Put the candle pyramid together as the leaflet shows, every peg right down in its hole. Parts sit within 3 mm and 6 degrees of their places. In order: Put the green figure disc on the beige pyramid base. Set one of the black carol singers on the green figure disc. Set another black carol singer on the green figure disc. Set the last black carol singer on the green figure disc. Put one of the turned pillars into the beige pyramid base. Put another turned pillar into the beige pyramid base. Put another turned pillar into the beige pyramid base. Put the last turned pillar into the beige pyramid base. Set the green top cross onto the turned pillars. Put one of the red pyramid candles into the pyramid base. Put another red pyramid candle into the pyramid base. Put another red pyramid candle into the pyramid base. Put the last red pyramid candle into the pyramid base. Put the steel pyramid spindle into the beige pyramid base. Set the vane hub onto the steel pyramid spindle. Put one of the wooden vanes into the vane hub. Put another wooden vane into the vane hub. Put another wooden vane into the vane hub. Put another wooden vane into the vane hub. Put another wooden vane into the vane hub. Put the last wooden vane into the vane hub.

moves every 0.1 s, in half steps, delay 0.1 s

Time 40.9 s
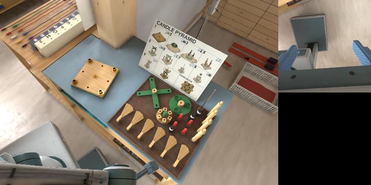C561 R493653250500600499561499421110e416551251

hold
B502500506
B508500520
B516501539
B522501554
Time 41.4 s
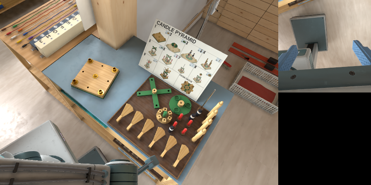C561 R494653255500600500564499423110e417551252

R501500504 B524501558
B522501553
B516501542
B509500523
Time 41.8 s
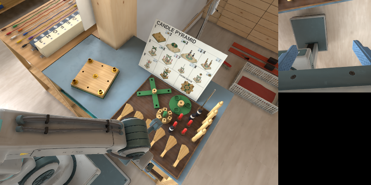C561 R500653277500600499576499435110e423551261

hold
R501500496
hold
R500500500
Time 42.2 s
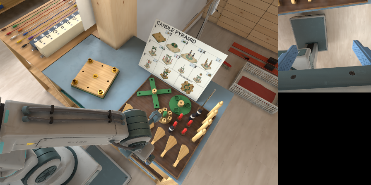C561 R500653279500600499577499437110e425551263

hold
hold
hold
R505498503
R517490507497502499500
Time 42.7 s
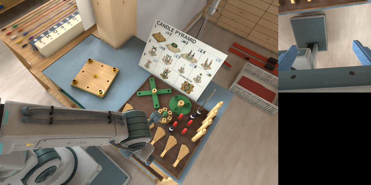C561 R500653279500600499577499437110e424551263

R535482516495506497500
R548474527492508496500
R563468539492510496500
R573464552494512496500
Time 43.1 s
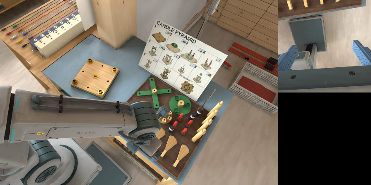C561 R507650283502600496575496434110e428551267

R582462566494512494500
R584466580494512494500e564514555
R584472591496514495500e571520553
R581478596499514496500e576526553
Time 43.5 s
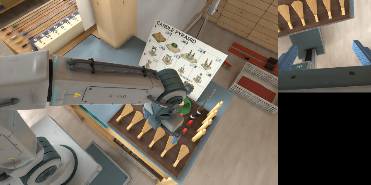C561 R524642298505599491568490428110e440553280

R573484605501514497500e576532553
R566492607504514499500e574536548
R558500601507512502500e572540542
R548504592509512501500e566540536
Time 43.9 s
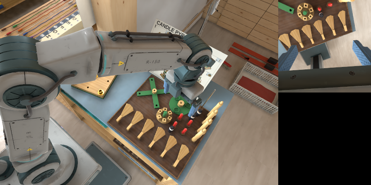C561 R539639321505599491560490420110e457560291

R541504581509512501500e557538528
R532504567509510503500e551534522
R523506553508508504500e541530516
R517506539505506503500e528522510
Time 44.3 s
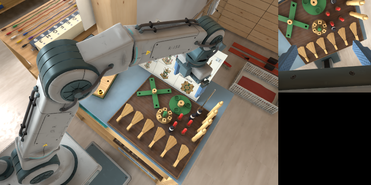C561 R548639339502600497553496415110e470569298

R510502524504504501500
R505500509
hold
hold
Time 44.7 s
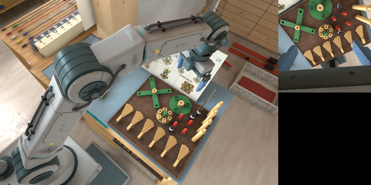C561 R551640344500600500550500413110e474572300

R504528505500500500460
R509560510501500502460
R514584512501500502460
R517592513500500500468
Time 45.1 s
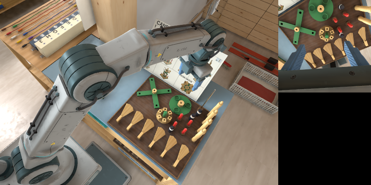C561 R552649346499600500549500413069e476574301

R517596513
R518598515
R518598515
R517596513
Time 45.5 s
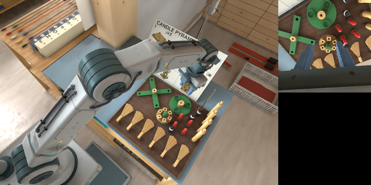C561 R556670349499600500549500413045e483582306

R517596513502500499500
R518596515
R518596515
R516594516
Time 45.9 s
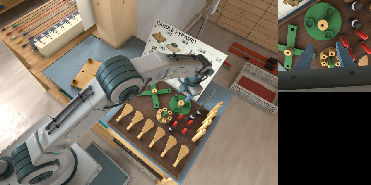C561 R559692352499600501549501413045e490593310

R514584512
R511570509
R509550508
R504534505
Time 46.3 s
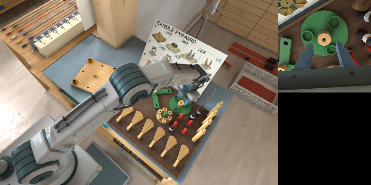C561 R562709355499600501549501413045e496605314

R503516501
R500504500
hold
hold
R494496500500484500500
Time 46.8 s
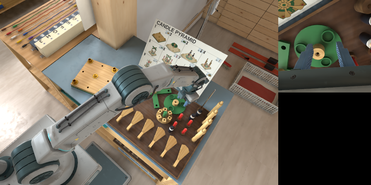C561 R562712355499600501549501413045e497608315

R486492502500468500500
R480490502500458500500
R476492503500452500500
R478494503500456500500
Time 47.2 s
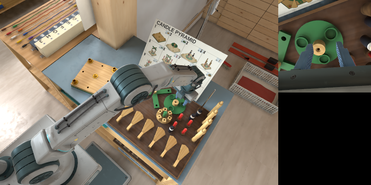C561 R559711356499600501566501425045e497606314

R480500502498464501500
R486508502500476500500
R492512502500486500500
R497510499
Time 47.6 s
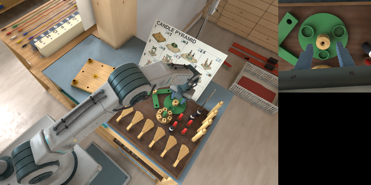C561 R555711356500600501584501445045e496603313

R500504500500498500500
R500500500
hold
hold
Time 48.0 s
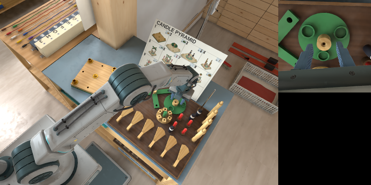C561 R555712356499600501585501448045e496603313

R498504501
R496510501
R498516501
R500520500
R500526500
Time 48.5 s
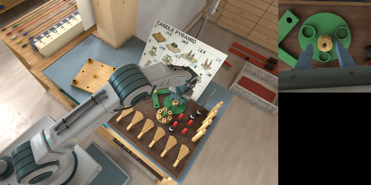C561 R554714356499600501585501448045e497604313

R500530500
R500520500
hold
hold
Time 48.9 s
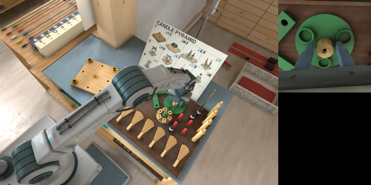C561 R555719356499600501585501448045e498607314

R500500500500500500477
R500500500
hold
hold
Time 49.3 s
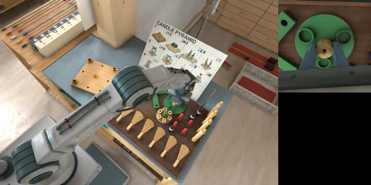C561 R555719356499600501585501448031e498607314

R500494500
R500466500
R497436499501500502500
R484418503
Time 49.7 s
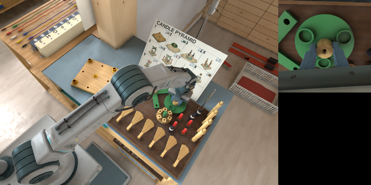C561 R555715356499600501585501448031e497606314

R466420513500498500500
R435450527500494500500
R410482535500494500500
R399500539500494500500
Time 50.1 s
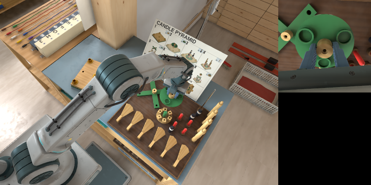C561 R544701360499600501587501450031e490594312

R397500539500492500500
R396500537501492502500
R399502539499494503500
R399502539498494501500
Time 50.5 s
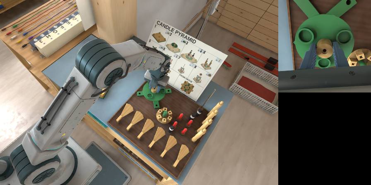C561 R521701368499600501589501455031e479585316

R397502539500492500500
R397500539500492500500
R399502539500494500500
R400502540500494500500
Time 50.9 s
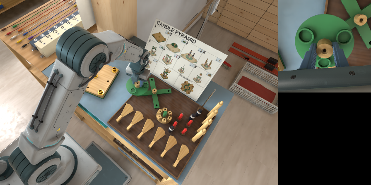C561 R498702376499600500592501460031e468581322

R397502539501492502500
R399502539501492502500
R399502539500492500500
R399502539500494500500
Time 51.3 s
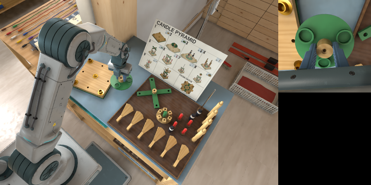C561 R476703384499600500594501465031e458579327

R397502539500494500500
R399504539500492500500
R401504538500492500500
R410508535501494502500
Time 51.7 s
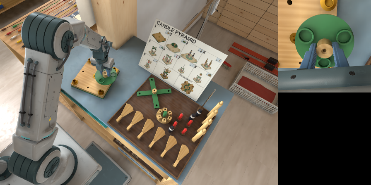C561 R453703392499600500595501470031e446579333

R424512531501496502500
R450518520500496500500
R473522509
R490514503
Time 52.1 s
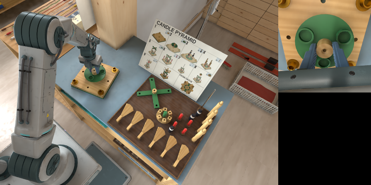C561 R439707398499600499596501473031e438582338

hold
hold
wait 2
R500504500
R498510501
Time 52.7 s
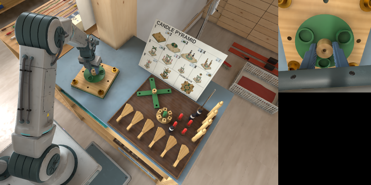C561 R438708398499600500596501473031e438583339

R498514501
R500516500
R502518499
R502520499
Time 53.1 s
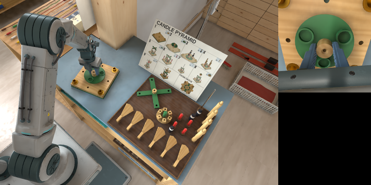C561 R438711398499600500596501473031e438585340

R500512500
hold
hold
R500500500500500500511
hold
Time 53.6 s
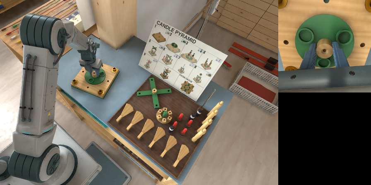C561 R438714398499600500596501473031e438586342

hold
hold
R501496497
R503470497
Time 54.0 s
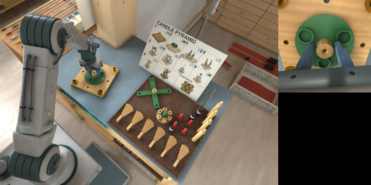C561 R438714398499600500596501473042e438586342

R510444493
R537448471500502500500
R565468448500504500500
R580484436500506500500
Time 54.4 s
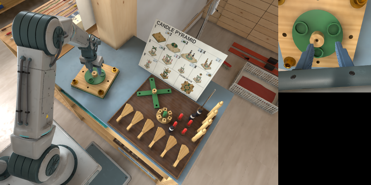C561 R444704394499600500596501472042e439580336

R582490434500506500500
R582494434500506500500
R584496433498506501500
R584494435500506500500
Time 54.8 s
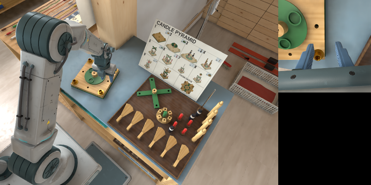C561 R462702380499600500595501468042e448575327

R582494436500506500500
R582494434500506500500
R582494434499506498500
R582494434497506499500
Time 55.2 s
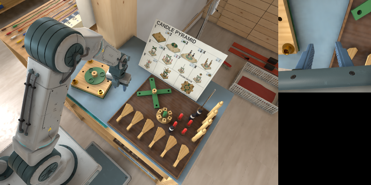C561 R481701366499600501593501464042e457572318

R582494436498506501500
R582494436500506500500
R584494435500506500500
R582494436500506500500
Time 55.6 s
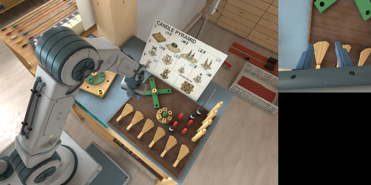C561 R499699352499600500592501460042e465571310

R582494434500506500500
R582494434500506500500
R582494434
R582496436500506500500
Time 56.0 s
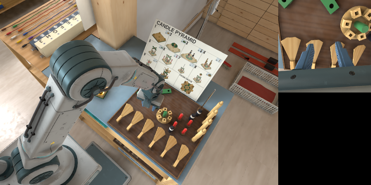C561 R518698338499600501590501456042e473572302

R582496436500506500500
R582494436499506498500
R579498437499506498500
R565512448500504500500e538526469
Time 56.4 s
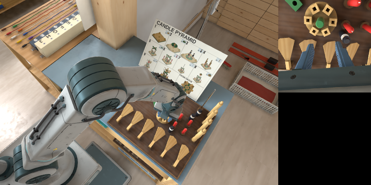C561 R536697325499600501588501452042e481575294

R547526462500502500500
R525530479
R508528493
R500518500
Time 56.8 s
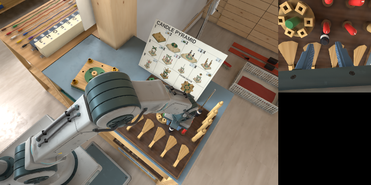C561 R545702318499600501587501451042e489581290

hold
hold
hold
R500504500500502500495
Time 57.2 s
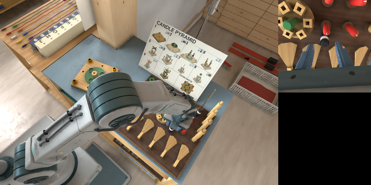C561 R545704318499600501587501451042e490582290

R501510502
R501516502
R500524500
R499540498
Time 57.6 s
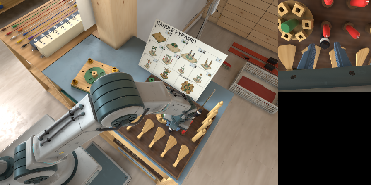C561 R545707318499600501587501450037e491583291

R500552500
R500548500
R500534500
R500518500
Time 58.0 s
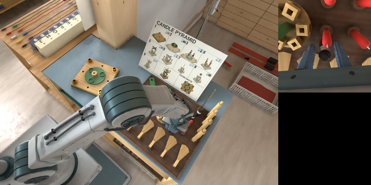C561 R545717318499600501587501450037e495588292

hold
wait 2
R500500500500500500477
hold
hold
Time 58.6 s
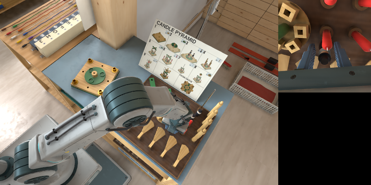C561 R545718318499600501587501450037e496590293

hold
R500482500
R500450500
R499420498
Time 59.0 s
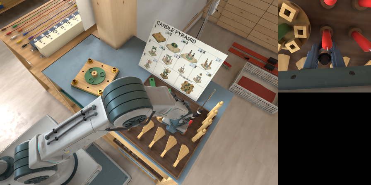C561 R545717318499600501587501450023e495589293

R497404499
R483412514
R460434538500504500500
R437462558500506500500
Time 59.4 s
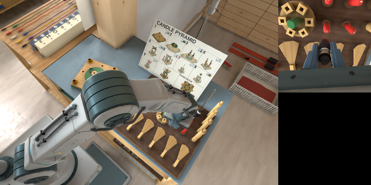C561 R544698319500600501587501450023e486578290

R425486568500508500500
R421500569500510500500
R420504572500508500500
R420508572501508502500
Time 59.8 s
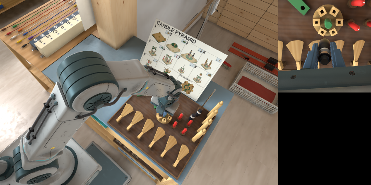C561 R528693332500600501583500445023e476572296

R422510571500508500500
R421510569500508500500
R419510570500508500500
R419510570501508502500
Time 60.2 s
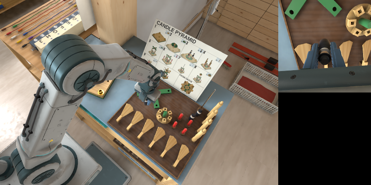C561 R510695347500600500580500440023e468571305

R420510572501508502500
R420510572500508500500
R420510572500508500500
R422510571500508500500
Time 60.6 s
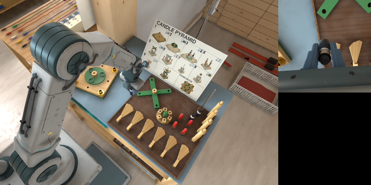C561 R492698363499600500576500435023e460571315

R422510571501510502500
R419510570503510501500
R419510570502508499500
R420510572500508500500
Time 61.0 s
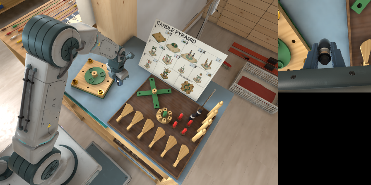C561 R474700378499600500571501430023e452574324

R422510571500508500500
R426510565500508500500
R434512557500506500500
R451518543500504500500
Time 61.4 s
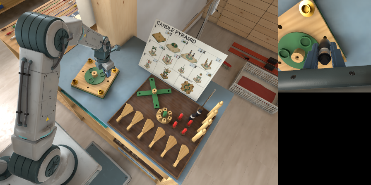C561 R457702393499600500567500425023e442579334

R471520528
R485516513503502501500
R496508506
R500502500
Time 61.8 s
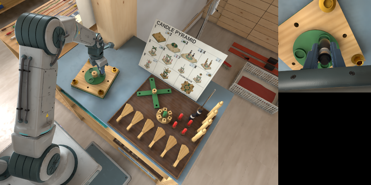C561 R449706399499600500565501424023e438583339

hold
hold
hold
R500508500
R499518498
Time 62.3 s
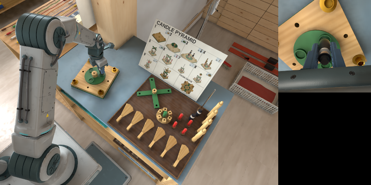C561 R449706399499600500565501424023e438583339

R500522500
R500518500
R500510500
hold
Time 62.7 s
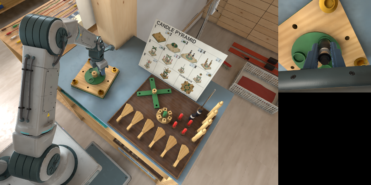C561 R449711399499600500565501424023e439586341

hold
R500500500499500498514
hold
hold
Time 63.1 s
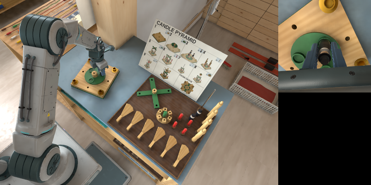C561 R449711399499600500565501424037e438586341

hold
R502494499
R500468500
R501438497
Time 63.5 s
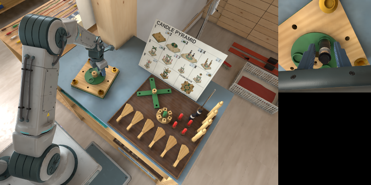C561 R449710399500600500565500424037e438586341

R510420493
R527422485500502500500
R557452469498506501500
R582486455498508501500
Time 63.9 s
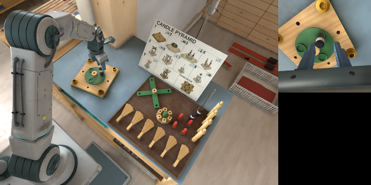C561 R453694397500600500564500423037e438577333

R593502449501508502500
R595504449501506502500
R595502449500506500500
R592504447499508498500
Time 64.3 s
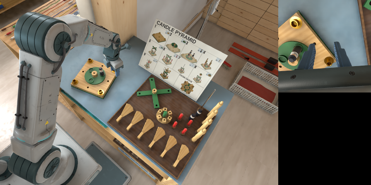C561 R474694386499600500559501420037e447575327

R592504447500508500500
R593502449500508500500
R595502449500508500500
R593502449498508501500
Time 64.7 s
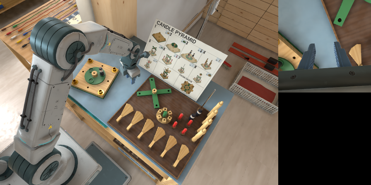C561 R494695376499600500554501416037e457575323

R592502447498508501500
R595504449500508500500
R595504449500508500500
R595502449499508498500
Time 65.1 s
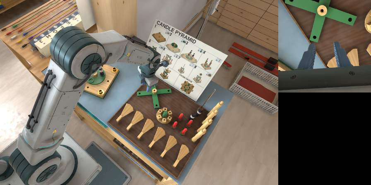C561 R515695365498600500549501413037e467578318

R593502449499508498500
R593502449500506500500
R594504447500506500500
R592504447500508500500
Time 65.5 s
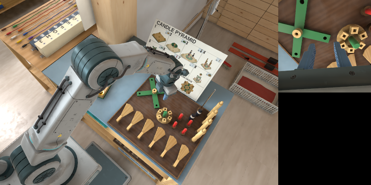C561 R536696354498600500545501411037e478583314

R593502449500508500500
R593502449502508499500
R593504449501508497500
R591508450499508498500
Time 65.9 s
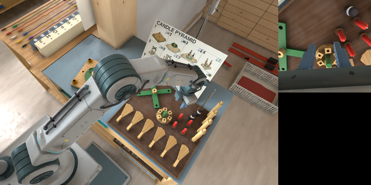C561 R557697343498600501539501408037e489590309

R578516456500506500500
R562526465500506500500
R538530480
R515530493
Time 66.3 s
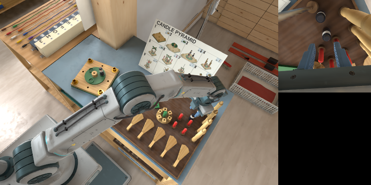C561 R573701334498600501534501406037e499602305

R502518499
hold
R500500500
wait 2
R500504500
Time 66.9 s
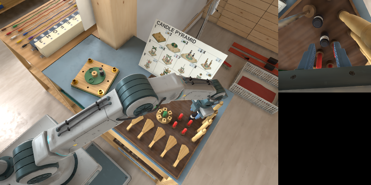C561 R574704334499600501534501406037e501605305

R500510500
R501518502
R500526500
R498540501
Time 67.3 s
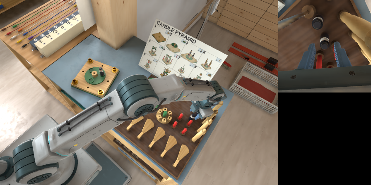C561 R574707334499600501534501406037e501606306

R500552500
R500550500
R500534500
R500516500
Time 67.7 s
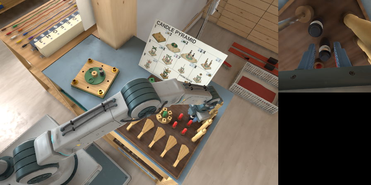C561 R574717334499600501534501406037e504612307

hold
R500502500
hold
R498500501500500500477
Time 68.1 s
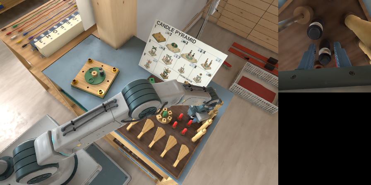C561 R574719334499600501534501406037e504613307

hold
hold
hold
R500494500
R500466500
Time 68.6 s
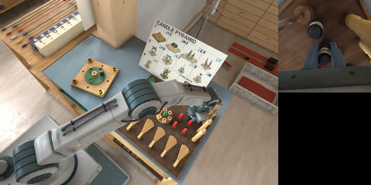C561 R574719334499600501534501406022e504613307

R498434501
R492408502500498500500
R480404509500494500500
R452426526500486500500
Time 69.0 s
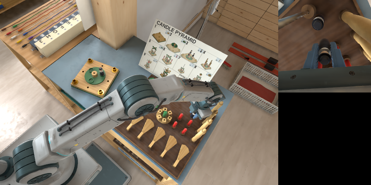C561 R573706335499600501535501406022e501605306

R423452541500478500500
R407474551500474500500
R405484551500474500500
R405492551499472503500
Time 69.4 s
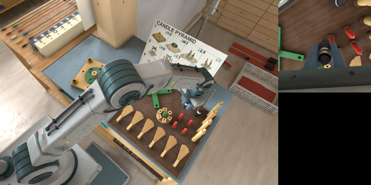C561 R558694342500600501548501412022e490590307

R403494552499472503500
R403496552500472500500
R401494553500472500500
R403494552500472500500
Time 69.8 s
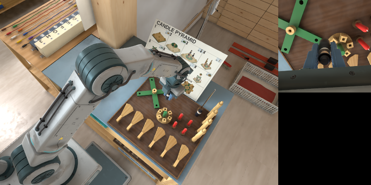C561 R537692353499600501566501425022e479582311

R403496552501472502500
R403496552501472502500
R403494552500474500500
R403494552500474500500
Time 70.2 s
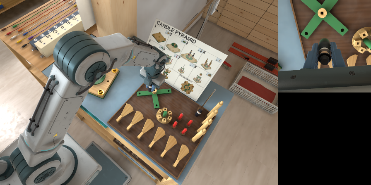C561 R515691364499600501580501441022e469576314

R403494552500472500500
R403496552499472503500
R403494552498472501500
R403494552500472500500
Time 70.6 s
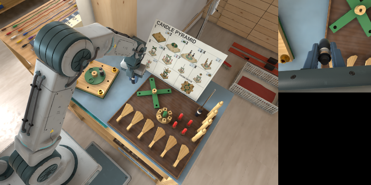C561 R493690375499600500591501458022e460573317

R403494552500472500500
R405496551501474502500
R403496552501474502500
R403496552500472500500
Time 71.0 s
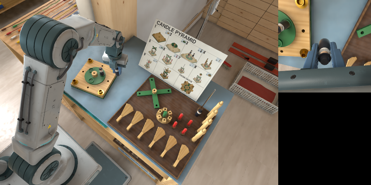C561 R472689386499600500598501478022e452573322

R403496552500472500500
R405498551500472500500
R405502551502472499500
R409522550502474499500
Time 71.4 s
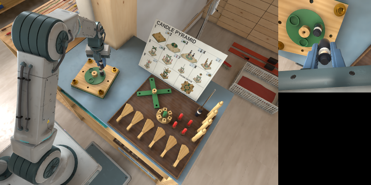C561 R450688397499600499600501500022e444575328

R418544545501478502500
R445564530501484502500
R469570516500490500500e498540540
R487556506
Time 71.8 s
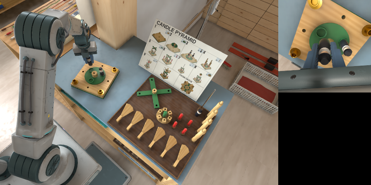C561 R433697406499600499599501516022e439582338

R496538501
R500520500
hold
R502500499
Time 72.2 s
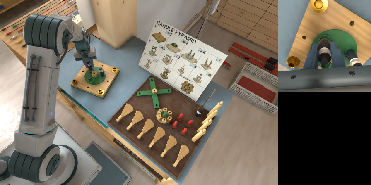C561 R431706407499600499598501518022e439587342

hold
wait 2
R501504497
R501508497
R501512497
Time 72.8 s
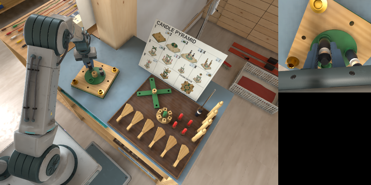C561 R431707406499600499598501518022e439587342

R500514500
R500514500
R500514500
R500510500
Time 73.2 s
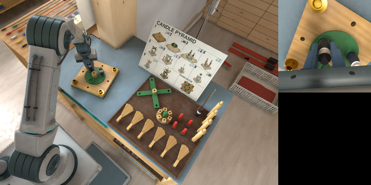C561 R431709406499600499598501518022e439589344

hold
hold
hold
R500500500500500500511
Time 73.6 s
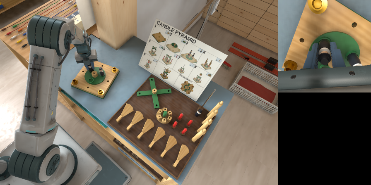C561 R431711406499600499598501518022e439590344

hold
hold
hold
R502482499
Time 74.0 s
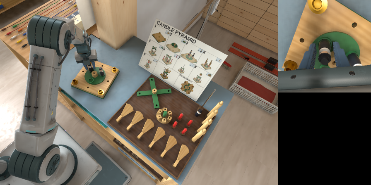C561 R431711406499600499598501518033e439590344

R502450499
R507424496502502499500
R518410490502504499500
R542420480504510501500
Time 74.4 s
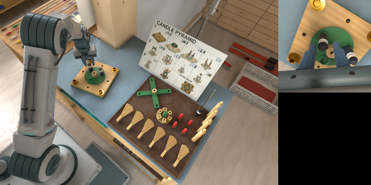C561 R433699406499600500599501517033e439584340

R571448467507518502500
R594472458509522501500
R599482456511524501500
R599482456510526499500
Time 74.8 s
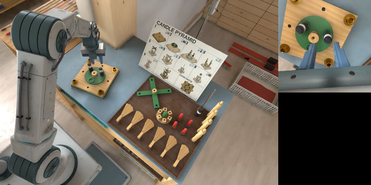C561 R449688399499600506600501503033e444574328

R599482456510526499500
R599484456510524499500
R599484456510524499500
R599484456510524499500
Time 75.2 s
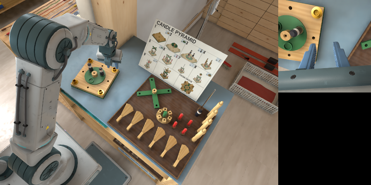C561 R471685390501599514599501484033e451569318

R601484455510524497500
R601484455510524497500
R601482455511524496500
R601484455511524494500
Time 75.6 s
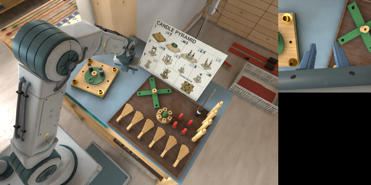C561 R494681381506597521594501466033e457567309

R601484455509524495500
R601482455509524495500
R601482455509526495500
R601482455508526493500
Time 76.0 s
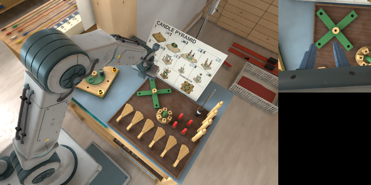C561 R516677371514595527586501450033e463566303

R601484455510524493500
R601484453508524493500
R602484453508524493500
R601482455508524491500
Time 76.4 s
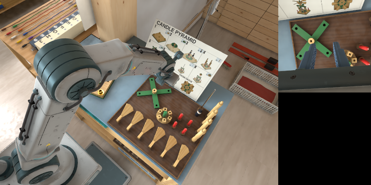C561 R539674362524593529575502434033e469568298

R601482453508524491500
R602482453508524491500
R602482453507524489500
R602486453505526490500
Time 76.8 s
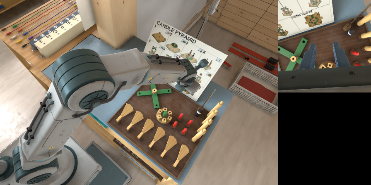C561 R562670352535589529562502422033e476571295

R601488453505526490500
R588512459506520492500
R564554469504514494500
R536586482503510495500
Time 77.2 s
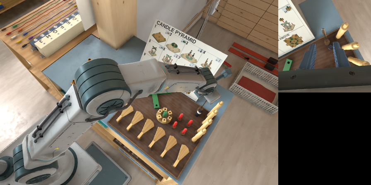C561 R582671343544586526548502412033e484577295

R513602496
R500602500
R498594501
R498574501
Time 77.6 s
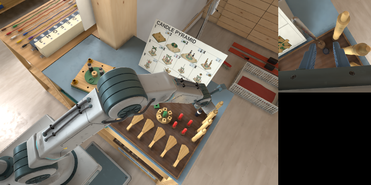C561 R585693341546585525545502411033e493588297

R498552501
R498530501
R500512500
hold
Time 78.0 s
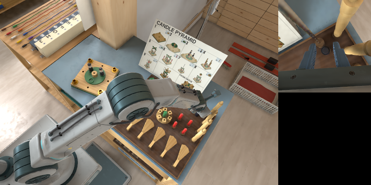C561 R585703341547585526545502411033e497594299

hold
R500526500500500500493
R500550500
R500552500
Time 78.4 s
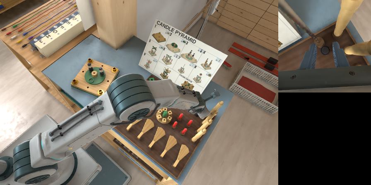C561 R585707341547585525545502411026e498595299

R500536500
R500516500
R500506500
hold
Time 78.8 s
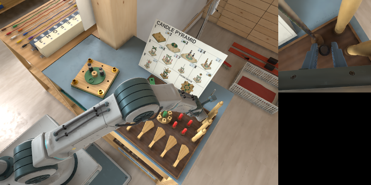C561 R585713341547585526545502411026e501600300

hold
R500498500498500501485
hold
hold
hold
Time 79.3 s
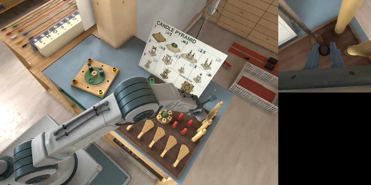C561 R585713341546585525545501411020e501601300

R500494500
R498466501
R498434501
R499408498
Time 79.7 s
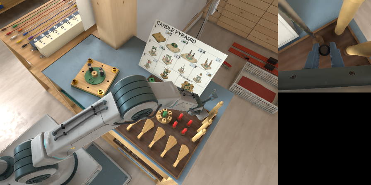C561 R585708341547585525545501411020e500598300

R499394498
R500388500
R498390501
R489398504
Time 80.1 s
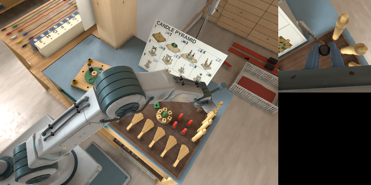C561 R585685341547585525545501411020e492586298

R474410510
R442450521500498500500
R411492531
R398514537500498500500
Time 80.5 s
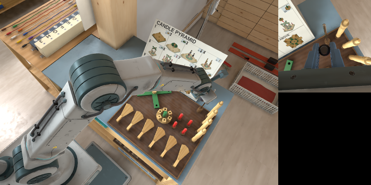C561 R576670344546585525546501411020e481576297

R396518537500498500500
R396520535
R396520535
R396520535500498500500
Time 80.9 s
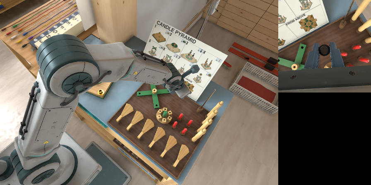C561 R552674352547585526547501412020e468569302

R396520535
R398520535498498501500
R396518535498498501500
R396518535501498502500
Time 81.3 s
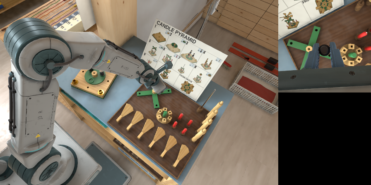C561 R529679359546585526549500413020e453565309

R398518535
R398520535500498500500
R396520537
R396520537
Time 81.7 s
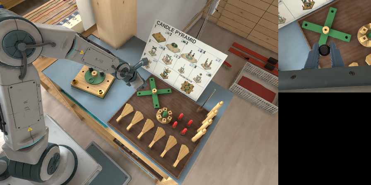C561 R506683366546585527550501413020e436564316

R396520535498498501500
R396520535
R396520535500498500500
R396518535
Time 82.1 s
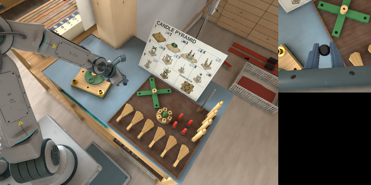C561 R483687373545585527551500414020e417567322

R396518535500498500500
R396520535500496500500
R398520535
R398520535
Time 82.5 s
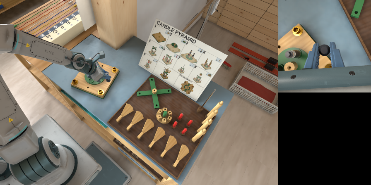C561 R460691380545585527552500415020e396573324

R398520537500498500500
R409528531
R428534525
R457534516501498502500
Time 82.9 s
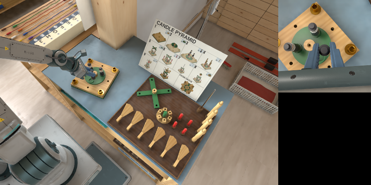C561 R440697387545585528553499415020e377582322

R481530506
R494518502
hold
hold
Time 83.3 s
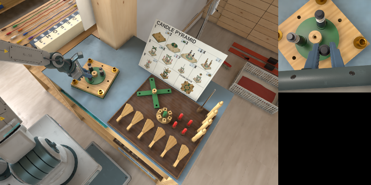C561 R435702388544585528553500415020e373587324

hold
R504506499
R504512499
R502518499
R500520500
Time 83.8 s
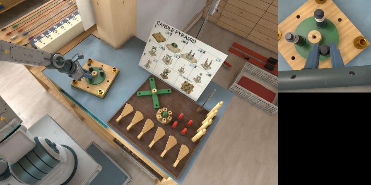C561 R436704388544585528553500415020e374587325

R500514500
hold
hold
R499500498
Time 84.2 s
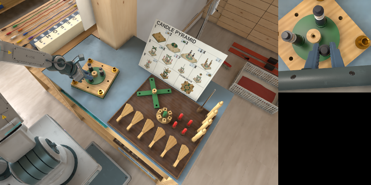C561 R436706388544585528554500416020e374589327

hold
R500500500501500502513
hold
hold
hold
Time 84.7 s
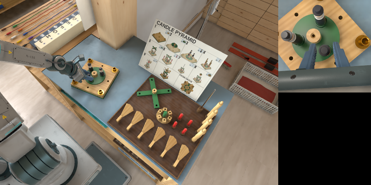C561 R436706388544585528553501415033e375588327

R500482500
R500452500
R512430492
R532426481499500503500
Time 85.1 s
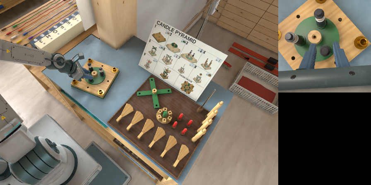C561 R436702388544585528553501416033e374585324

R558440471496502506500
R580462460494502506500
R590478454494500508500
R592484452494500508500
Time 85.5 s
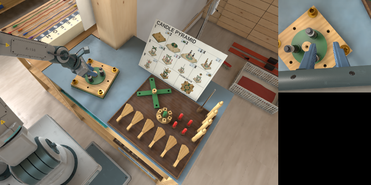C561 R447689383541587526553500415033e386574318

R594486451494500508500
R592486452494502508500
R592484452495502510500
R591484450495500510500
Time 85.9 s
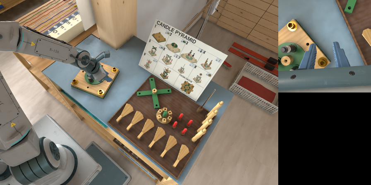C561 R468685373535591522553500415033e408565317

R592484452496500508500
R592486452494502508500
R592486452494502508500
R592486452494500508500
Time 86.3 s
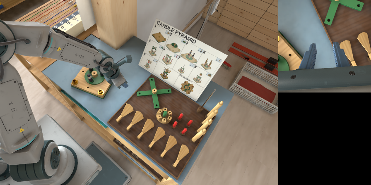C561 R488682363529594518552500415033e427561312

R592484452496500508500
R592484452497502509500
R592484452495500510500
R592484452494500508500
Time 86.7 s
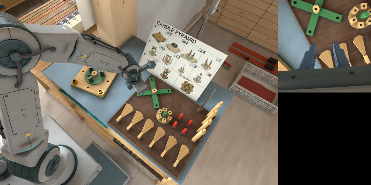C561 R508679353523596515552501415033e441561308

R592486452494500508500
R592484452494502508500
R594484451494502508500
R592484452496500508500e557530509
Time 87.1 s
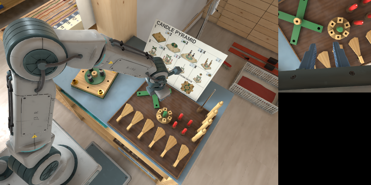C561 R529675342516598511552501414033e454565308

R592486452496500508500e561534508
R592486454494500508500
R592484452494502508500
R592484452494502508500
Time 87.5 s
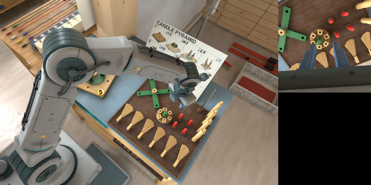C561 R549672332509599507551501414033e468572309

R592486452494500508500
R592488452496500508500
R584494454496502508500
R572506462496500506500
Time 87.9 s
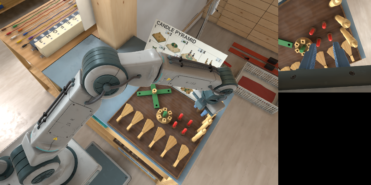C561 R570669322503600503551501414033e484584307

R551518475497500503500
R524526488
R505522496
R500510500
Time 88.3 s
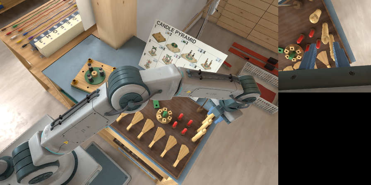C561 R581672316499600501550501413033e496595304

hold
hold
hold
R500504500
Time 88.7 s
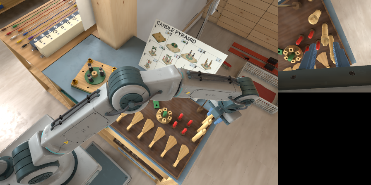C561 R581674316500600501550501413033e496596304

R499510498
R499516498
R500522500
R500538500
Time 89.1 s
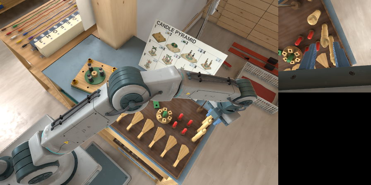C561 R581676316500600501550501413033e496596305

R500550500
R500546500
R501532502
R501516502
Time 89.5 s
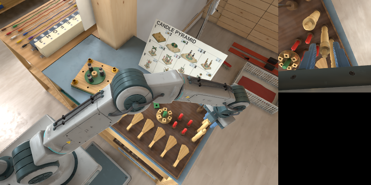C561 R581686316499600501550501413033e498599305

R500504500
hold
hold
R500500500500500500477
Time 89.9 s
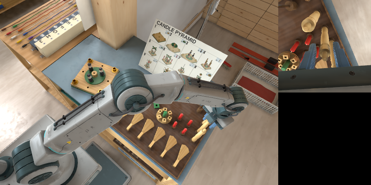C561 R581687316500600501550501413033e498600306

hold
hold
hold
R500496500
R500476500
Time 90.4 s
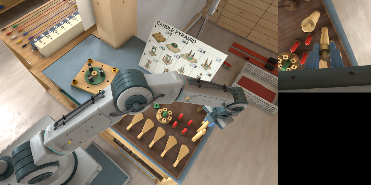C561 R581687316500600501550501413019e498600306

R498452501
R496426501
R491412505e481472500
R471416522
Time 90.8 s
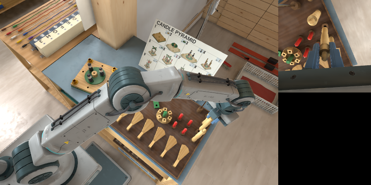C561 R581675316500600501550501413019e496596305

R446432542
R428454557
R421474563
R418490564
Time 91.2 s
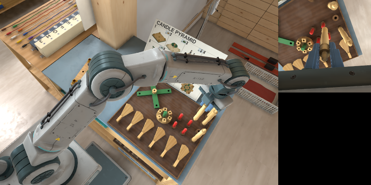C561 R568662326500600501550501414019e485585308

R416498565
R416502567
R418506566
R418508564
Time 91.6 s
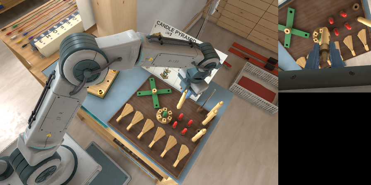C561 R550662340500600500550500414019e471576312

R418508564e446480521
R418508564e448484521
R416508567e450486516
R416508567e454488513
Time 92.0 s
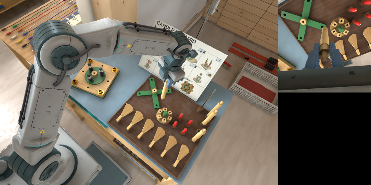C561 R531663354500600500550500414019e459572316

R418508564e456492514
R418510564e459494515
R418510564e461496515
R418508566e461498517
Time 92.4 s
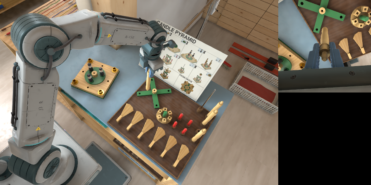C561 R513665368500600500550500414019e449570319

R418508564e462500518
R418510564501500502500e462504518
R418510564
R418508566
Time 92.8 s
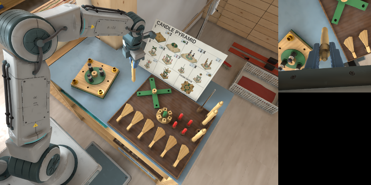C561 R494667382500600500550500414019e441570323

R416508567
R416510565
R418508564
R418508564
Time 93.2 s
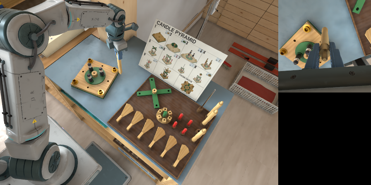C561 R475670396499600500550500414019e433572328

R418510566
R418512566
R421514563
R431520554
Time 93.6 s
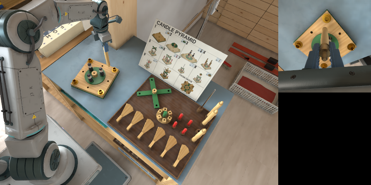C561 R457672410499600500550500414019e426577334

R444526543
R467530527
R485528511
R496516501
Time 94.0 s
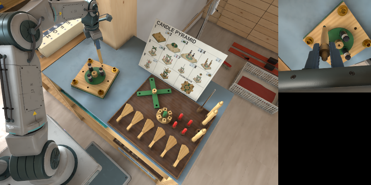C561 R447678417499600500550500414019e421583340

R500504500
hold
hold
R501502497
R501508497e492502502
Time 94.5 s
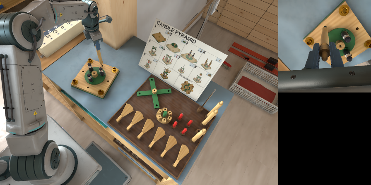C561 R446679418499600500550501414019e421584341

R502514499
R500518500
R500520500
R499520498
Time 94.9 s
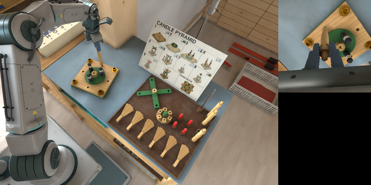C561 R447682417499600500550501414019e420585342

R500520500
R500518500
R500512500
hold
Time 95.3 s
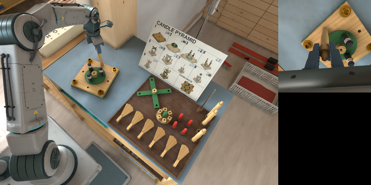C561 R447686417499600500550500414019e420586343

hold
R500502500500500500514
hold
R500500500
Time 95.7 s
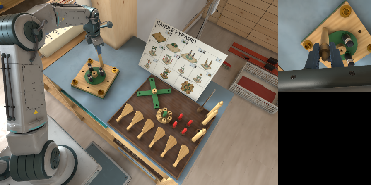C561 R447687417499600500550500413030e420587344

hold
R500482500
R500452500
R506428492
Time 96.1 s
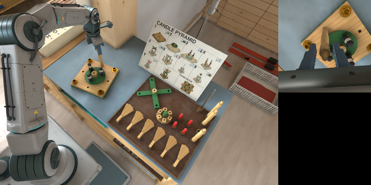C561 R447686417499600500550500414033e420586343

R521422481
R541442464
R561472443
R576494429
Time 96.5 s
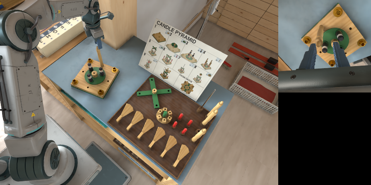C561 R451671413499600500550501414033e422579336

R579500426
R579500426
R579500426
R579500426e527482473
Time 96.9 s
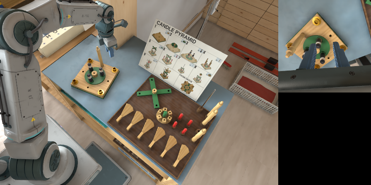C561 R468670398499600500550501414033e429572329

R577500427e526486475
R578500429
R580500428
R579498426
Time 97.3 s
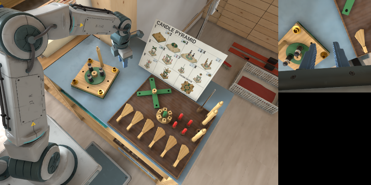C561 R486670383499600500550501414033e436569323

R577498427
R577500427
R577500427
R577500427
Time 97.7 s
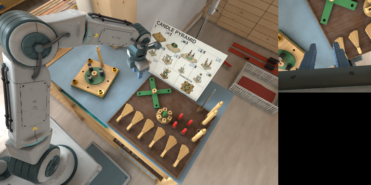C561 R503670367499600500550501414033e444567318

R577500427
R580500428
R580500428e541510491
R577500427e541512491
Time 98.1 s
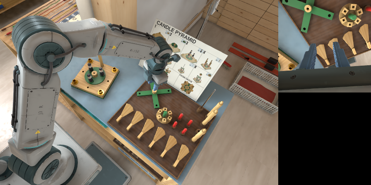C561 R521670351499600501550501414033e453568314

R577500427e546514487
R579500426e550518484
R579500426
R578500429
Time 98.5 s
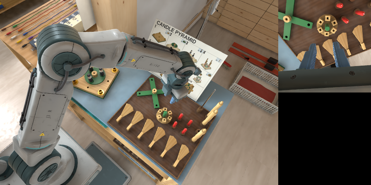C561 R539670336499600500550501414033e464571312

R577500427
R577500427
R577500427
R573502433
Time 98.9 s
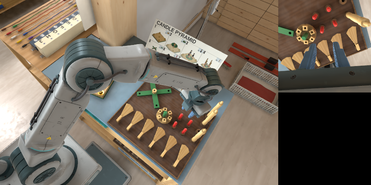C561 R556670320499600501550501414033e476577307

R565506439
R551510454
R531516471
R515514487
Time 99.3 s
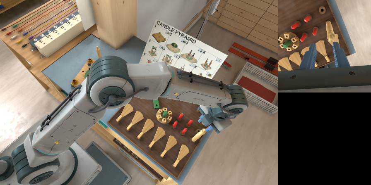C561 R571672307499600501550501414033e487584302

R505508496
hold
hold
hold
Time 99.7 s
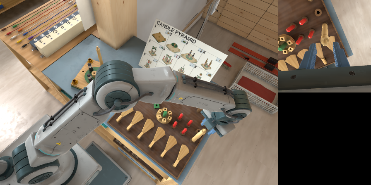C561 R573674305499600501550501414033e489586301

R500504500
R500510500
R500516500
R500522500
R500538500
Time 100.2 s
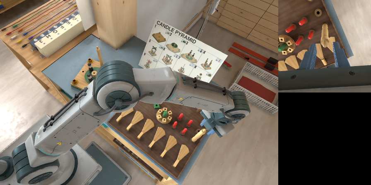C561 R573676305499600501550501414033e490587301

R500550500e511520513
R500546500
R498532501
R500516500
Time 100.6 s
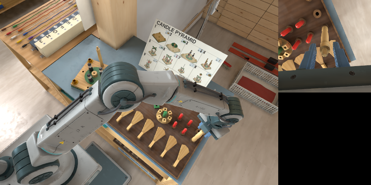C561 R573685305499600501550501413033e492590303

hold
R500500500
hold
hold
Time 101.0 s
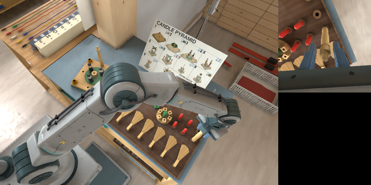C561 R573687305499600501550501413033e493591303

hold
R500500500500500500477
hold
hold
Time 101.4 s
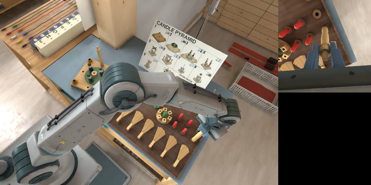C561 R573687305499600501550501413019e493591303

hold
R500486500
R500464500
R493438504
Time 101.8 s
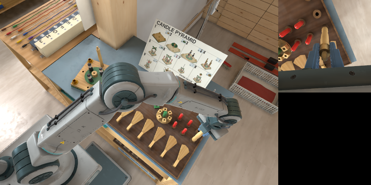C561 R573685305499600501550501413019e492591303

R481416514
R468408525
R452412534
R437436547
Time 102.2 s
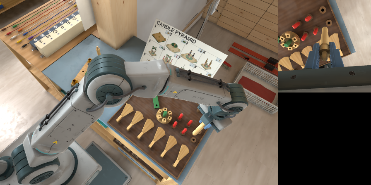C561 R568667309500600501550501414019e485582303

R425470560
R416494567
R412500566
R412502566
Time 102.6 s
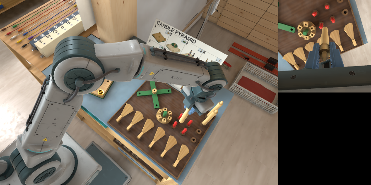C561 R551661322500600500550500414019e471572305

R414504567
R414506567e442478514
R412508566
R412512566
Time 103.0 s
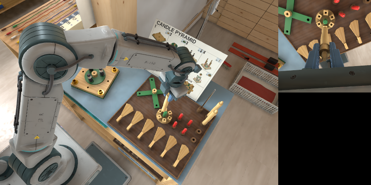C561 R531662336500600500550500414019e458566307

R414514565
R416516567
R416516567
R414518565
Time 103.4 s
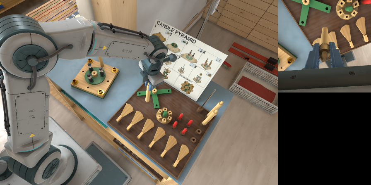C561 R512665350500600500550500414019e447563309

R414518565
R414516565
R414516567
R414516567
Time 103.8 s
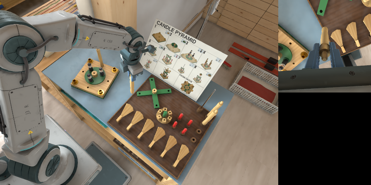C561 R492669364500600500550500414019e440563312

R416516565
R414518565e463512529
R414518565e462514531
R419518562e467516529
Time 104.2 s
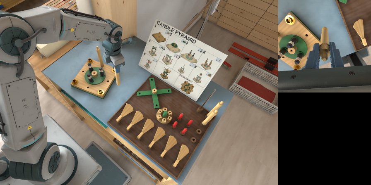C561 R473673378500600500550500414019e432565317

R429520554e474516529
R448520542e479516526
R466522526
R483516512
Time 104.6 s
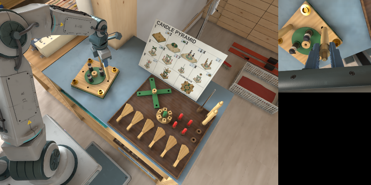C561 R459677389500600500550500414019e426568323

R495508504
hold
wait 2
R502502499
R502508499
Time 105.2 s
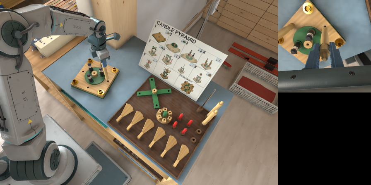C561 R458679390499600500550500414019e425569325

R501514497
R499516498
R500518500
R500520500
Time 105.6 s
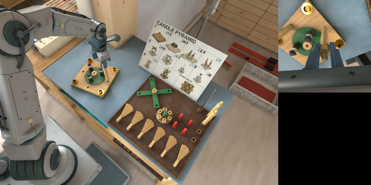C561 R458682389499600500550500414019e425570326

R500522500
R500520500
R500512500
hold
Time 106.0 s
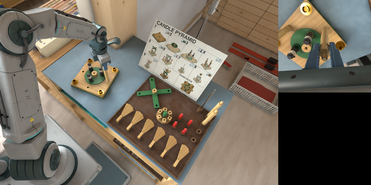C561 R458686390500600500550500414019e426572328

hold
R499500498500500500515
hold
hold
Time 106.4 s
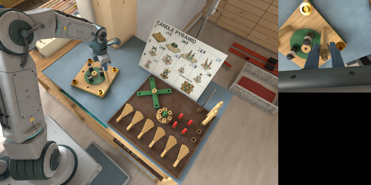C561 R458687389500600500550500414033e426572329

hold
R501482502
R501452502
R511430494
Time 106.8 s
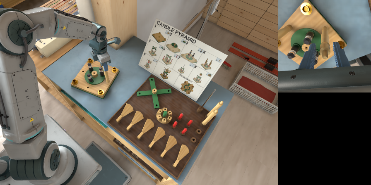C561 R458684390500600500550500414034e426571328

R527422485502500499500
R551440475
R576472463501500497500
R594496453
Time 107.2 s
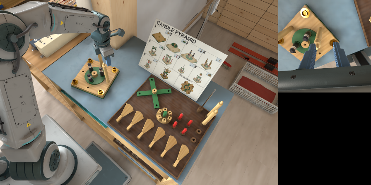C561 R466670386500600501551501414034e427566320

R597502450501500497500
R598500452501500497500
R596498453501500497500
R596500453501500497500
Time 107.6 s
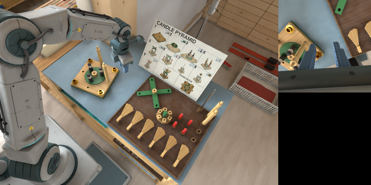C561 R488670376502600502551501414034e436565317

R596500453501500496500
R596500453
R596500453501500497500e540512502
R597500450501500497500
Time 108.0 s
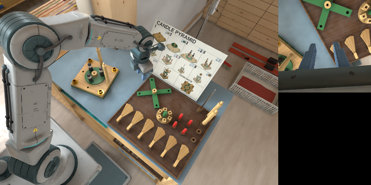C561 R509670366504600503551501414034e445567316

R595498451501500496500
R595500451501500496500
R596500453
R598500452503500497500
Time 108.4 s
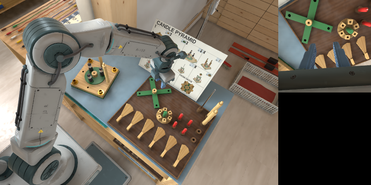C561 R530670355506600504551500414034e455570316

R598500452
R595498451501500496500
R596500453501500496500
R596500453
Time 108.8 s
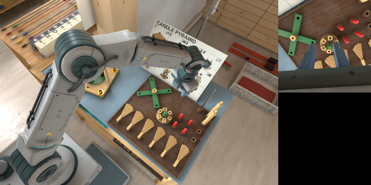C561 R552670345508600505551501414034e469576315

R596500453501500497500
R596500453503500495500
R596500453
R590500454
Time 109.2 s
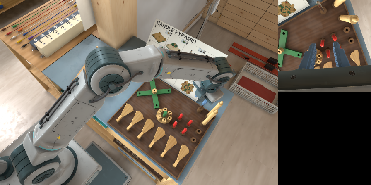C561 R573670335510599507551501414034e483585311

R581502459501500497500
R560506470
R532516483501500497500
R513518494
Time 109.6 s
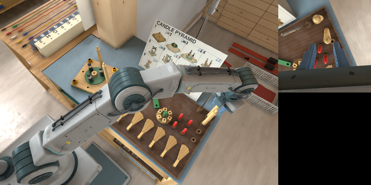C561 R589671327511599508551501414034e497598305

R504510499
hold
hold
hold
R498504501
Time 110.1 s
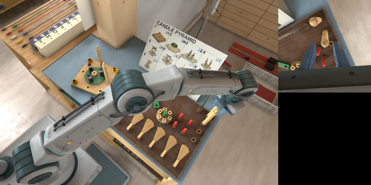C561 R590673327511599508551501414034e498600305

R500510500
R500516500
R500522500e499508511
R500538500
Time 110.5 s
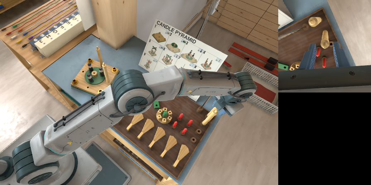C561 R590676327511599508551501414034e498600305

R501552502
R500550500
R500534500
R498516501
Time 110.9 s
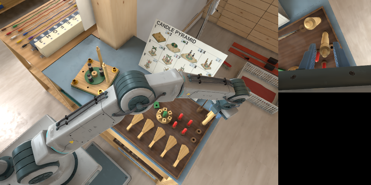C561 R590686327511599508551501414034e499603307

hold
hold
hold
R500498500500502500477
hold
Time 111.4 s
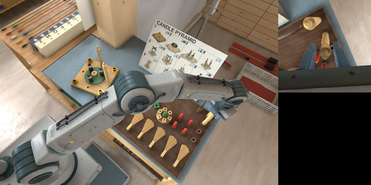C561 R590687327511599508550501414034e500604307

R500500500
hold
R500488500
R499466498
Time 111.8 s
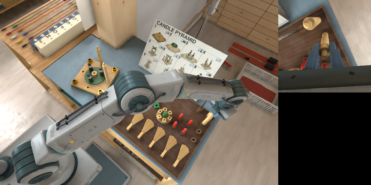C561 R590687327511599508550501413019e500604307

R488442502
R466428507
R442426514
R422432519
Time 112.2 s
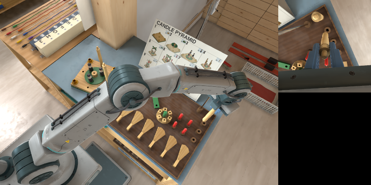C561 R585674328512599508550501413019e495597307

R412444522
R405456524
R402468527
R398482530
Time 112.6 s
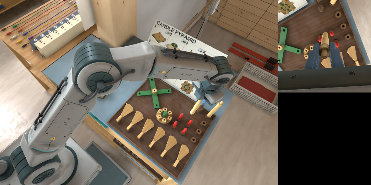C561 R565663333512599508550501413019e479579308

R397492533
R398496535
R398496535
R398496537
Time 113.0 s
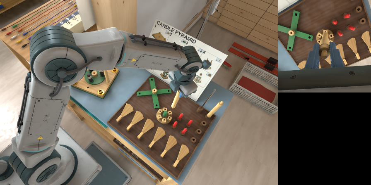C561 R543661340512599507550501413019e462568307

R399496539
R400496540e436474491
R400498540
R402498542
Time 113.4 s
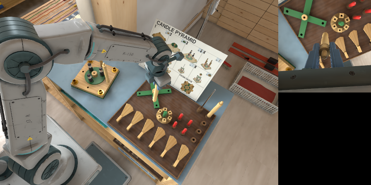C561 R520660348512599507550500414019e447561304

R403496544
R403496546
R402498548
R402498548
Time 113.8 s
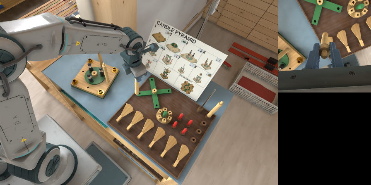C561 R499659357512599507550500414019e437557300

R405496549
R407496551
R408498553
R408498555
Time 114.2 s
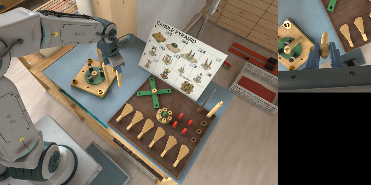C561 R477658368512599507550500414019e430556299

R406496555
R409496556
R409498558
R410498560
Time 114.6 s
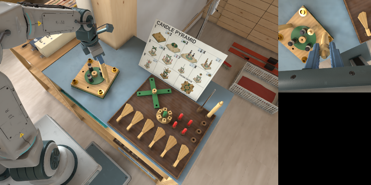C561 R457658380512599507550500414019e425557302

R411498562e467516534
R413498562e464518539
R413504563e465522543
R416514565
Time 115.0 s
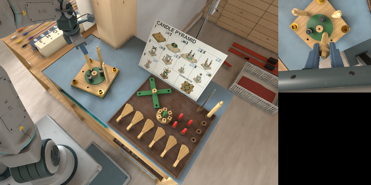C561 R437657393512599507550500414019e417560309

R423530560
R429548554
R451564539
R478574517
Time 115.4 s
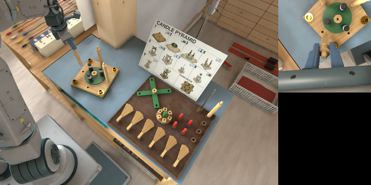C561 R420666405512599506550500413019e410567320

R497566503
R502548499
R500528500
hold
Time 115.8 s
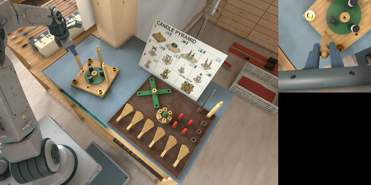C561 R419679406511599507550500413019e408572327

hold
R501498497
hold
R502502499
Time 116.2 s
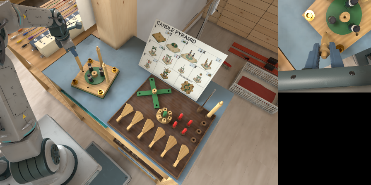C561 R419679406511599507550500413019e408573328

R502506499
R502510499
R501514497
R501518497
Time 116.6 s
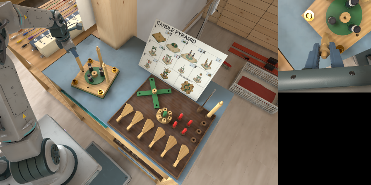C561 R419681406511599507550500413019e408573328

R500520500
R500520500
R500520500
R500514500
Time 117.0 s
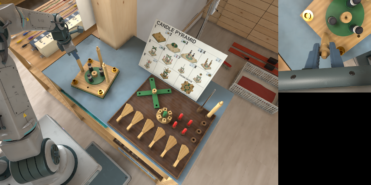C561 R419685406511599507550500413019e407575330

R500506500
hold
hold
R500502500500500500514
hold
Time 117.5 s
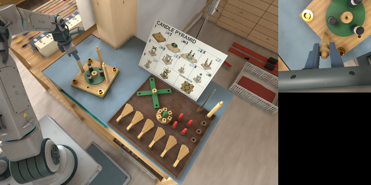C561 R419687406511599507550500413019e407575331

hold
hold
R500482500
R500452500
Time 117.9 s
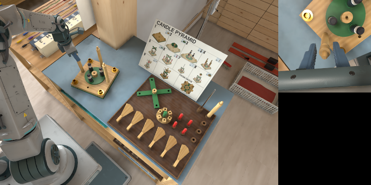C561 R419687406511599507550500413033e407576331

R511428494502498499500
R529422486
R556438478501496497500
R582466468501492496500
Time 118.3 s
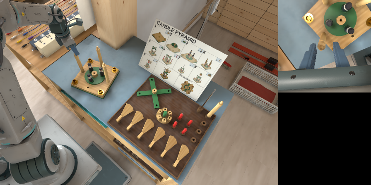C561 R423672404512599508551501414033e410570324

R595486461501492496500
R599492460501492497500
R599492462503492497500
R600492460503492495500
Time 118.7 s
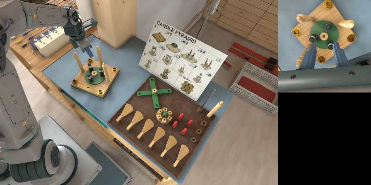C561 R444668397514598510557501418033e418564317

R600492460501492496500
R599492460501492497500
R599494460503492497500
R599492460503492495500
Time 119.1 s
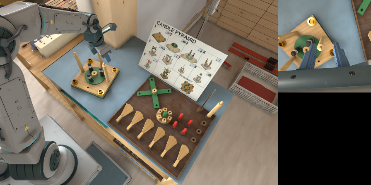C561 R466666389516598513562501421033e426562312

R599492460503492495500
R599494462503492497500
R599494460503492497500
R599492460503492495500
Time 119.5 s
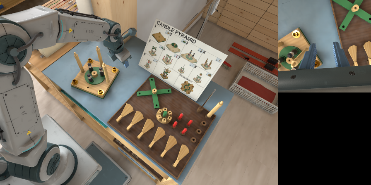C561 R488665380517597517567501426033e435561309

R599490462503492495500
R599492462503492497500
R599494460503492497500
R599494460503492497500
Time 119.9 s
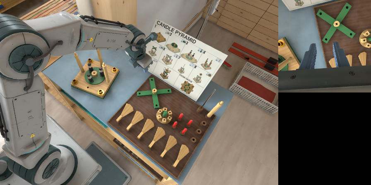C561 R510663372519596520571501430033e444561307

R599492460503492497500
R600492460503492497500e547516497
R599492460503492495500
R597492461503492495500
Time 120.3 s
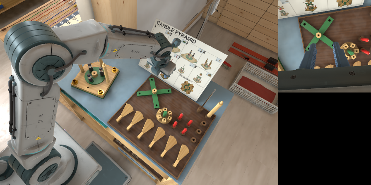C561 R532662364519595524576501435033e455564305

R599492460505492496500
R600492460505492496500
R599492462503492497500
R597492463503492497500
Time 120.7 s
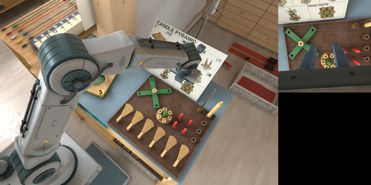C561 R554660356520594528580501440033e467569303

R599494460503492497500
R599494460505492496500
R599492460505492496500
R599492460503492497500
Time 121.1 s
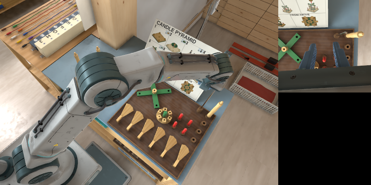C561 R576658348520593532583501445033e482578300

R595500463503492497500
R592510464505492496500
R569530472
R534556487
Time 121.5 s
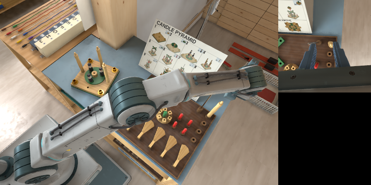C561 R597659339519591536586501450033e498594296

R508562499
R498548501
R499528498
R500510500500498500500
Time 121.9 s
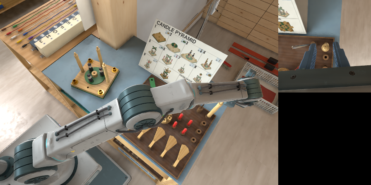C561 R599671338520591536586501449033e503601295

hold
R500500500
hold
R500512500
R500532500
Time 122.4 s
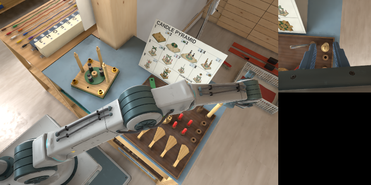C561 R599672338519591536587501450033e503602295

R500550500
R498556501
R498548501
R500534500
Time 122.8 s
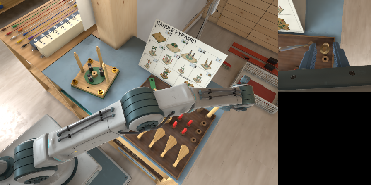C561 R599681339519591536587502450033e505605295

R500522500
hold
hold
hold
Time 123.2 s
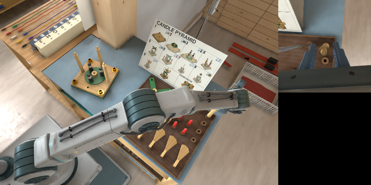C561 R599687339519591536587501450033e506606295

hold
R500500500500500500477
hold
hold
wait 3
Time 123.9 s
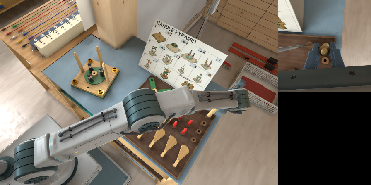C561 R599686339519591536587501450019e506606295

R500496500
R500476500
R500452500
R500426500
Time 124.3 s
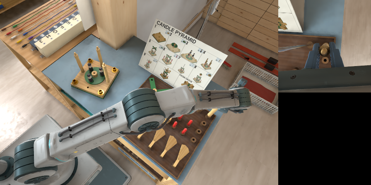C561 R599683339519591536587501450019e505606295

R497410499
R491400499500502500500
R477408501
R446444502500504500500e447426506
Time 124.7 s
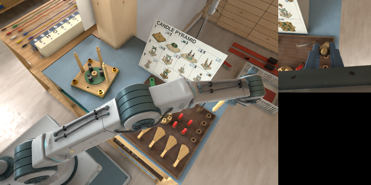C561 R598663338520591536586501449019e502599294

R415484502500506500500
R396502504500508500500
R392504505500510500500
R395506506499510503500
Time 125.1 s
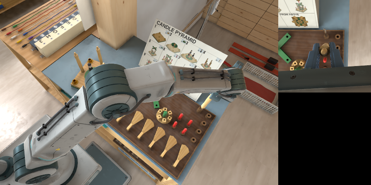C561 R579659339522591535584501445019e487581294

R394506509499508503500
R394506511499508503500
R394504511500508500500
R395504513500510500500
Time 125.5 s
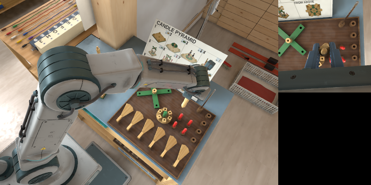C561 R555660341524591533580501440019e470567293

R395506514499510503500
R397508518499508503500
R397510520500508500500
R397510520500508500500
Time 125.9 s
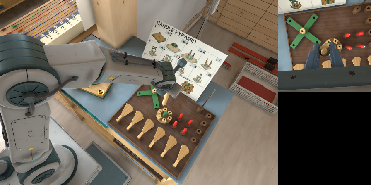C561 R532662344527591531575500434019e454559291

R398510522501510502500
R399510526499510503500
R399510526498508501500
R398510528500508500500
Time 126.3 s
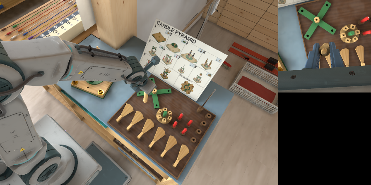C561 R510664349529591529571500429019e441555288

R398512530501510502500
R401512532501510502500
R402510534500510500500
R400510536500510500500
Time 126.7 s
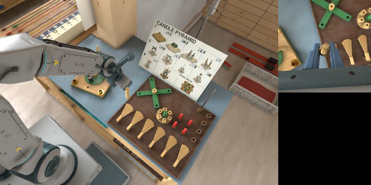C561 R487666355530591527566500425019e432553286

R401510538500510500500
R403512537501510502500
R403512539501510502500
R404512541500510500500
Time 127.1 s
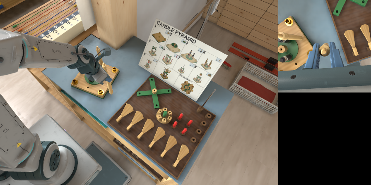C561 R465669363532591525560500420019e426553288

R405512545500510500500e465508536
R407514544501508502500e461512542
R409518544501508502500
R419524541500508500500
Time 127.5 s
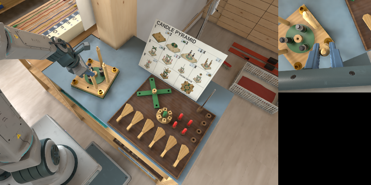C561 R444672372534591522555500416019e419555295

R432526536500506500500
R454526525500504500500
R477524514
R491516505
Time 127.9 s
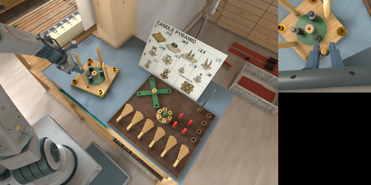C561 R431678378535591520551500414019e411559305

R498504501501500502500
hold
hold
R502504499
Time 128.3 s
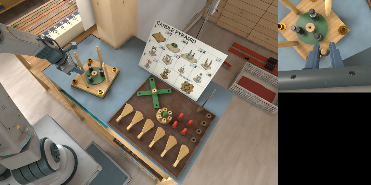C561 R431679379534592521551500414019e411560306

R502510499
R502514499499500498500
R500516500
R500518500
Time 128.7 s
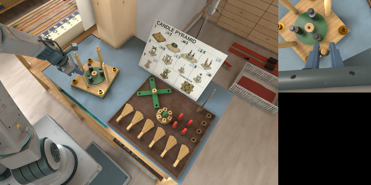C561 R431681378535591520551500414019e410560308

R500520500
R500520500
R500518500
R499512498
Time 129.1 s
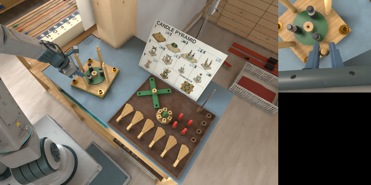C561 R431686379535591520551500414019e408562311

hold
hold
hold
R500502500500500500519
hold
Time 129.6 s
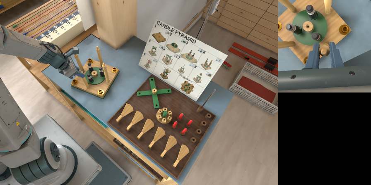C561 R431686378535591521551500414019e407563312

hold
hold
R500482500
R500452500
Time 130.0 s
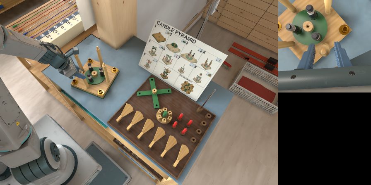C561 R431687378535591521551500414038e407563312

R508428499499500503500
R522418497
R547438497497500505500
R578474494494500508500
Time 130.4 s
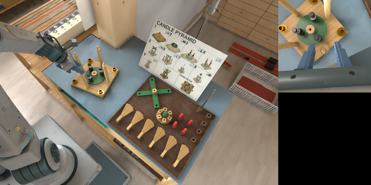C561 R433673378534592520551500414038e413558302

R599500494493500511500
R605510494494500513500
R603518492494502513500
R600526491495500510500
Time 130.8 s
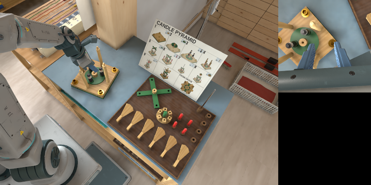C561 R452670378527595516551500414038e422557302

R597536494495500510500
R594544493495500510500
R592550494495500510500
R590554492495500510500
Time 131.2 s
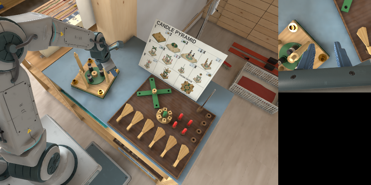C561 R474678377519597512550500414038e434561311

R588554493495500510500
R588554493495500510500
R590554492494500508500
R591554494494500508500
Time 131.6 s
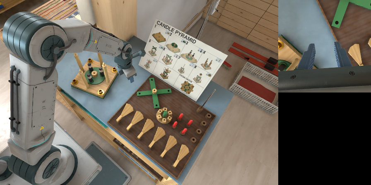C561 R494690376511599507550501413038e450570320

R589554495495500510500
R588554493497502509500
R582552493496502508500
R570550495496500508500
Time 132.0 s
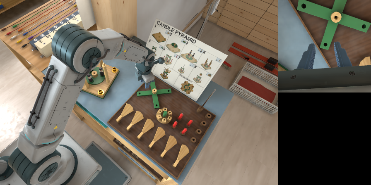C561 R513702375504600503549501413038e467583325

R551544496497500505500
R531534498499500503500
R513522500
hold
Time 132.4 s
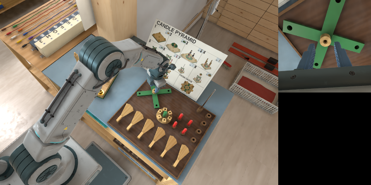C561 R525712374499600501549501413038e477594328

hold
hold
hold
R502518499
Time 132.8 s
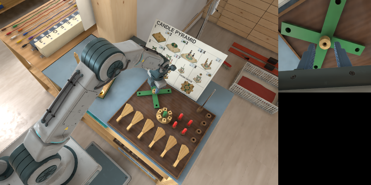C561 R525713374499600501549501413038e478595328

R502534499
R500534500
R500524500
R500512500
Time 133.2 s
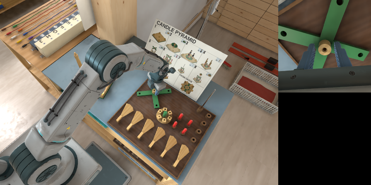C561 R526719374499600501549501413038e479598329

hold
hold
hold
R500500500500500500478
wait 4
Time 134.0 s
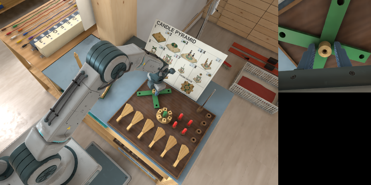C561 R526720374499600501549501413038e480599330

hold
hold
hold
R496482501500500500492
R489452504500502500500
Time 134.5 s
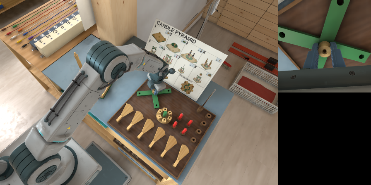C561 R526720374499600501549501413023e480599330

R473426507500504500500
R452414513500508500500
R438412518500510500500
R433412519498512501500
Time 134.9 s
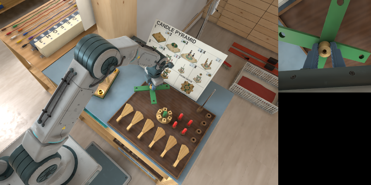C561 R520706376500600501546501411023e473589327

R431414520499512503500
R429416521501512502500
R431416520500512500500
R431414520500512500500
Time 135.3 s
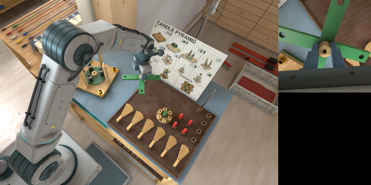C561 R505687380499600501538501408023e459577323

R427420521500512500500
R423428522498514501500
R414448525498514501500
R402476529500516500500
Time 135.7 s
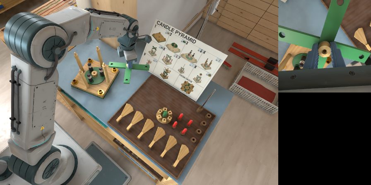C561 R488670384500600500529500404023e447568318

R397496531500518500500
R395500532501518502500
R393500532501518502500
R393500532500518500500
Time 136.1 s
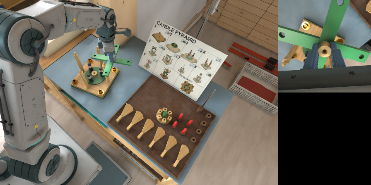C561 R466667390500600500516500401023e437566318

R398500530500518500500
R410502527500516500500
R433508519501512502500
R459518511
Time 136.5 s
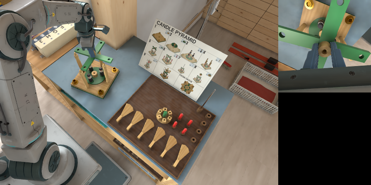C561 R444667396500600500503500400023e428566320

R483518505500502500500
R496510501
hold
hold
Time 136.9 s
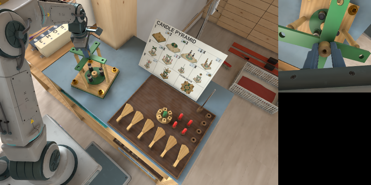C561 R438670398500600500500500400023e425567322

hold
hold
R500508500
R500518500
R500524500
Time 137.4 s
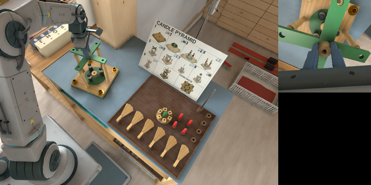C561 R438671398500600500500500400023e426567322

R499522498
R501522497
R502520499
R500512500
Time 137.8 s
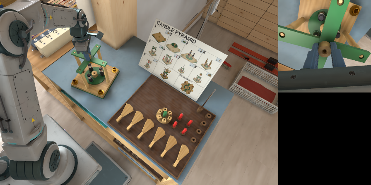C561 R438676398500600500500500400023e426569324

hold
hold
R500502500
hold
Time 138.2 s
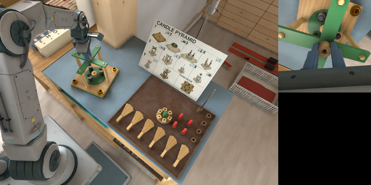C561 R438677398500600500500500400023e426569325

hold
R502498499
R502494499
R500496500
R500502500
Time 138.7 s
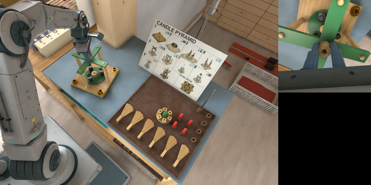C561 R438677398500600500500500400023e426569325

hold
R500504500
hold
hold
R500502500500500500512
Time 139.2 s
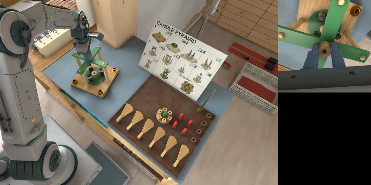C561 R438677398500600500500500400023e426569325

hold
hold
hold
R502482499
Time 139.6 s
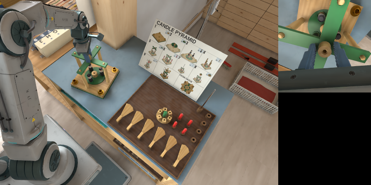C561 R438678398500600500500500400035e426569325

R502452499
R520442489500498500500
R554460470500496500500
R580486455500494500500
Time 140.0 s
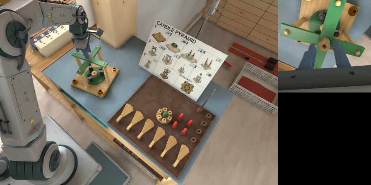C561 R440670397500600500501500400035e426567321

R590502448500492500500
R590512448500492500500
R590516448500492500500
R592520447500492500500
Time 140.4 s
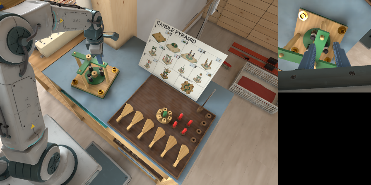C561 R459669387500600500506500400035e433564316

R592522447500492500500
R593526449500492500500
R591526450500492500500
R590526448500492500500
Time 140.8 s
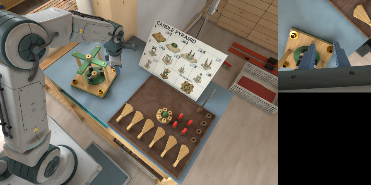C561 R479674376500600500512501401035e442564314

R590526448500492500500
R591526450499492498500
R591526450499494498500
R590526448500494500500
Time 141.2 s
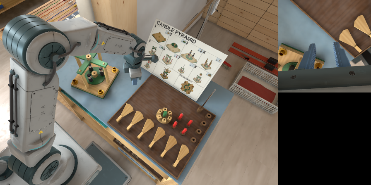C561 R500680365499600501518501402035e452567313

R590526448500492500500
R590528448500492500500
R589526451500492500500
R591526450500492500500
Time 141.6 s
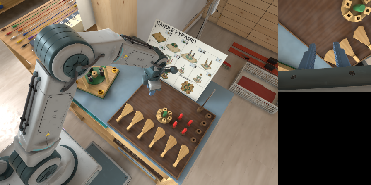C561 R520686354499600501524501403035e464572312

R591526450499492498500
R590526448499492498500
R589526449500492500500
R583528452500494500500
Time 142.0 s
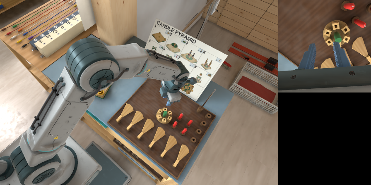C561 R540692344499600500530501405035e478580310

R573530460499494498500
R555528470
R534526481500498500500
R516518491
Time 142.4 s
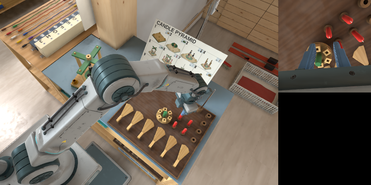C561 R556698335499600500534501406035e489589307

R504508499
R500500500
hold
hold
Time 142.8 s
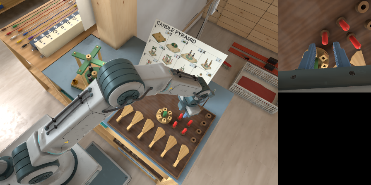C561 R558700334499600501534501406035e491591307

R500520500502500499492
R500540500
R502548499
R500546500
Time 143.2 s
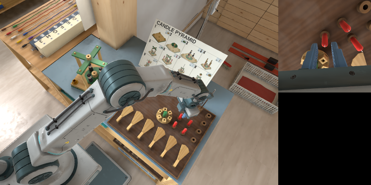C561 R558705334499600501534502406027e493593307

R498536501
R500526500
R500512500
hold
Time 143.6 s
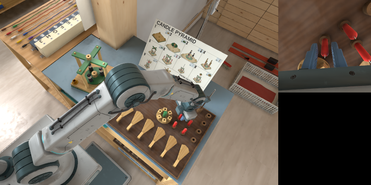C561 R558713334499600501534502406027e495597308

hold
R500500500
R500500500500500500480
R500500500
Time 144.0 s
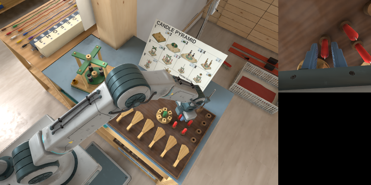C561 R558713334499600501534502406026e495598308

hold
hold
R500496500
R500476500
R498450501
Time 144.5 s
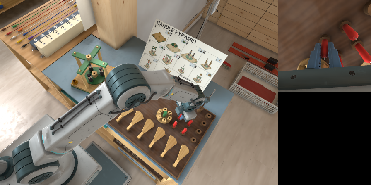C561 R558713334499600501534502406013e495597308

R479430507
R461420515
R443418520
R430426524498500501500
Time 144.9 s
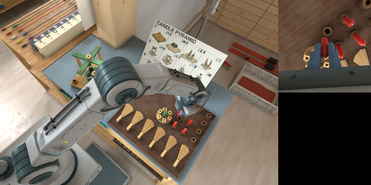C561 R554699335499600502534502406013e488588307

R417452529
R408476534
R404494535
R402502535
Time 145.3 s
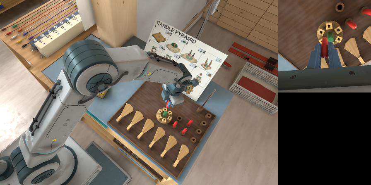C561 R536688341500600501534501406013e474576307

R400506536
R400506536
R400506536
R400508536
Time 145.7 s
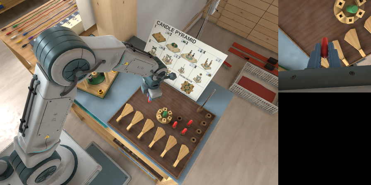C561 R514689349500600500534500406013e463570309

R400508534
R400506534
R400506536
R401506538
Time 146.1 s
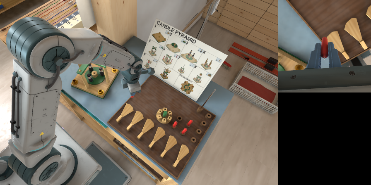C561 R492690356500600500534500406013e452566311

R400508536
R400508534
R400508536
R404510535
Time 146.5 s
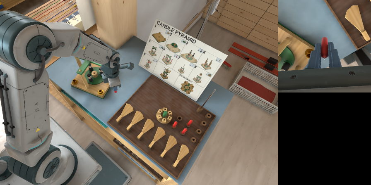C561 R470692363500600500534500406013e442565314

R417520529
R436530523
R464534513
R487530506
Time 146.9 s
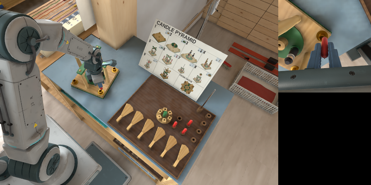C561 R451696369499600500534500406013e434566320

R497518499
R499504498
hold
hold
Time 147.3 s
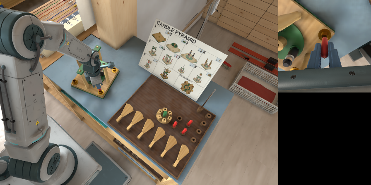C561 R449700370499600500534500406013e434568323

R500506500
R500512500
R500520500
R500524500
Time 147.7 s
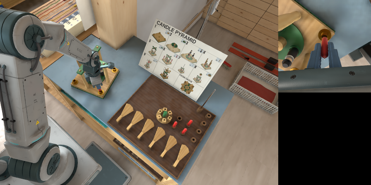C561 R449702370499600500534500406013e435569323

R500526500
R500524500502498499500
R500514500
R500504500
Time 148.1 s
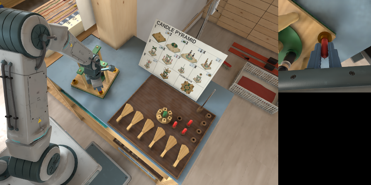C561 R449707370500600500535500406013e436572327

hold
hold
R500502500500500500514
hold
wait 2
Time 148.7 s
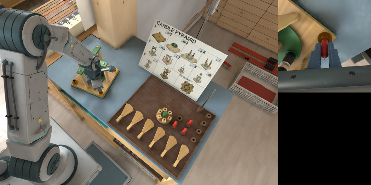C561 R449708370500600501535501406013e436572327

hold
hold
R500480500
R500450500
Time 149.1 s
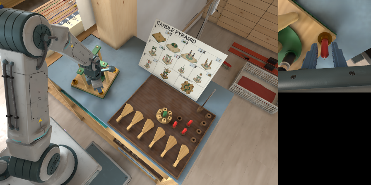C561 R449707370499600500535501406027e436572328

R511430494
R527426485
R552446473
R579478458
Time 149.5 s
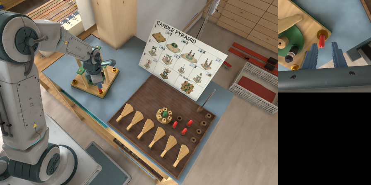C561 R453693368500600501535501406027e434565318

R594500451
R597506450
R597506448
R595504449
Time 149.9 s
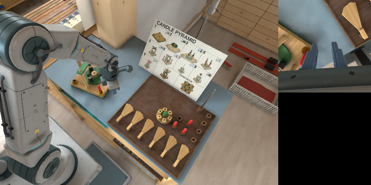C561 R474692358499600501535501406027e443564312

R595504451
R597506450
R597506448
R595504451
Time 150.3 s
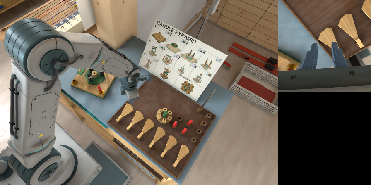C561 R495694347499600501535501406027e454565309

R595504451
R595506449
R597506448
R597504450
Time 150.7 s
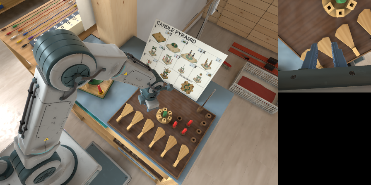C561 R517695337499600501535501406027e465569306

R595504451
R595504449
R595506449
R595506451
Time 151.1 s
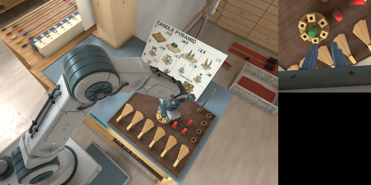C561 R538696326499600501535501406027e477575302

R590506454
R581510457
R561516468
R538520480
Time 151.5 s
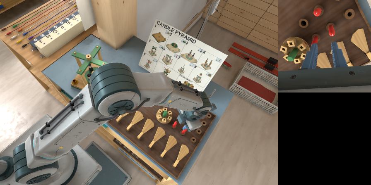C561 R557698317499600501535502406027e489584297

R516516491
R506506498
hold
R500500500
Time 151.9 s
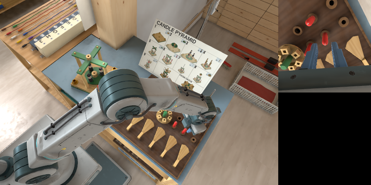C561 R561700315500600502535502406027e493588296

R500500500498500501500
hold
hold
R499520498
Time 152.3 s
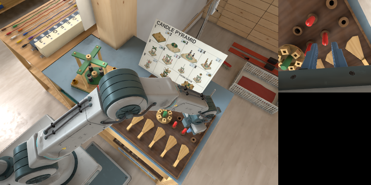C561 R561701315499600501535501406027e493588297

R499540498
R500548500
R500546500
R498536501
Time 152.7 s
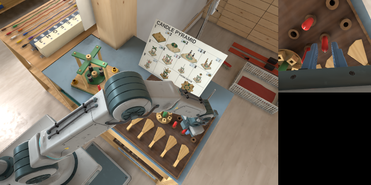C561 R561709315499600501535501406027e496591298

R498524501
R500512500
hold
hold
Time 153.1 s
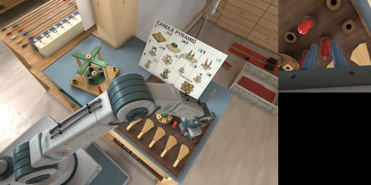C561 R561713315499600501535501406027e498594298

hold
R500500500500500500480
hold
hold
hold
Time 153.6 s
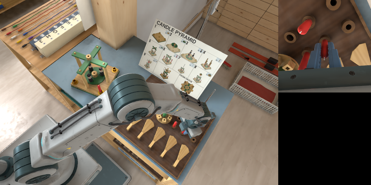C561 R561713315499600501535501406013e498595298

R500486500
R500462500
R498434501
R498410501
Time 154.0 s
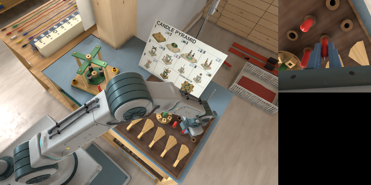C561 R561708315499600501535501406013e496593298

R485408507
R462420518
R437440533500500500500
R419460541
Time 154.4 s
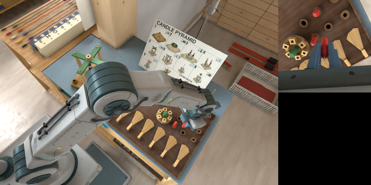C561 R555690317500600501535501406013e487581296

R408474546
R406478547
R406478547
R406478547
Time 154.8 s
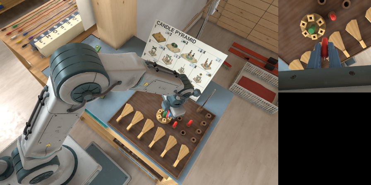C561 R535683327500600501535500406013e473571298

R408478548
R408478548
R406478547
R406478547
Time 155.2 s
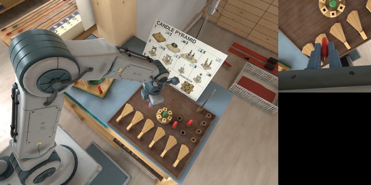C561 R514678337500600500535500406013e459563299

R408478546
R408478546
R406478547
R406478547
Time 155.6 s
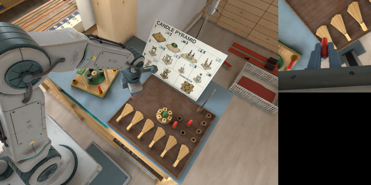C561 R493673347500600500535500406013e447559298

R406478547
R406478549
R408478548
R408478546
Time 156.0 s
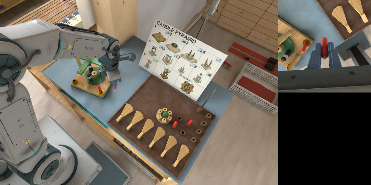C561 R472669357500600500535500406013e438556296

R408478546
R406478547
R406478549
R406478549
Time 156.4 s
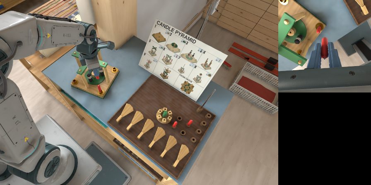C561 R452664367500600500535500406013e432555296

R408482546
R408488546
R412508545
R424540539
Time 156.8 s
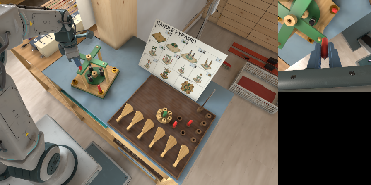C561 R431660377500600500535500406013e428556300

R439568532
R450586527
R457594522
R458596520
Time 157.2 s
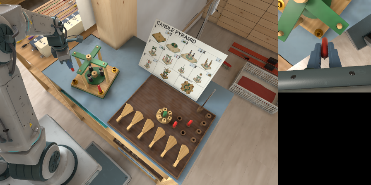C561 R417676383500600500535500406013e425561312

R465590515
R476582512
R488566508
R495548504
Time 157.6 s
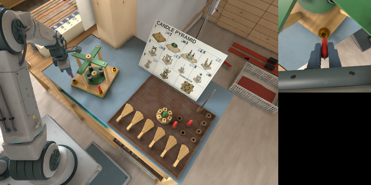C561 R411696386499600499535500406013e422570326

R497528499
R499510498
hold
hold
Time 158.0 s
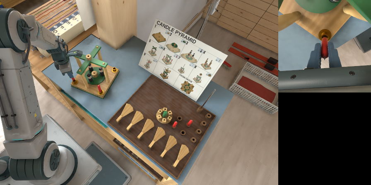C561 R410701386499600500535500406013e421574331

hold
R502506499
R502512499
R500520500
R500524500
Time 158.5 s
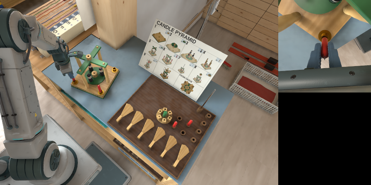C561 R410702386499600500535500406013e421574331

R500526500
R500524500
R500514500
hold
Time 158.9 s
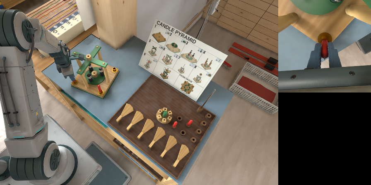C561 R410708386499600500535500406013e421577335

hold
R500502500500500500514
hold
hold
hold
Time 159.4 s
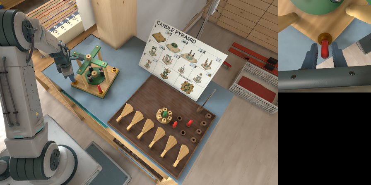C561 R410708386499600500535500406027e420577335

R502480499
R502448499
R500418500
R499400498e513454441
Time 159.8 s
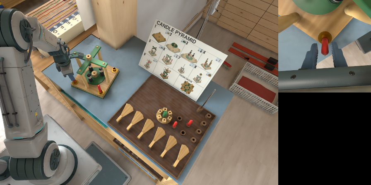C561 R410703386499600500535500406027e421575332

R505394496
R518396492
R539410485
R567430474
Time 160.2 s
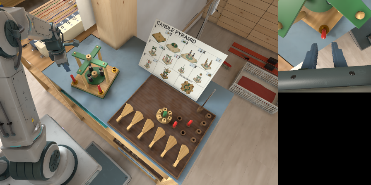C561 R412680385499600500535500406027e423565318

R589456463
R598482458
R602502459
R602512459
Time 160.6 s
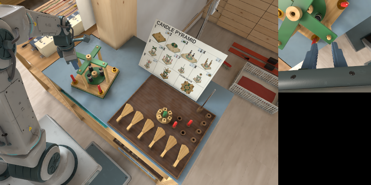C561 R430670379499600500535501406027e429559307

R602518459
R602520457
R602520457
R600520460
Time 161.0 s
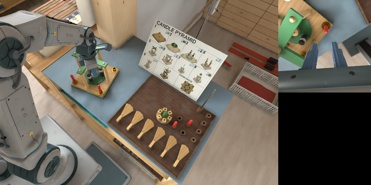C561 R453673370499600500535501406027e435558304

R600520460
R602520459
R602520457
R602522457
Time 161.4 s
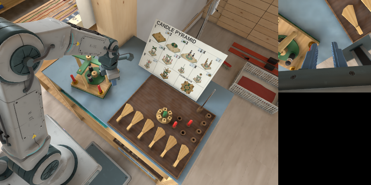C561 R475678362499600500535501406027e444560304

R600520460
R600520460
R602520459
R602520459
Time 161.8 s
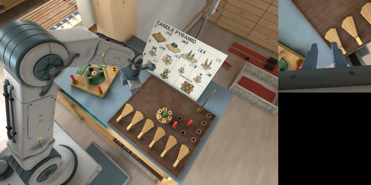C561 R498682353499600500535501406027e454564304

R600520458
R600522458
R600522460
R600520460
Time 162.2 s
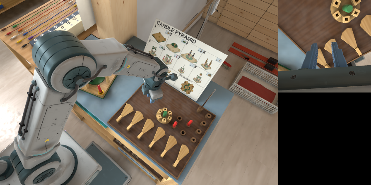C561 R520687344499600501535501406027e467570304

R600520458
R602520457
R602520459
R600522460
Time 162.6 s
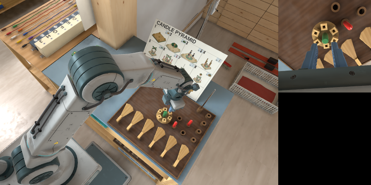C561 R543692336499600501535501406027e481579303

R595522461
R583524465
R563524474
R539526483
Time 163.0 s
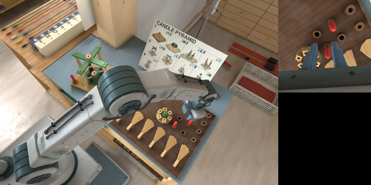C561 R563697328499600501535501406027e494591300

R519520494
hold
R502500499
hold
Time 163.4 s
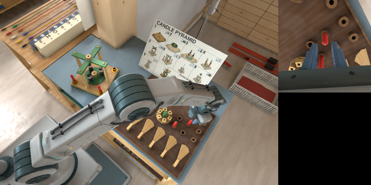C561 R569701326499600501535501406027e498596299

hold
R500518500
R500538500
R500548500
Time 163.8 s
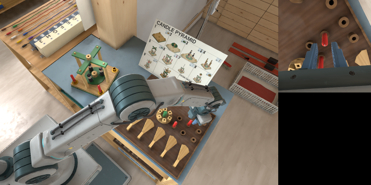C561 R569703325500600501535501406027e499597299

R500546500
R500536500
R500526500
R500512500
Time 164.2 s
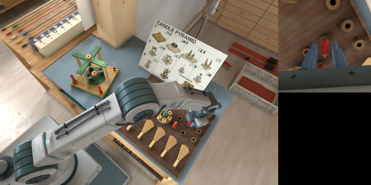C561 R569712326499600501535501406027e501602300

hold
hold
hold
R500500500500500500480
hold
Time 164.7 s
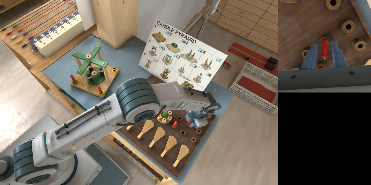C561 R569713325500600501535501406027e502602301

hold
hold
R500496500
R500476500
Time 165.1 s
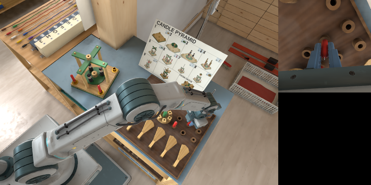C561 R569713325500600501535501406013e502602301

R495452504
R473440521500490500500
R450440541500478500500
R432452557498470501500
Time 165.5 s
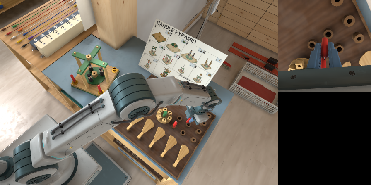C561 R565703328500600501540501408013e498596300

R425464566499466503500
R421476569501464502500
R419484568500464500500e463468514
R417490569500464500500
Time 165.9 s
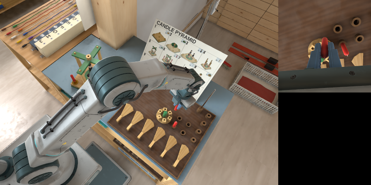C561 R548696342499600501562501422013e488586304

R418494570500464500500
R419496570500464500500
R419498568501464502500
R419498570501464502500
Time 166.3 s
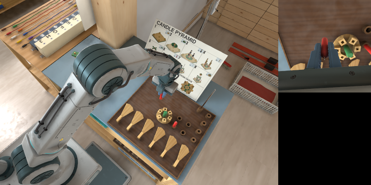C561 R530694357500600501581501442013e480581308

R419498570500464500500
R418498570500464500500
R417498569500464500500
R419498568500464500500
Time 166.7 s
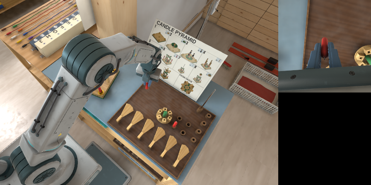C561 R512694372499600501594501466013e474580314

R419498570500464500500
R418498570500464500500
R419498570500462500500
R419498570501464502500
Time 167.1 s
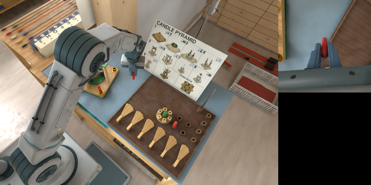C561 R493694387499600500600501493013e467580321

R419498568501464502500
R419498570502464499500
R421502567502464499500
R434514557500470500500
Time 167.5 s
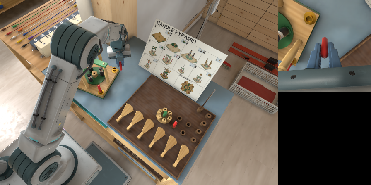C561 R475693402499600501598501521013e462583329

R451526543500478500500
R472532524
R490530507502496499500
R500518500
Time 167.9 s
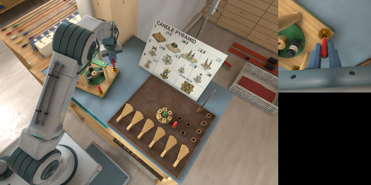C561 R466699410499600501594501534013e458589337

hold
hold
hold
R501506497
R501512497498500501500
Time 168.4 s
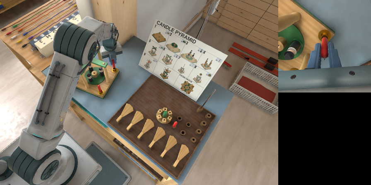C561 R466700410499600501594500535013e458590337

R502518499
R500524500
R500526500
R500524500
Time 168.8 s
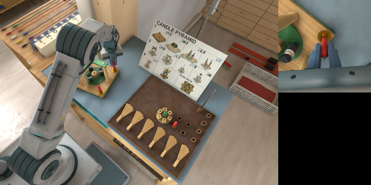C561 R466704409499600500594501535013e459592339

R500514500
hold
hold
R500502500500500500514
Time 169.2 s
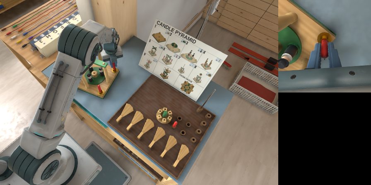C561 R466707409499600501594501535013e459594340

hold
hold
hold
R500482500
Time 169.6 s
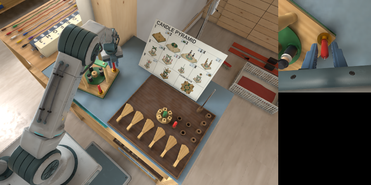C561 R466708409499600501594501535027e459594340

R500452500
R508430491
R519424479500502500500
R537442459500506500500
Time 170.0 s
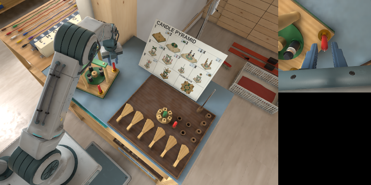C561 R466699409499600501594501535027e459589336

R558474437498508501500
R571498425498508501500
R574506422500508500500
R572504422500508500500
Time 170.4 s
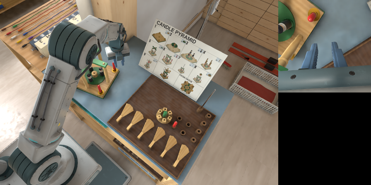C561 R478692397499600500595501530027e462581327

R571504421500510500500
R574506422500510500500
R572506422498508501500
R572506422498508501500
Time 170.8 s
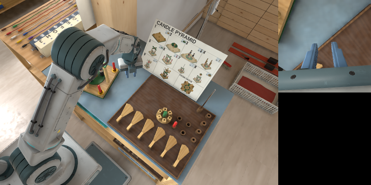C561 R494693380499600501597500523027e469577317

R572504422500508500500
R572504422500510500500e533498454
R572506422500510500500
R573508420500508500500
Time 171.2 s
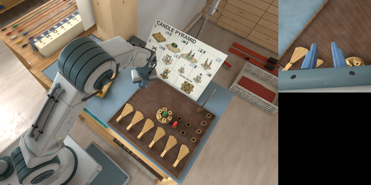C561 R510694364499600501599501517027e475576307

R572506422500508500500
R572504422500510500500
R572504422498510501500
R572504422498508501500
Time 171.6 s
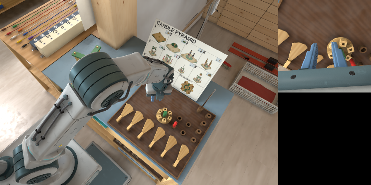C561 R527695347499600501600501510027e482577298

R572506422500508500500
R567508428499508498500
R558512437499508498500
R544516452500506500500
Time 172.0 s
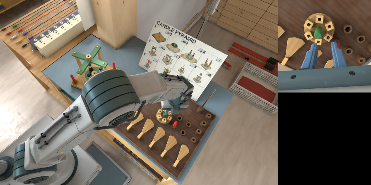C561 R543696330499600501600501503027e489581290

R528518470
R512516486
R505508496
hold
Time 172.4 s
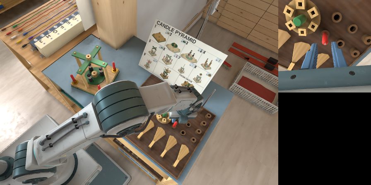C561 R550700323499600501600501501027e493584287

hold
R498500501
R498502501
R498506501
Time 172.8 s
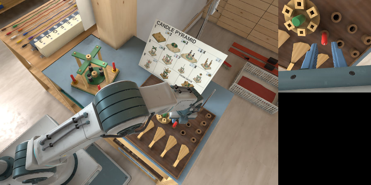C561 R550700323499600501600501501027e493584287

R500512500
R500518500
R500528500
R500542500
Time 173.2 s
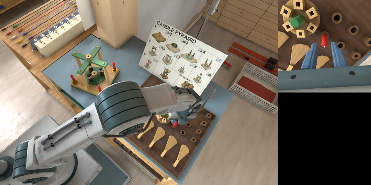C561 R550704323499600501600501501027e494585287

R500546500
R500538500
R500522500
hold
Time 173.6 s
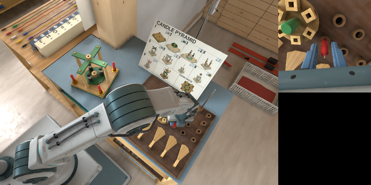C561 R550712323499600501600501501027e497590289

R500502500
hold
hold
R500498500502502499480
hold
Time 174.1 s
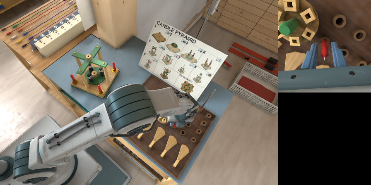C561 R550713323499600501600501501027e498591289

R500500500500500500500
hold
R500486500
R500462500
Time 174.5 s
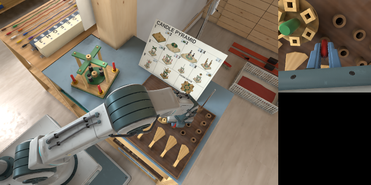C561 R550713323499600501600501500013e498591289

R498432501
R493412504500502500500
R476410518500506500500
R452424541500514500500
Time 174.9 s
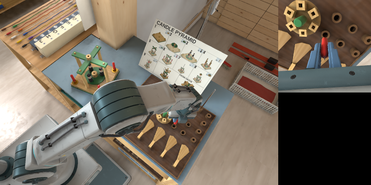C561 R549697324500600501600500499013e492583287

R434442557498518501500
R426456565499520503500
R425466566501522502500
R423472567500524500500
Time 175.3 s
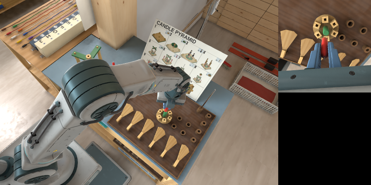C561 R534685336499600501599501485013e480574291

R421472569500524500500
R422472571500522500500
R421472569501522502500
R421472567501522502500
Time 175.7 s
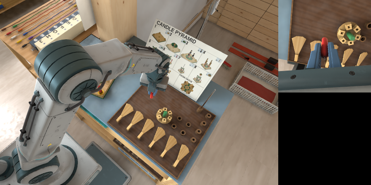C561 R516679351500600500595500468013e469568298

R421472567500522500500
R421472569500524500500
R421472569500524500500
R421474569501522502500
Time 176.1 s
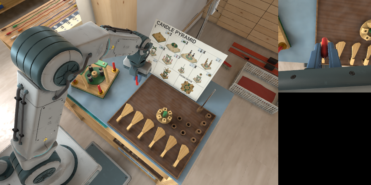C561 R499673366500600500587500452013e459565303

R421472569501522502500
R423472569500522500500
R421474569500522500500
R421476569500522500500
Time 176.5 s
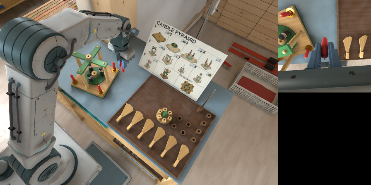C561 R481667380499600500578500437013e452565309

R421478569500524500500
R421480569500524500500
R419486570500524500500
R419490570502522499500
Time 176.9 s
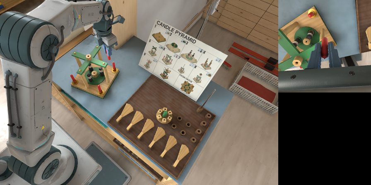C561 R463662395499600499566500424013e445566316

R419492570503522501500
R420492572501524502500
R425510566500522500500
R433540559500520500500
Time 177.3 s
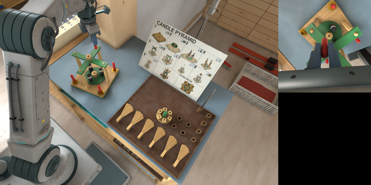C561 R445661410499600499551500414013e438572326

R444566549502516499500
R456584539502512499500
R462594533501510502500
R465598530501510502500e494554548
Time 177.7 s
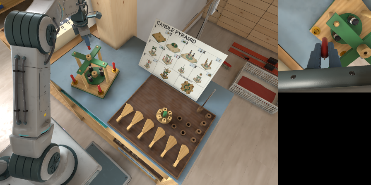C561 R433676420499600499541500409013e433581338

R471592526502510499500
R476582518502506499500
R485566511502504499500
R496548506
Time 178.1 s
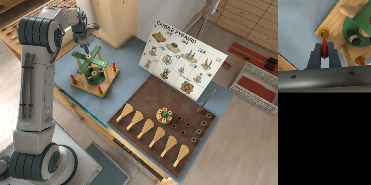C561 R427696425499600499535500406013e431592347

R501528502
hold
hold
hold
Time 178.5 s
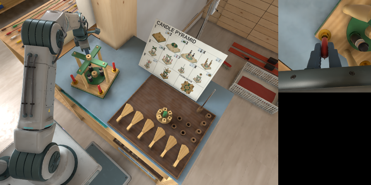C561 R427701425499600500534500406013e430596350

R500500500
R500502500
R499510498
R499516498
R500522500
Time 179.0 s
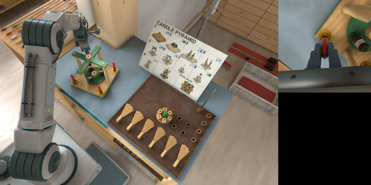C561 R427702425499600500534501406013e430596350

R500522500
R500522500
R500520500
R500512500
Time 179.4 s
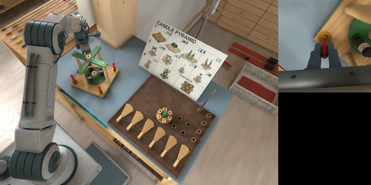C561 R427707425499600500534500406013e430599351

hold
hold
R500504500500500500511
hold
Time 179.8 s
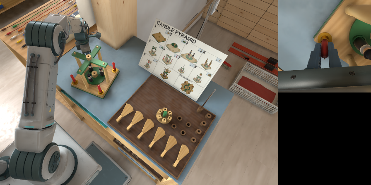C561 R427708425499600500534501406013e430599352

hold
hold
R499480498
R500450500
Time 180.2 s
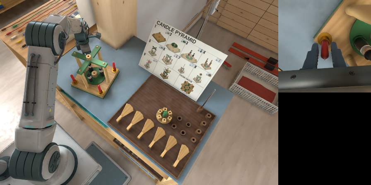C561 R427708425499600500534500406024e430600352

R500422500
R502402499
R506396498
R511396494
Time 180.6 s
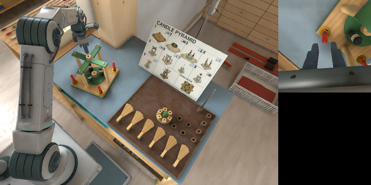C561 R427690425499600500534501406024e430592347

R532410483499500498500
R561432468501500496500
R585454456500500494500
R592470454502500493500
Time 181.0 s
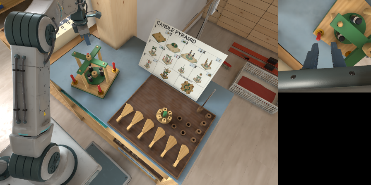C561 R437672421501600501535501406024e432582339

R596482453502500493500
R597488450502500493500
R597492450502500493500
R595492451502500493500e535480466
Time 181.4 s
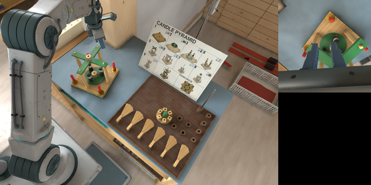C561 R458669411506600503535501406024e438575330

R597492450500500494500
R597492450502500493500
R595492451502500493500
R595490451502500493500
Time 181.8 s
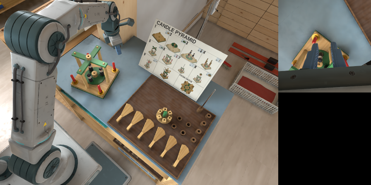C561 R479667400511599505535501406024e445571323

R597492450501500491500
R597492450501500491500
R595490451502500493500
R597492450502500493500
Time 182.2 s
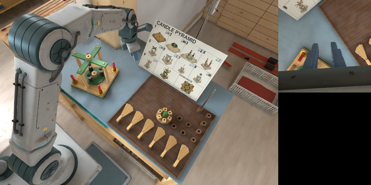C561 R501665390517598506535500406024e451569317

R599492449502502493500
R597492450502502493500
R595492451502500493500
R595492451502500493500
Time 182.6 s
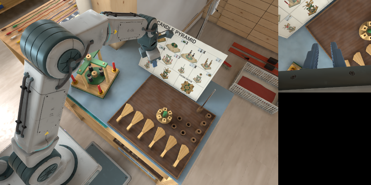C561 R523663380522597508535500406024e458569313

R595490451502500493500
R598490452501500491500
R597492450501500491500
R595492451504500492500
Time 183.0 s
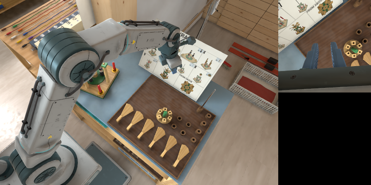C561 R544662369527596509535499406024e466571309

R595492451504500492500
R597492450502500493500
R595492451502500493500
R595492451502500493500
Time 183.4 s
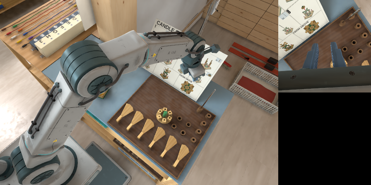C561 R566660359532594512535500406024e476576305

R590492452502500493500
R581494459502500493500
R562500470502500493500
R536510482
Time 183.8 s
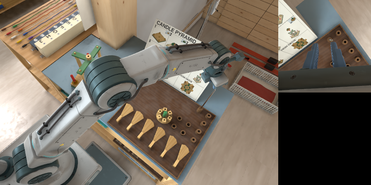C561 R585658349536592513535500406024e486583302

R517512493
R505508496
hold
hold
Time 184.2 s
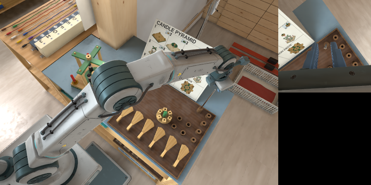C561 R588661347537592514535500406024e489586301

hold
R501504502500500500495
R501510502
R501514502
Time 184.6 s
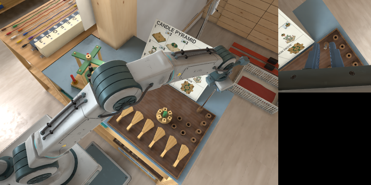C561 R588661348537592514535500406019e489586301

R500518500
R500532500
R500546500
R500544500
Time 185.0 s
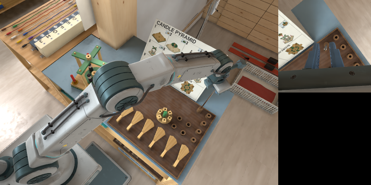C561 R588667348537592514535500406019e490587302

R499532498
R499514498
R500504500
hold
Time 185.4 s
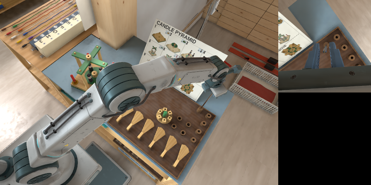C561 R588673348537592514535500406019e492589302

hold
R500500500500500500481
hold
hold
hold
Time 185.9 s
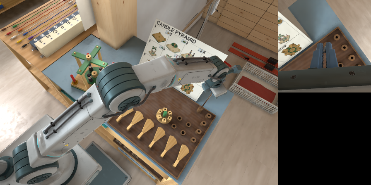C561 R588673348537592513535500406005e492589302

R500496500
R500476500
R500452500
R498440501
R492440502e488482487
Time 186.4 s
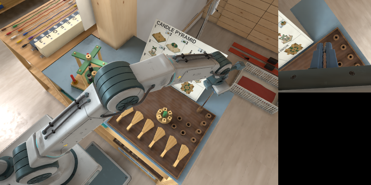C561 R588666348537592514535500406005e491588302

R464442513e470464491
R434444523500498500500
R410454535500496500500
R403466537500496500500
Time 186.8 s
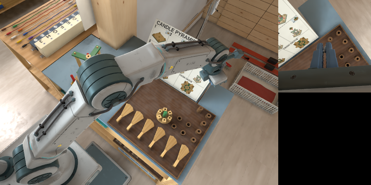C561 R578653351538592514536500407005e484580300

R404472535
R403470533501498502500
R402470535501496502500
R402472535500496500500
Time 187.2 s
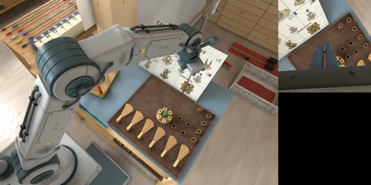C561 R557647359537592515538500407005e468568300

R402472535500496500500
R402470535
R402470535499496503500
R402470535
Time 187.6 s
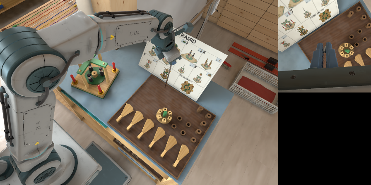C561 R535641366537591516540500409005e454561298

R403470537500496500500
R404470535
R404472535500496500500
R402472535
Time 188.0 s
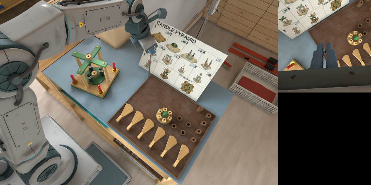C561 R513634374537591517543499410005e443557295

R403470537501496502500
R402470535
R404470535500498500500
R402470535500496500500
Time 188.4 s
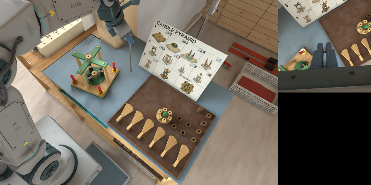C561 R491628381536592518545500411005e436555292

R403472537500496500500
R403472537500496500500
R402474535
R402476535500496500500
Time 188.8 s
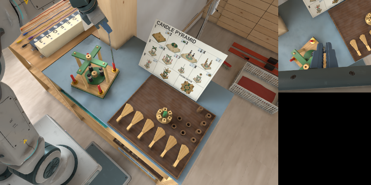C561 R470621389536592519548500412005e431554292

R402480535
R403484537501496502500
R410490535
R427496528502498499500
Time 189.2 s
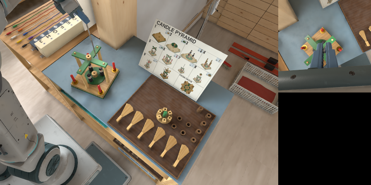C561 R448617396535592520550500413005e428555295

R453508517502498499500
R477520507
R492516502
hold
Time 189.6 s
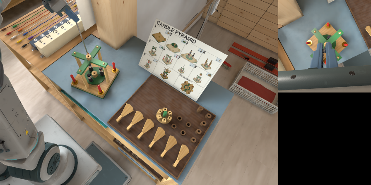C561 R439620399535591520551500414005e426556299

hold
hold
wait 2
R501504497
R501510497
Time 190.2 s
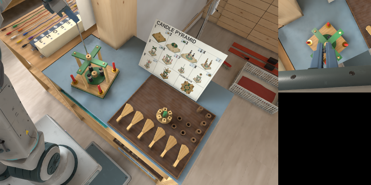C561 R439620399535591521551500414005e426556299

R501514497
R502518499
R500520500
R500520500
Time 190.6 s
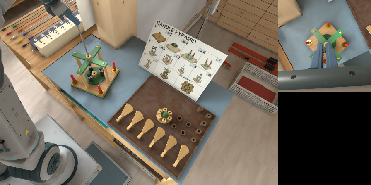C561 R439623399535591521551500414005e426556299

R499514498
hold
hold
hold
R500522500
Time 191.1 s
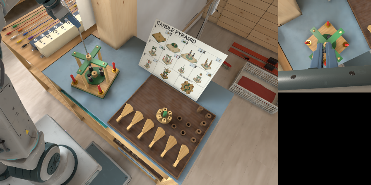C561 R439626399535591521551500414005e426556300

R500546500
R502556499
R502556499
R500556500
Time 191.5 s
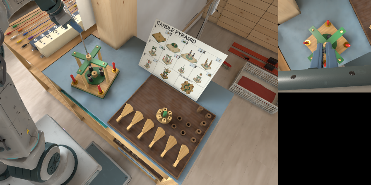C561 R439634399535591521551500414005e426557301

R500556500
R500556500
R500554500
R500554500
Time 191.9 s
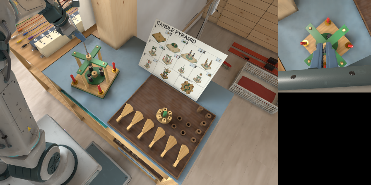C561 R439646399535592520551500414005e427558305

R499552498
R500540500
R499530498
R499526498
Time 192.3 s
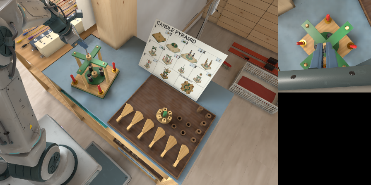C561 R439657399535592521551500414005e427560310

R500524500
R500524500
R500526500
R500526500
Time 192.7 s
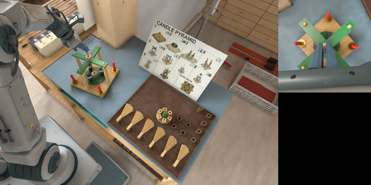C561 R439663399534592520551500414005e427561312

R502524499
R502514499
hold
R500502500498500501500
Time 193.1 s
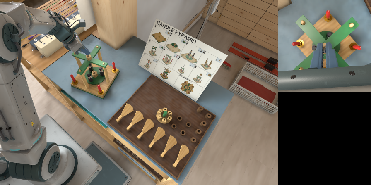C561 R439667399535592521551500414005e427563314

hold
hold
R499502498500500500526
hold
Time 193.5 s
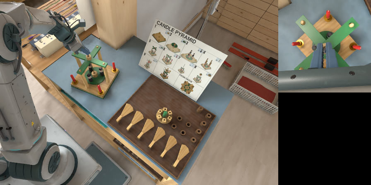C561 R439667399535592520551500414005e427563315

hold
hold
R500494500
R500466500
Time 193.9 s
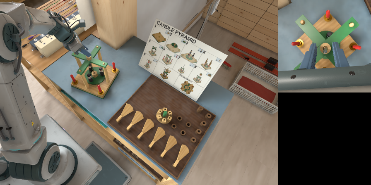C561 R439668399535592520551500414031e427563315

R505438496
R522430484499500503500
R541444472497500505500
R564482457496500508500
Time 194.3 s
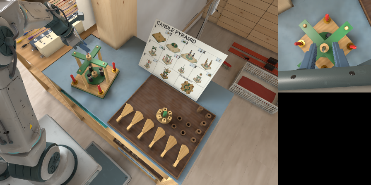C561 R441657397534592520551500414031e427560308

R580518447494500508500
R587536443494500508500
R585542444495500510500
R584542442495500510500
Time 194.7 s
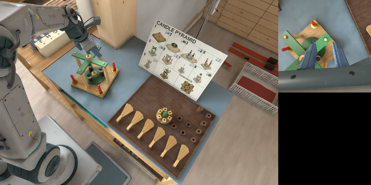C561 R457658387529594517551500414031e432557301

R585542444495500510500e542504493
R583542444494500508500
R585542444494500508500
R583542444495500510500
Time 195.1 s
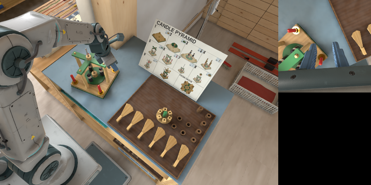C561 R476667375522597513551500414031e440558300

R583542444495502510500
R584542442494502508500
R583542444494500508500
R583540444496500508500
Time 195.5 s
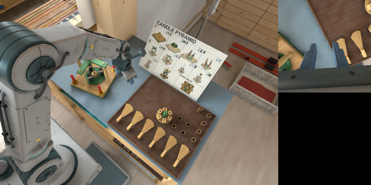C561 R495677363515598509550500414031e451561300

R585540444496500508500
R585542444495500510500
R583542444495500510500e575536486
R583542444494500508500
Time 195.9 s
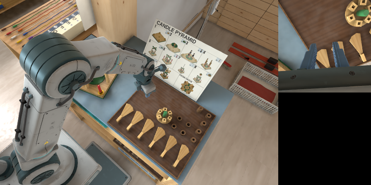C561 R513686351508600506551501414031e466567300

R581540445496500508500
R572540450496500508500
R562538457496500506500
R541534472497500503500
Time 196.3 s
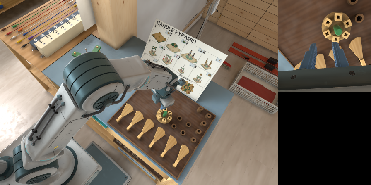C561 R531695340501600502551501414031e481576296

R521528487
R509514495500500500500
hold
R500500500
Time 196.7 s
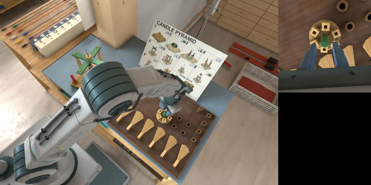C561 R537701336499600501551501414031e487581296

hold
hold
R498506501
R498512501
R500520500
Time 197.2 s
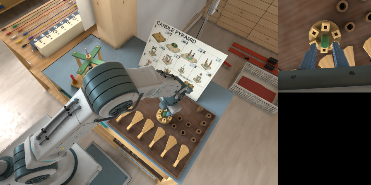C561 R537702336500600501551501414031e487581296

R500526500
R500532500
R500532500
R500520500
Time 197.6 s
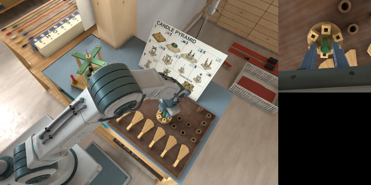C561 R537708336499600501551501414031e489584298

hold
hold
hold
R500500500500500500478
hold
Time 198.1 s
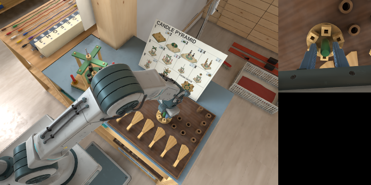C561 R537710336500600501551501414031e490585298

hold
hold
R500496500
R500476500
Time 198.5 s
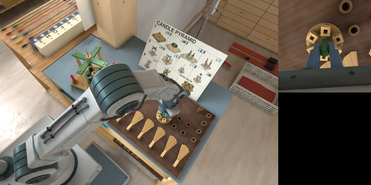C561 R537710336500600501551501414017e490585299

R499454503
R481438512
R462432525500498500500
R441436538500496500500
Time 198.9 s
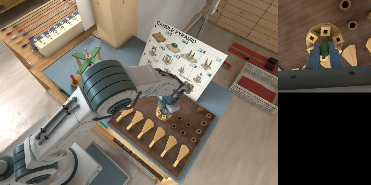C561 R535699338500600501551501414017e486580297

R427444548500494500500
R423450550498494501500
R423450550499494503500
R423450550501494502500e452472501
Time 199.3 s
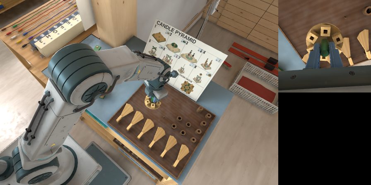C561 R519687348500600500554500416017e474571299

R422450550500494500500e454474500
R422450552500494500500
R422450552500494500500
R422452550501494502500
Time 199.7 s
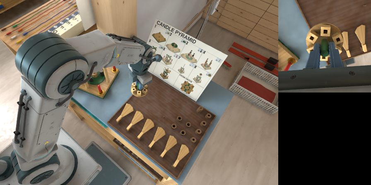C561 R501676358500600500558500419017e463565299

R422450550501494502500
R424450552500494500500
R424450552500494500500
R424450552500494500500
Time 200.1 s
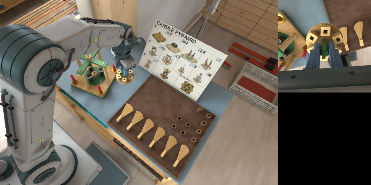C561 R484665369500600500562500422017e453561300

R422452550500494500500
R422452552500494500500
R424450552501494502500
R424450552501494502500
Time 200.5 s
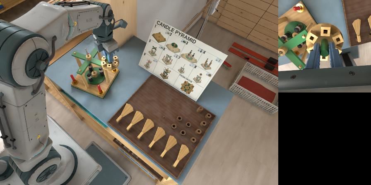C561 R467654380500600500566500424017e446560301

R422452550500494500500
R422452550500494500500
R423456550500494500500
R429470548500494500500
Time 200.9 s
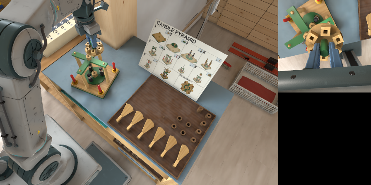C561 R449643391500600500569500427017e442560305

R439486540500494500500
R460506527
R483520512
R497516503
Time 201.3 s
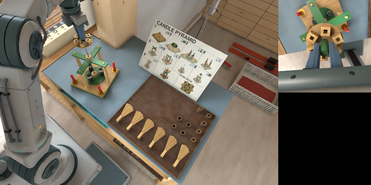C561 R438642398500600500571500430017e439563312

hold
hold
R499504498501498502500
R501510497
R501516497
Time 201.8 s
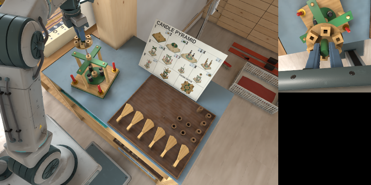C561 R438644398499600500572501430017e440563312

R501520497
R502524499
R500524500
R500524500
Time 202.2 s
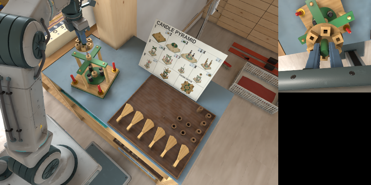C561 R438648398499600500572501430017e440564313

R500522500
R500514500
hold
hold
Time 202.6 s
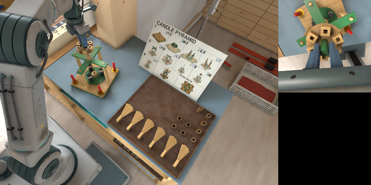C561 R438652398499600500572501430017e441564314

R502502499500500500512
hold
hold
hold
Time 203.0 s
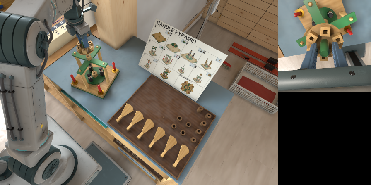C561 R438653398499600500572501430029e441564314

R500482500
R500452500
R508434487
R523436467
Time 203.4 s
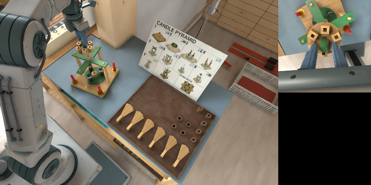C561 R438646398499600500572501430029e440563313

R540464447500498500500
R551506431
R556538425498496501500
R555552428
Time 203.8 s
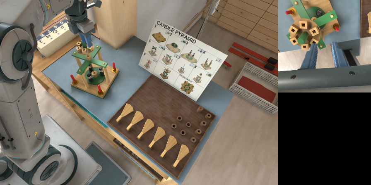C561 R448642386499600500573501431029e439559302

R553558430498498501500
R553560429498498501500
R553558429
R553558429498498501500e516498478
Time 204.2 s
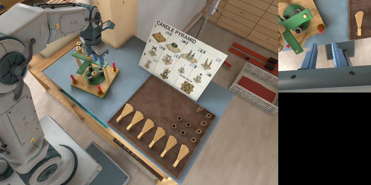C561 R460655370499600499574501433029e439556295

R551558429498496501500
R553560430
R551558431500498500500
R553558429498498501500
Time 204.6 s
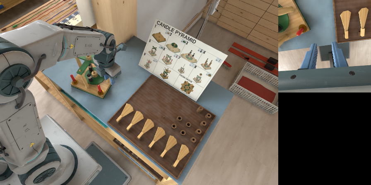C561 R472668355498600499575501434029e443556291

R553560429498498501500
R553560430500498500500
R551558431500496500500
R551558429
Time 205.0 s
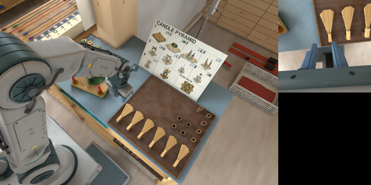C561 R484681340497600498577501436029e450558290

R553560429497498499500
R553560430497498499500
R551558431498498501500
R551558429498498501500
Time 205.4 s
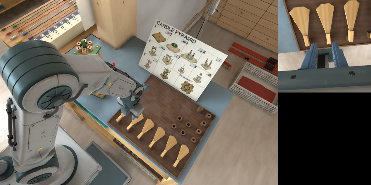C561 R495694325497600497578501437029e461562290

R547558437500498500500
R540556447500498500500
R528548462
R514538479
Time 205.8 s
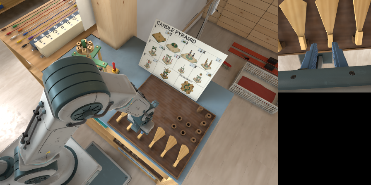C561 R505707312496600497579501438029e474568289

R506524492
R502510499
R500502500
hold
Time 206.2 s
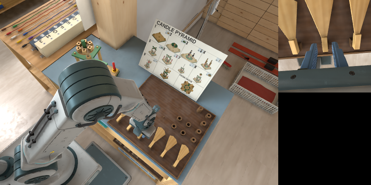C561 R506711311497600497579501438029e479572290

hold
R501504502500500500496
R503510501
R503514501
R500518500
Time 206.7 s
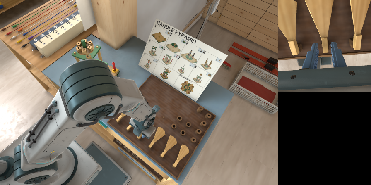C561 R507712311497600497579501438025e480573290

R498522501
R498524501
R500516500
hold
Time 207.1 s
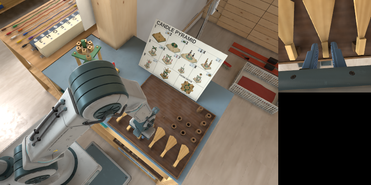C561 R506717311497600497579501438025e483576293

R499500498
hold
R500500500500500500475
R500500500
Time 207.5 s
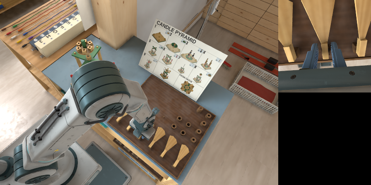C561 R506718311497600497579501438025e483576293

hold
hold
R500496500
R500476500
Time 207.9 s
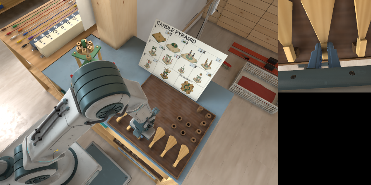C561 R506718311497600497579501438011e483576293

R497454505
R486436523
R473430546500502500500
R462432565500506500500
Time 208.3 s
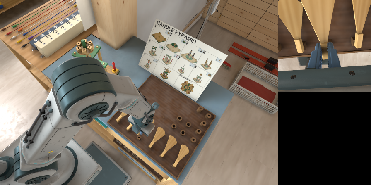C561 R505707314497600497579501438011e477570290

R456438573500506500500
R455442575500506500500
R453444578502506499500e454478506
R453444578502506499500e457482503
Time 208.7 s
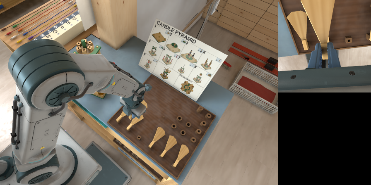C561 R495693330498600497576500435011e463563293

R455444575501506502500
R453444576501506502500
R453444576502506499500
R453444576502504499500
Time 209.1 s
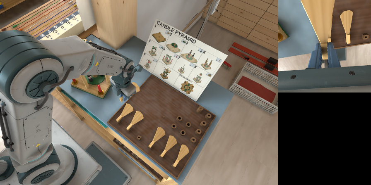C561 R484681346498600498572500431011e453560294

R455442577500504500500
R455444577500506500500
R453444578502506499500
R453444576502506499500
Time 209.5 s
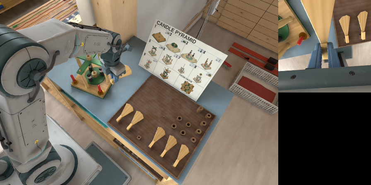C561 R474668363498600498570500428011e447558296

R455444575502506499500
R455444577500506500500
R453442578500506500500
R453444578502506499500
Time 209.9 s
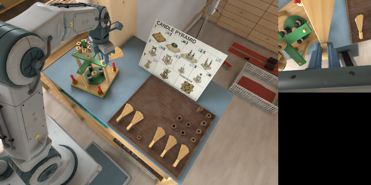C561 R463655379498600499566500425011e444559301

R455444575502506499500
R455446577502506499500
R455454575500506500500
R460480565500504500500
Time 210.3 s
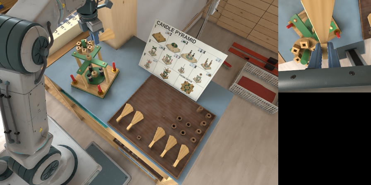C561 R452643396499600499563500422011e443563310

R468506550502504499500
R484524528
R497528509
R502518499500500500500
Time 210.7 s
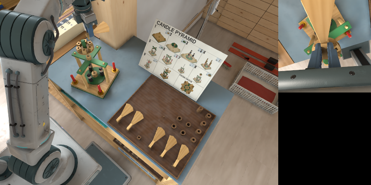C561 R447645405499600500561500420011e442567319

hold
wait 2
R500500500
R499502498
R497508499
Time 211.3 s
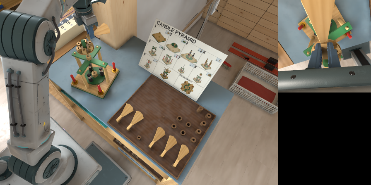C561 R447647405499600500561500420011e442568319

R499514498
R500520500
R500524500
R499524498
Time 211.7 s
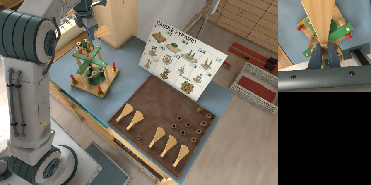C561 R447650405499600500561500420011e442568320

R500518500
hold
R500502500
hold
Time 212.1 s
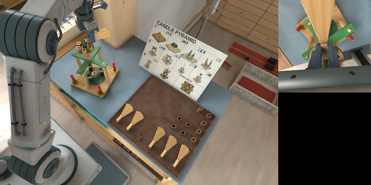C561 R447653405499600500561500420011e443569320

hold
R499500498500500500514
hold
R500500500
hold
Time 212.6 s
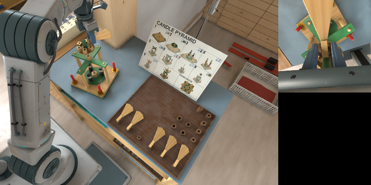C561 R446653405499600500561500420025e443568320

R502484499
R503452497
R517448474500498500500
R540474441500496500500
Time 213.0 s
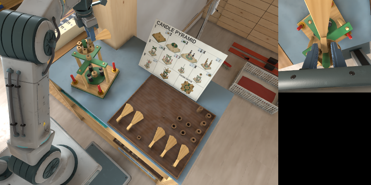C561 R447647404499600500561500421025e442568319

R554508420500494500500
R557534415500494500500
R555548417498494501500
R554552420498494501500
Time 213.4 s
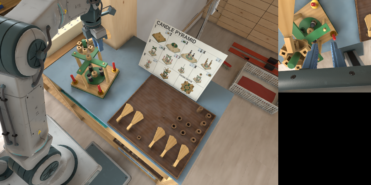C561 R459650387499600500564500423025e443561307

R554552420498494501500
R554550420498496501500
R554550420498496501500e517494469
R554552420500494500500
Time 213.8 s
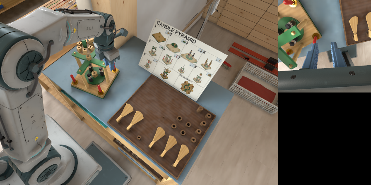C561 R471662370499600499567500426025e445559299

R554552420500494500500
R554552420498494501500
R554552420498494501500
R554552420498496501500
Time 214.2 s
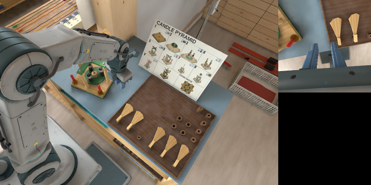C561 R483673353498600498571500429025e449558294

R554552418498496501500
R554552420500494500500
R554552420500494500500
R554552420498494501500
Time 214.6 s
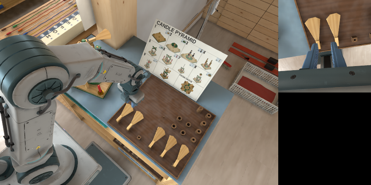C561 R496685335498600498573500432025e456560292

R554552420498494501500
R554552420
R554552418500496500500
R552552420500494500500
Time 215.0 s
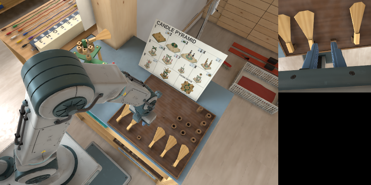C561 R508697318497600498576501435025e468565289

R550550425498494501500
R544548434
R532542450499496498500
R520532471
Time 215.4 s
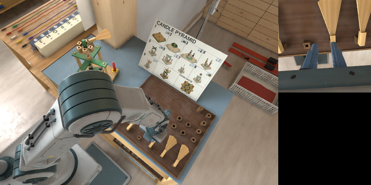C561 R518708303497600497578501438025e480571284

R510520486
R504510494
hold
hold
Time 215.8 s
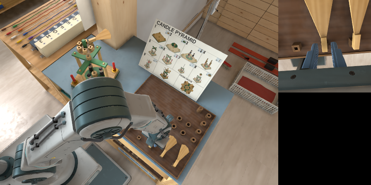C561 R521712300498600497579500439025e484575282

hold
R501504502
R501508504501500502500
R501514502
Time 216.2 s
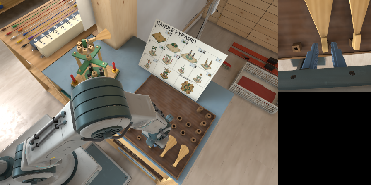C561 R520712300497600497579500439025e485575283

R500518500
R498522501
R500524500
R499516498
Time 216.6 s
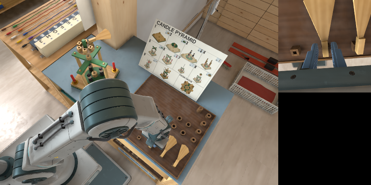C561 R520716300497600498579501439025e487578283

R499506498
hold
hold
R500500500500500500475
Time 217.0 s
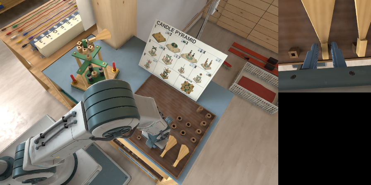C561 R520718300497600498579501439025e489579284

hold
hold
hold
R500496500
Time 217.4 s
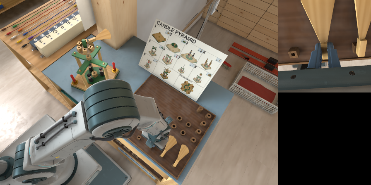C561 R520718300497600498579501439011e489579284

R500474500
R497450505500496500500
R478436524500480500500
R458432545500462500500e443454493
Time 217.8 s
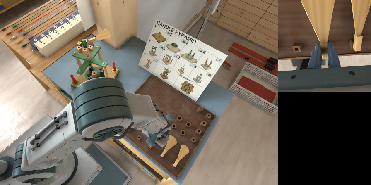C561 R520710301497600497581501441011e485575283

R445436559502448499500
R438444564502442499500
R435448567501440502500
R434448569501440502500
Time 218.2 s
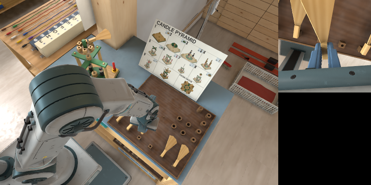C561 R507697314499600497597500477011e472566282

R434448569503440501500
R434448569503438501500
R436448569501438502500
R436448569501440502500
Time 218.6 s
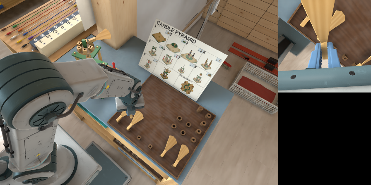C561 R492685328500600498597500524011e460560283

R434448569503440501500
R434448569503440501500
R436448569501440502500
R436448571501440502500
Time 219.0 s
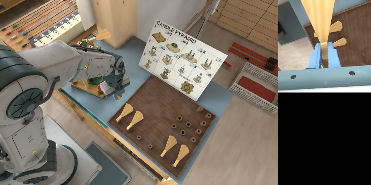C561 R477673343501600499576500565011e451556283

R435448571501440502500
R434448569501440502500
R435450567501440502500e506504511
R436450569501438504500e514506517
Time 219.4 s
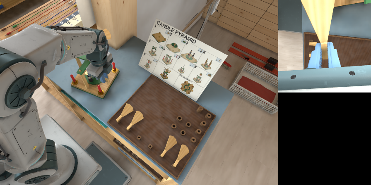C561 R463662358500600499539500592011e447556285

R436448569501440504500e516510524
R434448569501440502500
R434448569501440502500
R436450569499440503500
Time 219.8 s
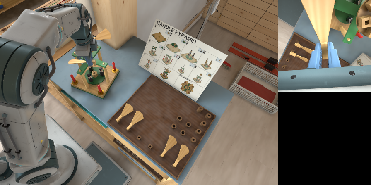C561 R448650373499600500493500600011e450558290

R434452569499438503500
R433458567501440502500
R445482557500450500500
R457510543500462500500
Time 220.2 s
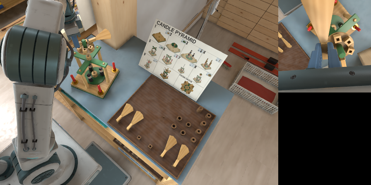C561 R433640387498600499450500587011e455563302

R476528524501478502500
R494530508
R502518499
hold
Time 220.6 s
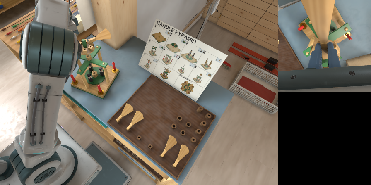C561 R429646392498600498439500579011e457568311

R500500500
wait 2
R502504499
R504510501501500502500
R504516501
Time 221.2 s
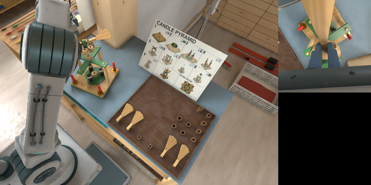C561 R429646392498600498439500579011e457568311

R502520499
R499524498
R499526498
R500514500
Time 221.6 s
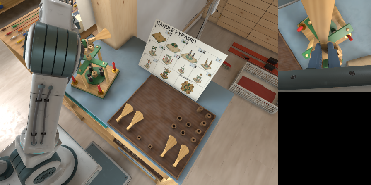C561 R430650392497600499439499579011e458569312

R499504498
hold
hold
R500500500500500500514
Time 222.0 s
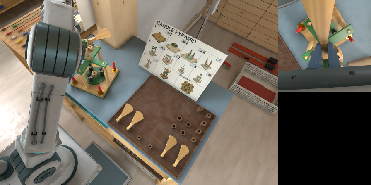C561 R429652391497600499439499579011e458569312

R500500500
hold
hold
R500494500
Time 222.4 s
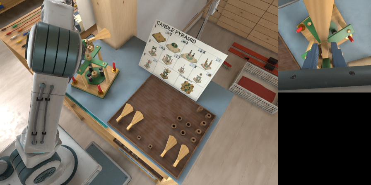C561 R430652392497600499439499579025e458569312

R500468500
R505444496500502500500
R527454473500520500500
R551482448500540500500
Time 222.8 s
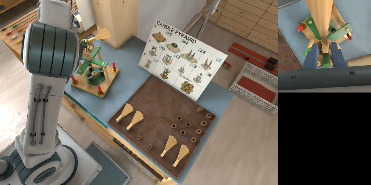C561 R430646391497600499439499579025e457567310

R565510433500552500500
R568532430499556498500
R569544432499556498500
R569546432499554498500
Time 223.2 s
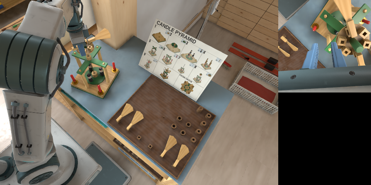C561 R443647379497600500471499596025e453560296

R570544429499554498500e485484459
R568544430499554498500
R568546430499554498500
R567546433499554498500
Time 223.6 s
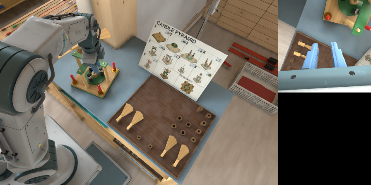C561 R458657364498600500512500599025e450557287

R568544430499554498500
R568544430499556498500
R566546431499556498500
R568546430499554498500
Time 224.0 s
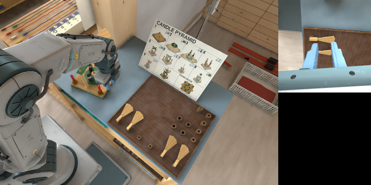C561 R474667349499600500552500585025e449556282

R569544432497554499500
R569544432497554499500
R566546431499554498500
R565546429499554498500
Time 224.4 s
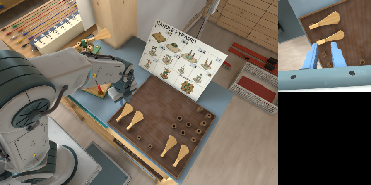C561 R489678334500600499582501557025e455557281

R568544430497554499500
R569544432497554499500
R567546433497554499500
R565546429497554499500
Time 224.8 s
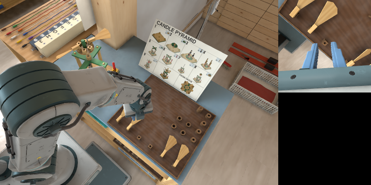C561 R504688319500600499598501518025e465561279

R568546430497554499500
R566546431497554499500
R566544431497554499500
R565544433499552498500
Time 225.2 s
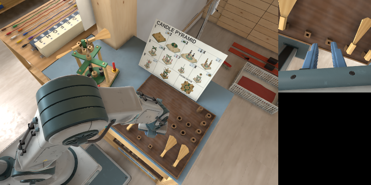C561 R519698304499600497597501477025e476568278

R559544441499548498500
R547540451498540501500
R531532467498526501500
R519526481499514498500
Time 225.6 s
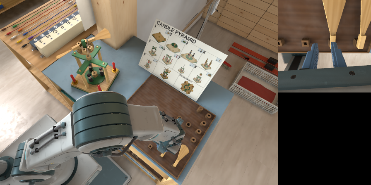C561 R532708292497600497583501444025e487576275

R508514491
R501504497500502500500
Re502500493
hold
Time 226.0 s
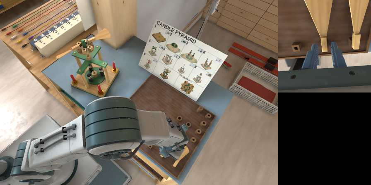C561 R534711289497600497579500438025e490579275

hold
R499504503
R501510504
R501514502
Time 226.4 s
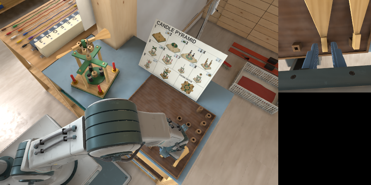C561 R534712289497600497579500438025e490579274

R500516500
R499522498
R500526500
R500518500
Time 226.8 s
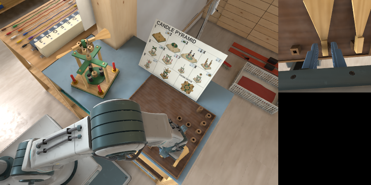C561 R534716289497600497579501438025e493581275

hold
hold
hold
R500500500502500499475
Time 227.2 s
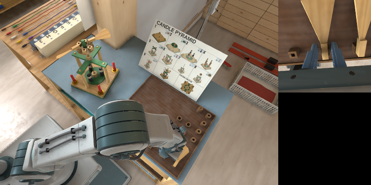C561 R534718289497600497579501438025e494583275

hold
hold
hold
R500496500
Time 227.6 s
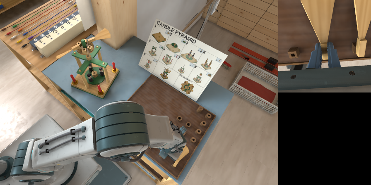C561 R534718289497600498579501438011e494583275

R500474500
R497452505500498500500
R480436523500490500500
R461432542500480500500
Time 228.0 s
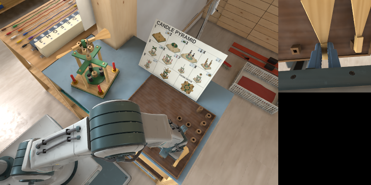C561 R534713290498600498579501439011e491579274

R449436556498474501500
R441442565498470501500
R440446568500470500500
R440446568503470501500
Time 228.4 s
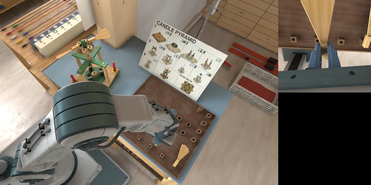C561 R524699301499600497589500455011e478569278

R440446568501468502500
R440448568501468502500
R438448568500470500500
R438446568500470500500
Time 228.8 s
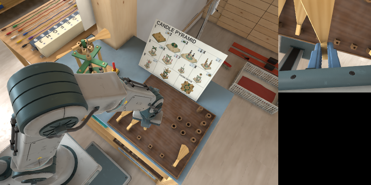C561 R510687315499600497597500477011e465561280

R440446568501468502500
R440448568503468501500
R440448568502470499500
R440446568500470500500
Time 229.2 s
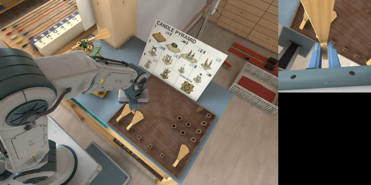C561 R496675330500600497600500501011e453557282

R440446568501468502500
R440448568501470502500
R440448568500470500500
R440446568500470500500
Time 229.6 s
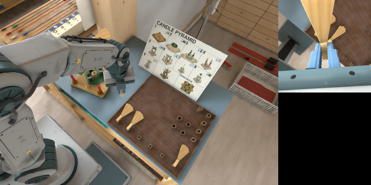C561 R482663344501600498597500524011e444554283

R440446568501468502500
R440448568501468502500
R438448568501470502500
R438448570502470499500e509506516
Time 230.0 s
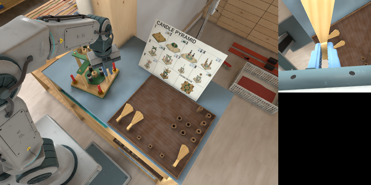C561 R469651359501600498589500547011e441554285

R438452570502468499500
R438458570501468502500
R433466574501466502500
R430474577500466500500
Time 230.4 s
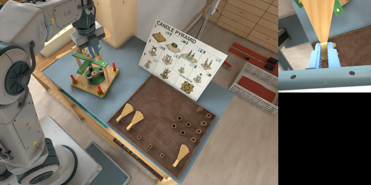C561 R455640374501600499575500566011e444556291

R431484579500464500500
R429492579503464501500
R431496579503464501500
R433502574503466501500
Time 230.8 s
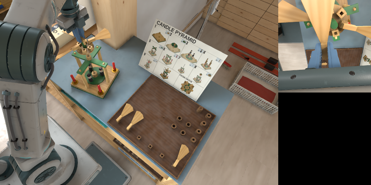C561 R439636391501600500555500584011e448562305

R452526553500476500500
R475550527500488500500
R492550509
R498536501
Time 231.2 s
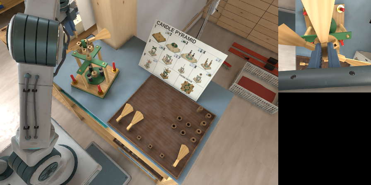C561 R428641402501600500538500592011e449569318

R500520500
hold
hold
R501498497
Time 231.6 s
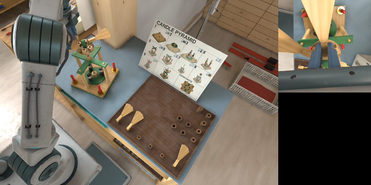C561 R427647403500600500538500592011e449570319

hold
R499504498501498502500
R499510498
R500518500
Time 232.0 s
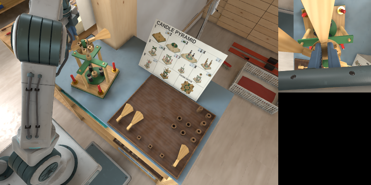C561 R427647402500600500538500593011e450569319

R500522500
R500524500
R501522497
R499512498
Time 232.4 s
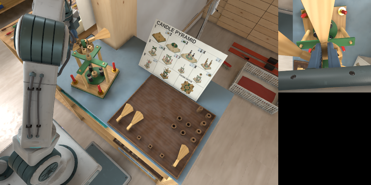C561 R427651402500600500538500593011e450570320

R500504500
hold
hold
R500500500500500500514
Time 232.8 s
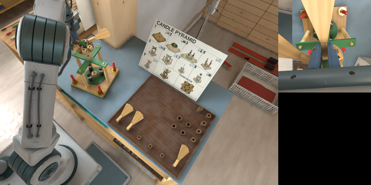C561 R427653402500600500538500593011e451571320

hold
hold
hold
R500482500
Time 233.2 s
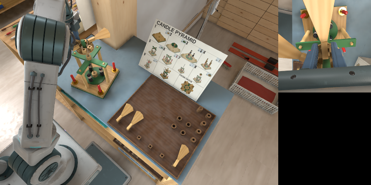C561 R427653402500600500538500593025e450571320

R500450500
R512436486500506500500
R534442462500516500500
R555466443500524500500
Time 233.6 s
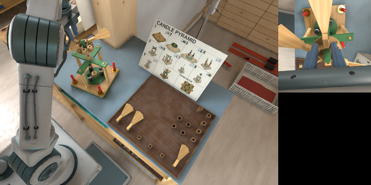C561 R429643400500600501541500591025e449568317

R567494428498528501500e503468430
R572516422498532501500
R572532424497532499500
R569540426499530498500
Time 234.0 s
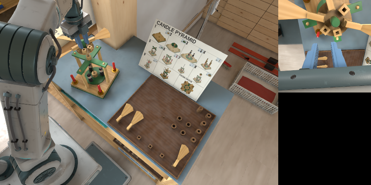C561 R444643385500600500560500580025e449561302

R567544426499530498500
R569542426498532501500
R569542428498530501500
R569544428499530498500
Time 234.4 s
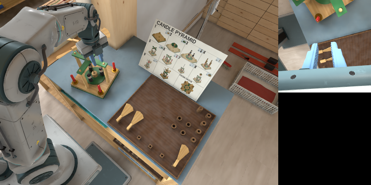C561 R460652369500600499577500564025e446557291

R567544426499530498500
R567542426498530501500
R569542428498530501500
R569542428499530498500
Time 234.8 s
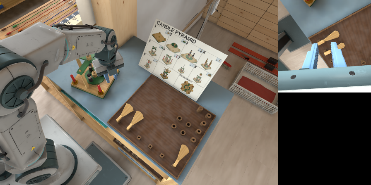C561 R475662354500600498589501545025e446556286

R569542426499530498500
R569542426499530498500
R569544426498532501500
R567544426498532501500e543512484
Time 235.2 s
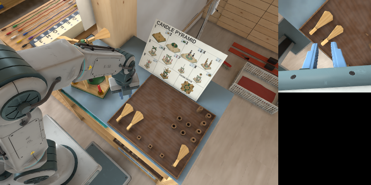C561 R491672338500600498597500523025e450556283

R567544426499530498500
R567544428499530498500
R567542428497530499500
R569542428498530501500
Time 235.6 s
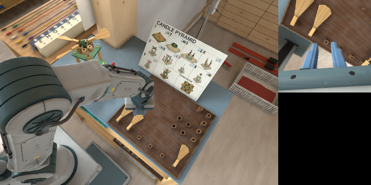C561 R506682322500600497600500499025e460559280

R569544426500530500500
R569544426499530498500
R567542428499530498500
R567542428499530498500
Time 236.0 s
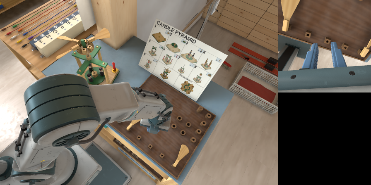C561 R521691306499600497597501476025e472565277

R567544426499530498500
R567544426498530501500
R567542428498532501500
R563542434500530500500
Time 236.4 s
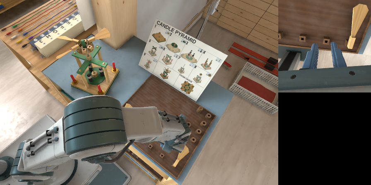C561 R536701291498600497589501455025e484573272

R555540441499524498500
R542536455499518498500
R525530473499512498500
R512520486500506500500
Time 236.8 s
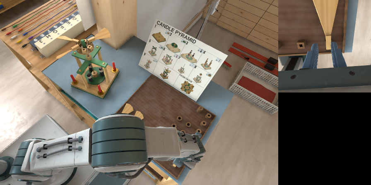C561 R547710279497600497580501440025e493582268

hold
hold
R501500502
hold
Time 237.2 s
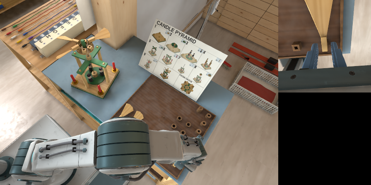C561 R548711278497600498579501439025e495584267

R501502502
R501506502
R501512502
R501516502
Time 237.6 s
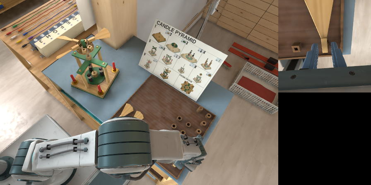C561 R548712279497600498579501439025e496585267

R498520501
R498524501
R499520498
R499510498
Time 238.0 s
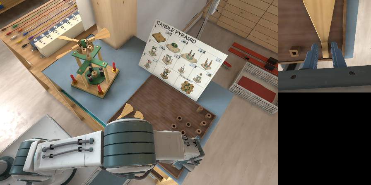C561 R548717279497600498579501439025e498587268

R500502500
hold
hold
R500500500500500500475
hold
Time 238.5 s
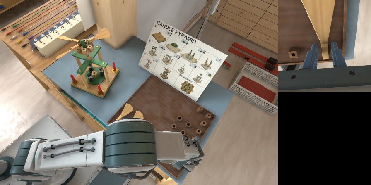C561 R548718279497600498579501439025e498588268

hold
hold
R500486500
R500462500
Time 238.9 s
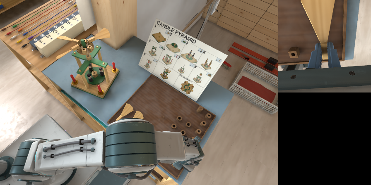C561 R548718279497600498579501439011e498588268

R488442514500504500500
R467436540502512499500
R449440563502520499500
R440448574500524500500e446450536
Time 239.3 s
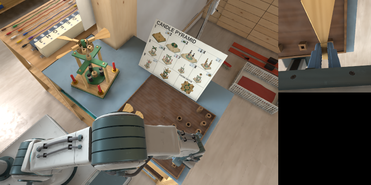C561 R545707282497600498576501435011e492580270

R435454578500524500500
R435456578502524499500
R435454578502524499500
R435454578501524502500
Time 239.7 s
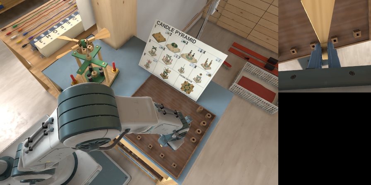C561 R531696299498600499563500423011e479570278

R435456578501526502500
R437456579502526499500
R435456578502524499500
R435456578502524499500
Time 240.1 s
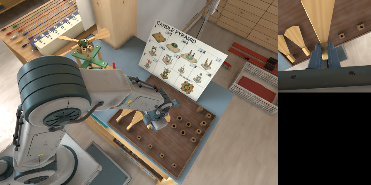C561 R516686316498600500547501412011e466563285

R435456578502524499500
R435454578500524500500
R436454577500524500500
R437456579502524499500
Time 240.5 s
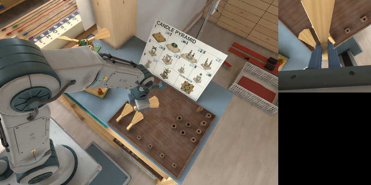C561 R501676332499600500531501405011e453558288

R435456580501524497500
R435456578499526498500
R435456578500526500500
R437456579502524499500
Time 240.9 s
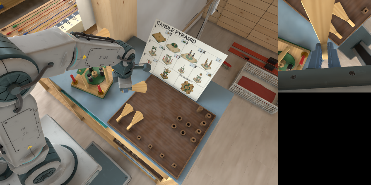C561 R487667349500600500512500401011e444556291

R436456577502524499500
R435456578500524500500
R435456578500524500500
R436456577501526497500
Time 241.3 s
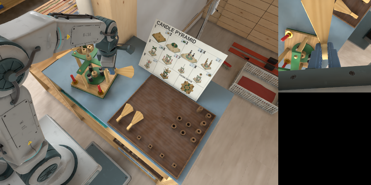C561 R472657366501600500493500400011e440556294

R436456577501526497500
R435456578500524500500
R438462574500522500500
R444472568499522498500
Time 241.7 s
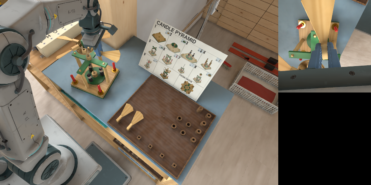C561 R457647383502600500474500403011e437558301

R458490551500516500500
R476512529500508500500
R491518511502504499500
R499510503
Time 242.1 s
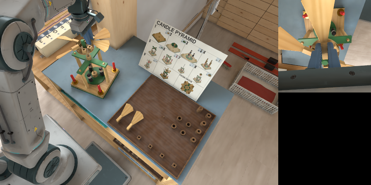C561 R448645394503600499463500407011e436561310

hold
hold
R500506500
R503512501
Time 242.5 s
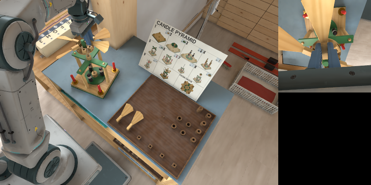C561 R447646394503600500462501407011e436561310

R503518501
R502522499
R499524498
R500522500
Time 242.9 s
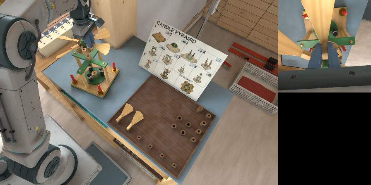C561 R448650394503600500462501407011e437562311

R502514499
hold
hold
hold
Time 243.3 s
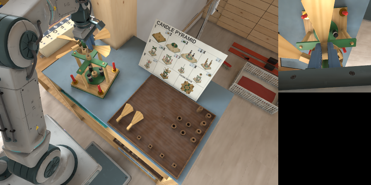C561 R448653394503600500462501407011e437562312

R500500500498500501513
hold
hold
hold
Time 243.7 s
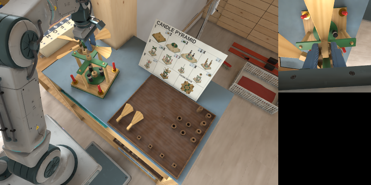C561 R448653394502600499462500407024e437563312

R500494500
R500470500e505496488
R504446492500496500500
R523452461500482500500
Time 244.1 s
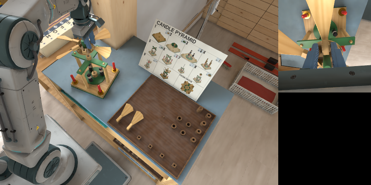C561 R448649394502600499463500407024e437562311

R539472433501466502500
R549498415501458504500
R550520415501456502500
R548542420499460503500
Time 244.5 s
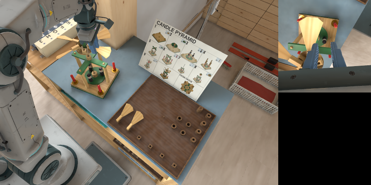C561 R457644379501600501488501401024e437557299

R542556428499464503500
R541566432499466503500
R538572435499466503500
R537574438500468500500
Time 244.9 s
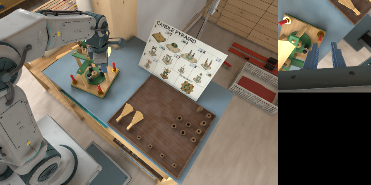C561 R467657364499600500515500401024e438555292

R537574438500468500500
R536574436499468503500
R538574435499468503500
R539572437498470501500
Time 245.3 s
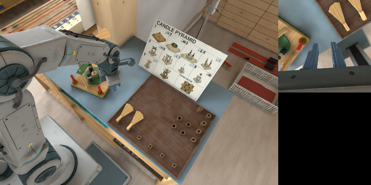C561 R475674350498600500539501408024e443556292

R536572436498470501500
R536574436498468501500
R537574438498468501500
R537574438498468501500
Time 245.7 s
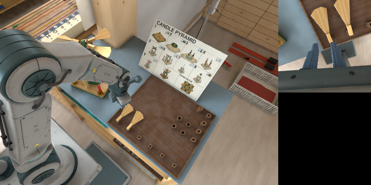C561 R483690336497600499560500420024e453559294

R535572438498470501500
R531566446498474501500
R526558456500478500500
R516544470500486500500
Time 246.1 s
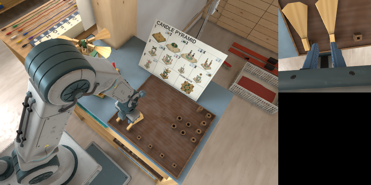C561 R491705324497600497576501434024e466566296

R509530482500492500500
R504514494
R502504499
hold
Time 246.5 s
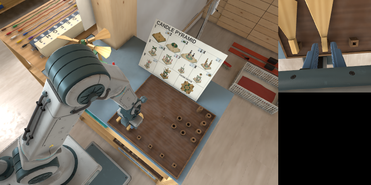C561 R493711321497600498579501439024e473570297

hold
R501504502
R501510502
R501514502
R500518500
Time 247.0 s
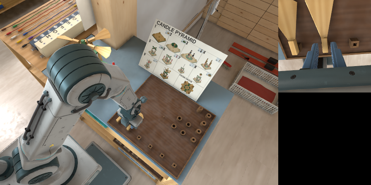C561 R493712321497600498579501439024e473571298

R499524498
R499526498
R500516500
hold
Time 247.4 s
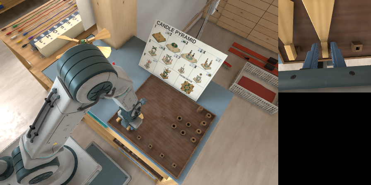C561 R492717321497600497579501439024e476574301

hold
R500500500500500500476
hold
hold
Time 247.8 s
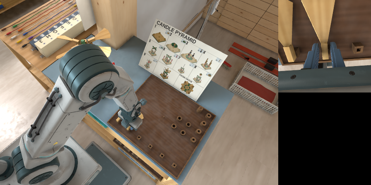C561 R493718321497600497579501439012e477575302

hold
R500496500
R500476500
R499452503
R490430516500496500500e458456459
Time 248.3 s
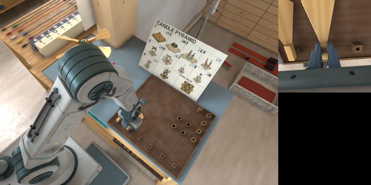C561 R493716321497600497579501439011e475573301

R480416529500492500500
R474412542500488500500
R470412550500488500500
R467414555500488500500
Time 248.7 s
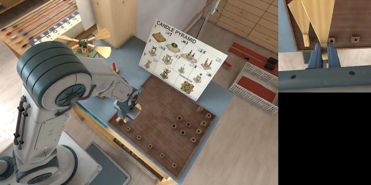C561 R489698327498600497582500443011e463563292

R467416555501486502500
R469416554501486502500
R469416554500486500500
R466416553500486500500
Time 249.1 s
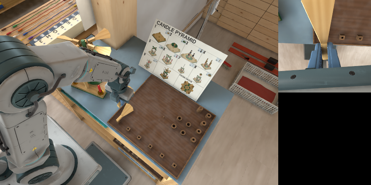C561 R482679339498600497588500452011e450557288

R466416553500486500500
R469416554502486499500
R469416554502486499500
R467416555500486500500
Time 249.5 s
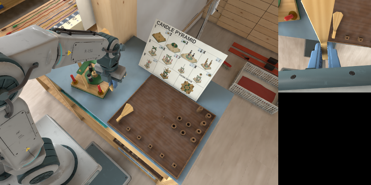C561 R474661350499600497592500461011e440554285

R466418557501486502500
R462428565501484502500
R456442573500482500500
R450464581502480499500
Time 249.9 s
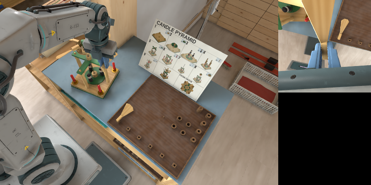C561 R466643363499600498596500472011e438554286

R446482589502478499500
R445490591502478499500
R445494591502478499500
R444494589502476499500
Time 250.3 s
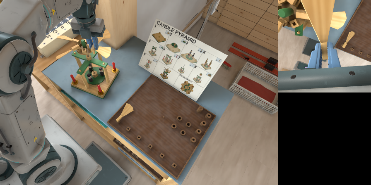C561 R454637381500600498599500488011e442557297

R445494591503476501500e521536573
R445496591503478501500e516542577
R448502586502480499500e505544576
R462526558502484499500
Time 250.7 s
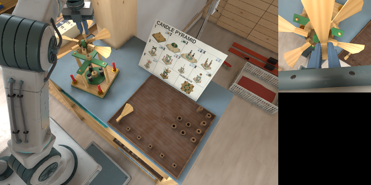C561 R442636401499600499600501505011e446566314

R480550529
R495550510503498501500
R501536502
R501520497
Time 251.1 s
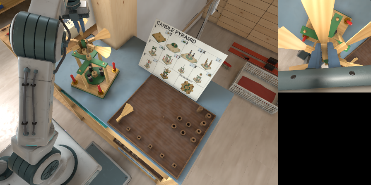C561 R436644410499600500599501513011e447571323

hold
hold
hold
R502504499497500499500
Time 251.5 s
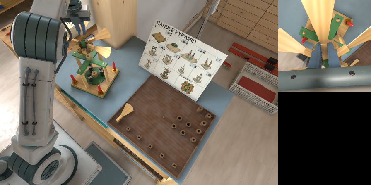C561 R436646409499600501599501513011e447571323

R501510497
R501518497
R501522497
R500524500
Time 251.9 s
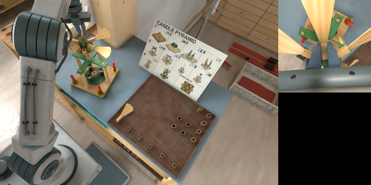C561 R436649409500600499599500513011e447572323

R500522500
R500514500
hold
hold
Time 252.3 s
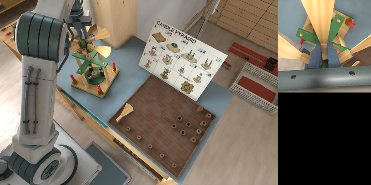C561 R436653409500600499599500513011e448573324

R500500500500500500513
hold
hold
hold
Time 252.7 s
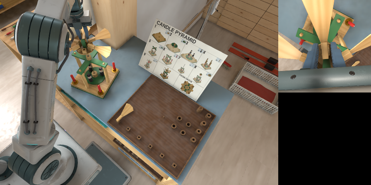C561 R436653409500600499599500513024e448573324

R500494500
R499466498
R504440492500502500500
R519438462500510500500
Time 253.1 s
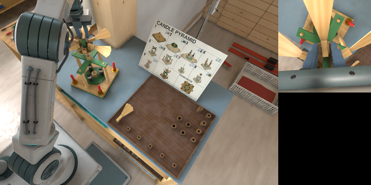C561 R436650409500600499599500513024e447572324

R537454432498520501500
R547478411498524501500
R550504406498526501500
R547530410498526501500
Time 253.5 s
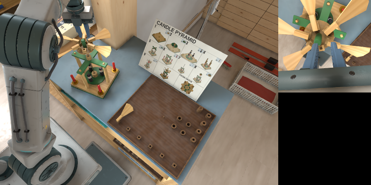C561 R443640396500600499600500500024e446564310

R544548415498526501500
R541562420498524501500
R540570426498520501500
R535576432498520501500
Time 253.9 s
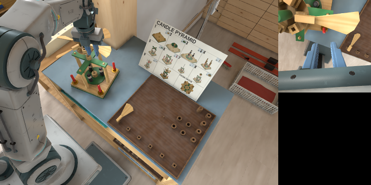C561 R453650378499600498598500481024e443558298

R534580435498520501500
R534582435500518500500
R534580437500518500500
R534580437498518501500e530508501
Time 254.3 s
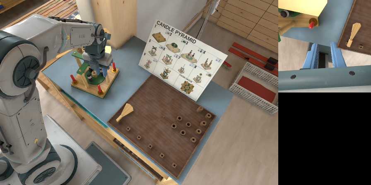C561 R461668363498600498594501467024e445557295

R534582437498518501500e537512505
R534582435500518500500e537514509
R532580435499518498500e538518513
R532580435499518498500
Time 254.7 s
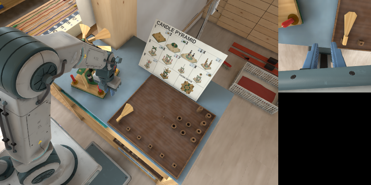C561 R469686349497600497589501454024e452560296

R533580439500518500500
R529574445498516501500
R523564455498514501500
R516548470500510500500
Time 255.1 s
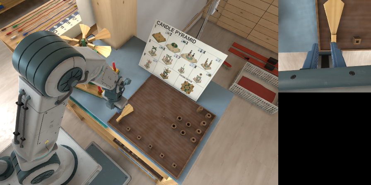C561 R476703336497600497582501443024e463566301

R509534482
R504518492
hold
hold
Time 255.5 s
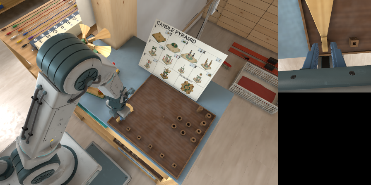C561 R479711332496600497579501439024e468570304

hold
R501504502500502500500
R501510502
R501514502
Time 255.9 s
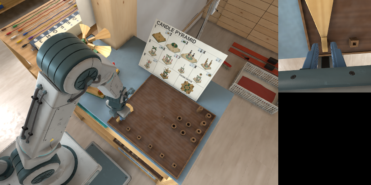C561 R479712332497600497579501439024e468570305

R500518500
R500522500
R498524501
R500516500
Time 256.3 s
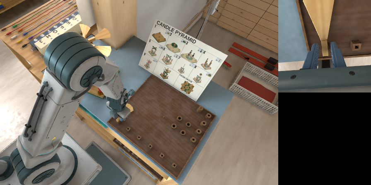C561 R478715332496600497579501438024e469573308

R499506498
hold
hold
R500500500500500500476
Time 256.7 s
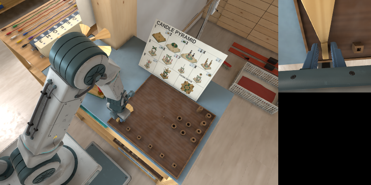C561 R478718332496600497579501438024e470574310

hold
hold
hold
R501496502
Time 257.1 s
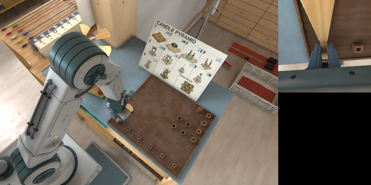C561 R478718332496600497579501438011e470574310

R501474502
R499450504500502500500
R487428519502522499500
R476418537502542499500
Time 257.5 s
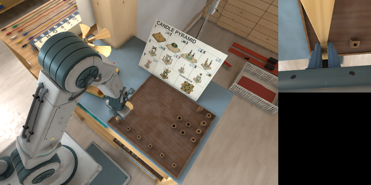C561 R478710333497600497577501436011e468571306

R466416551502558499500
R459418557502566499500
R458420560502570499500
R461422561500572500500
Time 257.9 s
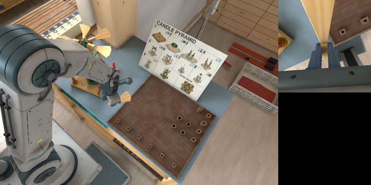C561 R470692344497600500542501409011e452561299

R461422561500572500500
R461422561501570497500
R460422559501570497500
R460422559499572498500
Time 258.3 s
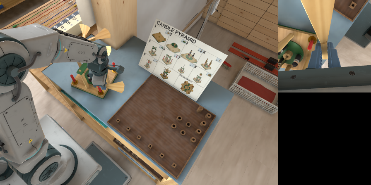C561 R461674357499600501489501401011e439556296

R461422561499572498500
R460422559499572498500
R460422559499572498500
R460422559499572498500
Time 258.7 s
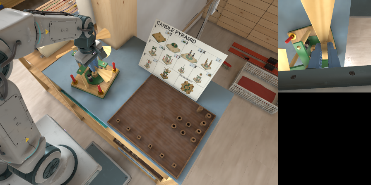C561 R452657370501600500439501421011e433555294

R460430559499572498500
R459442557499570498500
R465468553497564499500
R470492545498554501500
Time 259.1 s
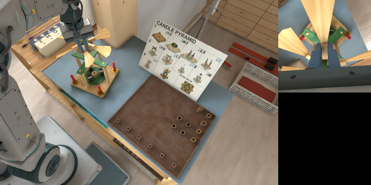C561 R443643382502600499407501463011e430556299

R480514529500536500500
R490522514502518499500
R497516505
R501506502500502500500
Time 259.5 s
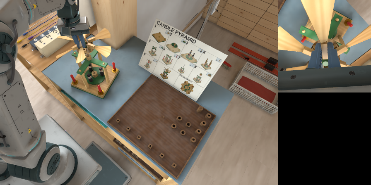C561 R439646388502600498401501486011e430559305

hold
R499500498
hold
R501504502
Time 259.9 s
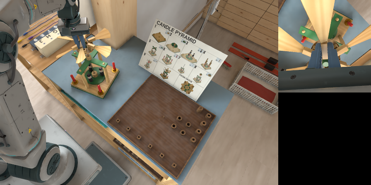C561 R439646388502600497401501486011e430559306

R501510502
R501518502
R502522499
R502524499
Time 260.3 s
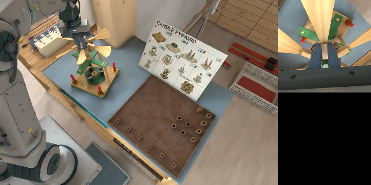C561 R439649388502600497401501486011e430559307

R500522500
R499514498
hold
hold
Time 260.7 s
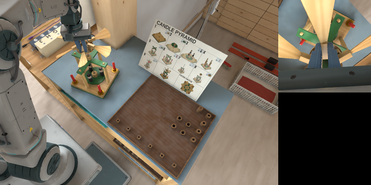C561 R439653388502600497401501486011e430560308

hold
R500500500500500500516
hold
R500500500
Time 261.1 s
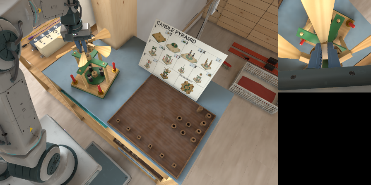C561 R439653388502600497401501486025e430560308

hold
R500494500
R501468502
R500440506
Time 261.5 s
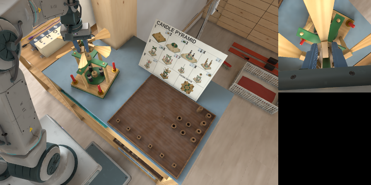C561 R439652388502600497401501486027e430560308

R495436525503494501500
R491448545503486503500
R492472547503486503500
R494492535503490501500
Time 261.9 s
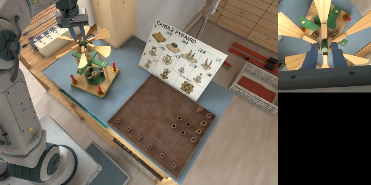C561 R438639395500600499402500480027e430560308

R497500516
hold
R500500500
hold
R500500500
R501504502497500499500
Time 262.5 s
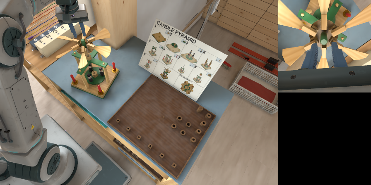C561 R437639398500600500403500477027e430561311

R503510503495500497500
R503512503
R501514502497500499500
R500522500
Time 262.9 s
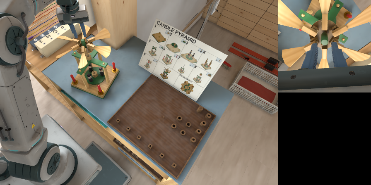C561 R437641399501600498403501477027e430562313

R500530500
R502534499e508504506
R502530499e510504505
R500518500
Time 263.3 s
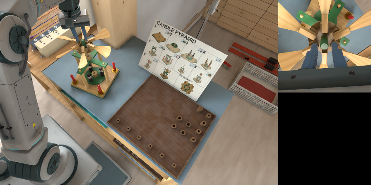C561 R437647399501600497403501477027e431563315

hold
hold
hold
R502500499500500500487
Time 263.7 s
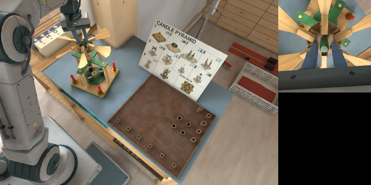C561 R437649399501600497403501477027e432564316

hold
hold
hold
hold
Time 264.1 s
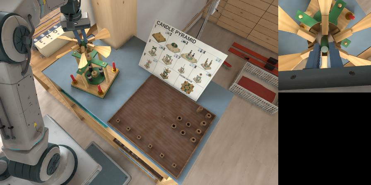C561 R438649399501600497403501477017e432564316

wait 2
R500498500
R501496502497500499500
R501496502496500499500
R501498502496500499500
hold
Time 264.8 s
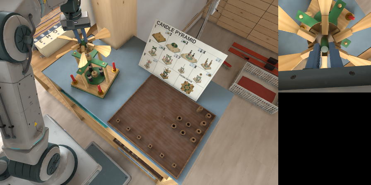C561 R438649399502600495403501477017e432564317

hold
R501498497505502503500
R503500495511502507500
R504502494510500505500
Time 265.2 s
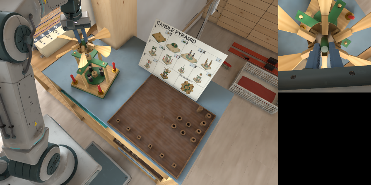C561 R438649399500600497403500478017e432564316

R503502497505500503500
R499502498503500501500
R499502498503500501500
R499502498503500501500
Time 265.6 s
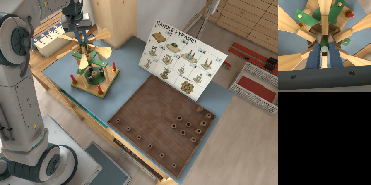C561 R438649398498600501403499478017e432563314

hold
R499502503496500499500
R499502504492500496500
hold
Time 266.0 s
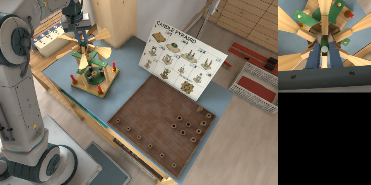C561 R438649398498600500403498478017e432563314

R500502500497500499500
hold
hold
R500502500500500500510
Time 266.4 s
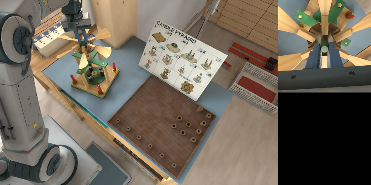C561 R438649398500600498403499478017e432564315

hold
hold
hold
hold
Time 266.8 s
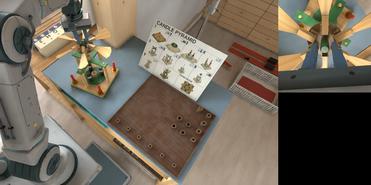C561 R438649398500600498403499478027e432564315

hold
R500496500
R499478498
R499460496
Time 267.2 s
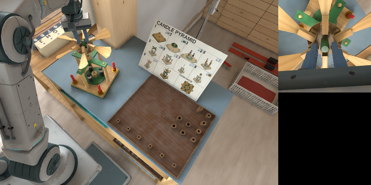C561 R438649398500600498403499478027e432564315

R498456494503500501500
R498466494
R501480496502500499500
hold
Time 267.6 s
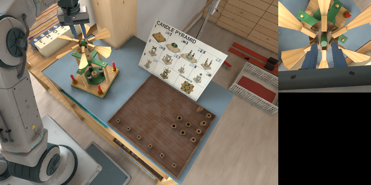C561 R438640397499600500403499478027e431562312

hold
hold
R501506502
R502508506
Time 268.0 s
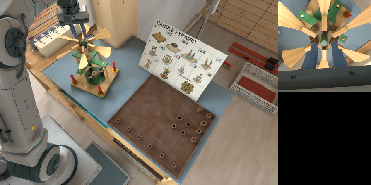C561 R438640397500600500403500478027e431561311

R502510506501498497500
R501512502
R499518498500500500500
R500524500
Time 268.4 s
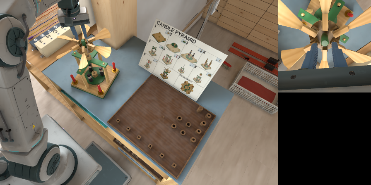C561 R438643398501600501403501477027e431562312

R501530502
R500530500
R499518498
hold
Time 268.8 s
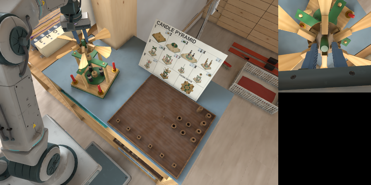C561 R438649398500600500403500477027e431563314

hold
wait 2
R502500499500500500487
hold
R500500500
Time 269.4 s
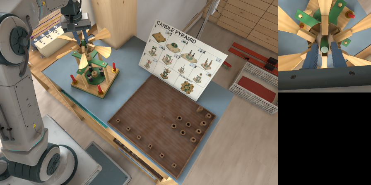C561 R438649398500600500403500477017e432563314

hold
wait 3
R501498502495502497500
R499496504493502498500
R497498505493500498500
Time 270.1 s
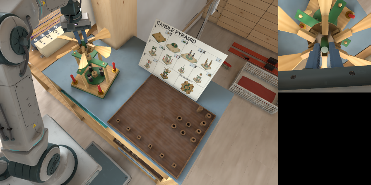C561 R438649398501600499403501478017e431563315

R499498503493500498500
hold
hold
hold
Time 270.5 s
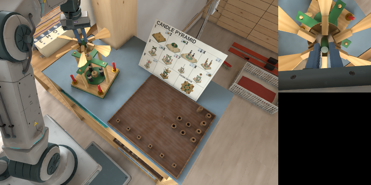C561 R437649399502600494402501478017e431565318

hold
hold
R503500495508500504500
R506500492513500506500
R504500492510500505500
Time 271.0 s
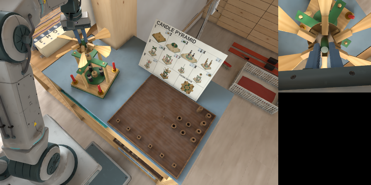C561 R438649399500600498402500478017e431564316

R501504497
R500504500503500501500
R501502497503500503500
hold
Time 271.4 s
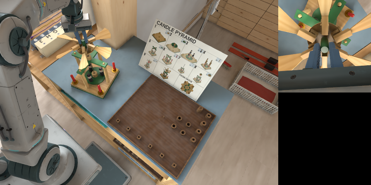C561 R438649398498600502402499478017e432562313

R500502500
R499502503495500497500
R497502503492500496500
hold
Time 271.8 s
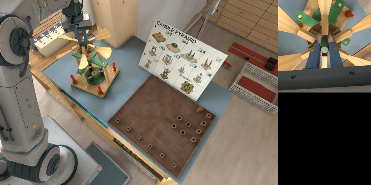C561 R438649398498600500402499478017e432563313

hold
hold
R502502499499500498510
hold
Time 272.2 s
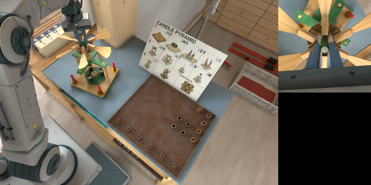C561 R438649398499600499402499478017e432563314

hold
hold
hold
hold
hold
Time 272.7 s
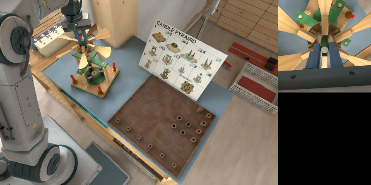C561 R438649398500600499402500478019e432563314

hold
hold
hold
R500496500
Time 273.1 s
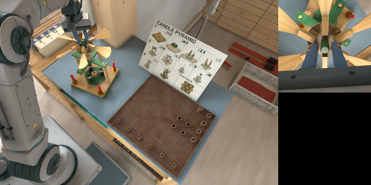C561 R438649398500600499402500478027e432563315

R500480500501500502500
R499462498
R500458494
R498464494502498499500
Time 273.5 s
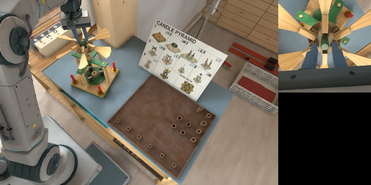C561 R438645398499600499402499478027e432562313

R499480496
hold
hold
hold
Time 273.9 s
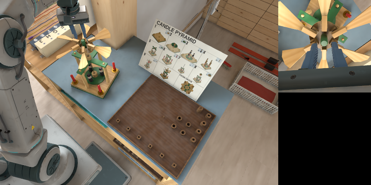C561 R438640397499600500403499477027e431561311

hold
R501504502
R500508506499500498500
R500510506
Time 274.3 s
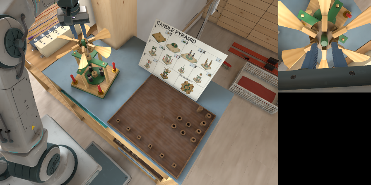C561 R438641398499600500403500477027e431561311

R501512504
R502518499
R501524497
R500528500
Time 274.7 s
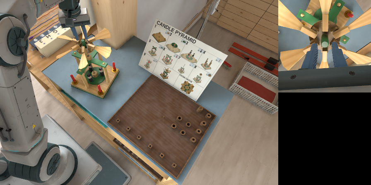C561 R438644398500600500403500477027e431562313

R498528501
R500518500
hold
hold
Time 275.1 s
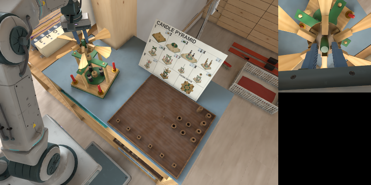C561 R438649398500600500403500477027e431563314

hold
R500500500500500500487
hold
hold
hold
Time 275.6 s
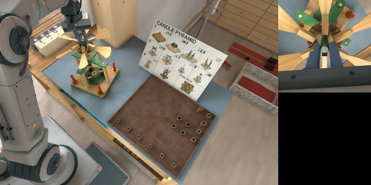C561 R438649398500600500403500477017e431563314

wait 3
R499498503496500499500
R499496503493500498500
R499498504492500496500
R499498503495500497500
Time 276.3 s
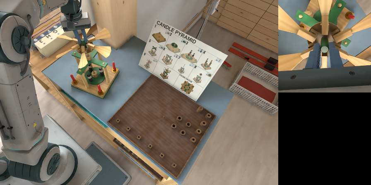C561 R438649399501600497403500477017e431564316

hold
hold
R503500497506500504500
R504500494513502506500
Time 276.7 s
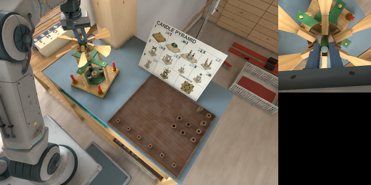C561 R438649399502600495403501477017e431565317

R504502492510502505500
R501502496505500503500
R500502500503500501500
R500502500503500501500
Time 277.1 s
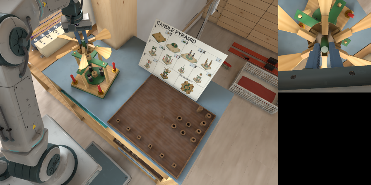C561 R438649398498600501402499478017e432563313

hold
hold
R499502503497500499500
R499502503495500497500
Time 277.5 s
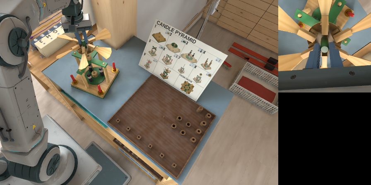C561 R438649398498600502403498478017e432562313

R499502503495500497500
hold
R502502499
hold
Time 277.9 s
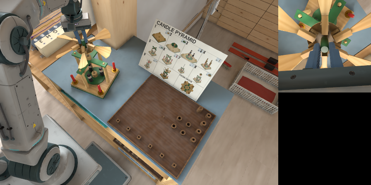C561 R438649399499600500402499478017e431563314

R502502499500500500510
hold
R500502500
hold
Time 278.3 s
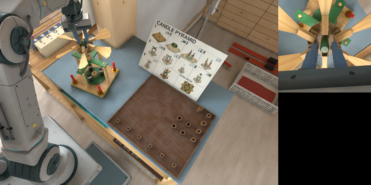C561 R438649398499600500402499478027e432563315

hold
hold
R500496500
R499478498
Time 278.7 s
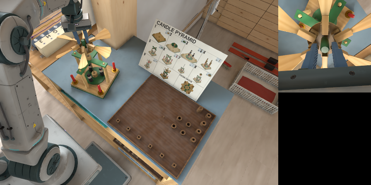C561 R438649398499600500402499478027e431563315

R499462496
R500458494
R500464494500498500500
R501480496
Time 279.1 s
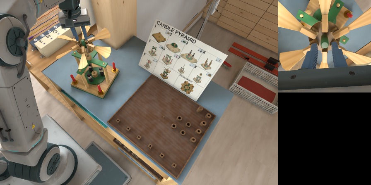C561 R438643398499600500402499478027e431562312

R499494498
hold
hold
R501504504502500499500
R500508506501500497500
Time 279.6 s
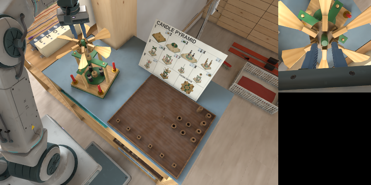C561 R438640397499600500403499477027e431561311

R499512504501500497500
R499514503
R500518500
R500522500
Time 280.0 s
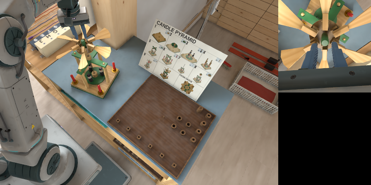C561 R438643398501600501403501477027e431562312

R500528500
R499528498
R502518499
hold
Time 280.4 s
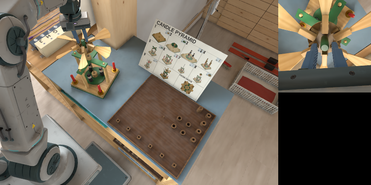C561 R438648398501600501403501477027e431562313

R500500500
hold
R500500500500500500487
R500500500
hold
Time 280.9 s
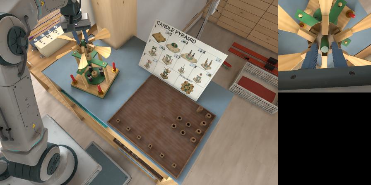C561 R438649398501600501403501477022e431563314

hold
hold
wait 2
R501498502497500499500
R501496502493500498500
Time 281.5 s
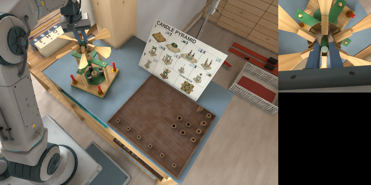C561 R438649398501600501403501477017e431563314

R499498504491500499500
R499498504491500499500
hold
hold
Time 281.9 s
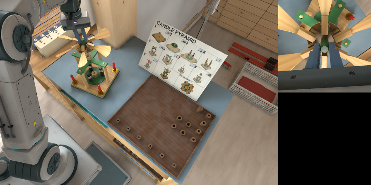C561 R438649399502600495403501477017e431564317

hold
R503500497507500502500
R504500494513502506500
R504502492510502505500
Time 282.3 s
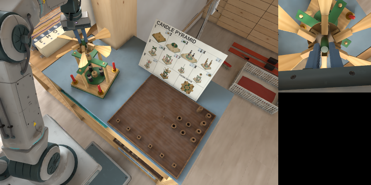C561 R438649399501600498403500477017e431564316

R501502497505500503500
R498504501501498504500
R500502500501500504500
hold
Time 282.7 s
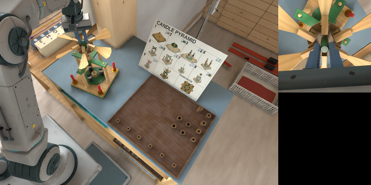C561 R438649398498600502403498477017e432563313

hold
R498502501497500497500e506502504
R499502503496500495500
R501502502497500497500
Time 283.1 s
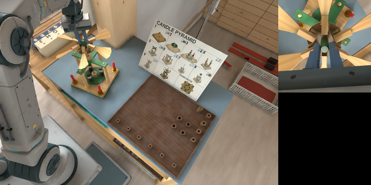C561 R438649398499600501403499478017e432563314

hold
hold
R500502500500500500510
hold
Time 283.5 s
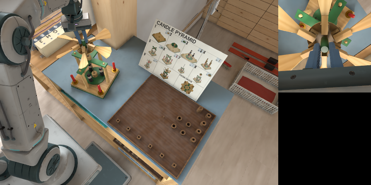C561 R438649398500600500403500478017e432563314

hold
hold
hold
hold
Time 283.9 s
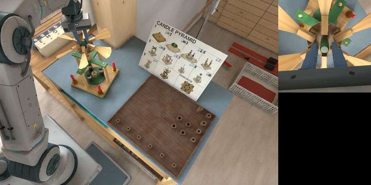C561 R438649398500600500403500478027e432563314

R499488498
R499468498
R499458496
R498460494
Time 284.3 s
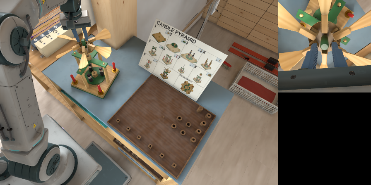C561 R438645398500600500403500478027e432562313

R498472494
hold
hold
hold
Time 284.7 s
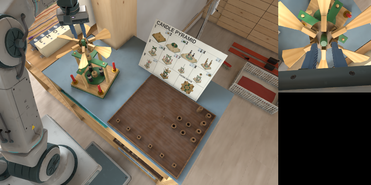C561 R438640397500600500403500478027e431561311

hold
R503502503
R502506506
R502512506
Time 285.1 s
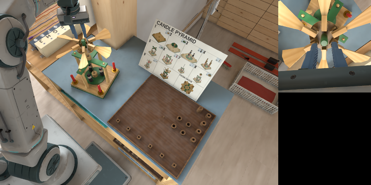C561 R438641398500600500403500478027e432561312

R501514504
R500518500
R500522500
R500528500
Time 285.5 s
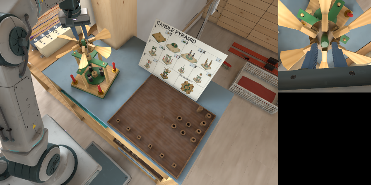C561 R438644398500600500403500478027e432562313

R500530500
R502518499
hold
R499500498
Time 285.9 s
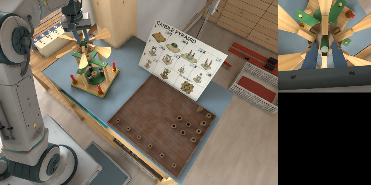C561 R438649399500600500403500478027e432563314

hold
R500500500500500500487
hold
hold
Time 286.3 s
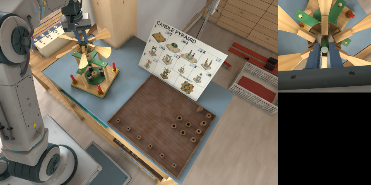C561 R438649398500600500403500478017e432563314

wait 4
R498498501497500499500
R499496503493500498500
R499496503492500496500
R499500503494500496500
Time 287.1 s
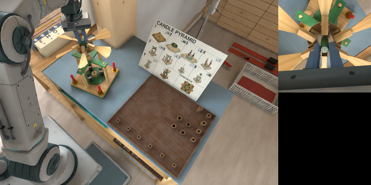C561 R438649399500600497403500478017e432564316

hold
R500500500
hold
hold
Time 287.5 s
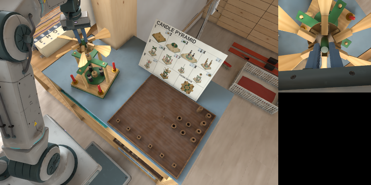C561 R438649399502600495403501477017e431564317

R501500497506500504500
R504500494513500506500
R504502492510500505500
R501502496505500503500
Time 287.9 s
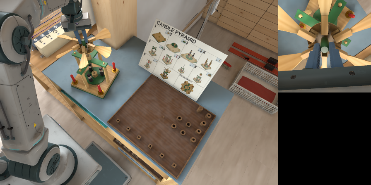C561 R438649398499600501403500478017e432563315

R501502502503500503500
R502502499
R501502497501500502500
hold
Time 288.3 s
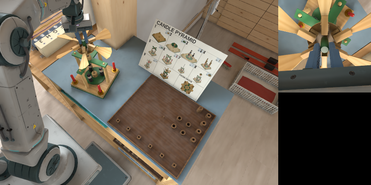C561 R438649398498600502403498478017e432562313

R499502503497500499500
R499502503494500496500
hold
hold
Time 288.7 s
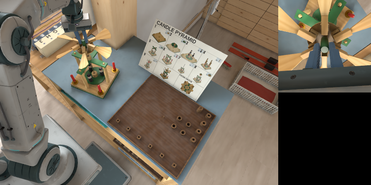C561 R438649398499600500403499478017e432563314

R500502500
hold
R500502500500500500510
R500502500
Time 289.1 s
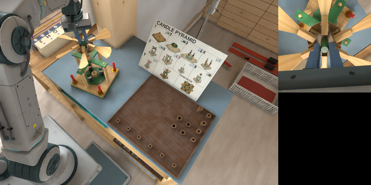C561 R438649398499600500403499478020e432563314

hold
hold
hold
hold
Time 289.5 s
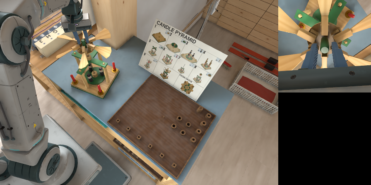C561 R438649398499600500403499478027e432563314

R500496500
R499478498
R499460496
R498458494
R500466494
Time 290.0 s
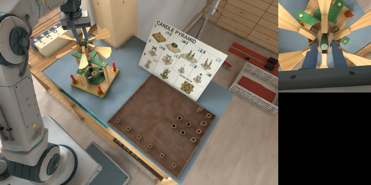C561 R438645398499600500403499478027e432562313

R501480496
hold
R500500500
hold
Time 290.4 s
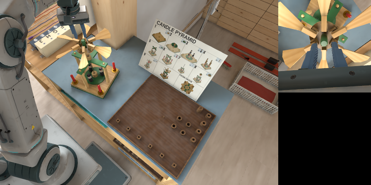C561 R438640397499600500403499478027e431561311

R500496500
R500476500
R500452500
R499432496
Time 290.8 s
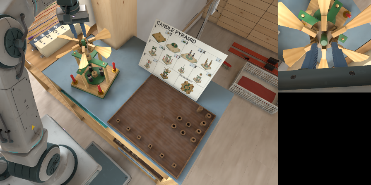C561 R438638397499600500403499478027e431561311

R499424490
R498434488
R499454490
R498476494
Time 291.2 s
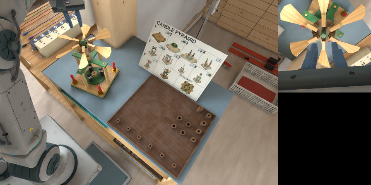C561 R438623396499600500403500478027e430559307

R499492498
hold
hold
R503504510
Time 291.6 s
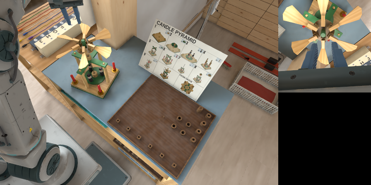C561 R437620395499600500403499478027e430559307

R505508517
R505514517
R504524511500498500500
R501540504
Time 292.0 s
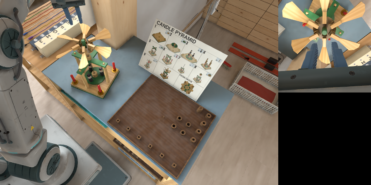C561 R438623398499600500403499477027e431560310

R501556502500500500500
R500564500
R500568500
R499570498
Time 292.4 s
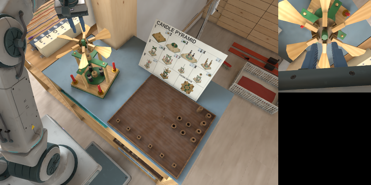C561 R438635399499600500403499477027e431561311

R500566500
R502550499
R502534499
R499518498
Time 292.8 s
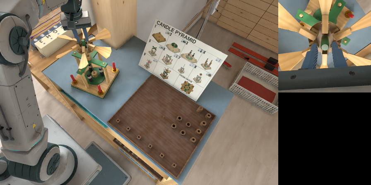C561 R438648398499600500403499477027e431563314

hold
hold
hold
R500498500500500500487
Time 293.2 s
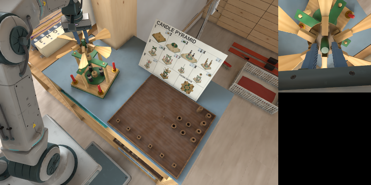C561 R438649398499600500403499477027e431563314

hold
R500500500
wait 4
R501498497503500501500
R503496497505500503500
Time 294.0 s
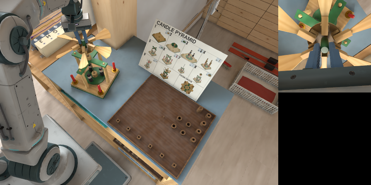C561 R438649398499600500403499477017e431563314

R503496495505500503500
R503500495505500503500
R503500495505500503500
hold
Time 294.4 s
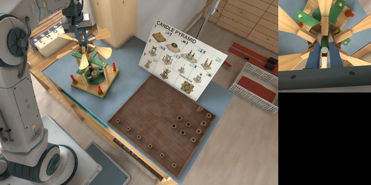C561 R439649397497600503403498477017e432562312

R501498497503500501500
hold
hold
hold
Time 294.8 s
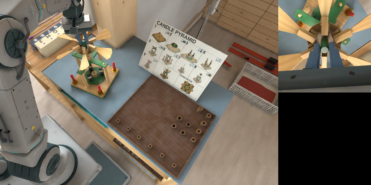C561 R439649397496600505403498477017e432561311

R497500503494500496500
R496502506489500491500
R496504506491500492500
R499504503
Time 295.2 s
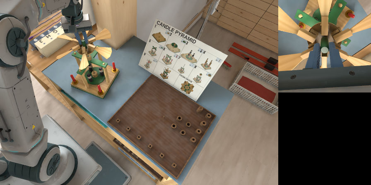C561 R438649398500600501403500477017e431562313

R501502497499500496500
R500504500
R499504503497500499500
hold
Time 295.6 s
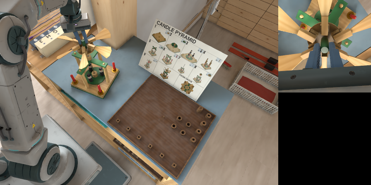C561 R438649398503600500403502477017e430563314

R503504497501500504500
R503502497504500507500
hold
R502502499
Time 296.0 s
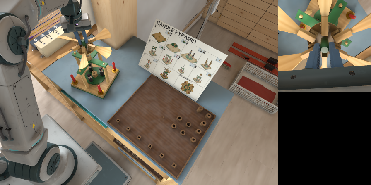C561 R438649398500600500403500477017e431562314

hold
hold
R502502499500500500510
hold
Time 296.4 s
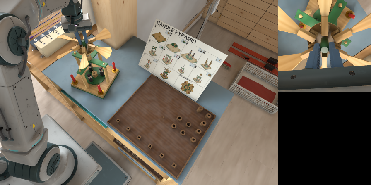C561 R438649398500600501403500477017e431562313

hold
hold
hold
hold
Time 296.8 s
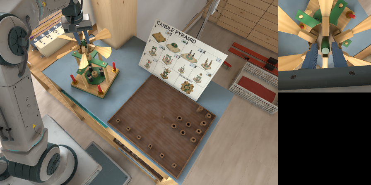C561 R439649398500600501403500477027e431562313

R500490500
R499470498e505496490
R499458496
R500458494498500501500
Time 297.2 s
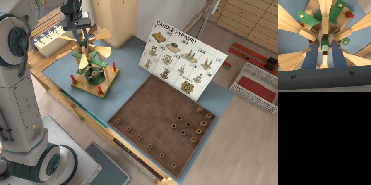C561 R438645397500600501403500477027e432562313

R498470494
hold
hold
R500500500
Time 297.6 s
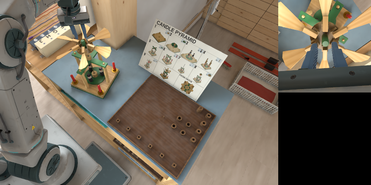C561 R438640397499600500403499477027e432561311

hold
R500486500
R500464500
R499442496
R496426493
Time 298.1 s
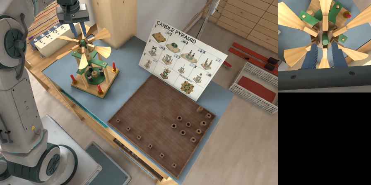C561 R438637397499600500403499477027e431561310

R494426489
R494442487
R495466491
R497486497
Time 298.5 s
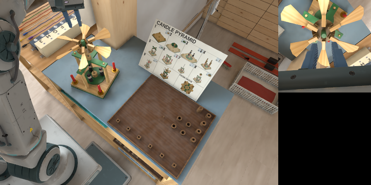C561 R437622395499600500403499477027e430559306

hold
hold
hold
hold
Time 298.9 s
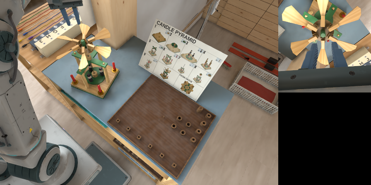C561 R437620394499600500403499477027e430559306

hold
hold
hold
hold
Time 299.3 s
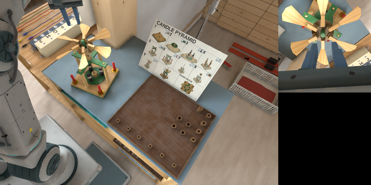C561 R437620394499600500403499477027e430559306

hold
hold
hold
hold
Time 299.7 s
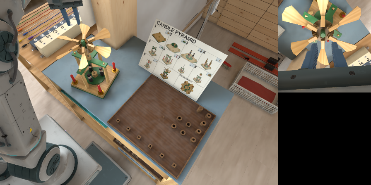C561 R437620394499600500403499477027e430559306

done
